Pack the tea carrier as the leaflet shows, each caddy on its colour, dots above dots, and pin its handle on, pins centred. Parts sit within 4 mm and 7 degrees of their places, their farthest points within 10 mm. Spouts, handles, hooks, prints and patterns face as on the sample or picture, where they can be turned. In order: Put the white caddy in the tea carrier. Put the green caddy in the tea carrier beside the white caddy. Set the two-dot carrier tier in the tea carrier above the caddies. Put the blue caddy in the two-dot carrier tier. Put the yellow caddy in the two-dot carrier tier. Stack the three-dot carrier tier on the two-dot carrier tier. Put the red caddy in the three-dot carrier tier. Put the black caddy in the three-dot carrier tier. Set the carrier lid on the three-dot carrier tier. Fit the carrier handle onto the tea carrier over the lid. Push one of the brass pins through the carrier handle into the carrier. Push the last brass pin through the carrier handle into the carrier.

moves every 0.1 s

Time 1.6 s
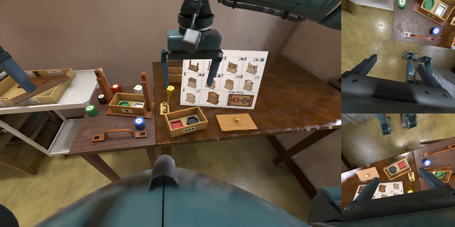C548 R514554324501600500400501496110e585510304 L406546308500600501600500504110e378497238 E498548

R500500500500500500460
R500497500500500500460
R500492500500499500460
R500492500500499500461
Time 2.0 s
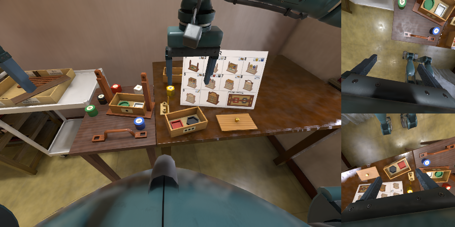C548 R514552324500600500400501495086e585509304 L406546308500600501600500504110e378497238 E498548

hold
hold
hold
hold
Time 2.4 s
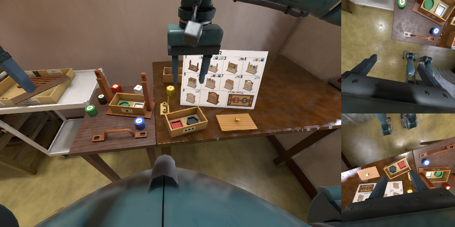C548 R514551324501600500400501495061e585509304 L406546308500600501600500504110e378497238 E498548

hold
B500500501
B502501506
B504503516
B507505527
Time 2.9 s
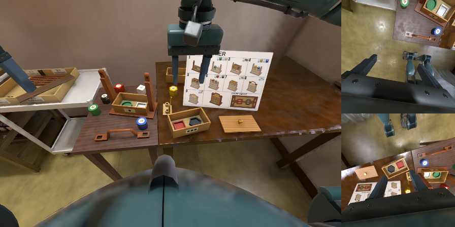C548 R514551324500600500400500495061e586509302 L406546308500600501600500504110e378497239 E498548

B509507537
B512509547
B514511556
B516512563
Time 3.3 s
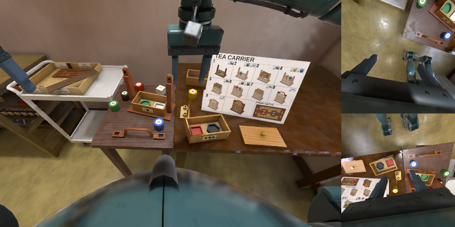C548 R514551324500600500400500495061e584509304 L406546308500600501600500504110e377497238 E498548

B517513569
B518514574
B519515577
B519515579
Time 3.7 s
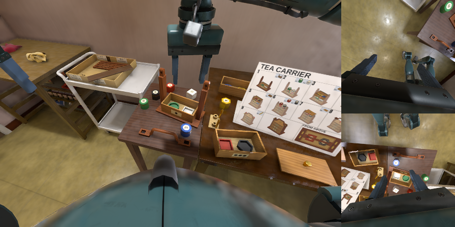C548 R514551324501600500400501495061e588509300 L406546308500600501600500504110e379497241 E498548

B519515579
B519515577
B519515575
B518514571
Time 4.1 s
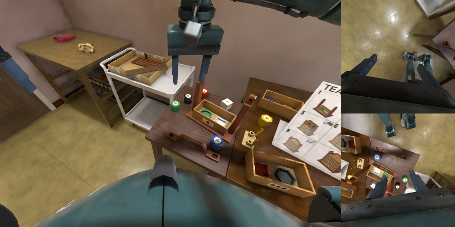C548 R514552324501600500400501495061e588509300 L406546308500600501600500504110e379497240 E498548

B516512565
B514511558
B512510550
B510508542
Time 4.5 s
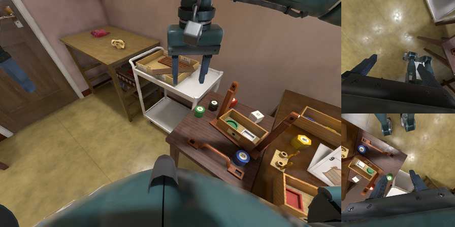C548 R514551324501600500400501495061e586509302 L406546308500600501600500504110e378497239 E498548

B508506532
B505504521
B503501510
hold
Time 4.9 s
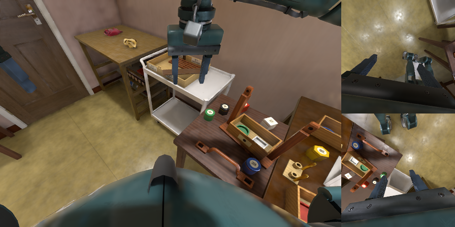C548 R514551324501600500400501495061e585509304 L406546308500600501600500504110e378497238 E498548

hold
hold
hold
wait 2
E496499
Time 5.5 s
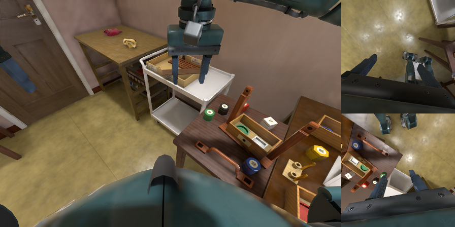C548 R514551324501600500400501495061e585509304 L406546308500600501600500504110e378497238 E498548

E476496
E445490
E413484
E391480
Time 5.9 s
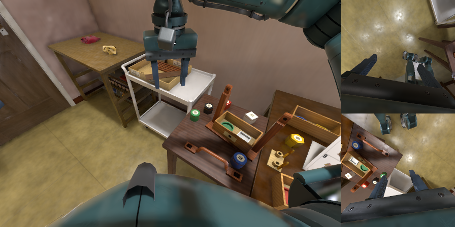C547 R496552324501600500403501477061e569510317 L393547289500600501598500522110e378497215 E487546

E387480
E403483
E435488
hold
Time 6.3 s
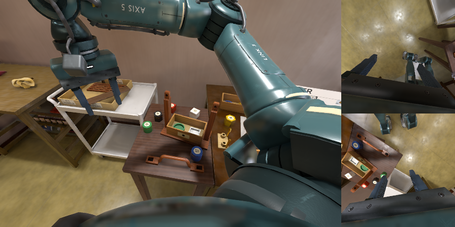C542 R456554312500600500421501438061e526511336 L377548237500600500579500561110e395499163 E463542

hold
hold
hold
hold
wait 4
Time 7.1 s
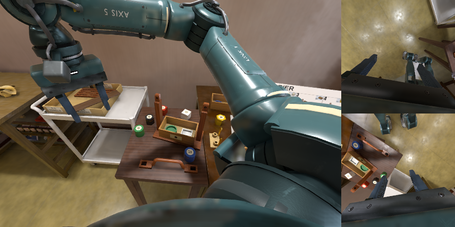C542 R452554310500600500424501435061e521512337 L377548231499600500577500564110e398499159 E460541

R510508508500502500500
R522516516500504500500
R531523523501508500500
R536527527501513500500
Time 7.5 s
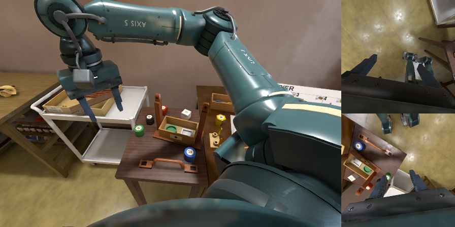C542 R460560316500600501420501440061e530516341 L377548231500600500577500564110e398499158 E460541

R539529528501516500500
R539529529501517500500e547516505
R538528528502517500500e545514501
R538528528502518500500e544515498
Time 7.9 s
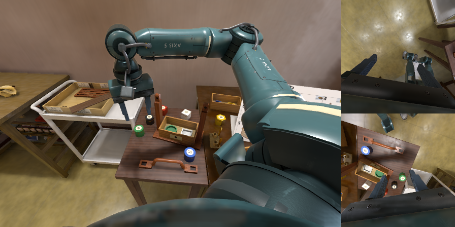C542 R475571327500600502409501458061e550523343 L377548231500600500577500564110e398499158 E460541

R538528528502518500500
R539529529501519500500
R538528528501519500500
R537527528502519499500
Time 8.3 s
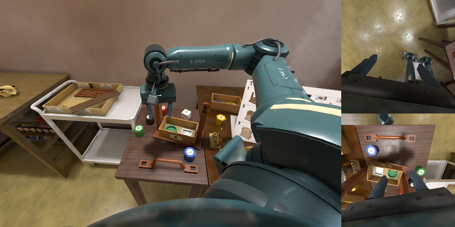C542 R494585341501600504401501489061e568531340 L377548231500600500577500564110e398499158 E460541

R534526529502518499500
R533526532502519500500
R529525539502519500500
R523523544502518500500
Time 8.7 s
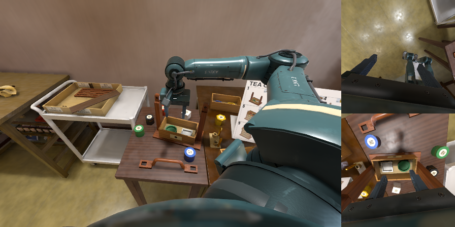C542 R507595352502600506401502514061e580536335 L377548231500600500577500564110e398499158 E460541

R521522546502518500500e503503498
R521522546502518500500e498502501
R521522546502517500500e497503502
R520522544502515500500
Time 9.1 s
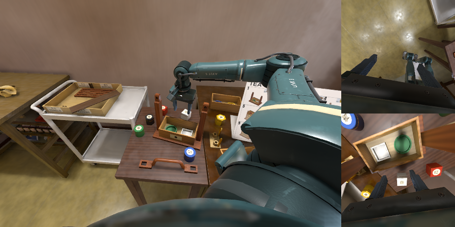C542 R517606375505600507410501543061e579538336 L377549231499600500577500564110e398499158 E460541

R518519540501513500500
R514515533501511500500
R509510522501507500500
R505506514501504501500
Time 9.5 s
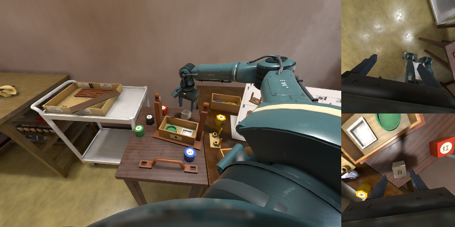C542 R524613389506600507418501557061e576540337 L377549231499600500577500564110e398499158 E460541

R502502507
R500501502
hold
hold
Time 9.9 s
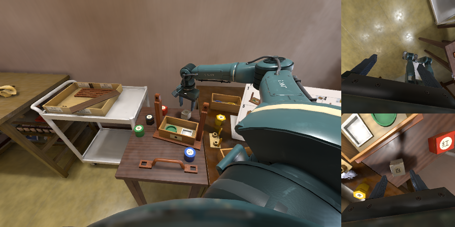C542 R524614391505600508419500558061e575540338 L377549231499600500577500564110e398499158 E460541

hold
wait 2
R500512501500500499500
R500524501
R501528501
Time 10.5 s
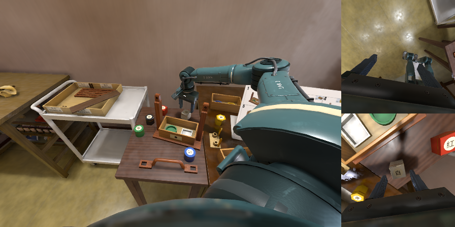C542 R524619391506599508419501558061e574542338 L377549231499600500577500564110e398499159 E460541

R501525501501500500500
R501518501
R500512501
R500506500
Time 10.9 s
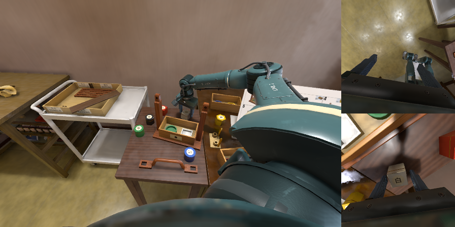C542 R525628391506599509419500558061e572544339 L377549231499600500577500564110e398499158 E460541

hold
hold
hold
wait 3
R500500500500500500476
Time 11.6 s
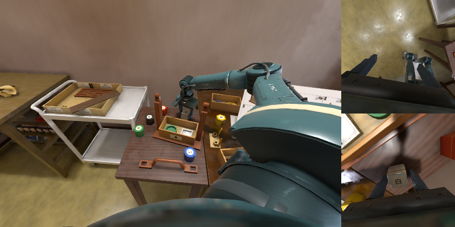C542 R525628391506599509419500558061e572544339 L377549231499600500577500564110e398499158 E460541

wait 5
R500500500500500500493
hold
hold
hold
R500500500500500500504
hold
hold
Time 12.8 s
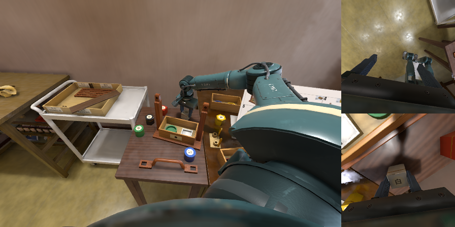C542 R525628391506599509419500558043e572544339 L377549231499600500577500564110e398499158 E460541

R500494500
R500487500500501500500
R500480499500507500500
R500476496500513500500
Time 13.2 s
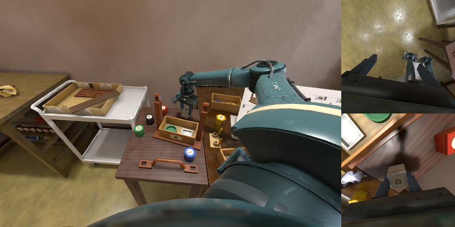C542 R525622391507599508423500564043e573543339 L377549231499600500577500564110e398499158 E460541

R500475492500517500500
R500476488499519500500e507490498
R500479486499519500500
R500481484500519500500
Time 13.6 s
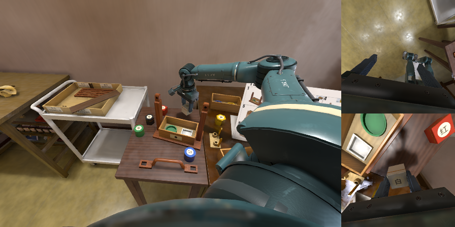C542 R525612386509599506444500583043e576539337 L377549231500600500577500564110e398499158 E460541

R500482483500519500500
R499483483499519500500
R499483484499519500500
R499485483500519499500
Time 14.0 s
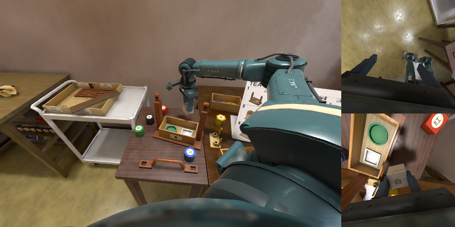C542 R525604378510599503469500595043e580538335 L377548231500600500577500564110e398499158 E460541

R499492481500519500500
R498499478500519500500
R498503476499519500500
R498504476499519500500
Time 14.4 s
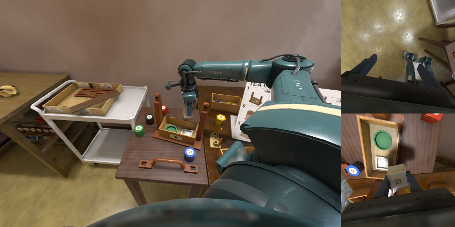C542 R524604368511599500498501600043e583538334 L377548231499600500577500564110e398499158 E460541

R497505475500519500500
R497505475500519500500
R498504477500516500500
R498503480500513500500
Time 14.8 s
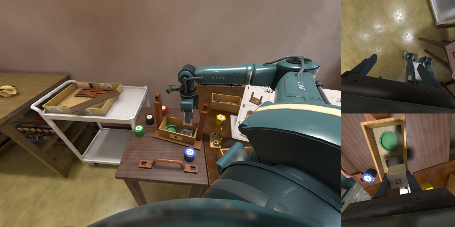C542 R523606358511599498523500597043e585539332 L377548231499600500577500564110e398499158 E460541

R499502485499510500500
R499501490499506500500
hold
R500500499
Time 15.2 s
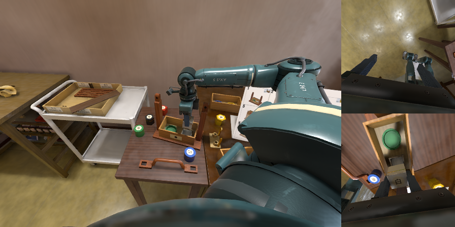C542 R522606354510599496531501595043e586539331 L377548231499600500577500564110e398499158 E460541

hold
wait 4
R499512500500500499500
R498524500500500498500e491502507
R499530500500500498500e490502507
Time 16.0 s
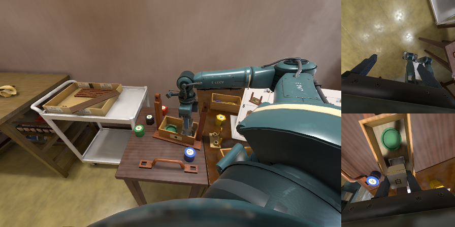C542 R522611354512599496531500595043e584539333 L377548231499600500577500564110e398499159 E460541

R500528500
R501523499
R500516500
R500513500
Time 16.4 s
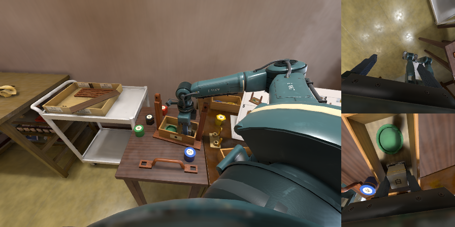C542 R522621354512599496531500595043e582541334 L377548231499600500577500564110e398499158 E460541

R500510500
R500506500
R500502500
hold
hold
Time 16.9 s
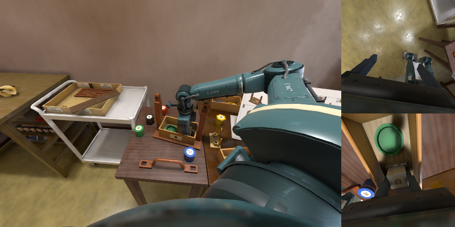C542 R522624354512599496530500595043e581542335 L377548231499600500577500564110e398499159 E460541

hold
hold
hold
R500500500
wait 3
R500500500500500500510
R500500500500500500508
hold
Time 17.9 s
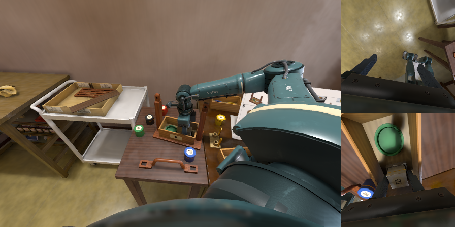C542 R522624354512599496530500595051e581541334 L377548231499600500577500564110e398499159 E460541

hold
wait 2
R500495500
R500488500
R500477500
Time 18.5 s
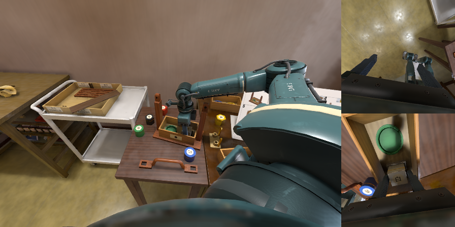C542 R522620354512599496530500595051e582541334 L377548231499600500577500564110e398499158 E460541

R500467499500501500500
R497457499500508500500
R493453497500515500516
R484460493500517500500
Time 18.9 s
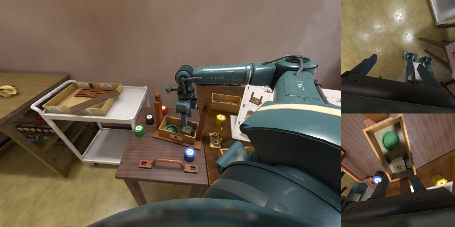C542 R520602353511599495544500590059e584538333 L377548231499600500577500564110e398499159 E460541

R474468489500518500500
R467477487500518500500
R464483487500518500500e472491514
R464488487500518500500e471489513
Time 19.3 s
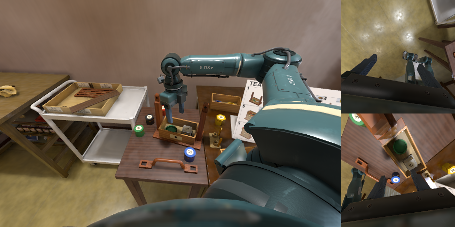C542 R506592348510599492566499575067e576535337 L377548231499600500577500564110e398499159 E460541

R464491489500518500500
R462494492500519501500
R461496495500519501500
R461497501500518500500
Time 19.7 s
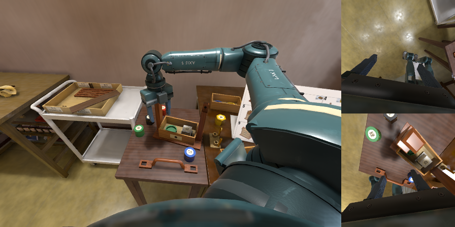C542 R490590345507599490584499554067e562532342 L377548231499600500577500564110e398499159 E460541

R462499507501518500500
R462502513501518501500
R463505518500518501500
R464510523500518501500
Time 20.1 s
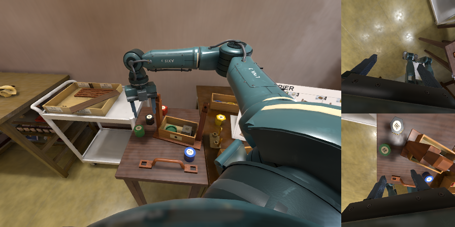C542 R473591351504599489596499529067e547532345 L377548231499600500577500564110e398499159 E460541

R466516525501517501500
R470528523501514500500
R477537518501510500500
R487539510
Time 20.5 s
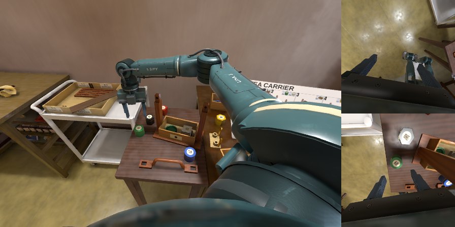C542 R461604360502599489599499510067e533537345 L377548231499600500577500564110e398499158 E460541

R496536504
R500526501
R500516500
R500507500e498499500
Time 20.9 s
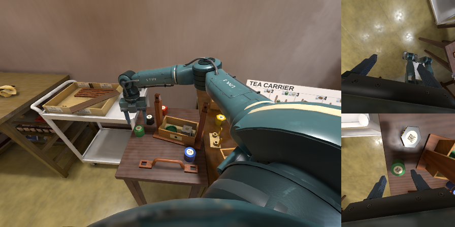C542 R461613360502599490599499511067e530543344 L377548231499600500577500564110e398499158 E460541

hold
hold
hold
R501513499
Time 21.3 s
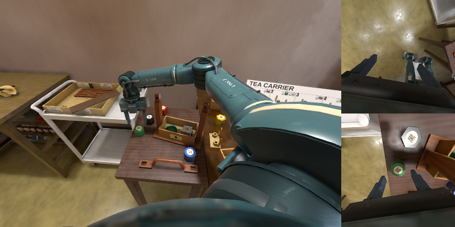C542 R461614360501599490599500511067e530542344 L377549231499600500577500564110e398499159 E460541

R501525499
R500530498
R500527498
R500520499
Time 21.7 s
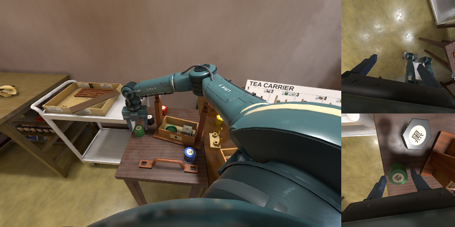C542 R461626359502599490599499511067e528547344 L377549231500600500577500564110e398499159 E460541

R500512499
R500505499
R500502500
hold
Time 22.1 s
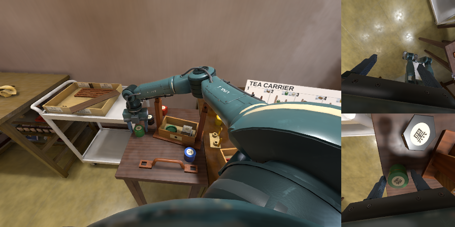C542 R461628359502599490599500511067e528549343 L377548231499600500577500564110e398499158 E460541

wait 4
R500500500499500500476
hold
hold
hold
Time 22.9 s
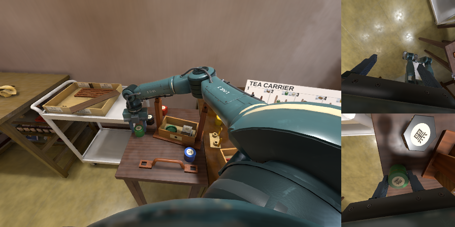C542 R461628359502599489599500511049e528549343 L377548231499600500577500564110e398499158 E460541

hold
hold
R500500500500500500493
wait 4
R500494500
R500486500500501500500
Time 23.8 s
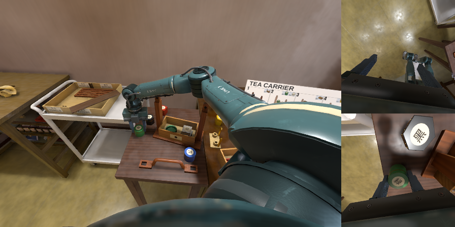C542 R461627359502599489599500511048e528549343 L377548231499600500577500564110e398499158 E460541

R500473500500505500500
R501461499500509500500
R505454496500512500500
R510452492500515500500
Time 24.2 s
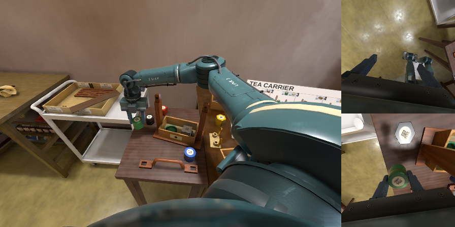C542 R462612359500599489600500499048e533541345 L377549231500600500577500564110e398499158 E460541

R519457486500517500500
R526462481499517500500
R531470478499517499500
R534475478499518499500
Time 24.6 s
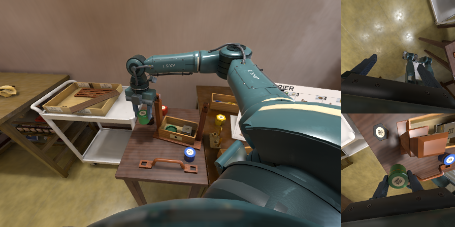C542 R474594350497599490595500470048e547534345 L377548231500600500577500564110e398499159 E460541

R536478480500518500500
R538478485500517500500e541492491
R538477496499517500500e539493489
R536477508499518500500e535496488
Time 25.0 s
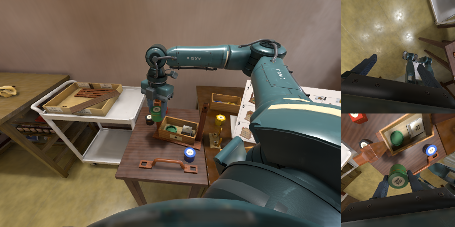C542 R488586345494599491586501449048e566531341 L377549231500600500577500564110e398499159 E460541

R532479521499518499500e528498489
R528485531500518499500e521499491
R522506531500517500500
R516527526500517500500
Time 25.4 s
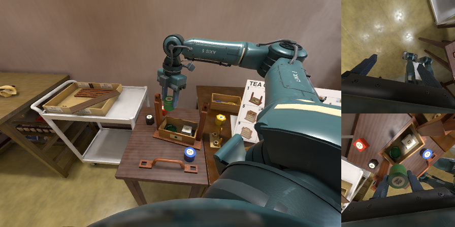C542 R501583358492599493567500426048e576531337 L377548231499600500577500564110e398499159 E460541

R509542516500517499500
R503546506501515499500
R500542501501512500500
R500534500500510501500
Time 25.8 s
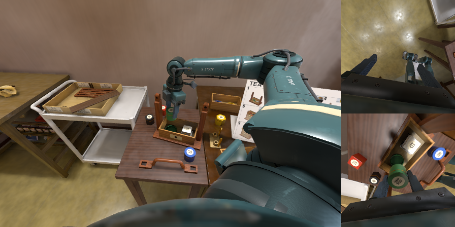C542 R503599360492600495551500414048e577536337 L377548231499600500577500564110e398499158 E460541

R500523500500506500500
R500515500501503500500
R499507500501502500500
R500502500500501500500
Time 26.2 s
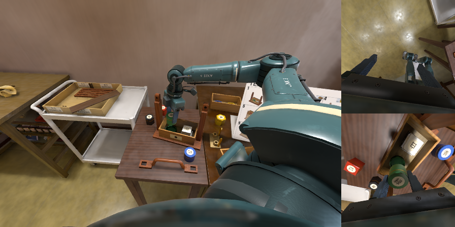C542 R502607361491600496545500411048e577538337 L377548231499600500577500564110e398499158 E460541

hold
hold
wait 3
R499511500499500502500
R499523501498499503500
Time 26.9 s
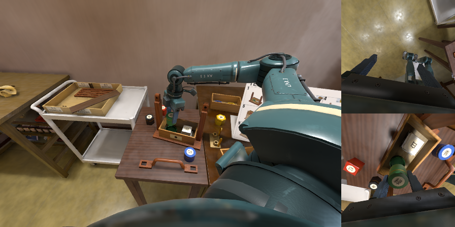C542 R502608361490599495545500411048e576538337 L377548231500600500577500564110e398499159 E460541

R500529501
R500528500
R500522500e496503502
R500516500e496500502
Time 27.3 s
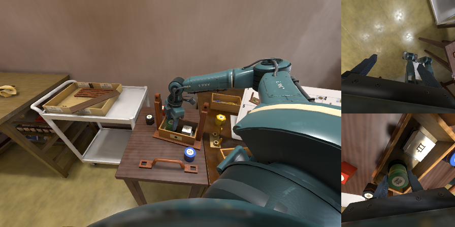C542 R502620361489599494546500411048e575541338 L377548231499600500577500564110e398499158 E460541

R500511500
R500509500
R500505500
R500502500
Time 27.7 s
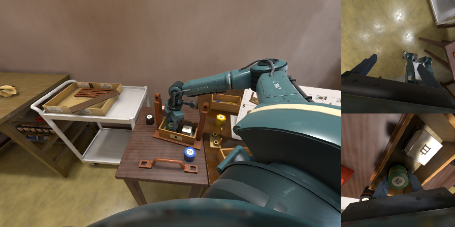C542 R502624361489599494546500411048e573542339 L377548231499600500577500564110e398499159 E460541

hold
hold
R500501500500500500510
R500501500500500500508
hold
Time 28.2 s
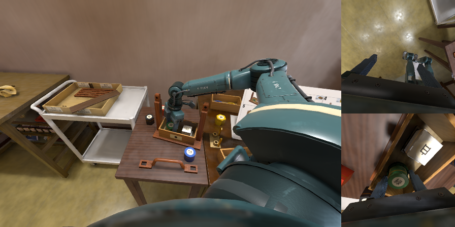C542 R502624361489599494546500411057e573542339 L377548231499600500577500564110e398499159 E460541

hold
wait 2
R500494500
R500486500
R500475500
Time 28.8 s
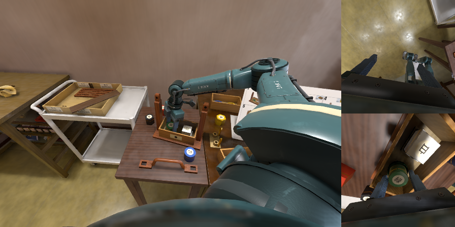C542 R502621361489599494546500411056e574541338 L377548231499600500577500564110e398499159 E460541

R502467501500501500500
R511469506500504498500
R522477512500507495468
R534489519500509493500
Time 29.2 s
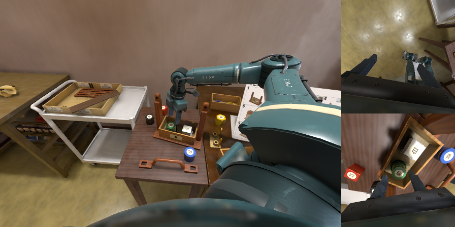C542 R507609363492600495541499409055e578538336 L377548231499600500577500564110e398499159 E460541

R543498523501510493500
R546501525501511493500
R546502525501511492500
R545502525501511492500
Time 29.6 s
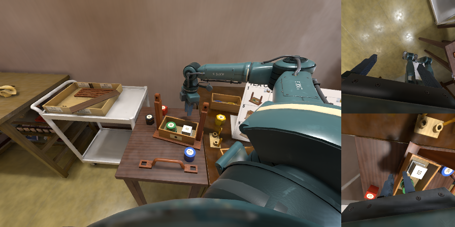C542 R526609374502600496525496403024e584538333 L377548231499600500577500564110e398499159 E460541

R546502526501512492500
R547502526501513491500
R546502524501512491500e502498500
R547502525501512491500e500498501
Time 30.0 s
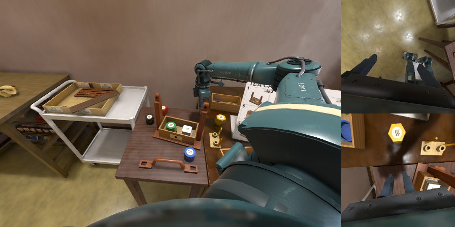C542 R544609384512599496509495401024e586539331 L377548231499600500577500564110e398499158 E460541

R546502525501512492500e497500503
R546502525501511492500e494501504
R546501525501511492500e491501506
R544502524501510492500e488501508
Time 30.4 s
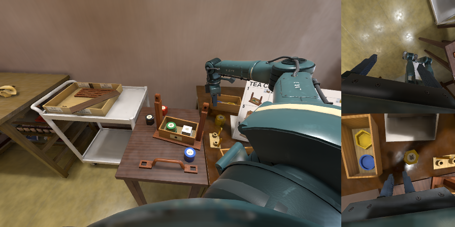C542 R564610394523597494491496400024e584539333 L377549231500600500577500564110e398499158 E460541

R543502523501509493500e484502510
R536500521501508494500
R529500516501506495500
R520501511501503497500
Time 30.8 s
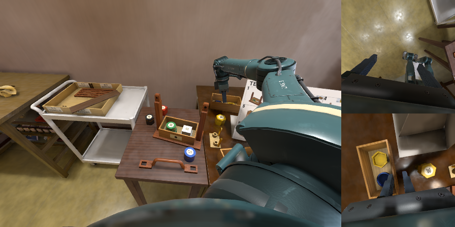C542 R581611404531595491477498403024e576540337 L377548231499600500577500564110e398499158 E460541

R512501507501502498500
R505500504
hold
hold
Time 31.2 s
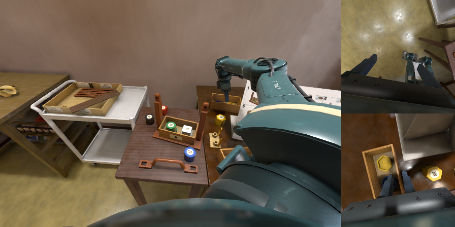C542 R586611406533594491475500403024e574541339 L377548231499600500577500564110e398499159 E460541

hold
R503512501
R505523501
R506526500
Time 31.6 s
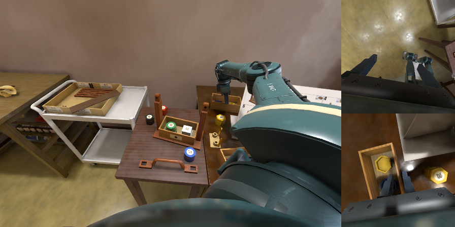C542 R587617406533594491475500403024e572544339 L377548231499600500577500564110e398499158 E460541

R505523500
R504516499
R502511499
hold
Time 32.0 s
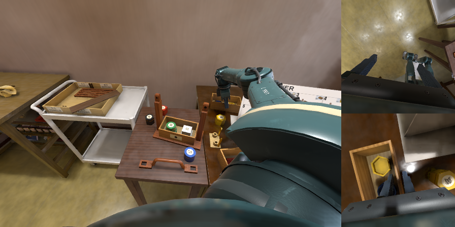C542 R589624406533594491475500403024e569548340 L377548231499600500577500564110e398499158 E460541

hold
R500500500
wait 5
R500500500500500499476
hold
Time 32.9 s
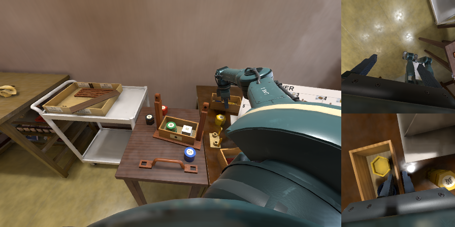C542 R589624406534594491475500403024e569549340 L377548231499600500577500564110e398499159 E460541

hold
hold
hold
hold
hold
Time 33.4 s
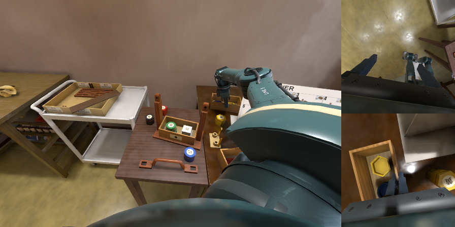C542 R589624406534594491475500403006e569549340 L377548231499600500577500564110e398499158 E460541

hold
R500494500
R500488501500499500500
R500480501500493500500
R498475500500487500500
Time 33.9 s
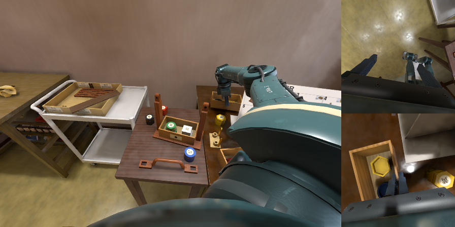C542 R589619406534594492479499402006e572545339 L377548231499600500577500564110e398499158 E460541

R494474499501483500500
R489476498501482500500
R485478497500482500500
R484480497500482500500
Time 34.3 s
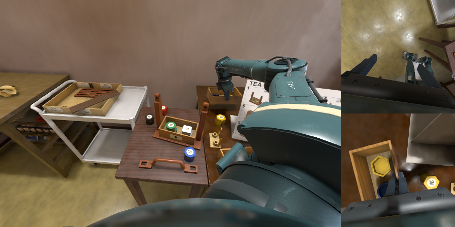C542 R584609405535594502505500400006e583539334 L377548231499600500577500564110e398499158 E460541

R483482497500481500500
R483484496500481500500
R482485496500482500500
R482486496500482500500
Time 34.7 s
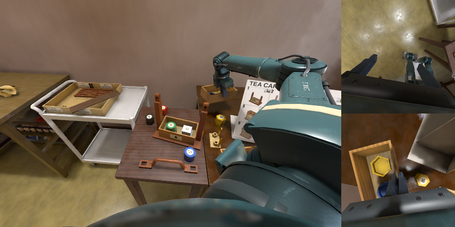C542 R578602404534594510530499405006e588538330 L377548231499600500577500564110e398499158 E460541

R482486496500482501500
R482486496500481501500
R482486496500482500500
R482487496500482500500
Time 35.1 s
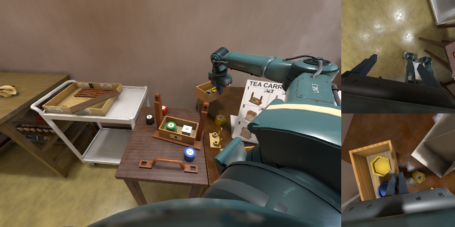C542 R569596402529594520558499419006e592538327 L377548231499600500577500564110e398499158 E460541

R482487496500481500500
R483487496500481500500
R482487496501482501500
R482487495501482501500
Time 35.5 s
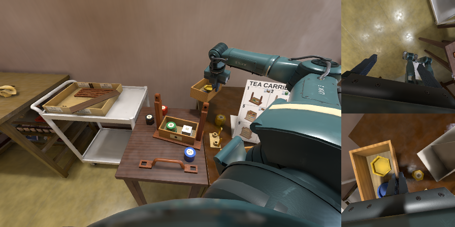C542 R561591400522594527579499438006e594538325 L377548231499600500577500564110e398499158 E460541

R482487495500481500500
R483487495500482500500
R483487495500482500500
R483487494500481501500
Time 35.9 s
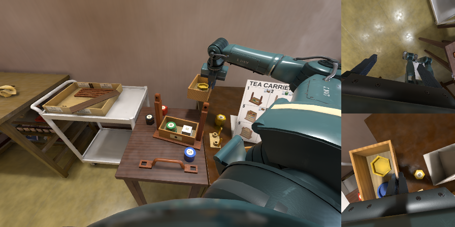C542 R554585398514594532593499463006e595537324 L377548231499600500577500564110e398499158 E460541

R483487494500481501500
R483487494500482500500
R482487493500482500500
R482487493500481500500
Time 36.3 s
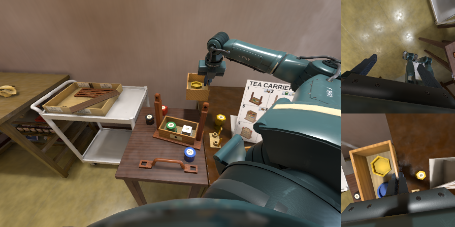C542 R546580395504594534600499490006e596537323 L377548231499600500577500564110e398499158 E460541

R484487493500482501500
R483487492500482501500
R484486491501482500500
R483486491500481500500
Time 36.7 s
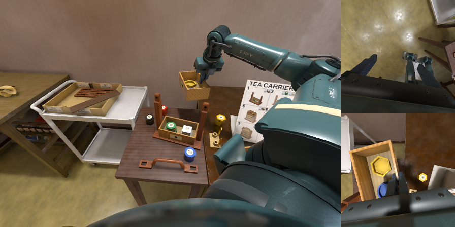C542 R540575392496594534599499515006e596537323 L377548231499600500577500564110e398499158 E460541

R484487490500482501500
R484487490500482501500
R485487489500481500500
R484486488500481500500
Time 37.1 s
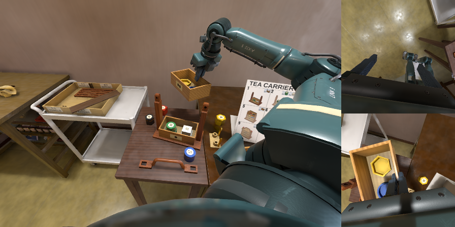C542 R532569387486594531589499545006e596536324 L377548231499600500577500564110e398499158 E460541

R484486487500482501500
R485486486500482501500
R486486485499482500500
R485486484499481500500
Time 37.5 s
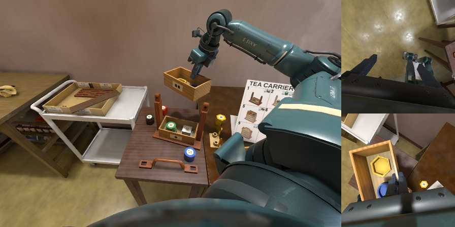C542 R526563381478594525573499568006e595535325 L377548231499600500577500564110e398499158 E460541

R485486484500481500500e497493502 Le500500500
R485486482500482500500
R484488481500482501500
R484494481499482500500
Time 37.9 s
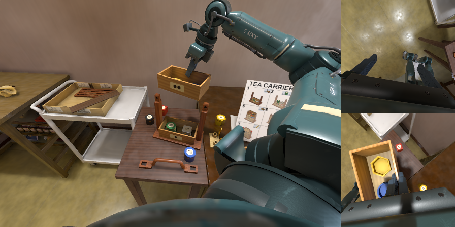C542 R520558375472594519554499584006e593533326 L377548231499600500577500564110e398499158 E460541

R488502485499484500500
R493510491500488501500
R497512496500492501500
R499508499499495500500
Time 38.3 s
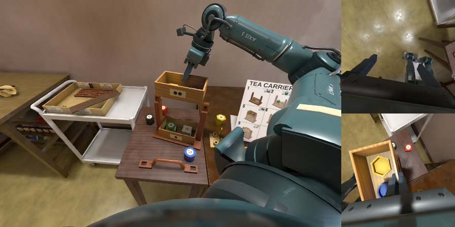C542 R515561369468594512534499594006e593534326 L377548231499600500577500564110e398499158 E460541

R500504500499497500500
hold
hold
hold
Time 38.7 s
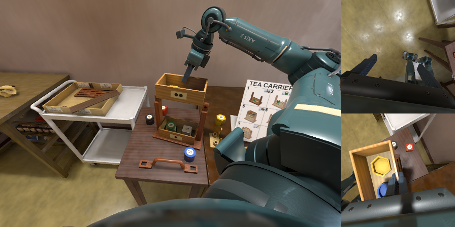C542 R515562369468594511531500595006e593534326 L377548231499600500577500564110e398499158 E460541

hold
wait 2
R499511500
R498524500
R499534500
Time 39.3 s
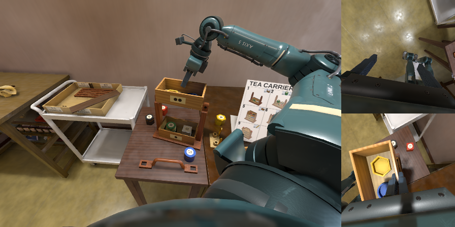C542 R515569370468594511531500595006e594535325 L377548231499600500577500564110e398499158 E460541

R500538500
R500540499
R500540499
R500539500
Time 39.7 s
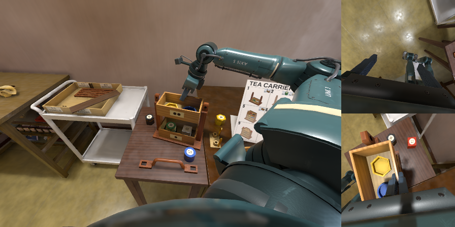C542 R515587369468594511531500595006e596537324 L377548231499600500577500564110e398499158 E460541

R500539500
R501536500
R500529499
R500521499
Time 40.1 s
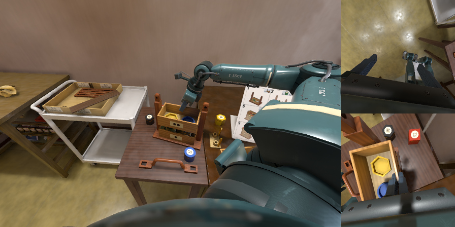C542 R515600369468594511531500595006e595539324 L377548231499600500577500564110e398499158 E460541

R500513500
R501505500
hold
R500499499
hold
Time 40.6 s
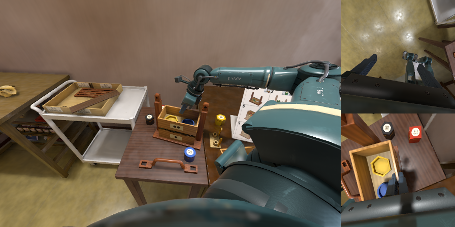C542 R515604369468594511531500595006e595539324 L377548231499600500577500564110e398499158 E460541

hold
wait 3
R500503500
R500507501
R500509501
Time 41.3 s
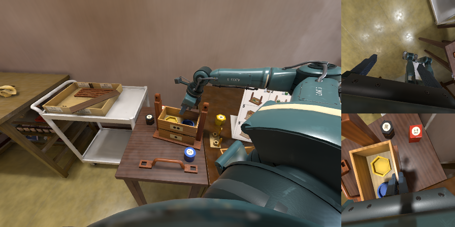C542 R515606369468594511531500595006e595539324 L377548231499600500577500564110e398499158 E460541

R500507500
hold
R500501500
R500500500
hold
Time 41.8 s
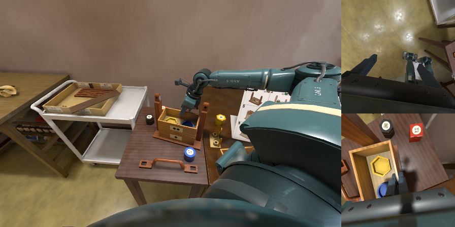C542 R515607369467594510531500595006e595539325 L377548231499600500577500564110e398499159 E460541

R500500500500501500510
R500500500500501500508
hold
hold
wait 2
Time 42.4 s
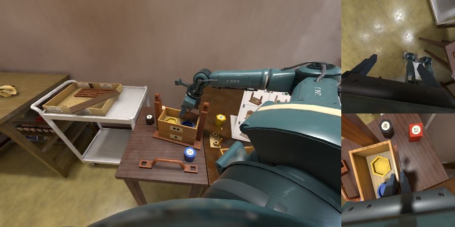C542 R515607369468594511532500595014e595539325 L377548231499600500577500564110e398499158 E460541

R500495500
R500488500
R500477500
R500470497500499499500
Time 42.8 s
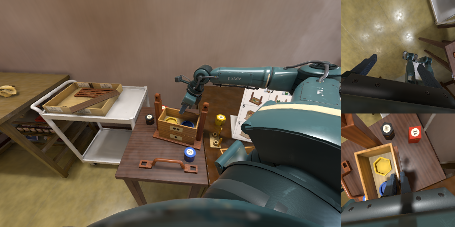C542 R515602369468594511532500595014e595539324 L377548231499600500577500564110e398499158 E460541

R502471484499496495500
R503477468498492490540
R504488457498490487540
R505498452498490485540
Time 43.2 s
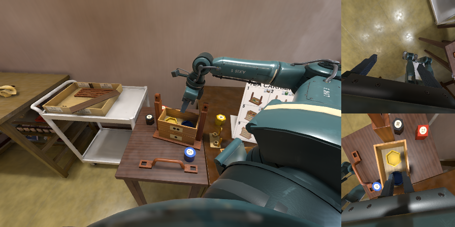C542 R516592360476597507524499597022e596538323 L377548231499600500577500564110e398499159 E460541

R505503452499490485540
R505505452498490485500
R505508453498490485500e488494511 Le500500500
R505513456498489486500e484493513
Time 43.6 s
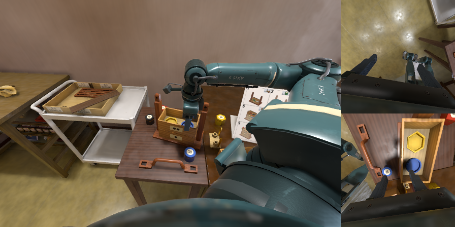C542 R518594337500600503507497600063e593537326 L377548231499600500577500564110e398499159 E460541

R505523463498489486500
R506533472498491487500
R506534484498493489500
R505530494498494492500
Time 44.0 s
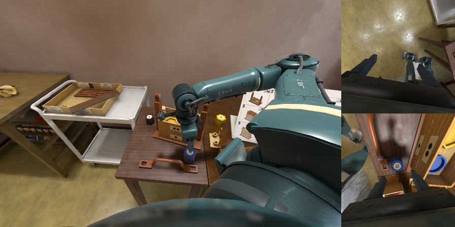C542 R521606325519598502492499600067e583537333 L377548231499600500577500564110e398499159 E460541

R503523499499496495500
R501515500
R500507500
hold
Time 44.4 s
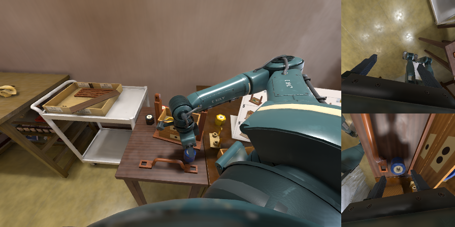C542 R521613324523597502489500599067e580539335 L377548231499600500577500564110e398499158 E460541

hold
R501509501
R502518501
R503524500
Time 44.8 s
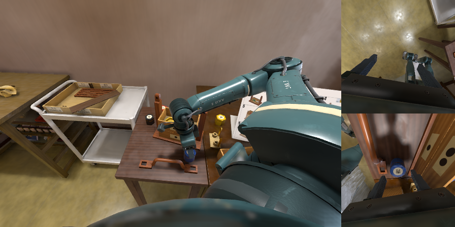C542 R522616325523597502489500599067e580540336 L377548231499600500577500564110e398499159 E460541

R503524500e496503503
R502521501501501501500
R501515501
R502511500500500500500
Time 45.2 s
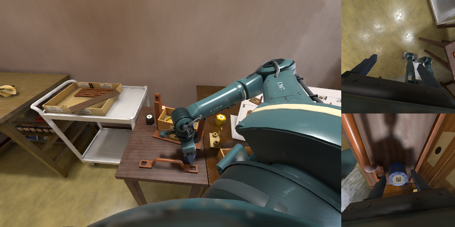C542 R523626325522597503490499599067e578541336 L377548231500600500577500564110e398499159 E460541

R502508500
R501504500
hold
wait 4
R500500500500500500475
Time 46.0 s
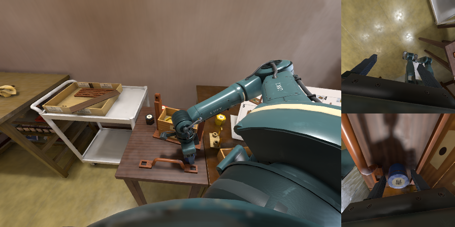C542 R523628325522597503489500599067e578542337 L377548231499600500577500564110e398499159 E460541

hold
hold
hold
hold
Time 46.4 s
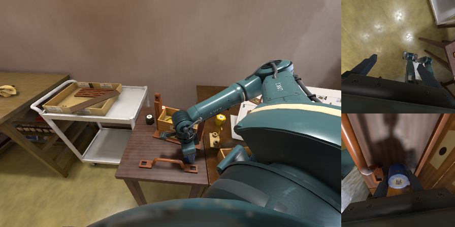C542 R523628325522597503490500599049e578542337 L377548231499600500577500564110e398499159 E460541

hold
R500500500500500500492
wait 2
R500494500
R500486500
R500473500
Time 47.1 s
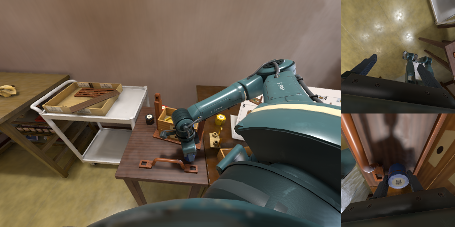C542 R523625325522597503489500599049e579541336 L377548231499600500577500564110e398499158 E460541

R500461500
R499452500
R500448499
R500445499499498499500
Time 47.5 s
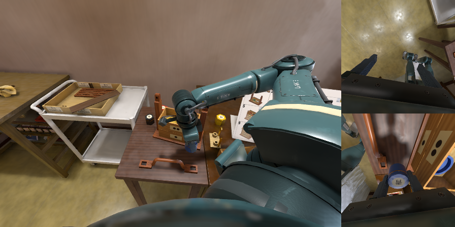C542 R523606325522598503489499599049e584537333 L377548231500600500577500564110e398499159 E460541

R500448502499496499500
R500463515500492499500
R499478530500487500500e501493498
R498494543500484500500e499496500
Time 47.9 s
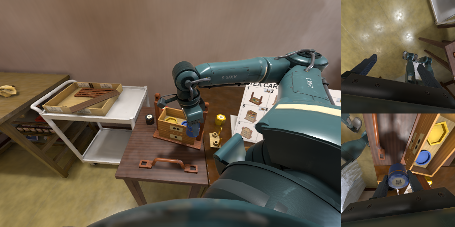C542 R523589331522597505477500597049e586534331 L377548231499600500577500564110e398499159 E460541

R498504549500484500500e498499501
R499507545500487499500
R499506539501489500500
R499505527501492500500
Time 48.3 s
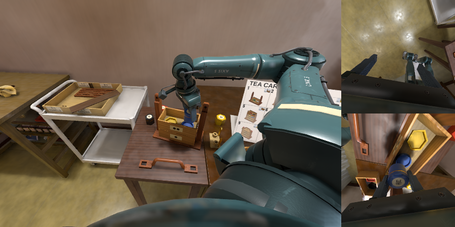C542 R522591350521597509458501591049e585533332 L377548231500600500577500564110e398499158 E460541

R500503517501496500500
R499501508
hold
R500500500
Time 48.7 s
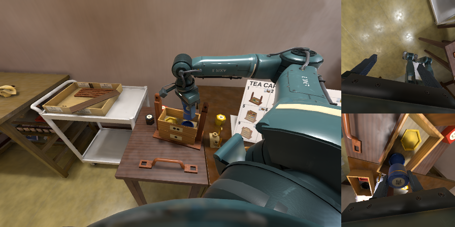C542 R522592355521597510455500589049e584533333 L377548231499600500577500564110e398499158 E460541

hold
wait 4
R500512500500499499500
R500523500501499499500
R500528501
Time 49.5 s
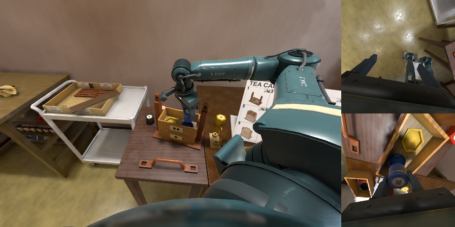C542 R522597355522597511454500589049e583535333 L377548231499600500577500564110e398499158 E460541

R500527500
R500523500
R500516500
R500512500
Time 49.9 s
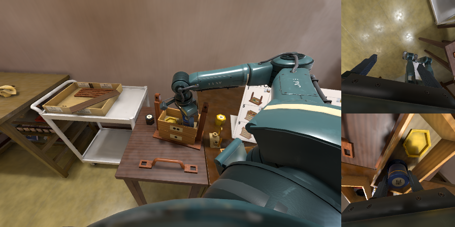C542 R522607355522597511454500589049e582537334 L377548231499600500577500564110e398499158 E460541

R500510500
R500505500
hold
hold
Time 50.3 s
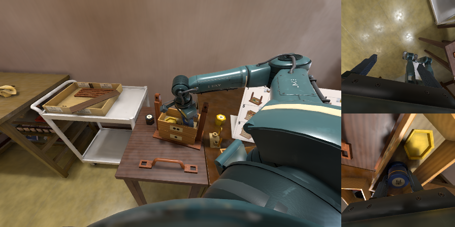C542 R522609355521597511454500589049e582537334 L377548231499600500577500564110e398499159 E460541

R500501500500500500510
R500501500500500500508
R500500500
hold
hold
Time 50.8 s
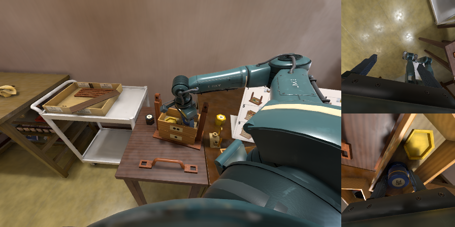C542 R522609355521597511454500589057e582537334 L377548231499600500577500564110e398499159 E460541

hold
R500494500
R500487500
R500476500
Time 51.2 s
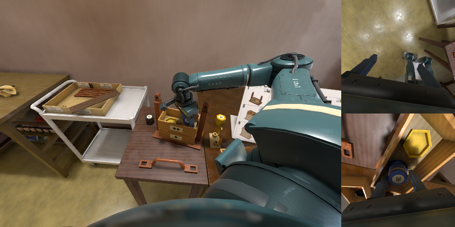C542 R522607355521597511454500589057e582537334 L377548231499600500577500564110e398499159 E460541

R500466500e503489497
R500456500e504488497
R499450500500499500507
R499449499498495501500
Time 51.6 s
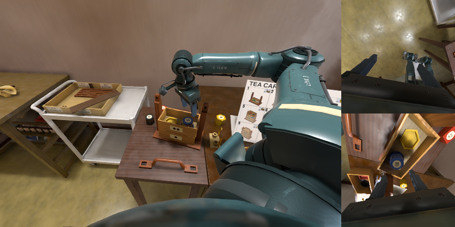C542 R522589355521597512454499589060e584533333 L377548231499600500577500564110e398499159 E460541

R500449500496491502500
R507452504494488503500
R515461510493486504500
R525484517493485505500
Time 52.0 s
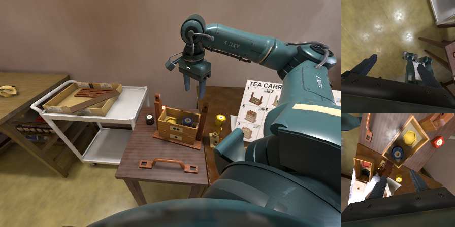C542 R526568358513599506437504578064e587531331 L377549231500600500577500564110e398499159 E460541

R531509522493484504500
R533524524493484504500
R532528522493484504500
R531529520493483505500
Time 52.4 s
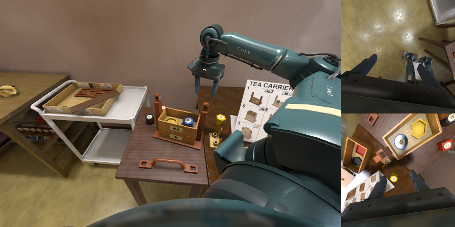C542 R540577367506600497420507560064e595536325 L377548231500600500577500564110e398499158 E460541

R530529520494483505500
R529531518494484504500
R530532516493484504500
R531534513493483504500
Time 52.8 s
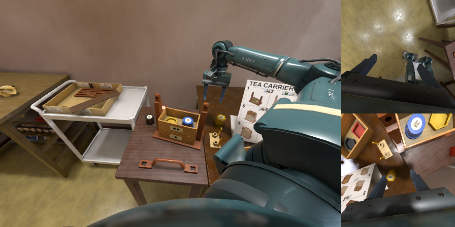C542 R553591375501599487408506538064e598538322 L377549231500600500577500564110e398499158 E460541

R531535512494483505500
R531536511494485504500
R531536511494485504500
R527531510495487503500
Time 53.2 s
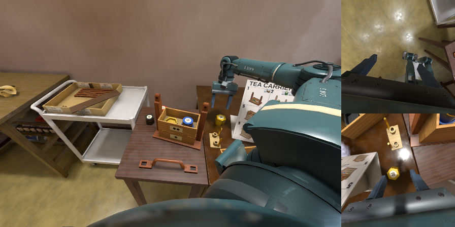C542 R567607379498597477401502516064e596539323 L377548231499600500577500564110e398499158 E460541

R522525508496490502500
R515517506498494502500
R509510504499496501500
R504504502
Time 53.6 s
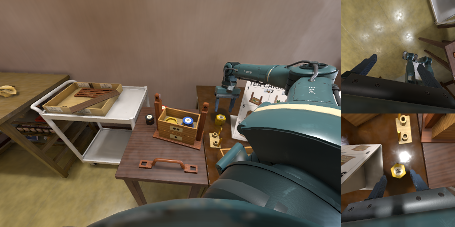C542 R572613381498597474400500508064e593540326 L377548231499600500577500564110e398499158 E460541

hold
R500500500
hold
R500502500
R500513498
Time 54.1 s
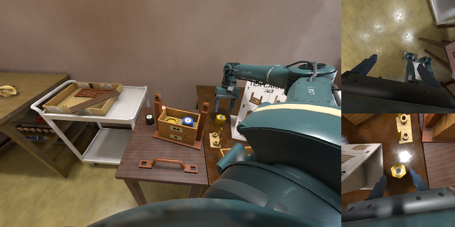C542 R573613382499597474400500507064e593540326 L377549231499600500577500564110e398499159 E460541

R499525496
R499529495
R500526495
R500519497
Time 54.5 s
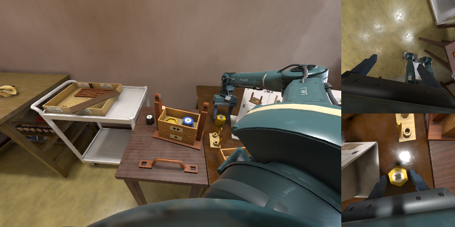C542 R572626379499596474400501507064e591542328 L377548231499600500577500564110e398499158 E460541

R500513498
hold
R500501500
R500500500
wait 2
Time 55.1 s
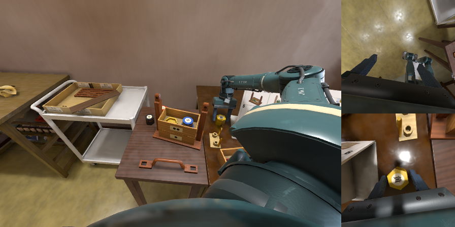C542 R572628379499597474400500507064e591542328 L377548231499600500577500564110e398499159 E460541

hold
hold
hold
R500500500500499500476
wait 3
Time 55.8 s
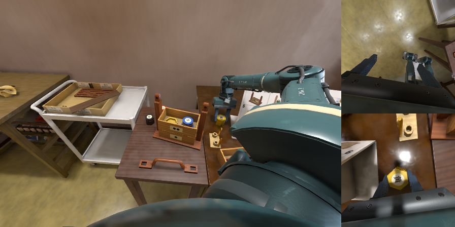C542 R572628379499597474400500506046e591542328 L377549231499600500577500564110e398499159 E460541

hold
hold
R500500500500500500492
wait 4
R500494500
R498487500500501500500
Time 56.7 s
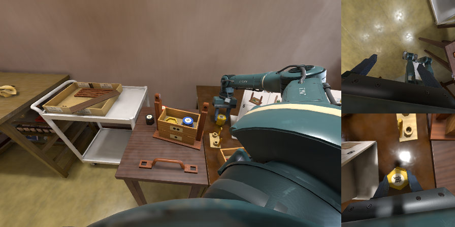C542 R572627379499597474400501506046e591542328 L377548231499600500577500564110e398499158 E460541

R491476499500504501500
R481466498499508500500
R470464497499511500500
R461467497500512500500
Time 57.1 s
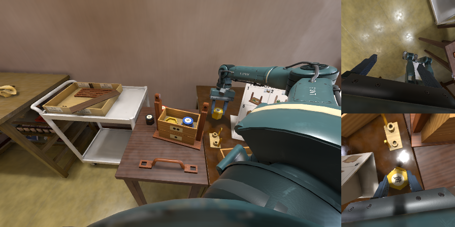C542 R562613378495597474402500519046e593540326 L377549231499600500577500564110e398499159 E460541

R457469496500513500500
R457469496500514500500
R457469496499515501500
R456468496499515501500
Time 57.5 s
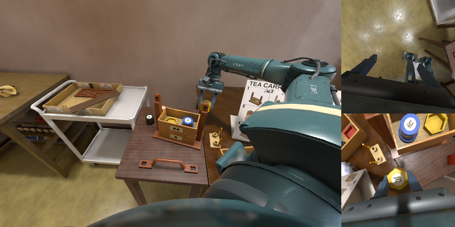C542 R546601377491597476407500537046e591539327 L377548231499600500577500564110e398499159 E460541

R456469496500515500500
R456471495500515500500e487491509
R456480490500515500500e487490508
R455492484500514500500e490495507
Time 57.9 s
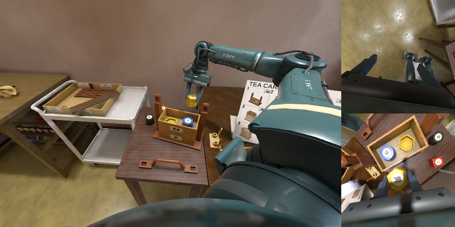C542 R524589373485597479419500559046e586535331 L377549231500600500577500564110e398499158 E460541

R455501479500514500500e489499507
R457505477499513501500
R462505479500510501500
R469505482500508500500
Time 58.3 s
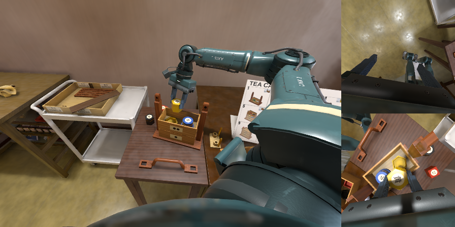C542 R507590364482597482430500572046e581535334 L377548231499600500577500564110e398499159 E460541

R479504488500505500500
R487502493500503500500
R494501497
hold
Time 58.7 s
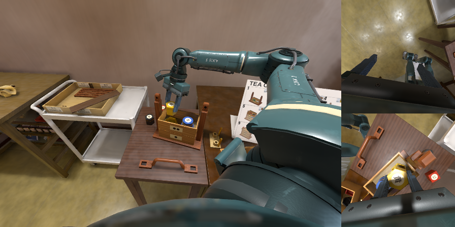C542 R502591361481597483433500575046e579535336 L377548231499600500577500564110e398499159 E460541

hold
hold
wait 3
R499512499
R499524498501500499500
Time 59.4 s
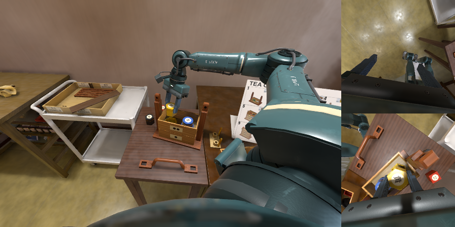C542 R502595361482597483433500574046e579535336 L377548231499600500577500564110e398499159 E460541

R500530498
R500528499
R500523500
R500516501
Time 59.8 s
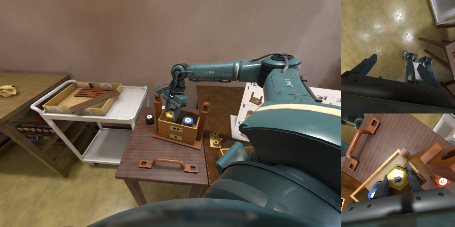C542 R502605360482597483433501574046e577538337 L377548231499600500577500564110e398499158 E460541

R500512500
R500510499
R500505500
hold
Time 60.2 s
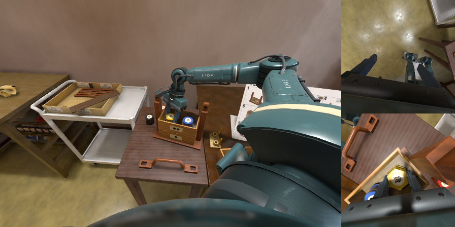C542 R502609360482597484433500574046e577539337 L377548231499600500577500564110e398499159 E460541

hold
R500501500500500500510
R500501500500500500508
hold
hold
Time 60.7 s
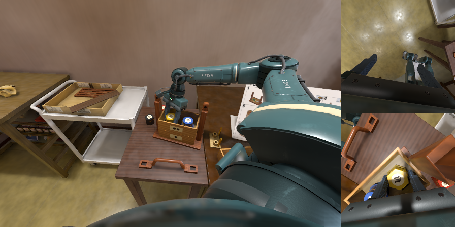C542 R502609360482597483433500574054e577539337 L377548231499600500577500564110e398499159 E460541

hold
hold
R500493500
R500486500e500493499
R500475500
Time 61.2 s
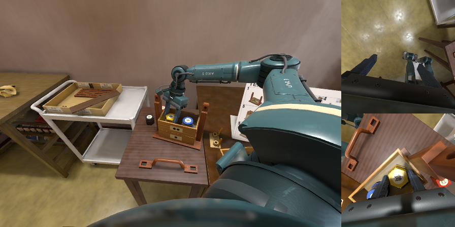C542 R502606360482597483433500574054e577539337 L377549231499600500577500564110e398500158 E460541

R502467500
R515468503
R530472507500500499470
R543482509500502499500
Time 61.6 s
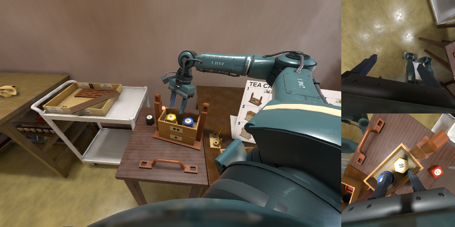C542 R510593362483597484434500575049e583536334 L377549231500600500577500564110e398500158 E460541

R548490510501505498500
R551494511501508497500
R551495510502510496500
R549500502502511495500
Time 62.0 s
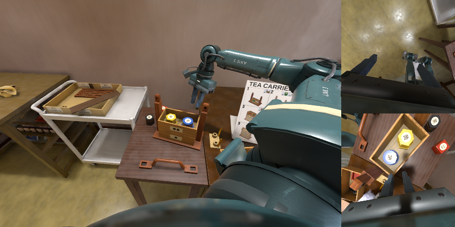C542 R532590366485598488444501583024e595538324 L377549231500600500577500564110e398500158 E460541

R543505491502511495500e526509473
R539512479502512496500e527513466
R536517469502512495500e528514461
R534518464502512495500e526513458
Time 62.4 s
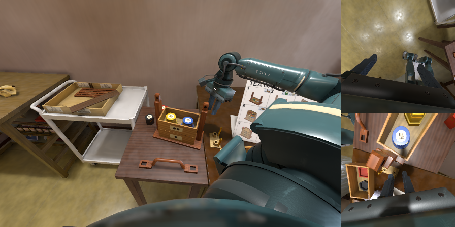C542 R549595356490599494459502591024e607542310 L377548231499600501577500564110e398499158 E460541

R533519464501512495500
R533519465501512496500
R534518465502512496500
R534518465502511496500e514506449
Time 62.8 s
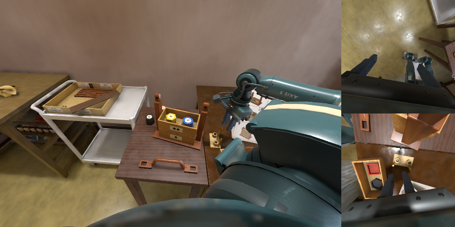C542 R562602343495600498475501597024e616545290 L377549231500600500577500564110e398499158 E460541

R532518466501510496500e510505451
R527515471501508497500e506501457
R523512476501506497500e503499464
R515508484500504498500
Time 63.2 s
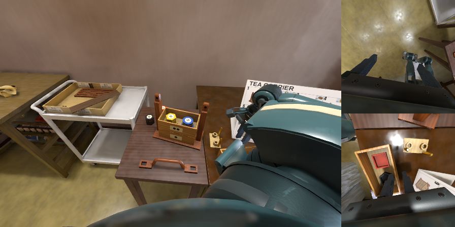C542 R574609330499600500487499599024e619546270 L377548231500600500577500564110e398499159 E460541

R509505489500503499500
R504503495500501499500
hold
R500500501
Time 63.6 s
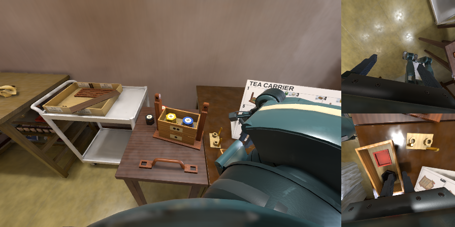C542 R576610327501600500489500599024e619546266 L377548231499600500577500564110e398499159 E460541

hold
hold
hold
R500512500
R500523500499501501500
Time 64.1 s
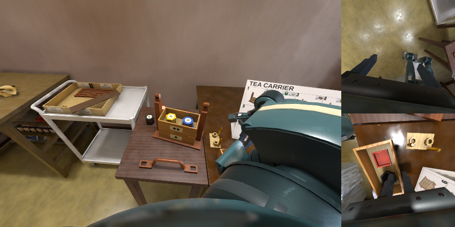C542 R576614327501600500489500599024e619546267 L377548231499600500577500564110e398499159 E460541

R500527500e499506506
R500524500
R500517500
R500511500
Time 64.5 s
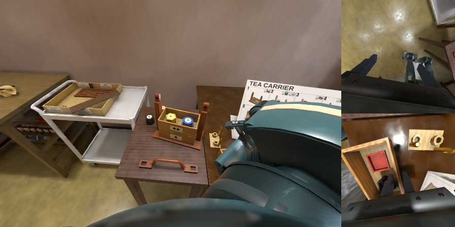C542 R576623327500600499490501599024e619547269 L377548231500600500577500564110e398499159 E460541

hold
hold
R500500499
hold
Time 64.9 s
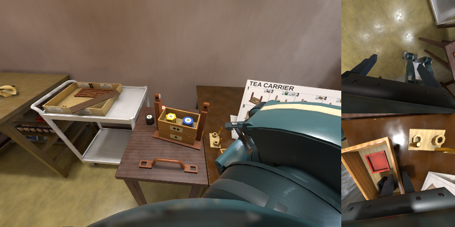C542 R576623327500600499490501599024e619547270 L377548231499600500577500564110e398499159 E460541

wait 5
R500500500500500500476
hold
hold
hold
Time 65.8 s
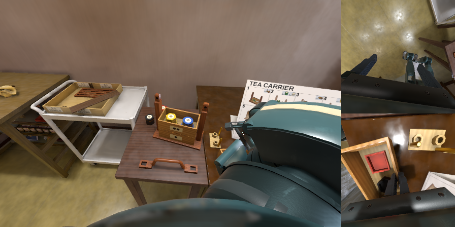C542 R576623327500600499490500599006e619547270 L377548231499600500577500564110e398499159 E460541

hold
hold
hold
hold
R500494500
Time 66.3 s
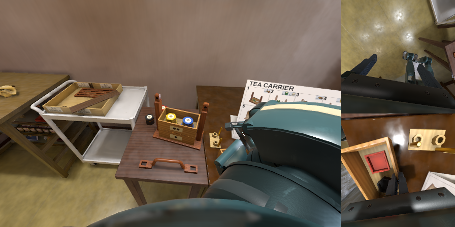C542 R576623327500600500490500599006e619547269 L377548231499600500577500564110e398499159 E460541

R499486500
R496472500e500500496
R491459501e501499497
R483452501500502500500e500497507
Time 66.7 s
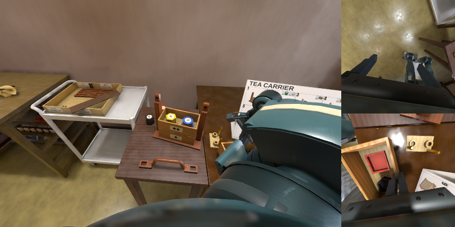C542 R573610327500600500490500600006e619547268 L377548231499600500577500564110e398499159 E460541

R476452501500505500500e500499516
R471452502500506500500e498501527
R470453502500506500500e497498533
R469454503500506500500e495486539
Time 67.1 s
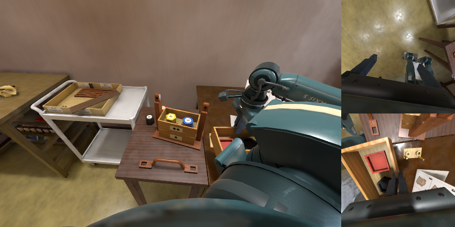C542 R561589328500600501500499600006e619546278 L377549231499600500577500564110e398499158 E460541

R468455504499506500500e492478544
R467457508499507500500e488482549
R466459514500507500500
R465462520500507500500
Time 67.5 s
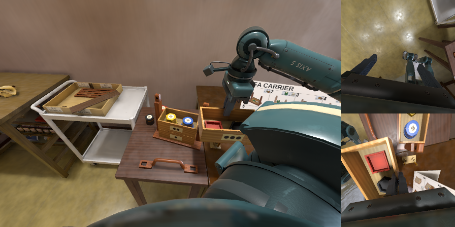C542 R547571333501600500510500600006e613539299 L377549231499600500577500564110e398499158 E460541

R465466525500507501500
R465472531500507501500
R466476535500507500500
R467481539500507500500
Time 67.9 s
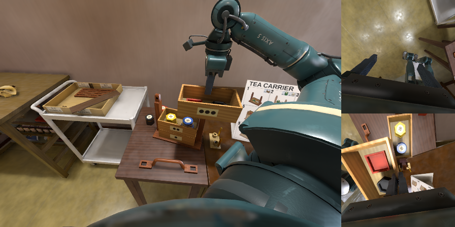C542 R532559347500600500521500598006e598536321 L377549231499600500577500564110e398499158 E460541

R469485542500506500500e462491532
R470489543500505500500e464486526
R470493542501505500500
R476504534501505500500
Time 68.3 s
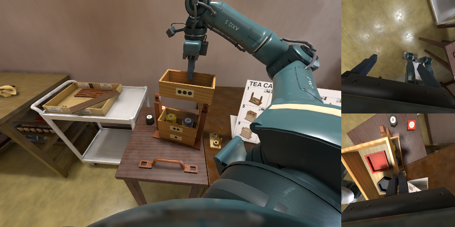C542 R520555363500600500528500596006e582532334 L377549231499600500577500564110e398499158 E460541

R484515525501504500500
R493518513
R499515504
R501508500
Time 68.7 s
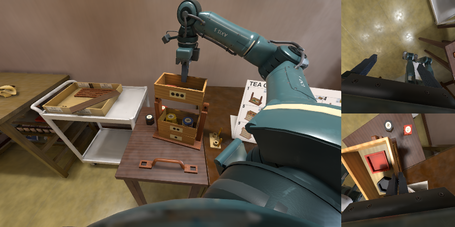C542 R516562369501600501531499595006e578533336 L377549231499600500577500564110e398499158 E460541

hold
hold
hold
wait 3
R500513499499500500500
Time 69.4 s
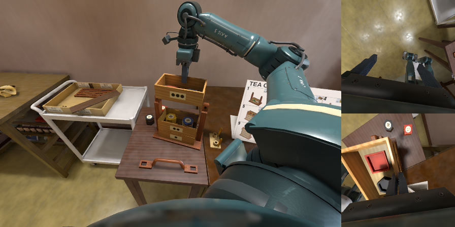C542 R516563369500600501531499595006e578533336 L377549231499600500577500564110e398499158 E460541

R500527499
R500537500
R500540500
R500539499
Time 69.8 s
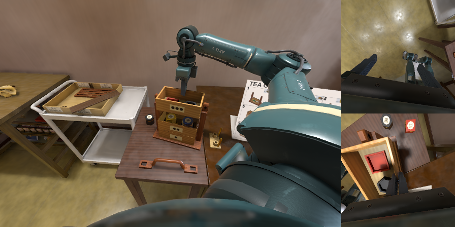C542 R516577369501600500531500595006e581537335 L377549231500600500577500564110e398499158 E460541

R500534500
R500525500
R500515500
R500506499
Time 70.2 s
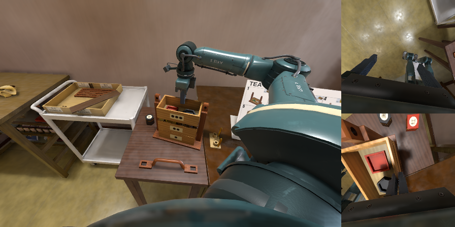C542 R516589369501600500531500595006e582540334 L377549231499600500577500564110e398499158 E460541

hold
hold
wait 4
R500503501
R500507501
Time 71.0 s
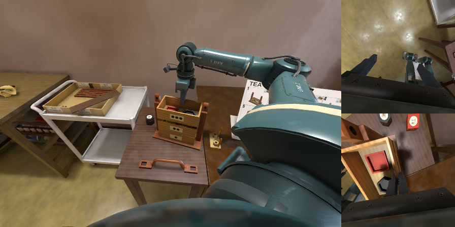C542 R516590369500600500531500595006e582540334 L377549231499600500577500564110e398499158 E460541

R500509500
R500507500
R500503500
R500501500
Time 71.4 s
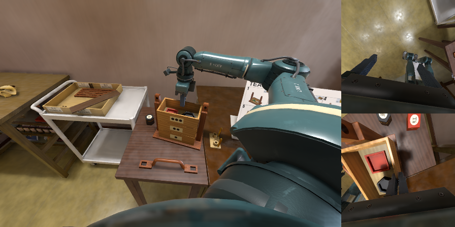C542 R516593369500600500531500595006e582540334 L377549231499600500577500564110e398499159 E460541

hold
hold
R500501500500501500510
R500501500500501500508
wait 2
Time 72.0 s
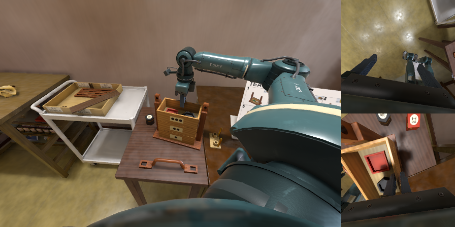C542 R516593369500600500532500595014e582540334 L377549231499600500577500564110e398499158 E460541

hold
hold
R500494500
R500487500
R500477500
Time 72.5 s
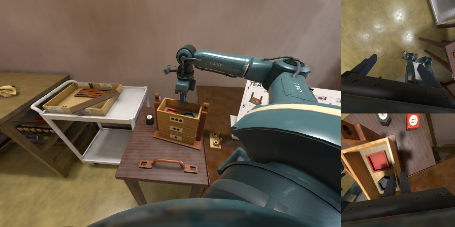C542 R516590369500600500532500595014e582540334 L377549231499600500577500564110e398499158 E460541

R499470502e497491502 Le500500501
R493474513501501502500e491491505
R486482527502502504540
R480496537502503505540
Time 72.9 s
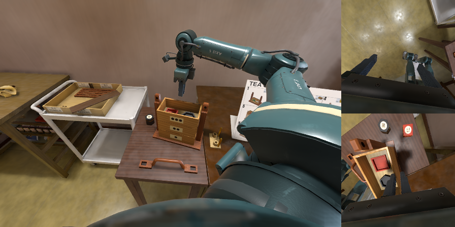C542 R513580375497600501533500594016e578537336 L377549231499600500577500564110e398499159 E460541

R478507540502503506540
R478518537503504506536
R479526531503504506500
R480535523503504506500
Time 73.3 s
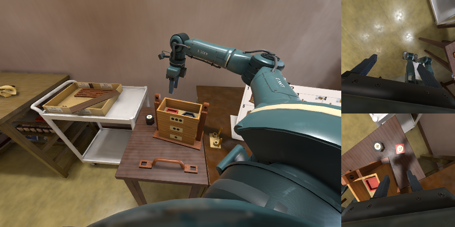C542 R504586391489599505538500592052e568539341 L377549231499600500577500564110e398499158 E460541

R480541517503504506500
R481544514503504506500
R483541513503503506500
R486535512503503505500
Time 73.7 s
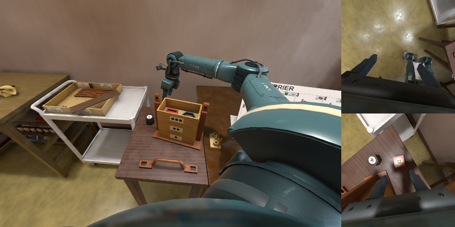C542 R496602397482598508543500590061e562546342 L377549231499600500577500564110e398499158 E460541

R488529509502502503500
R491520506502501502500
R495512504
R498505502501501501500
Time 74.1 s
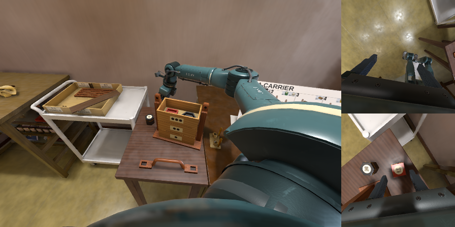C542 R492613400477597512545500589061e558550343 L377549231499600500577500564110e398499158 E460541

hold
hold
R499509501
R497519502
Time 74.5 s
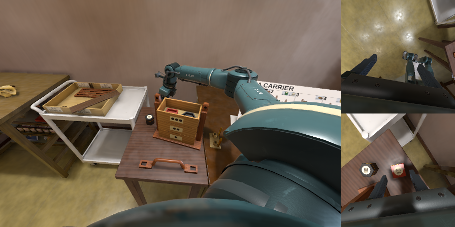C542 R491615401477597512546500589061e557551343 L377549231499600500577500564110e398499159 E460541

R496524503e490506501
R495524503500499500500
R496520502
R497516501
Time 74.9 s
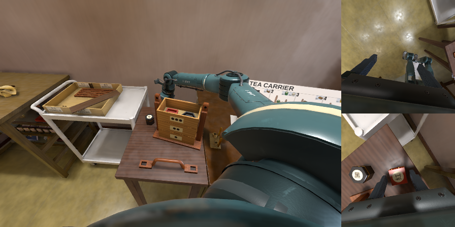C542 R489625402477597512545500589061e553554343 L377548231500600500577500564110e398499159 E460541

R499511501
R499508500
hold
hold
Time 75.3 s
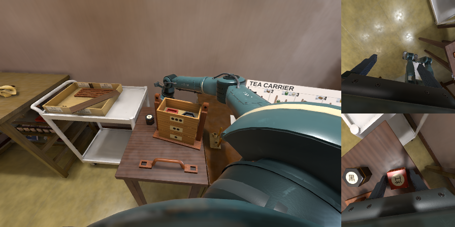C542 R489628402477597512545500589061e551556343 L377548231499600500577500564110e398499159 E460541

hold
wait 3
R500500501500500500476
hold
R499500500
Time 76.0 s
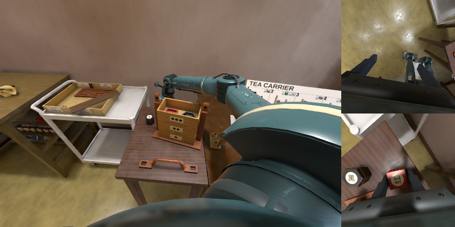C542 R489628402477597512545500589048e551556343 L377548231499600500577500564110e398499158 E460541

hold
hold
hold
R500500500500500500492
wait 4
R500494500
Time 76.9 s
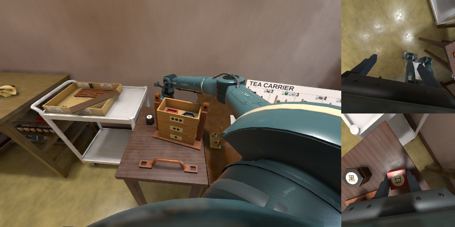C542 R489628402477597512545500589043e551556343 L377548231499600500577500564110e398499158 E460541

R500486500
R500471500
R500458499
R502449497
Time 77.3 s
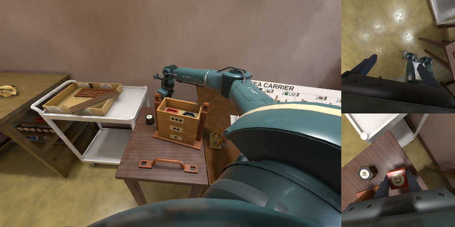C542 R489614402477597512545500589043e554551343 L377548231500600500577500564110e398499158 E460541

R505446494500499500500
R509447488500497500500
R512450482499496500500
R516454477499495500500
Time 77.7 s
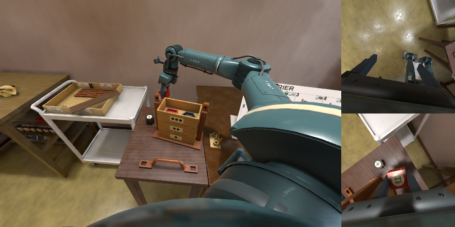C542 R493591396476596511541499591043e563543342 L377548231500600500577500564110e398499159 E460541

R519457473499494500500
R521459470499494500500
R521462467499494500500
R512481459500495500500
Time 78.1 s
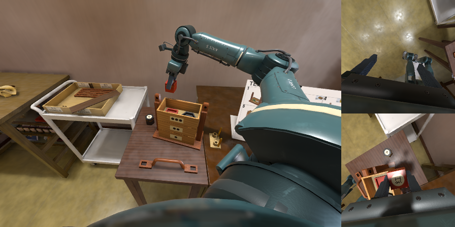C542 R502574382475596509533499594043e575538338 L377548231500600500577500564110e398499159 E460541

R503499452500497499500
R499507454499498499500
R498507462
R498506473
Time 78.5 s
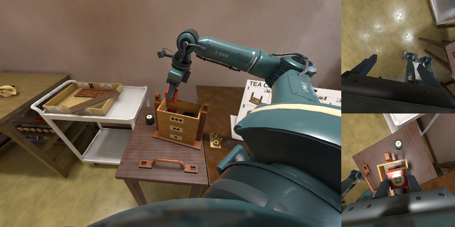C542 R502576366476597509531499595043e583538333 L377548231500600500577500564110e398499159 E460541

R499503483
R499502492
hold
R500500500
hold
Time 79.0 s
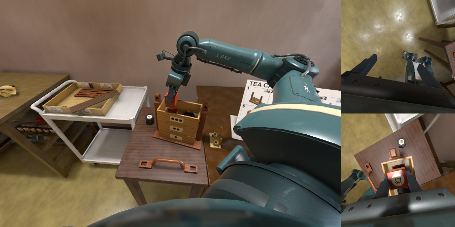C542 R502577361476597508531500595043e584538333 L377548231499600500577500564110e398499158 E460541

hold
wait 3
R499512501
R499524501499500499500
R500529501
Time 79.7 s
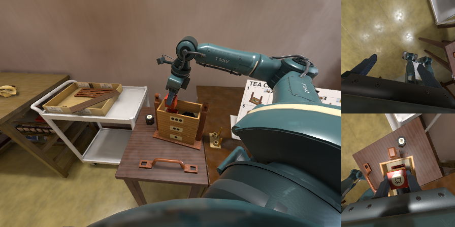C542 R501582361477597508531500595043e584539333 L377548231499600500577500564110e398499159 E460541

R500528501e501502500
R500522500e500500500
R500515500
R500512500
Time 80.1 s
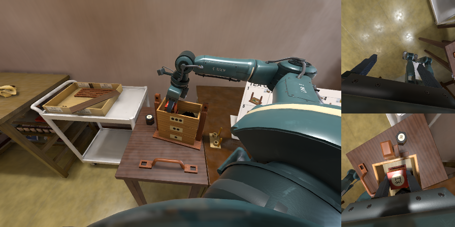C542 R501592361477597507531500595043e585540332 L377549231499600500577500564110e398499158 E460541

R500510500
hold
hold
R500501499500500500510
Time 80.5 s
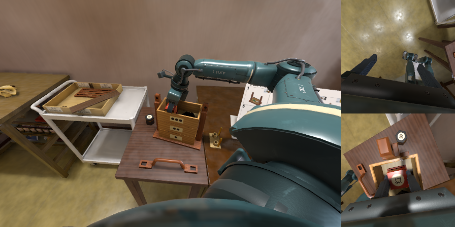C542 R501595362476597508531500595043e585541332 L377549231499600500577500564110e398499159 E460541

R500501499500500500508
R500501500
hold
hold
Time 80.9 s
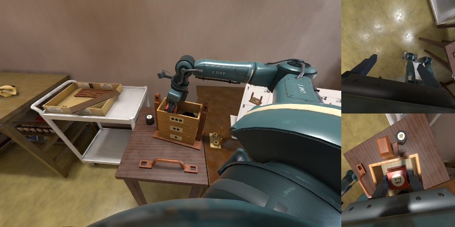C542 R501595361476597508531500595051e585541332 L377549231500600500577500564110e398499159 E460541

hold
R500494500
R500486500
R500475500
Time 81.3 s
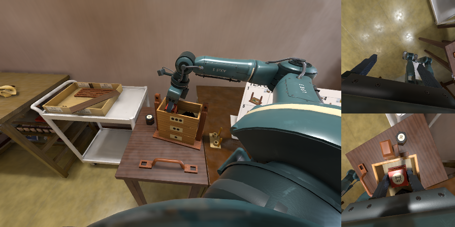C542 R501591361476597508531500595051e585540332 L377549231499600500577500564110e398499158 E460541

R498468500500498499500
R488468503501493495500
R478473506502488491513
R469482508503486488500
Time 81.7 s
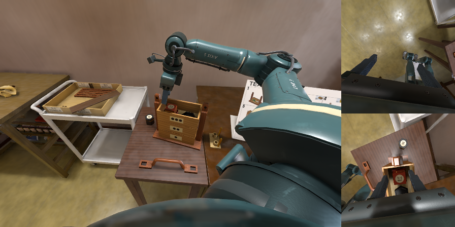C542 R496579363482598507521497598056e577538337 L377548231499600500577500564110e398499159 E460541

R466491509503486488500
R466495509503486489500
R468495509503485489500e451490511
R469496510504485489500e452488507
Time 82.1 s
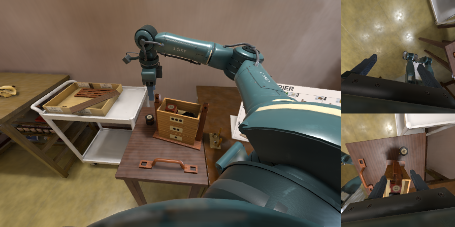C542 R480576367500600510495490599064e555535344 L377549231499600500577500564110e398499158 E460541

R469498510504485489500
R470501510503486489500
R472504510503486489500
R480514510504485489500
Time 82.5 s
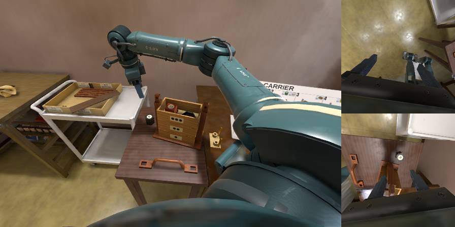C542 R468576372514598516472489595064e534531344 L377548231499600500577500564110e398499159 E460541

R489525509504485489500
R497532508503485489500
R501533506503486490500
R503534505503486490500
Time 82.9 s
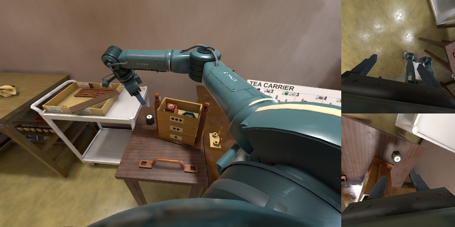C542 R467590375526593525450491586064e526535343 L377548231499600500577500564110e398499159 E460541

R504535504503485489500
R504536505503485489500
R504536505503486489500
R504533504503488491500
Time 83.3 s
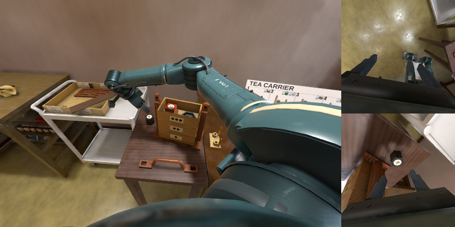C542 R469605377534587535432498573064e522541343 L377548231499600500577500564110e398499158 E460541

R502529503503490493500
R502522502502493495500
R501513502501496497500
R501506501500498498500
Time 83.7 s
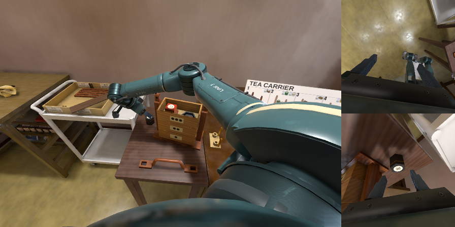C542 R469614378537584540425501566064e520545342 L377548231499600500577500564110e398499158 E460541

R500502500
hold
hold
R504511504
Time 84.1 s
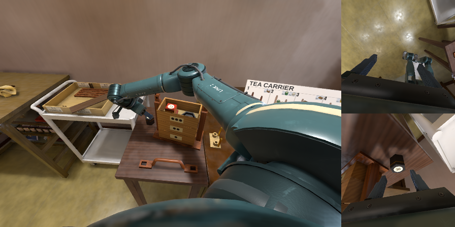C542 R469614378537584540425501566064e519546341 L377548231499600500577500564110e398499159 E460541

R507523509501499501500
R508528510
R506524508
R505519505
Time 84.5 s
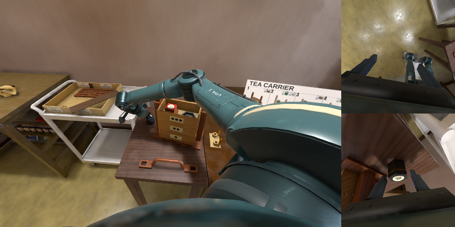C542 R472625382536584541424500566064e520551341 L377548231499600500577500564110e398499159 E460541

R503512503
hold
R500501501
hold
R500500500
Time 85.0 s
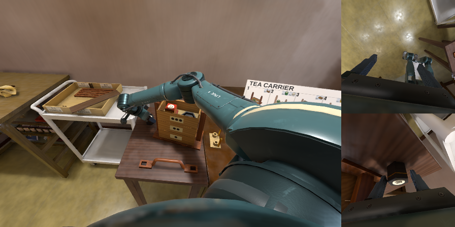C542 R473627382536584541424500565064e520552341 L377548231499600500577500564110e398499159 E460541

hold
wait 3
R500500500500500500476
hold
hold
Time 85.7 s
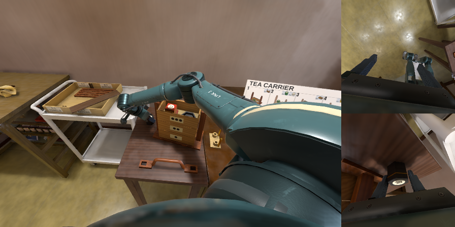C542 R473628382536584541424500565048e520552341 L377548231499600500577500564110e398499159 E460541

hold
hold
hold
R500500500500500500492
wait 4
R500494500
R500486500
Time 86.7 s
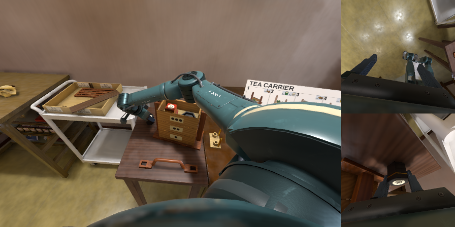C542 R473626382536584541424500565046e520552341 L377548231500600500577500564110e398499158 E460541

R500474500
R499465499
R498455499
R497451498
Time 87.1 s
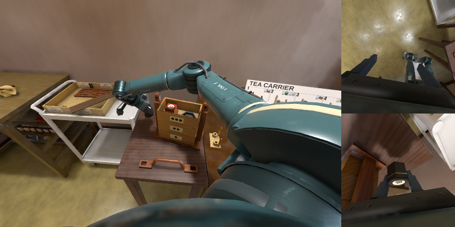C542 R472609382536584542424500565046e523545343 L377548231500600500577500564110e398499158 E460541

R496448497
R496448497
R496449498
R496450498
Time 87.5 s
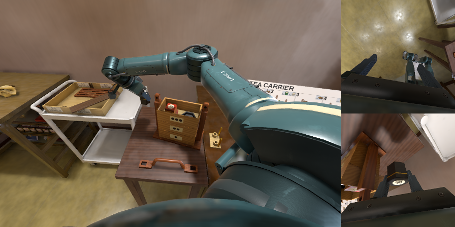C542 R471587381536584541424500565046e524534343 L377548231500600500577500564110e398499159 E460541

R495450497
R495449497e495469494
R496449497e494461491
R496452498e493460488
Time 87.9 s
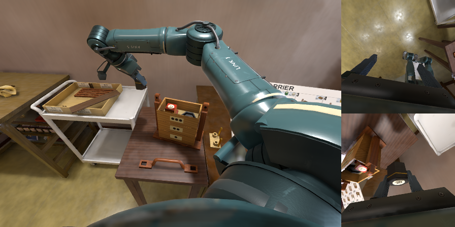C542 R469568380536584541424500565046e522521341 L377548231499600500577500564110e398499159 E460541

R496458498e493467488
R497468499e495475489
R498477500e495483492
R499486499e497488494
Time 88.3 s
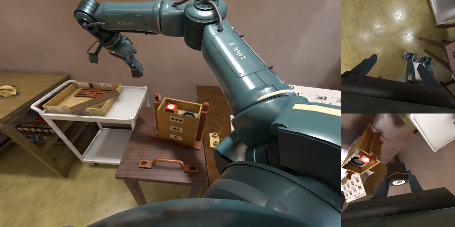C542 R468552379536584541424500566046e520509336 L377548231499600500577500564110e398499159 E460541

R500494500
R500498500500499500500
hold
hold
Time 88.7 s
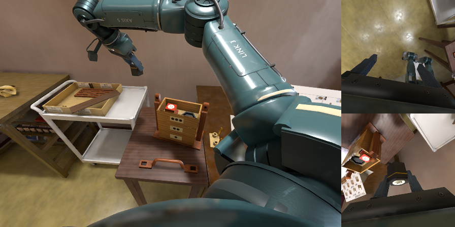C542 R468551379536584542424500565046e520507335 L377548231499600500577500564110e398499158 E460541

B499501496
B495504485
B489508469
B484512453
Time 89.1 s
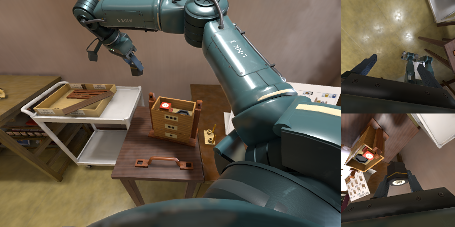C542 R468552379536584541424501565046e518507336 L377549231500600500577500564110e399499157 E460541

B480515441
B477517434
B476518431
B477518431
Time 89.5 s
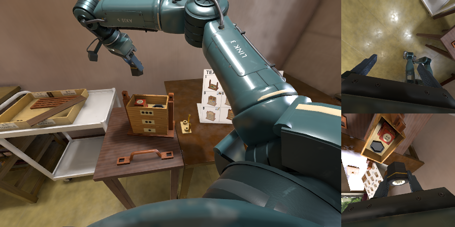C542 R468552379536584542424500565046e517508337 L377548231499600500577500564110e399499157 E460541

B480516438
B483513447
B487510461
B492506476
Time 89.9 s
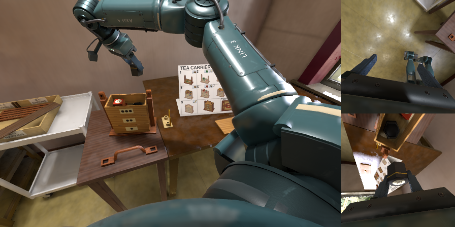C542 R468551379536584542424500565046e519507336 L377548231499600500577500564110e398499158 E460541

R499500500
hold
hold
hold
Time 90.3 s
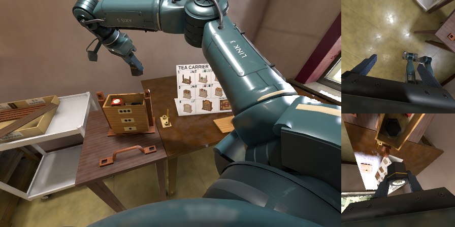C542 R468552379536584541424500565046e520508335 L377548231499600500577500564110e398499158 E460541

hold
hold
hold
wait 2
R496512498500496500500
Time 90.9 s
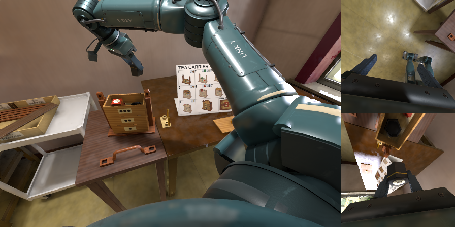C542 R467552379535584542424500564046e520508335 L377548231499600500577500564110e398499159 E460541

R492526495500492500500
R489537494500488500500
R487542493500486500500
R488539493500487500500
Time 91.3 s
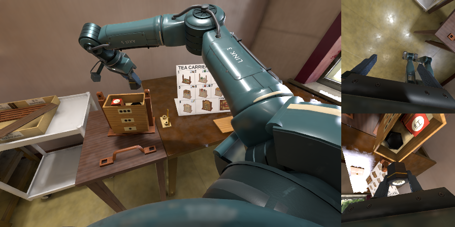C542 R463566377529583547414500552046e521513338 L377548231499600500577500564110e398499158 E460541

R489532494500489500500
R493522496500493500500
R496513497500496500500
R498506498
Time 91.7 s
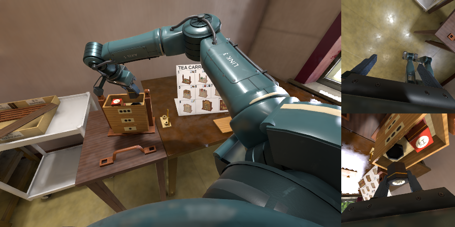C542 R460577374523583550409501541046e520517339 L377548231499600500577500564110e398499158 E460541

hold
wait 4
R500499501
hold
hold
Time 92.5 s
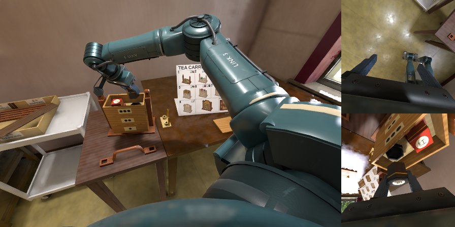C542 R460577375523583550409501541046e520517339 L377548231499600500577500564110e398499158 E460541

hold
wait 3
R499512499
R499524499
R500530500
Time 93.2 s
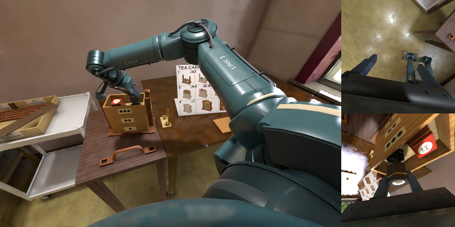C542 R459583374523583550409501541046e520519339 L377548231499600500577500564110e398499158 E460541

R500528500500499501500
R500523499
R500516500
R500512500
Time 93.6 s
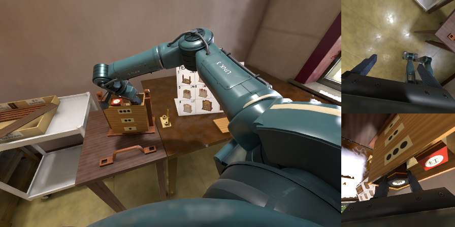C542 R459592374522584550408500540046e519524340 L377548231499600500577500564110e398499158 E460541

R500510500
R500506500
hold
hold
R500501499500500500510
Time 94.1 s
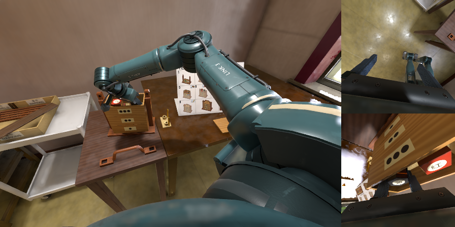C542 R459594375522584550408500540046e518525340 L377548231499600500577500564110e398499159 E460541

R500501499500500500508
hold
hold
hold
hold
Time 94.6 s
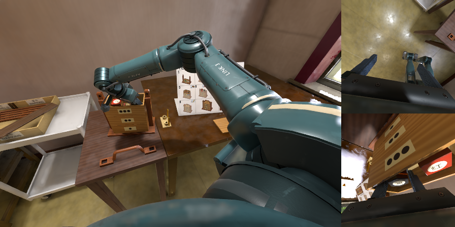C542 R459594374522584550408500540054e518525340 L377548231500600500577500564110e398499159 E460541

R500494501
R500486501
R500475500
R500465500
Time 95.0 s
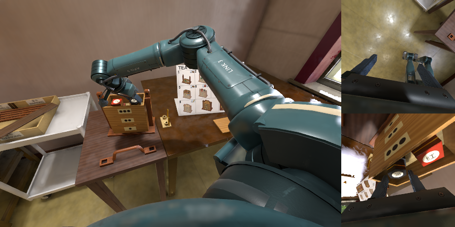C542 R459587374522584550408500540054e519523340 L377548231499600500577500564110e398499158 E460541

R502455500
R506451501499500500483
R522460506498500500500e524479499
R538475510497499501500
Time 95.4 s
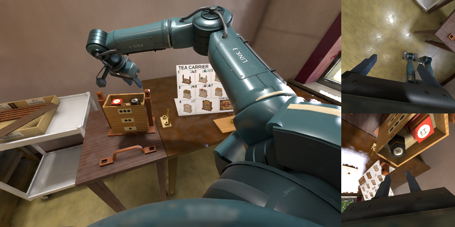C542 R466568376522584549408500540037e526513339 L377548231500600500577500564110e398499159 E460541

R548494512495499501500
R552507513494499502500
R552515513494498502500
R550518512494498502500
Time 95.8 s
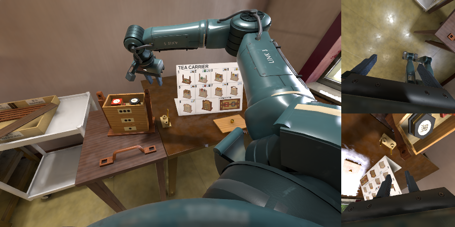C542 R488571381517589542407501537037e548515341 L377548231500600500577500564110e398499158 E460541

R549520511493498502500
R549520511493498502500
R551521512493498502500
R550520510493498502500e540514488
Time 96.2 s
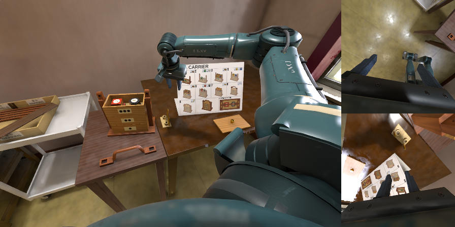C542 R510580386513594533406501534037e569523339 L377548231500600500577500564110e398499158 E460541

R550521505492498502500
R549522498492498502500
R550525494492498502500
R550525493493498503500
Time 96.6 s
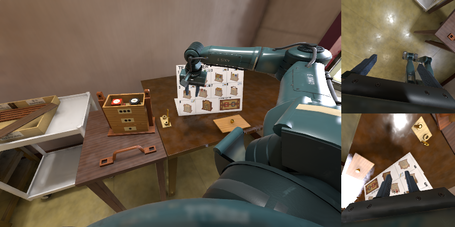C542 R528589386509597523405502531037e586531331 L377548231500600500577500564110e398499158 E460541

R550524492493498503500
R549523493493498502500
R549523493493498502500
R549524493493498502500
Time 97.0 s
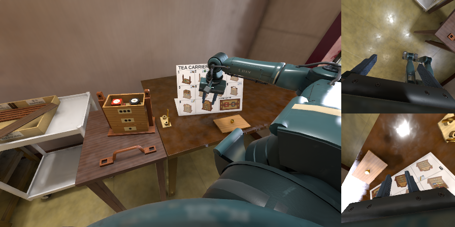C542 R550599383505599513404501528037e599539321 L377548231500600500577500564110e398499158 E460541

R550524493493498502500
R550524493493498502500
R550524493494498501500e512512482
R547522493495498501500
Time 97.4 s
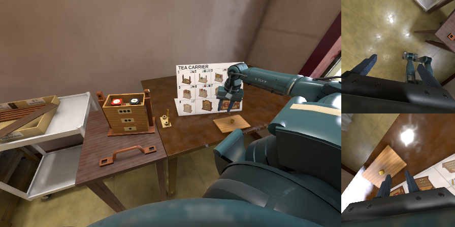C542 R574611379501600502403501525037e605545312 L377548231500600500577500564110e398499158 E460541

R542519494496499501500
R535516496
R525512497
R515507498
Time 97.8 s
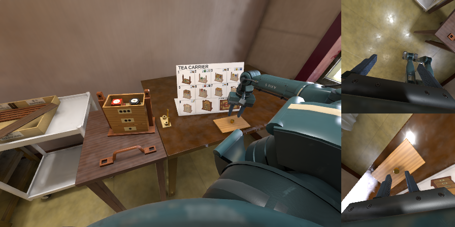C542 R587617377500600499403500524037e608547307 L377548231499600500577500564110e398499158 E460541

R507503499
hold
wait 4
R499500501
hold
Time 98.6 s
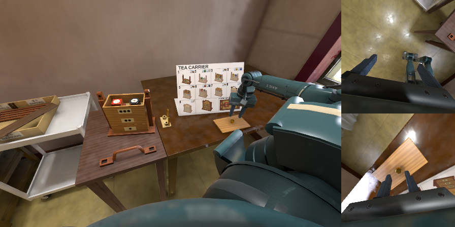C542 R589618377500600499403501524037e608547307 L377549231499600500577500564110e398499158 E460541

hold
hold
R500511500500499500500
R500522500
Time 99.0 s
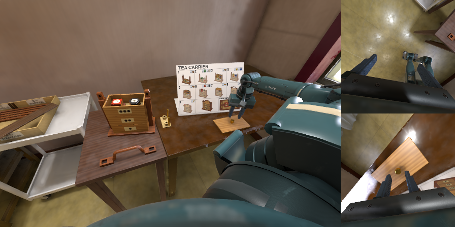C542 R588621377500600499403501523037e608547308 L377549231499600500577500564110e398499159 E460541

R500525500
R500522501501500500500
R500516500e497493506
R500511500
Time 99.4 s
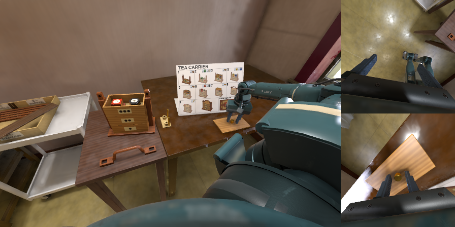C542 R588630377501600500403501523037e606545311 L377549231499600500577500564110e398499158 E460541

hold
hold
R500500500
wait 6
R500500500500500500473
hold
hold
hold
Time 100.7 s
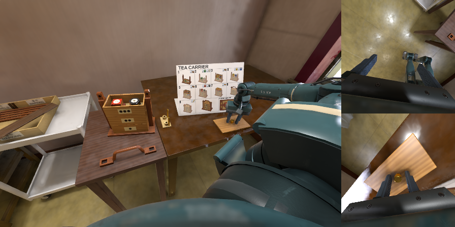C542 R588630377500600500403500523037e606544312 L377549231499600500577500564110e398499158 E460541

hold
hold
hold
hold
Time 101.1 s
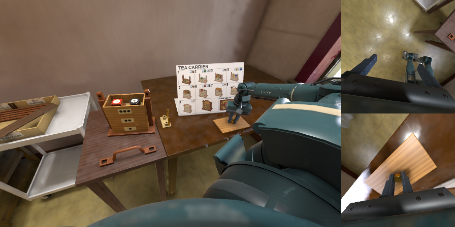C542 R588630377500600500403500523019e606544312 L377549231499600500577500564110e398499158 E460541

hold
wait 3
R500494500
R498487500
R492477500
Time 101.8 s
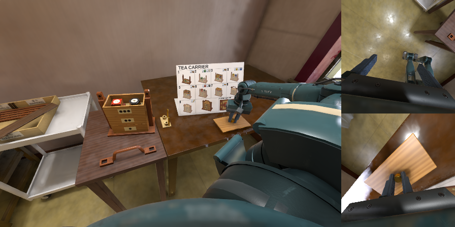C542 R588629377500600500403500523018e606544311 L377549231499600500577500564110e398499158 E460541

R483470500
R470467501500501500500
R459469501
R454471501499501500500
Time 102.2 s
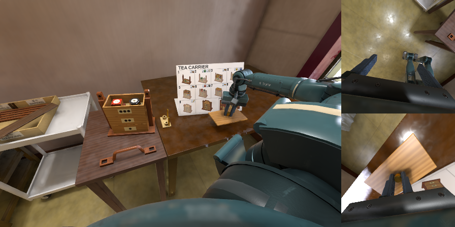C542 R579616378501600500403500524018e606543311 L377549231499600500577500564110e398499159 E460541

R453471501499502501500
R453471501500502501500
R454471501500502500500
R453471501500502500500
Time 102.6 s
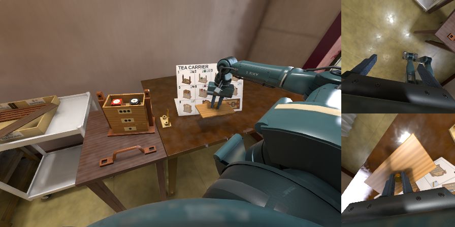C542 R559604378500600500404500527018e601540318 L377549231499600500577500564110e398499158 E460541

R453471501
R454471501500502500500
R454471501
R453471502500502501500e472484521
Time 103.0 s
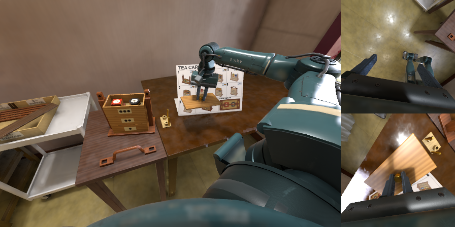C542 R536590379501600500405501530018e591536328 L377549231499600500577500564110e398499159 E460541

R453470502500502501500e471480519
R454470501500502500500
R453471501500502500500
R454472501500502500500
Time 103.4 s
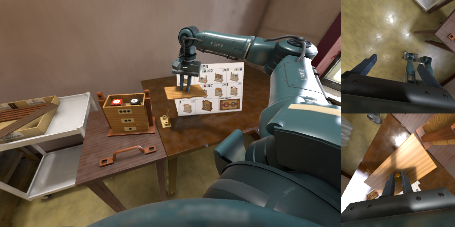C542 R516577379501600500406500533018e576527336 L377549231499600500577500564110e398499158 E460541

R455471501500502500500
R454471501500502501500
R453473500
R450485497501502500500
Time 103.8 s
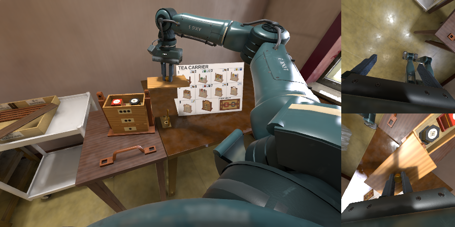C542 R496565380500600500406500535018e559520341 L377549231499600500577500564110e398499158 E460541

R448498493e456490504
R447505492500502500500e454493502
R447505492
R446506491500502501500
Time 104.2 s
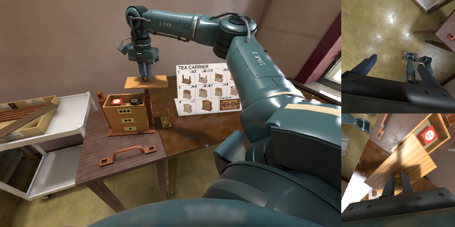C542 R473565376501600500408501538018e539517342 L377548231499600500577500564110e398499158 E460541

R449506491
R456505492501501500500
R463504494501501500500
R474503496
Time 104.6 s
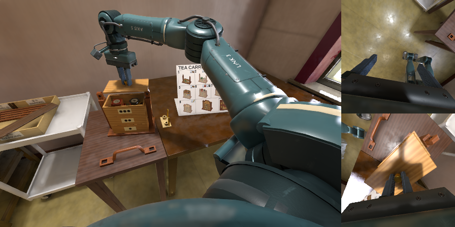C542 R453568373501600500408501540018e520519339 L377549231499600500577500564110e398499159 E460541

R484501498
R493500499
hold
hold
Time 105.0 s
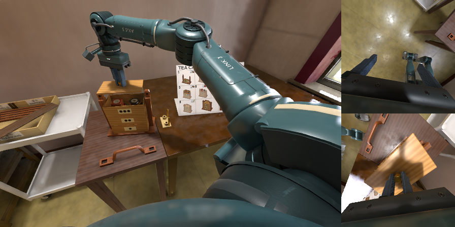C542 R449568372500600501408500540018e515519338 L377548231499600500577500564110e398499158 E460541

hold
hold
hold
R501500500
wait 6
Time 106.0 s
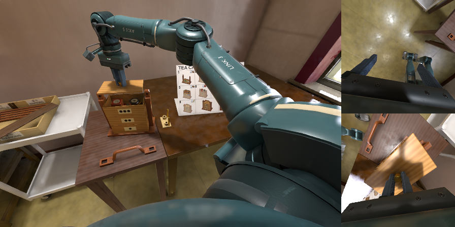C542 R449568372500600501408500540018e516519338 L377549231500600500577500564110e398499158 E460541

R500510500499501500500
R499521500499501499500
R499526500
R499525499
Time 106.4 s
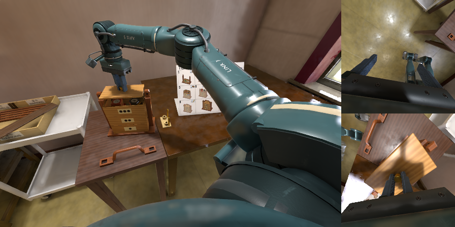C542 R449576372501600500409501541018e515523339 L377549231500600500577500564110e398499158 E460541

R501521500
R501516500
R500511500
R499508499
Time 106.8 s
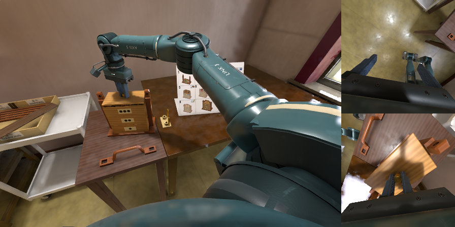C542 R449583372501600500409501541018e516526340 L377548231499600500577500564110e398499158 E460541

R500505500
hold
hold
R500501500500501500510
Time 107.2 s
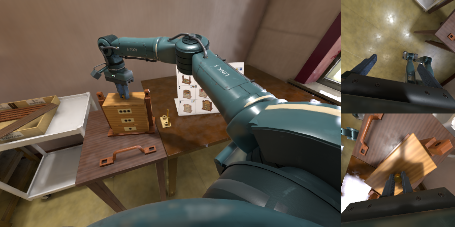C542 R449584372501600500409501541018e516527340 L377549231499600500577500564110e398499159 E460541

R500501500500501500508
hold
hold
hold
hold
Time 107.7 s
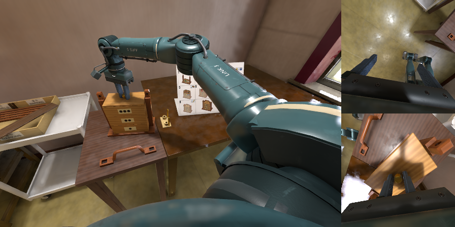C542 R449585372501600500409501542026e516527340 L377549231499600500577500564110e398499158 E460541

R500495500
R500490500
R500483500
R500478497
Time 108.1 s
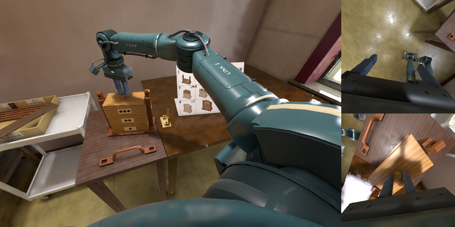C542 R449579372501600500409501542026e516525339 L377549231499600500577500564110e398499158 E460541

R501475487500505500500
R503477475500512500504e513481500
R505489463500515500500
R506503456500516500500
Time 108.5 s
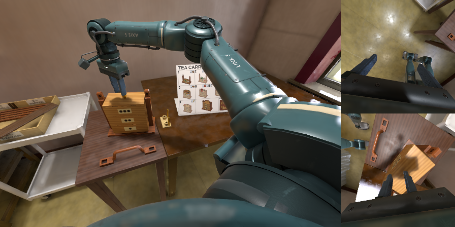C542 R450572360501600500417501556030e521518340 L377548231500600500577500564110e398499159 E460541

R506514458499517500500
R505520461499518500500
R504528468500517500500
R503534474500517500500
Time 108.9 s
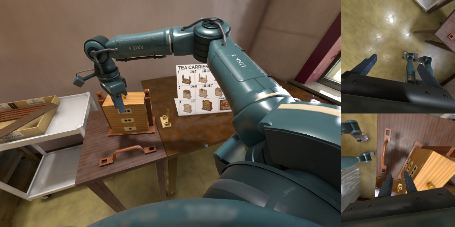C542 R453582344501600501434500576030e527519341 L377548231500600500577500564110e398499159 E460541

R503538475499517500500
R503538476500517500500
R504540475500517500500e495509501
R503537475500515500500
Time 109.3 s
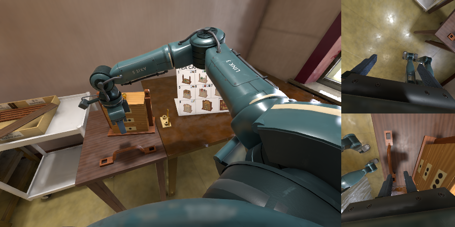C542 R454599333501600500455500589030e526524342 L377548231499600500577500564110e398499159 E460541

R503533478500513500500
R503527482500510501500
R502519488500506501500
R501510493500503500500
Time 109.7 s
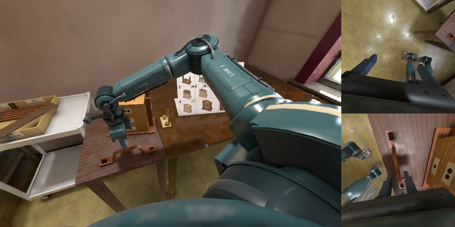C542 R455609326500600500467500594030e524528342 L377548231499600500577500564110e398499158 E460541

R500505497
hold
R500500500
hold
R500501500
R499511501500501500500
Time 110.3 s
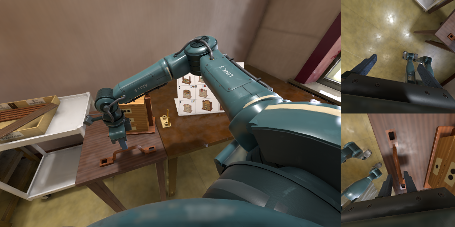C542 R455610326501600500468500595030e523528342 L377548231499600500577500564110e398499159 E460541

R499522501
R499526500
R500523500
R500517500
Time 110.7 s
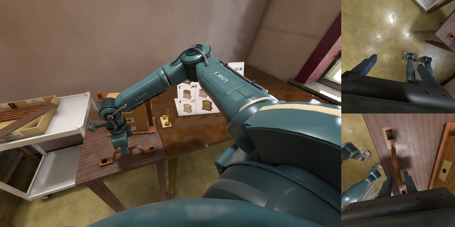C542 R455620326501600500468500595030e521534342 L377548231499600500577500564110e398499158 E460541

R500511500500501501500
R500506500
hold
hold
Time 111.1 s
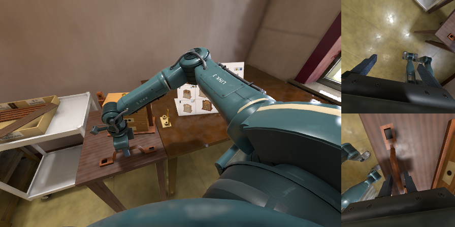C542 R455623326500600500469500595030e521536342 L377548231499600500577500564110e398499158 E460541

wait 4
R500500500500500500476
hold
hold
hold
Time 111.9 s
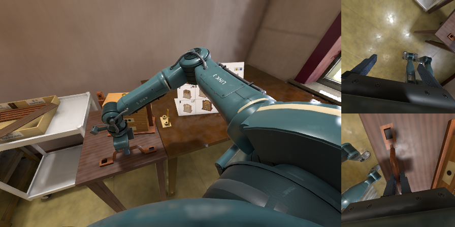C542 R455623326500600500469500595013e521536342 L377548231499600500577500564110e398499158 E460541

hold
hold
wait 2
R500494500
R500487500
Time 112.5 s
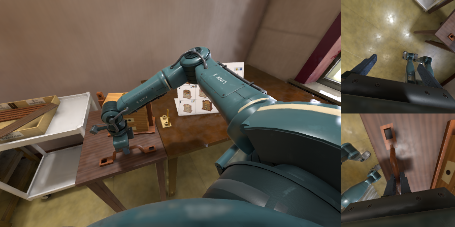C542 R455621326500600500469500595013e521535342 L377548231499600500577500564110e398499158 E460541

R500474504
R499463508500501500500
R498457514500503500500
R499456519500504499500e509479499
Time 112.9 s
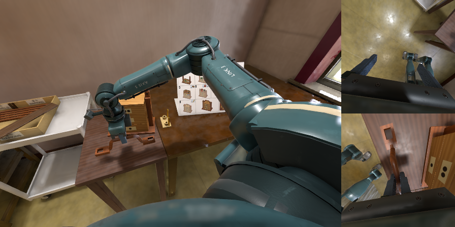C542 R454606331500600500472500596013e524529342 L377548231499600500577500564110e398499159 E460541

R498454522499504499500e509478498
R498455521500504500500e506480497
R498456522500504500500e505482497
R498455524500504500500
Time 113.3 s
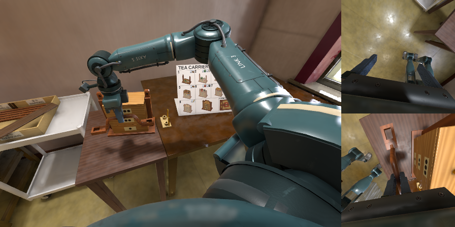C542 R454586340500600500478500598013e527520341 L377548231499600500577500564110e398499159 E460541

R497457525500505500500
R497459528500505500500
R495462531500504500500
R494464535501504500500
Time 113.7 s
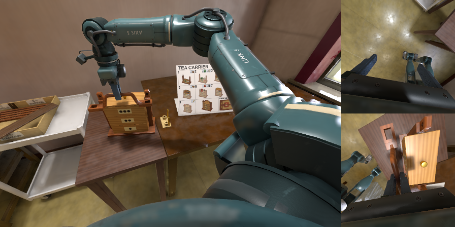C542 R452568353500600499485501599013e526515340 L377549231499600500577500564110e398499158 E460541

R494471537501504500500
R493478539501504500500
R493486536
R495493530500502500500
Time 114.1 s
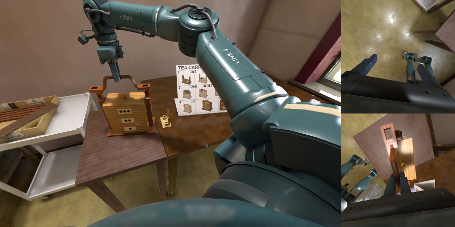C542 R449560369500600500489501599013e517514337 L377549231499600500577500564110e398499158 E460541

R497502518
R498507508501500500500
hold
R500502500
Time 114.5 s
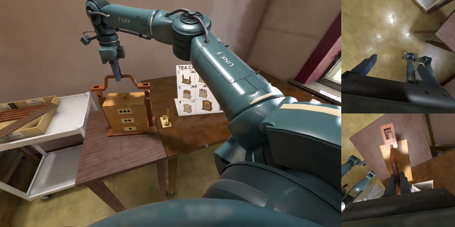C542 R448562372500600500489500599013e513515336 L377549231499600500577500564110e398499158 E460541

hold
hold
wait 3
R500505501500501500500
R501510501
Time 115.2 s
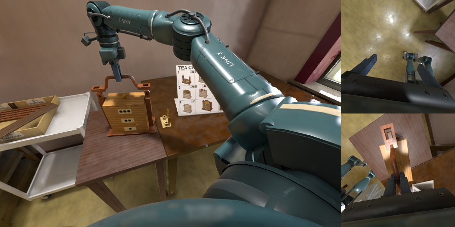C542 R448563372500600500490500600013e513516336 L377549231499600500577500564110e398499159 E460541

R501513500
R500513500
R500513500
R500513500
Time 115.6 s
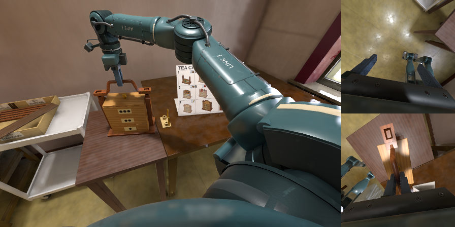C542 R449568373500600500490500600013e515518337 L377549231499600500577500564110e398499159 E460541

R500515500500501499500
R500515500
R501514500
R502512500499500500500
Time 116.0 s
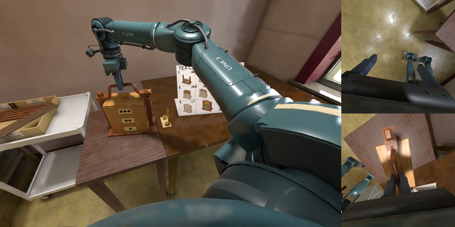C541 R448572372500600501491499600013e515520338 L377549231500600501577500564110e398499159 E460541

R503511501
hold
hold
hold
R503512501
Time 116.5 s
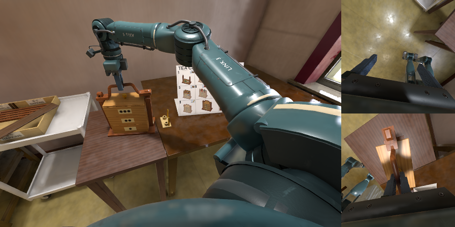C541 R448572372499600500491500600013e515520338 L377549231500600501577500564110e398499159 E460541

R503514501
R503516501
R502516501
R502515501
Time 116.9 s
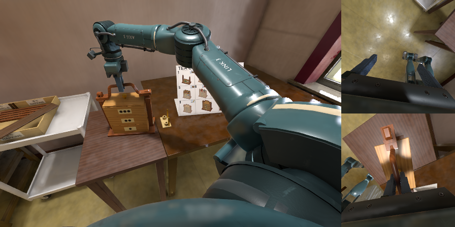C541 R448574373500600500491500600014e515521339 L377549231499600501577500564110e397499159 E460541

hold
hold
hold
R502505501
R502503501500500499510
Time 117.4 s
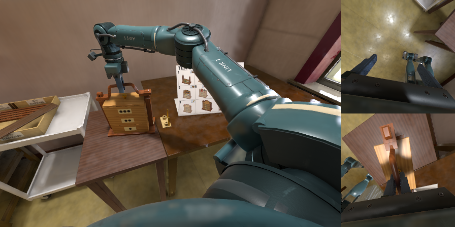C541 R448575373500600500491500600013e515521339 L377549231499600501577500564110e398499159 E460541

R501502500500500499508
hold
hold
R500499500
hold
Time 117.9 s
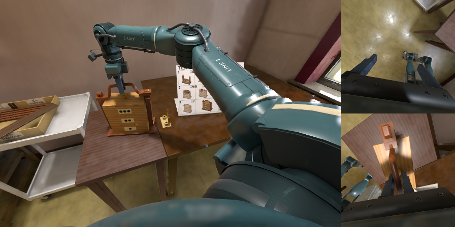C542 R449575372501600500491500600021e515521338 L377549231499600500577500564110e398499159 E460541

hold
hold
R511499501
R522498502
R529496503e530492507
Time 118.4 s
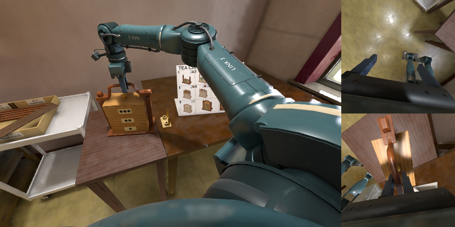C542 R453575373501600500491500600021e521521340 L377549231500600500577500564110e398499159 E460541

R530496503e531492505
R531497502500499500500
R531499503
R528501503
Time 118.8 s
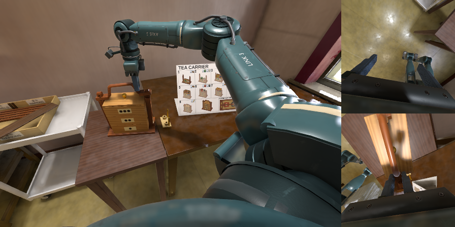C542 R465573374500600500490500599021e534518342 L377548231500600500577500564110e398499159 E460541

R524503502
R515506501
R507509501
R502510500
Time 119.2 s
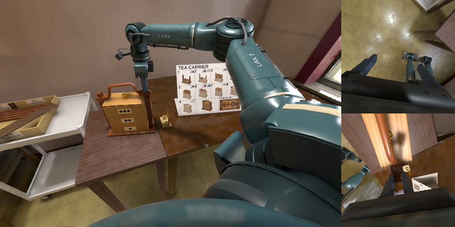C542 R474576375500600500490500599021e541519343 L377548231499600500577500564110e398499159 E460541

R501509500
R500507500
R500507500
hold
hold
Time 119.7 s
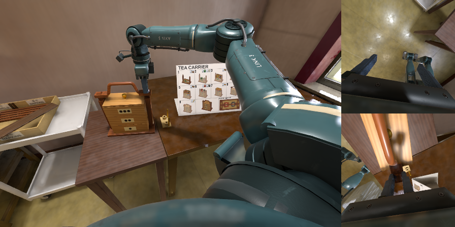C541 R474577375500600501490499599021e542520343 L377548231499600501577500564110e398499159 E460541

R500508500
R500511500
R500513500
R500515500
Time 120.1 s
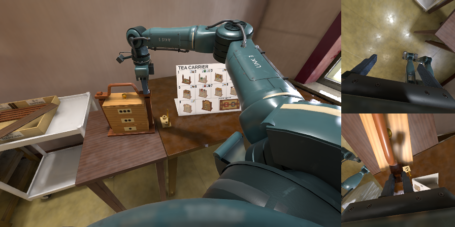C541 R474578375500600501490499599021e542520343 L377548231499600501577500564110e398499159 E460541

R500515500
R500515500
R500514500
R500514500
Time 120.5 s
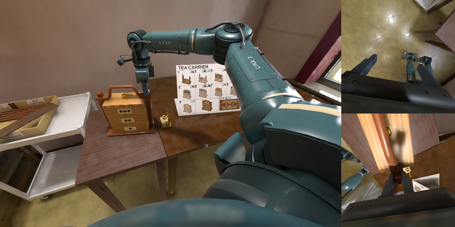C541 R474581375500600501490499599021e542521344 L377548231499600501577500564110e398499159 E460541

R500515500
hold
hold
R500499501
R500496501
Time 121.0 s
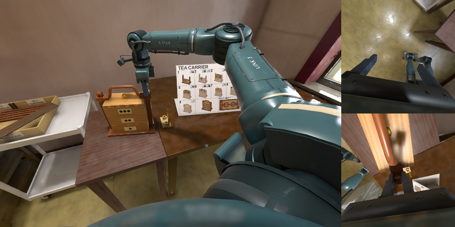C541 R474581375501600500490500599021e541521343 L377549231499600500577500564110e398499159 E460541

R499486500
R500479499
R499483500
hold
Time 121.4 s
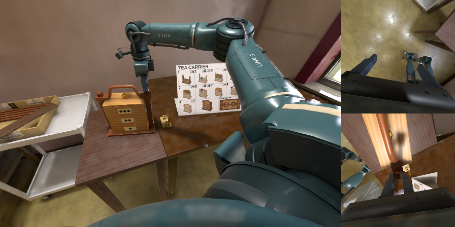C542 R474574375501600500490500599021e541519343 L377548231499600500577500564110e398499159 E460541

R500500500
hold
hold
R500496500
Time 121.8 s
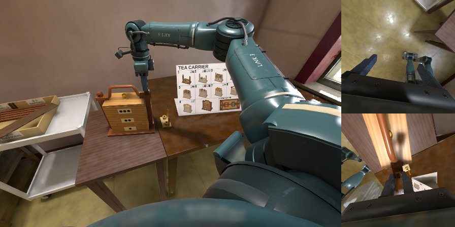C542 R474574375501600500490500599021e541519343 L377548231499600500577500564110e398499159 E460541

R501491500500499499500
R508487499502495497500
R516488497504491494500
R524497493505489491500
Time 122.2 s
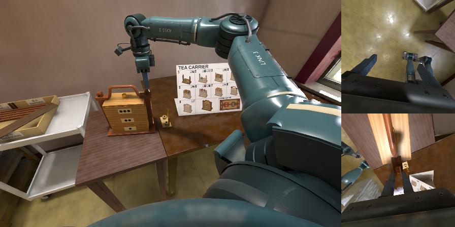C542 R477569374505600503483498598021e543517342 L377548231500600500577500564110e398499159 E460541

R528505488506487489503
R527508483507486489500
R524506481507486490500
R521511483506487489500e512497498
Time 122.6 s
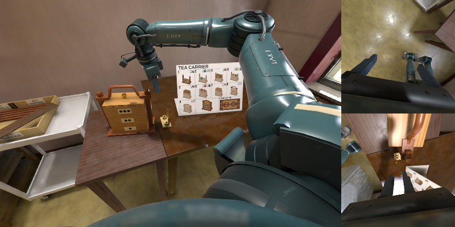C542 R488572368518597516463492592024e551516341 L377548231500600500577500564110e398499159 E460541

R518518488506487489500e506499499
R512524494506487489500e500503501
R508527498506487490500e495505502
R505528502506486490500
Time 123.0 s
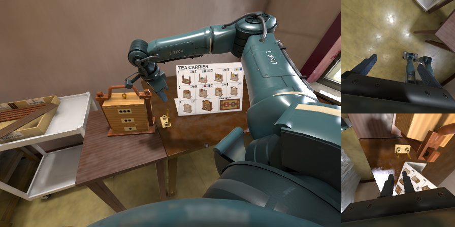C542 R494580364528592528446491584024e552517341 L377549231500600500577500564110e398499158 E460541

R504528504507486489500
R503529505507486489500
R503530505506487490500
R503531506506487490500
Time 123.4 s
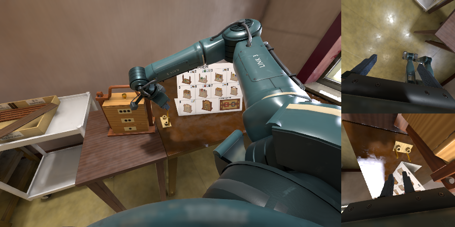C542 R496594366535582545427494568024e546520343 L377548231499600500577500564110e398499159 E460541

R502531506507487490500
R501528505506488491500e488520504
R501524504504490493500e494521504
R501517503503493496500e496514502
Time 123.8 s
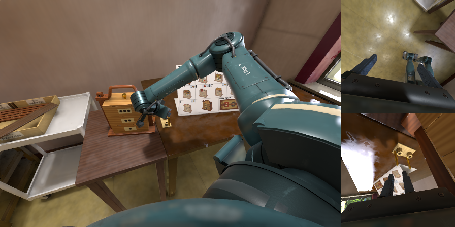C542 R497606368536573558415500553024e541528344 L377549231499600500577500564110e398499158 E460541

R501511502502496498500e498510501
R500506500501498499500
hold
hold
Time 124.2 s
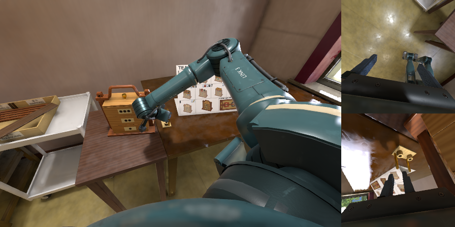C542 R497609369535571561413500550024e541530345 L377548231499600500577500564110e398499158 E460541

hold
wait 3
R504509505
R507518510501501500500e503514501
R507520511e505518501
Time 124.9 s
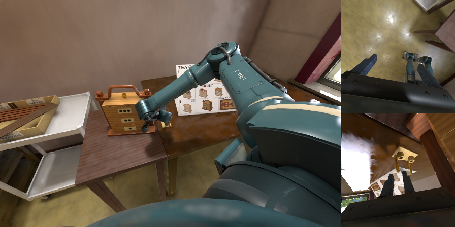C542 R499613371536571561414500551024e541532345 L377548231500600500577500564110e398499159 E460541

R505517510e505516501 Le500499500
R504512507
R503509504
hold
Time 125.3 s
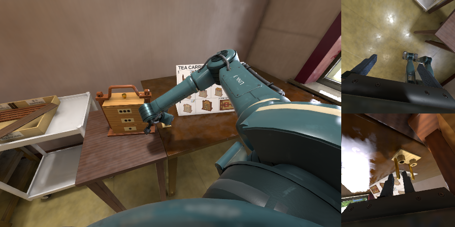C542 R500619374536571561414500551024e542538345 L377548231499600500577500564110e398499159 E460541

hold
R500500500
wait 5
R500500500500500500477
hold
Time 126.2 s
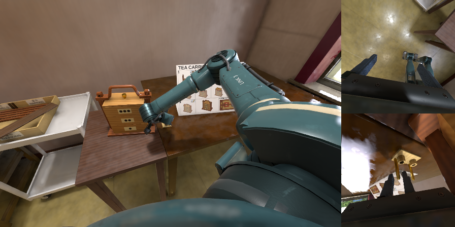C542 R500619374536571561414500551024e542538345 L377548231499600500577500564110e398499159 E460541

hold
hold
hold
hold
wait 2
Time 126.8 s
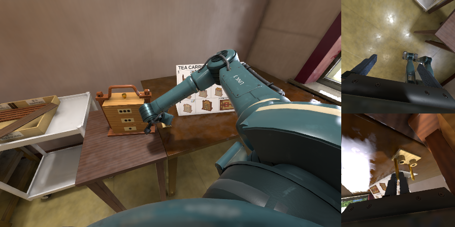C542 R500619374536571561414500551009e542538345 L377548231499600500577500564110e398499159 E460541

R500489500
R500478500500501501500
R500477499501506505500
R499482498502510510500
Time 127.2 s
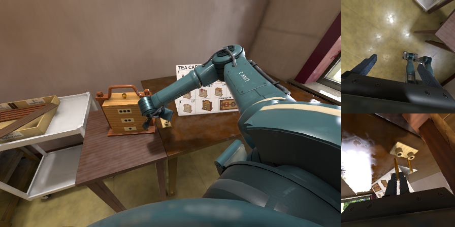C542 R500611374535572560417495555009e545535345 L377548231499600500577500564110e398499159 E460541

R498486497503513513500
R499488496503513513500
R499489494503513513500
R498489493503513514500
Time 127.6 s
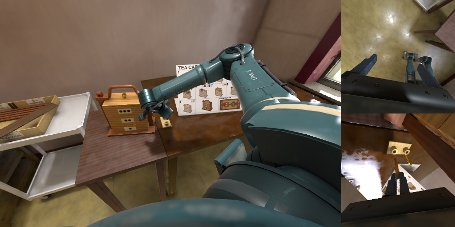C542 R499606372532576556432477570009e550533345 L377548231500600500577500564110e398499159 E460541

R497490492503513513500
R497491491503513513500
R497492491503513513500
R498493492503513513500
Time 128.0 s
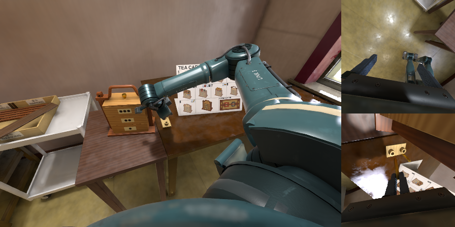C542 R498602368527580554453462580009e554533344 L377548231500600500577500564110e398499159 E460541

R498493492503513513500
R497493491503513513500
R497493491503513513500
R497493491503513514500
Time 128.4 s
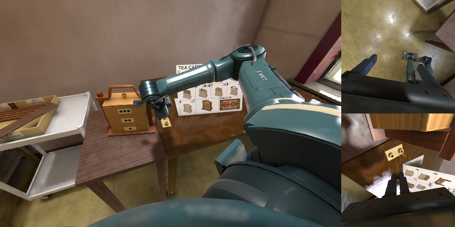C542 R497599364521582553478451584009e557534344 L377548231500600500577500564110e398499159 E460541

R497494492503513513500
R496493492503513513500
R495493492503513513500
R495493493503513513500e503498499
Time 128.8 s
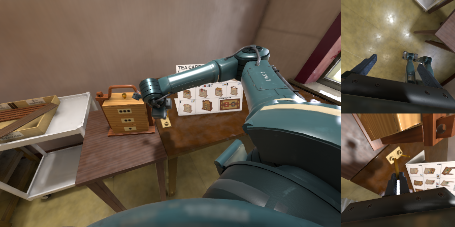C542 R495596361515583553506446584009e559534343 L377548231500600500577500564110e398499159 E460541

R495494493503513513500e502497499
R495493494503513513500
R494493494503513513500
R493493494503513513500
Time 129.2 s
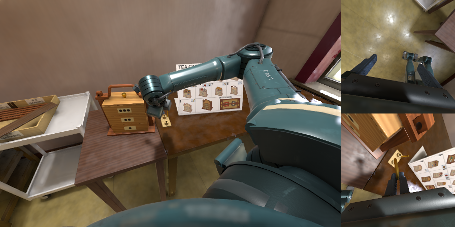C542 R493592358510583554529445578009e560533343 L377547231500600500577500564110e398499159 E460541

R493493494503513513500
R493493495503513514500
R492493496503513514500
R491493496503513513500
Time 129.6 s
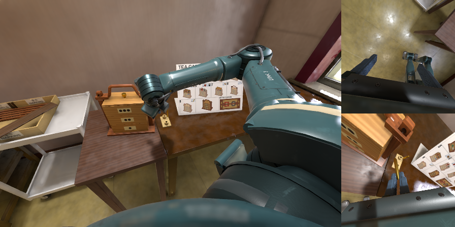C542 R489589356503582557558452566009e560534343 L377547231499600500577500564110e398499159 E460541

R491493496503513513500
R491493497503513513500
R490493497503512513500
R490493497503513513500
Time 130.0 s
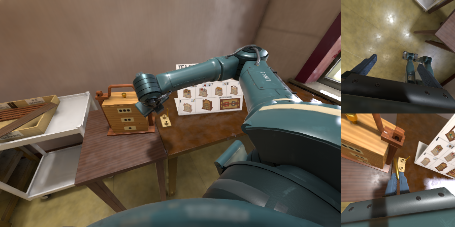C542 R485586354498580561578463551009e558534343 L377547231499600500577500564110e398499159 E460541

R490493497504513513500
R489493498504513513500
R489493498503513513500
R489492499503513513500
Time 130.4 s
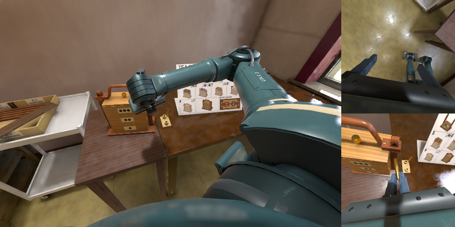C542 R481583353496576565592477532009e554535344 L377547231499600500577500564110e398499159 E460541

R488492500503512513500
R488492501503512513500
R491495504503511512500
R495496507502509510500
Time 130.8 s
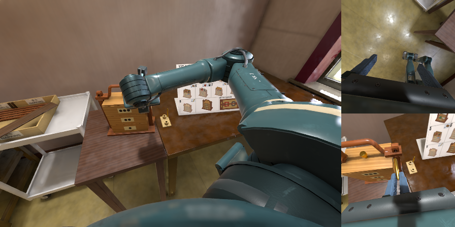C542 R476580355494572569599494515009e549537345 L377547231500600500577500564110e398499159 E460541

R498498508501506506500
R499499505501504504500
R500500502
hold
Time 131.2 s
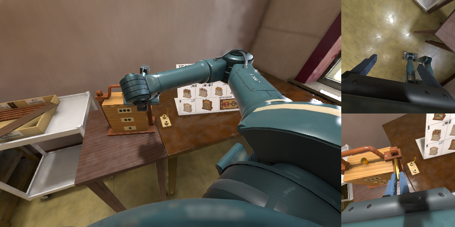C542 R476580356493571570599499510009e550537345 L377547231499600500577500564110e398499159 E460541

hold
R500500500
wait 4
R500500504
R499499507500501500500
hold
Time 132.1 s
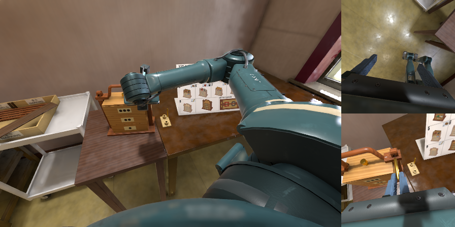C542 R476580358494571570600499510009e550537345 L377547231499600500577500564110e398499159 E460541

hold
hold
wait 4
R501501499
hold
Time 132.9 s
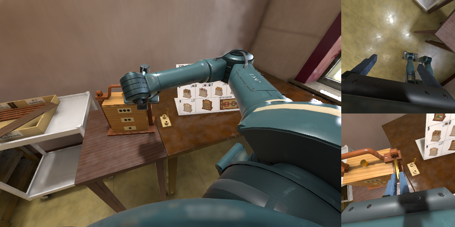C542 R476580358494571570600499510009e550537345 L377547231499600500577500564110e398499159 E460541

R500500500
hold
R500500502
R500500505
R499500508
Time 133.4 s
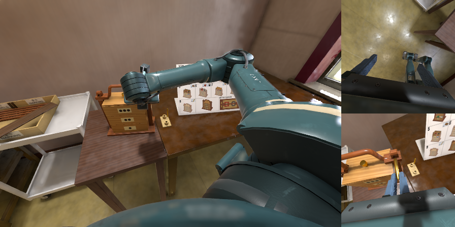C542 R476580359494571570600499510009e550537345 L377547231499600500577500564110e398499159 E460541

R499500508
R500500506
R500500503
hold
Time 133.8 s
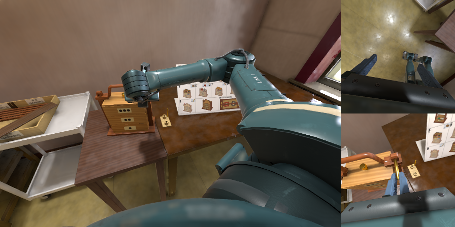C542 R476580362494571570600499509009e551537345 L377547231499600500577500564110e398499159 E460541

hold
hold
R499500502
R499500507
R499500510
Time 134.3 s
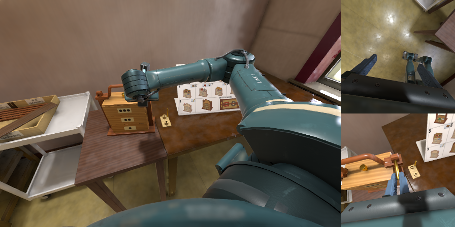C542 R476580362494571570600499509009e551537345 L377547231499600500577500564110e398499159 E460541

R499500511
R499500510
R499500510
R499500509
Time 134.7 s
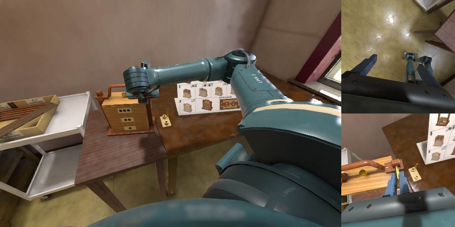C542 R475580367494571570600499509009e552537345 L377547231499600500577500564110e398499159 E460541

R499500507
R499500505
hold
hold
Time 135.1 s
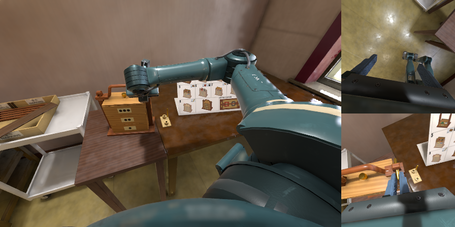C542 R475580370494571570600499509009e552538345 L377547231499600500577500564110e398499159 E460541

R500500500
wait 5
R500500500500500501510
R500500500500500501509
hold
hold
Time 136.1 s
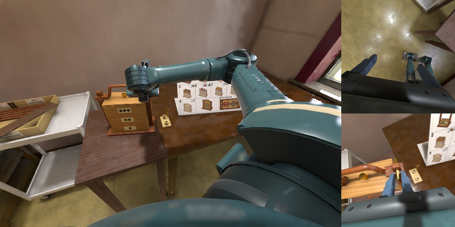C542 R475580370493571570600500509018e552538345 L377547231499600500577500564110e398499159 E460541

hold
hold
R500492495
R502484490
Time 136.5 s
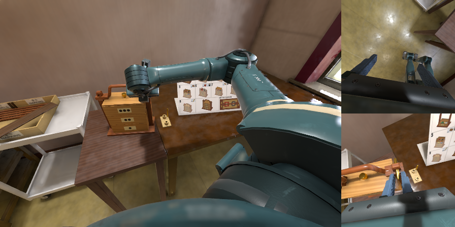C542 R475578369493571570600500509018e552537344 L377547231499600500577500564110e398499159 E460541

R506481485495504502500
R511485484489509505500
R517496487487511507500
R522508491486511507506
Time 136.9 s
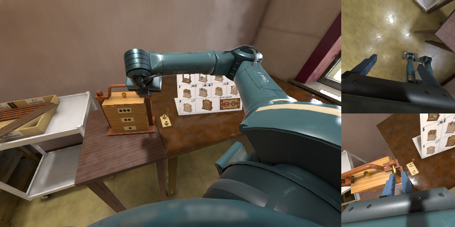C542 R478572363495577563600506501018e555535344 L377547231500600500577500564110e398499159 E460541

R524514494486511507500
R522515496486511507500
R516516503487511507500
R510516511487511507500
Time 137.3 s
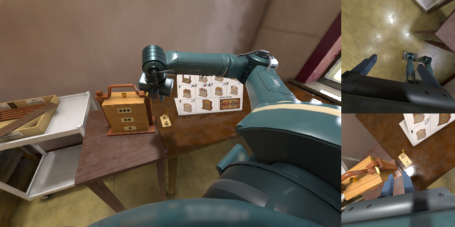C542 R489579361495589545597515480024e566538342 L377547231500600500577500564110e398499159 E460541

R507516515486511507500
R506515515486510507500
R506515514487510507500
R506515515487511507500
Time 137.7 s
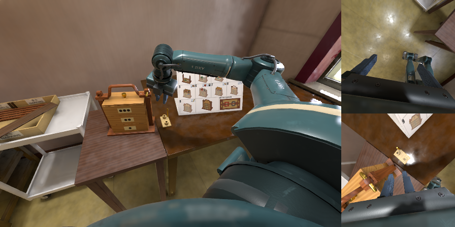C542 R492586368491596527590519461024e570541340 L377547231500600500577500564110e398499159 E460541

R506514515487511508500
R506514515487511508500
R506514515487511507500
R505514515486511507500e500502500
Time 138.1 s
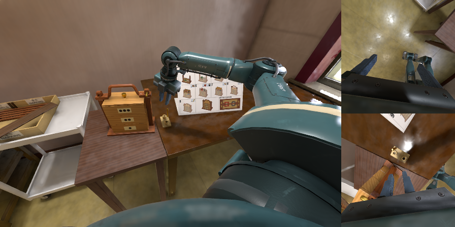C542 R494591373484598511581519445024e572543339 L377547231499600500577500564110e398499159 E460541

R505514515487510507500
R506514515487510507500
R506514515487511507500
R505514517487511507500
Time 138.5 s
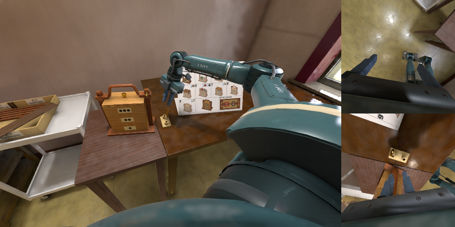C542 R496598381473596492568513427024e571545339 L377547231499600500577500564110e398499159 E460541

R505515518487510507500
R506515518487510507500
R506514516489509506500
R505512514491508504500
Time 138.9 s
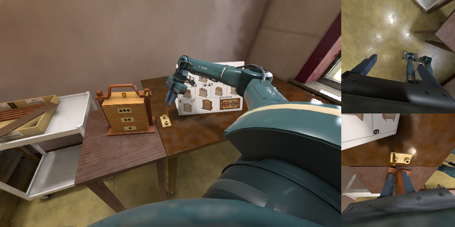C542 R499605388461590479555504417024e566549341 L377547231499600500577500564110e398499159 E460541

R503508511494506503500
R502506507496503502500
R501503503
hold
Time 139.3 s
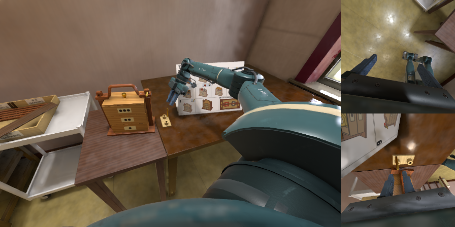C542 R500607392457587475550500414024e562551342 L377547231499600500577500564110e398499159 E460541

hold
hold
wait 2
R497510498500501500500
R493520497499501500500
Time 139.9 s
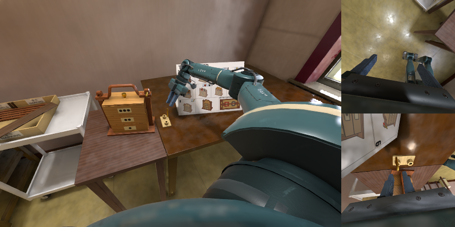C542 R499610391457587475550500413024e562552342 L377547231499600500577500564110e398499159 E460541

R492522496
R494518497
R496514497
R497510498
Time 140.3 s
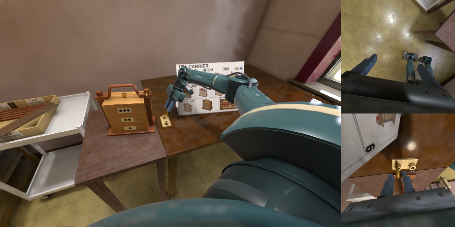C542 R497617390457587475550499413024e559555342 L377547231499600500577500564110e398499159 E460541

hold
hold
R500500500
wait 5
R500500500500500500476
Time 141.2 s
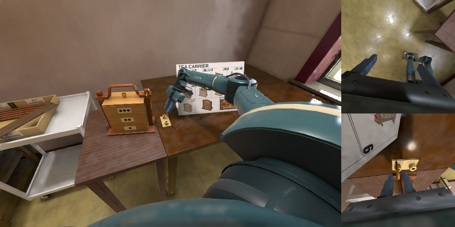C542 R496618390457587475550499413024e559556341 L377547231499600500577500564110e398499159 E460541

hold
hold
hold
hold
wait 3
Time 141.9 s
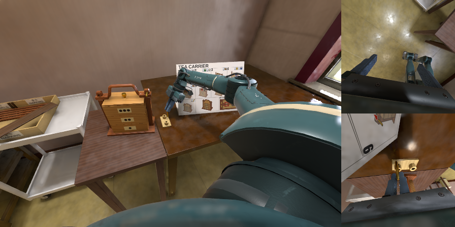C542 R496618390457587475550499413009e559556341 L377547231499600500577500564110e398499159 E460541

R500488500
R500475499501499500500
R498465493506496497500
R496461484511493494500
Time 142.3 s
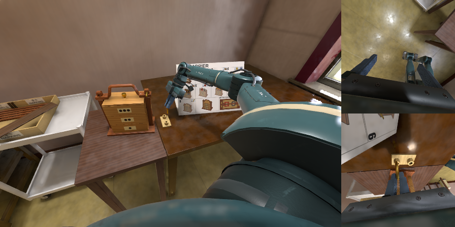C542 R496609388459588477552502414009e563551341 L377547231499600500577500564110e398499159 E460541

R493466473514491493500
R490475465514491492500
R488482461514491492500
R488485462514490492500
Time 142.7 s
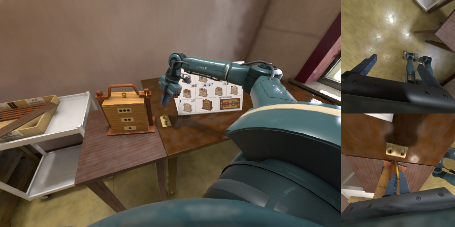C542 R493598377471595491562512422009e571545339 L377547231500600500577500564110e398499159 E460541

R489486464515490493500
R489486464515490492500
R488487465514491492500
R487487466514491492500e486493506
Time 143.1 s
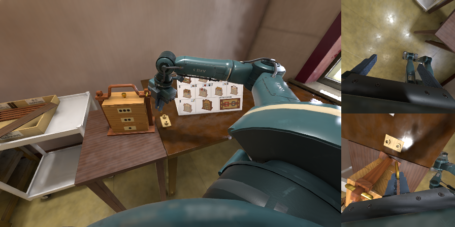C542 R488592361482598510574520436009e570543340 L377547231499600500577500564110e398499159 E460541

R485487468515490492500e478492508
R482487470515490492500e470491510
R478487472514491492500
R475488475514491492500
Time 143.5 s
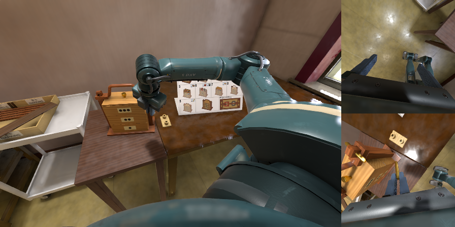C542 R480585346491594532585524454009e558539344 L377547231500600500577500564110e398499159 E460541

R471489478515490492500
R468491482515491492500
R465492488515491492500e444489498
R461494493515490493500e447477493
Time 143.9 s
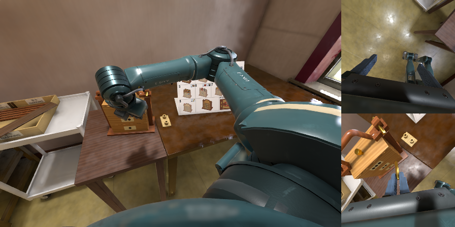C542 R466582339496585552594521472009e535535345 L377547231499600500577500564110e398499159 E460541

R459495499515491493500e451471489
R458496503515491493500e450478484
R457497506515490492500e455488483
R455498508515490492500e456496481
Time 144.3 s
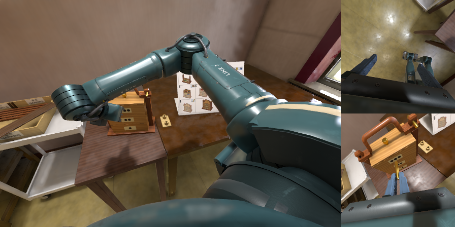C542 R448580339497572569598514489009e513526339 L377547231499600500577500564110e398499159 E460541

R454498510515491493500e459497479
R455498513514491493500
R461498519513491494500
R471498523511492495500
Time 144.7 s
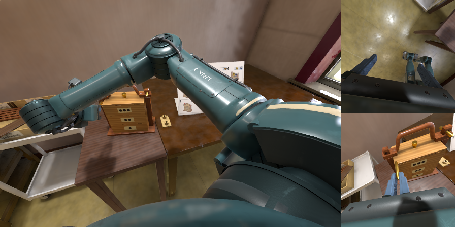C542 R429579345494556583600504504009e497525330 L377547231499600500577500564110e398499159 E460541

R485499521507495497500
R494500516504497498500
R499501509
hold
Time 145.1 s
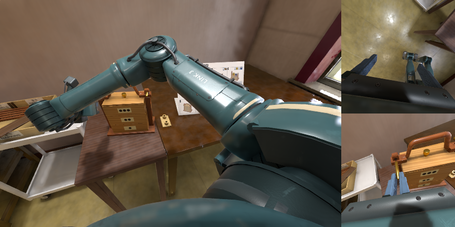C542 R425578352492550586600500510009e496526329 L377547231499600500577500564110e398499159 E460541

R501500500500500500500
R501500500
hold
hold
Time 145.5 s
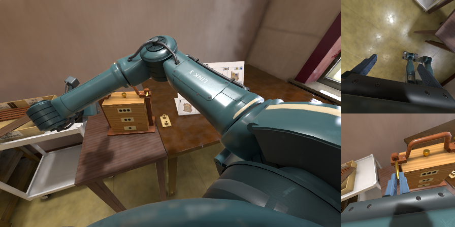C542 R425579352492550586600500510009e496526329 L377547231499600500577500564110e398499159 E460541

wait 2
R499501503
R498501506
R499501505501500499500
hold
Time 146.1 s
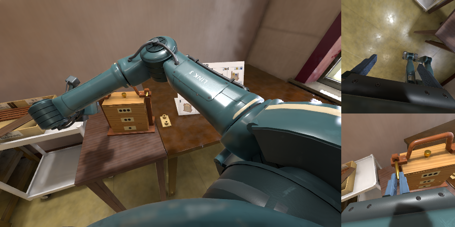C542 R424579354492550586600500510009e496526329 L377547231500600500577500564110e398499159 E460541

R500500499500500500500
hold
R500500501
R499500503
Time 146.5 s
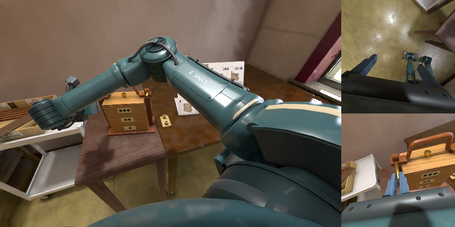C542 R424579354492550586600499510009e496526329 L377547231499600500577500564110e398499159 E460541

R499500506
R500500507
R500500507
R500500505
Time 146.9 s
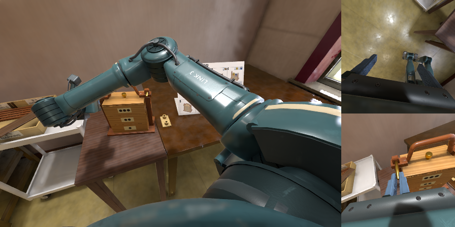C542 R424579357492550586600499510009e496527329 L377547231499600500577500564110e398499159 E460541

hold
hold
R500499499
R500499500
R499500504
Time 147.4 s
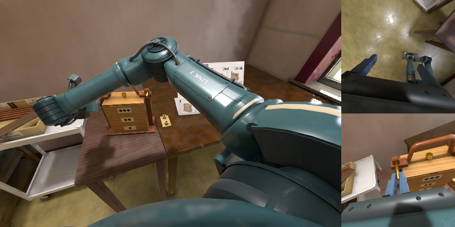C542 R424579357492550586600499510009e497527329 L377547231499600500577500564110e398499159 E460541

R499500509
R499500511
R499500511
R499500510
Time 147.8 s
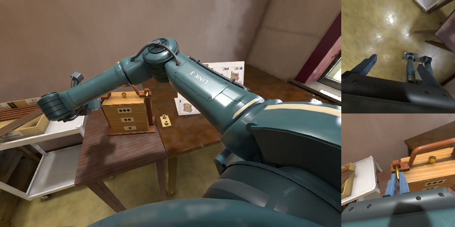C542 R423579362492550586600499510009e497527330 L377547231499600500577500564110e398499159 E460541

R500499509
R500499508
R499500506
R499500503
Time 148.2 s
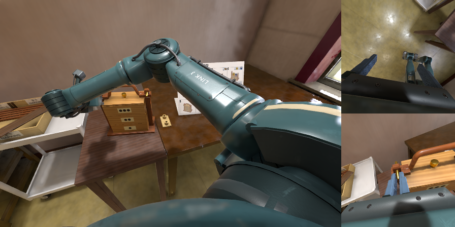C542 R423579365492550586600499510009e498528330 L377547231499600500577500564110e398499159 E460541

R500500501
hold
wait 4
R500500500500500500510
R500500500500500500509
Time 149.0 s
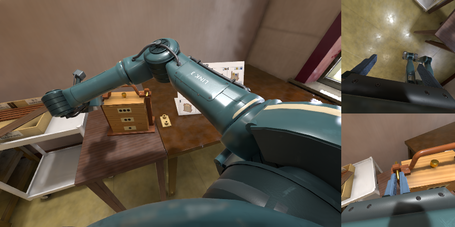C542 R423579365492550586600499510014e498528330 L377547231499600500577500564110e398499159 E460541

hold
hold
hold
hold
R501493494
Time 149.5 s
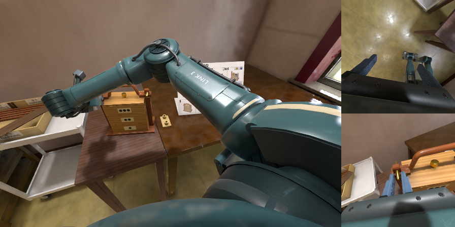C542 R423579365492550586600499510018e498528330 L377547231499600500577500564110e398499159 E460541

R501484486500501501500
R501475480
R502469477500500500540
R502463479500500499540
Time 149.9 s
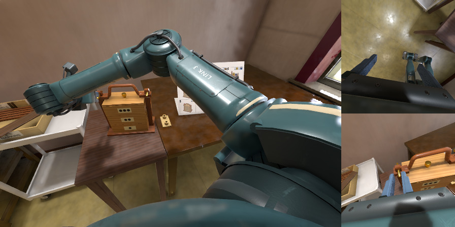C542 R424571359492550586600500509019e498522329 L377547231500600500577500564110e398499159 E460541

R502463484500500500537
R501468487
R501474491500500499500
R500482493
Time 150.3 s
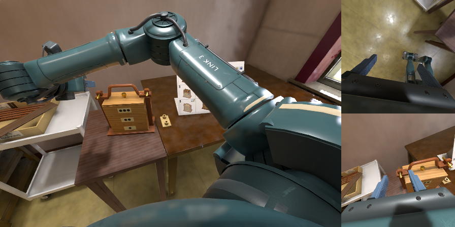C542 R425555351492550586600500510059e499515328 L377547231499600500577500564110e398499159 E460541

R500489496
R500495498
hold
hold
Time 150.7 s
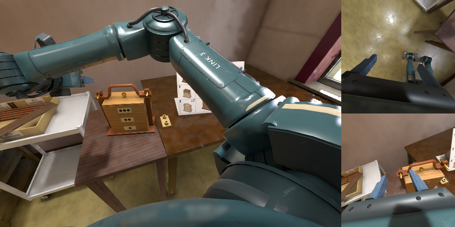C542 R425552350492550586600499509060e499513327 L377547231499600500577500564110e398499159 E460541

hold
hold
hold
hold
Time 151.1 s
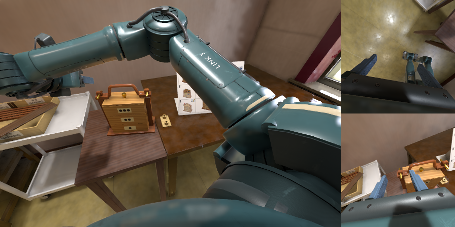C542 R425552350492550587600499509060e499513327 L377547231499600500577500564110e398499159 E460541

hold
hold
hold
hold
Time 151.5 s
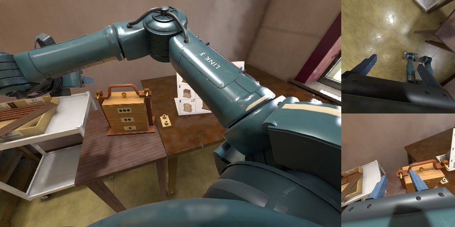C542 R425552350492550587600499509060e499513327 L377547231499600500577500564110e398499159 E460541

done
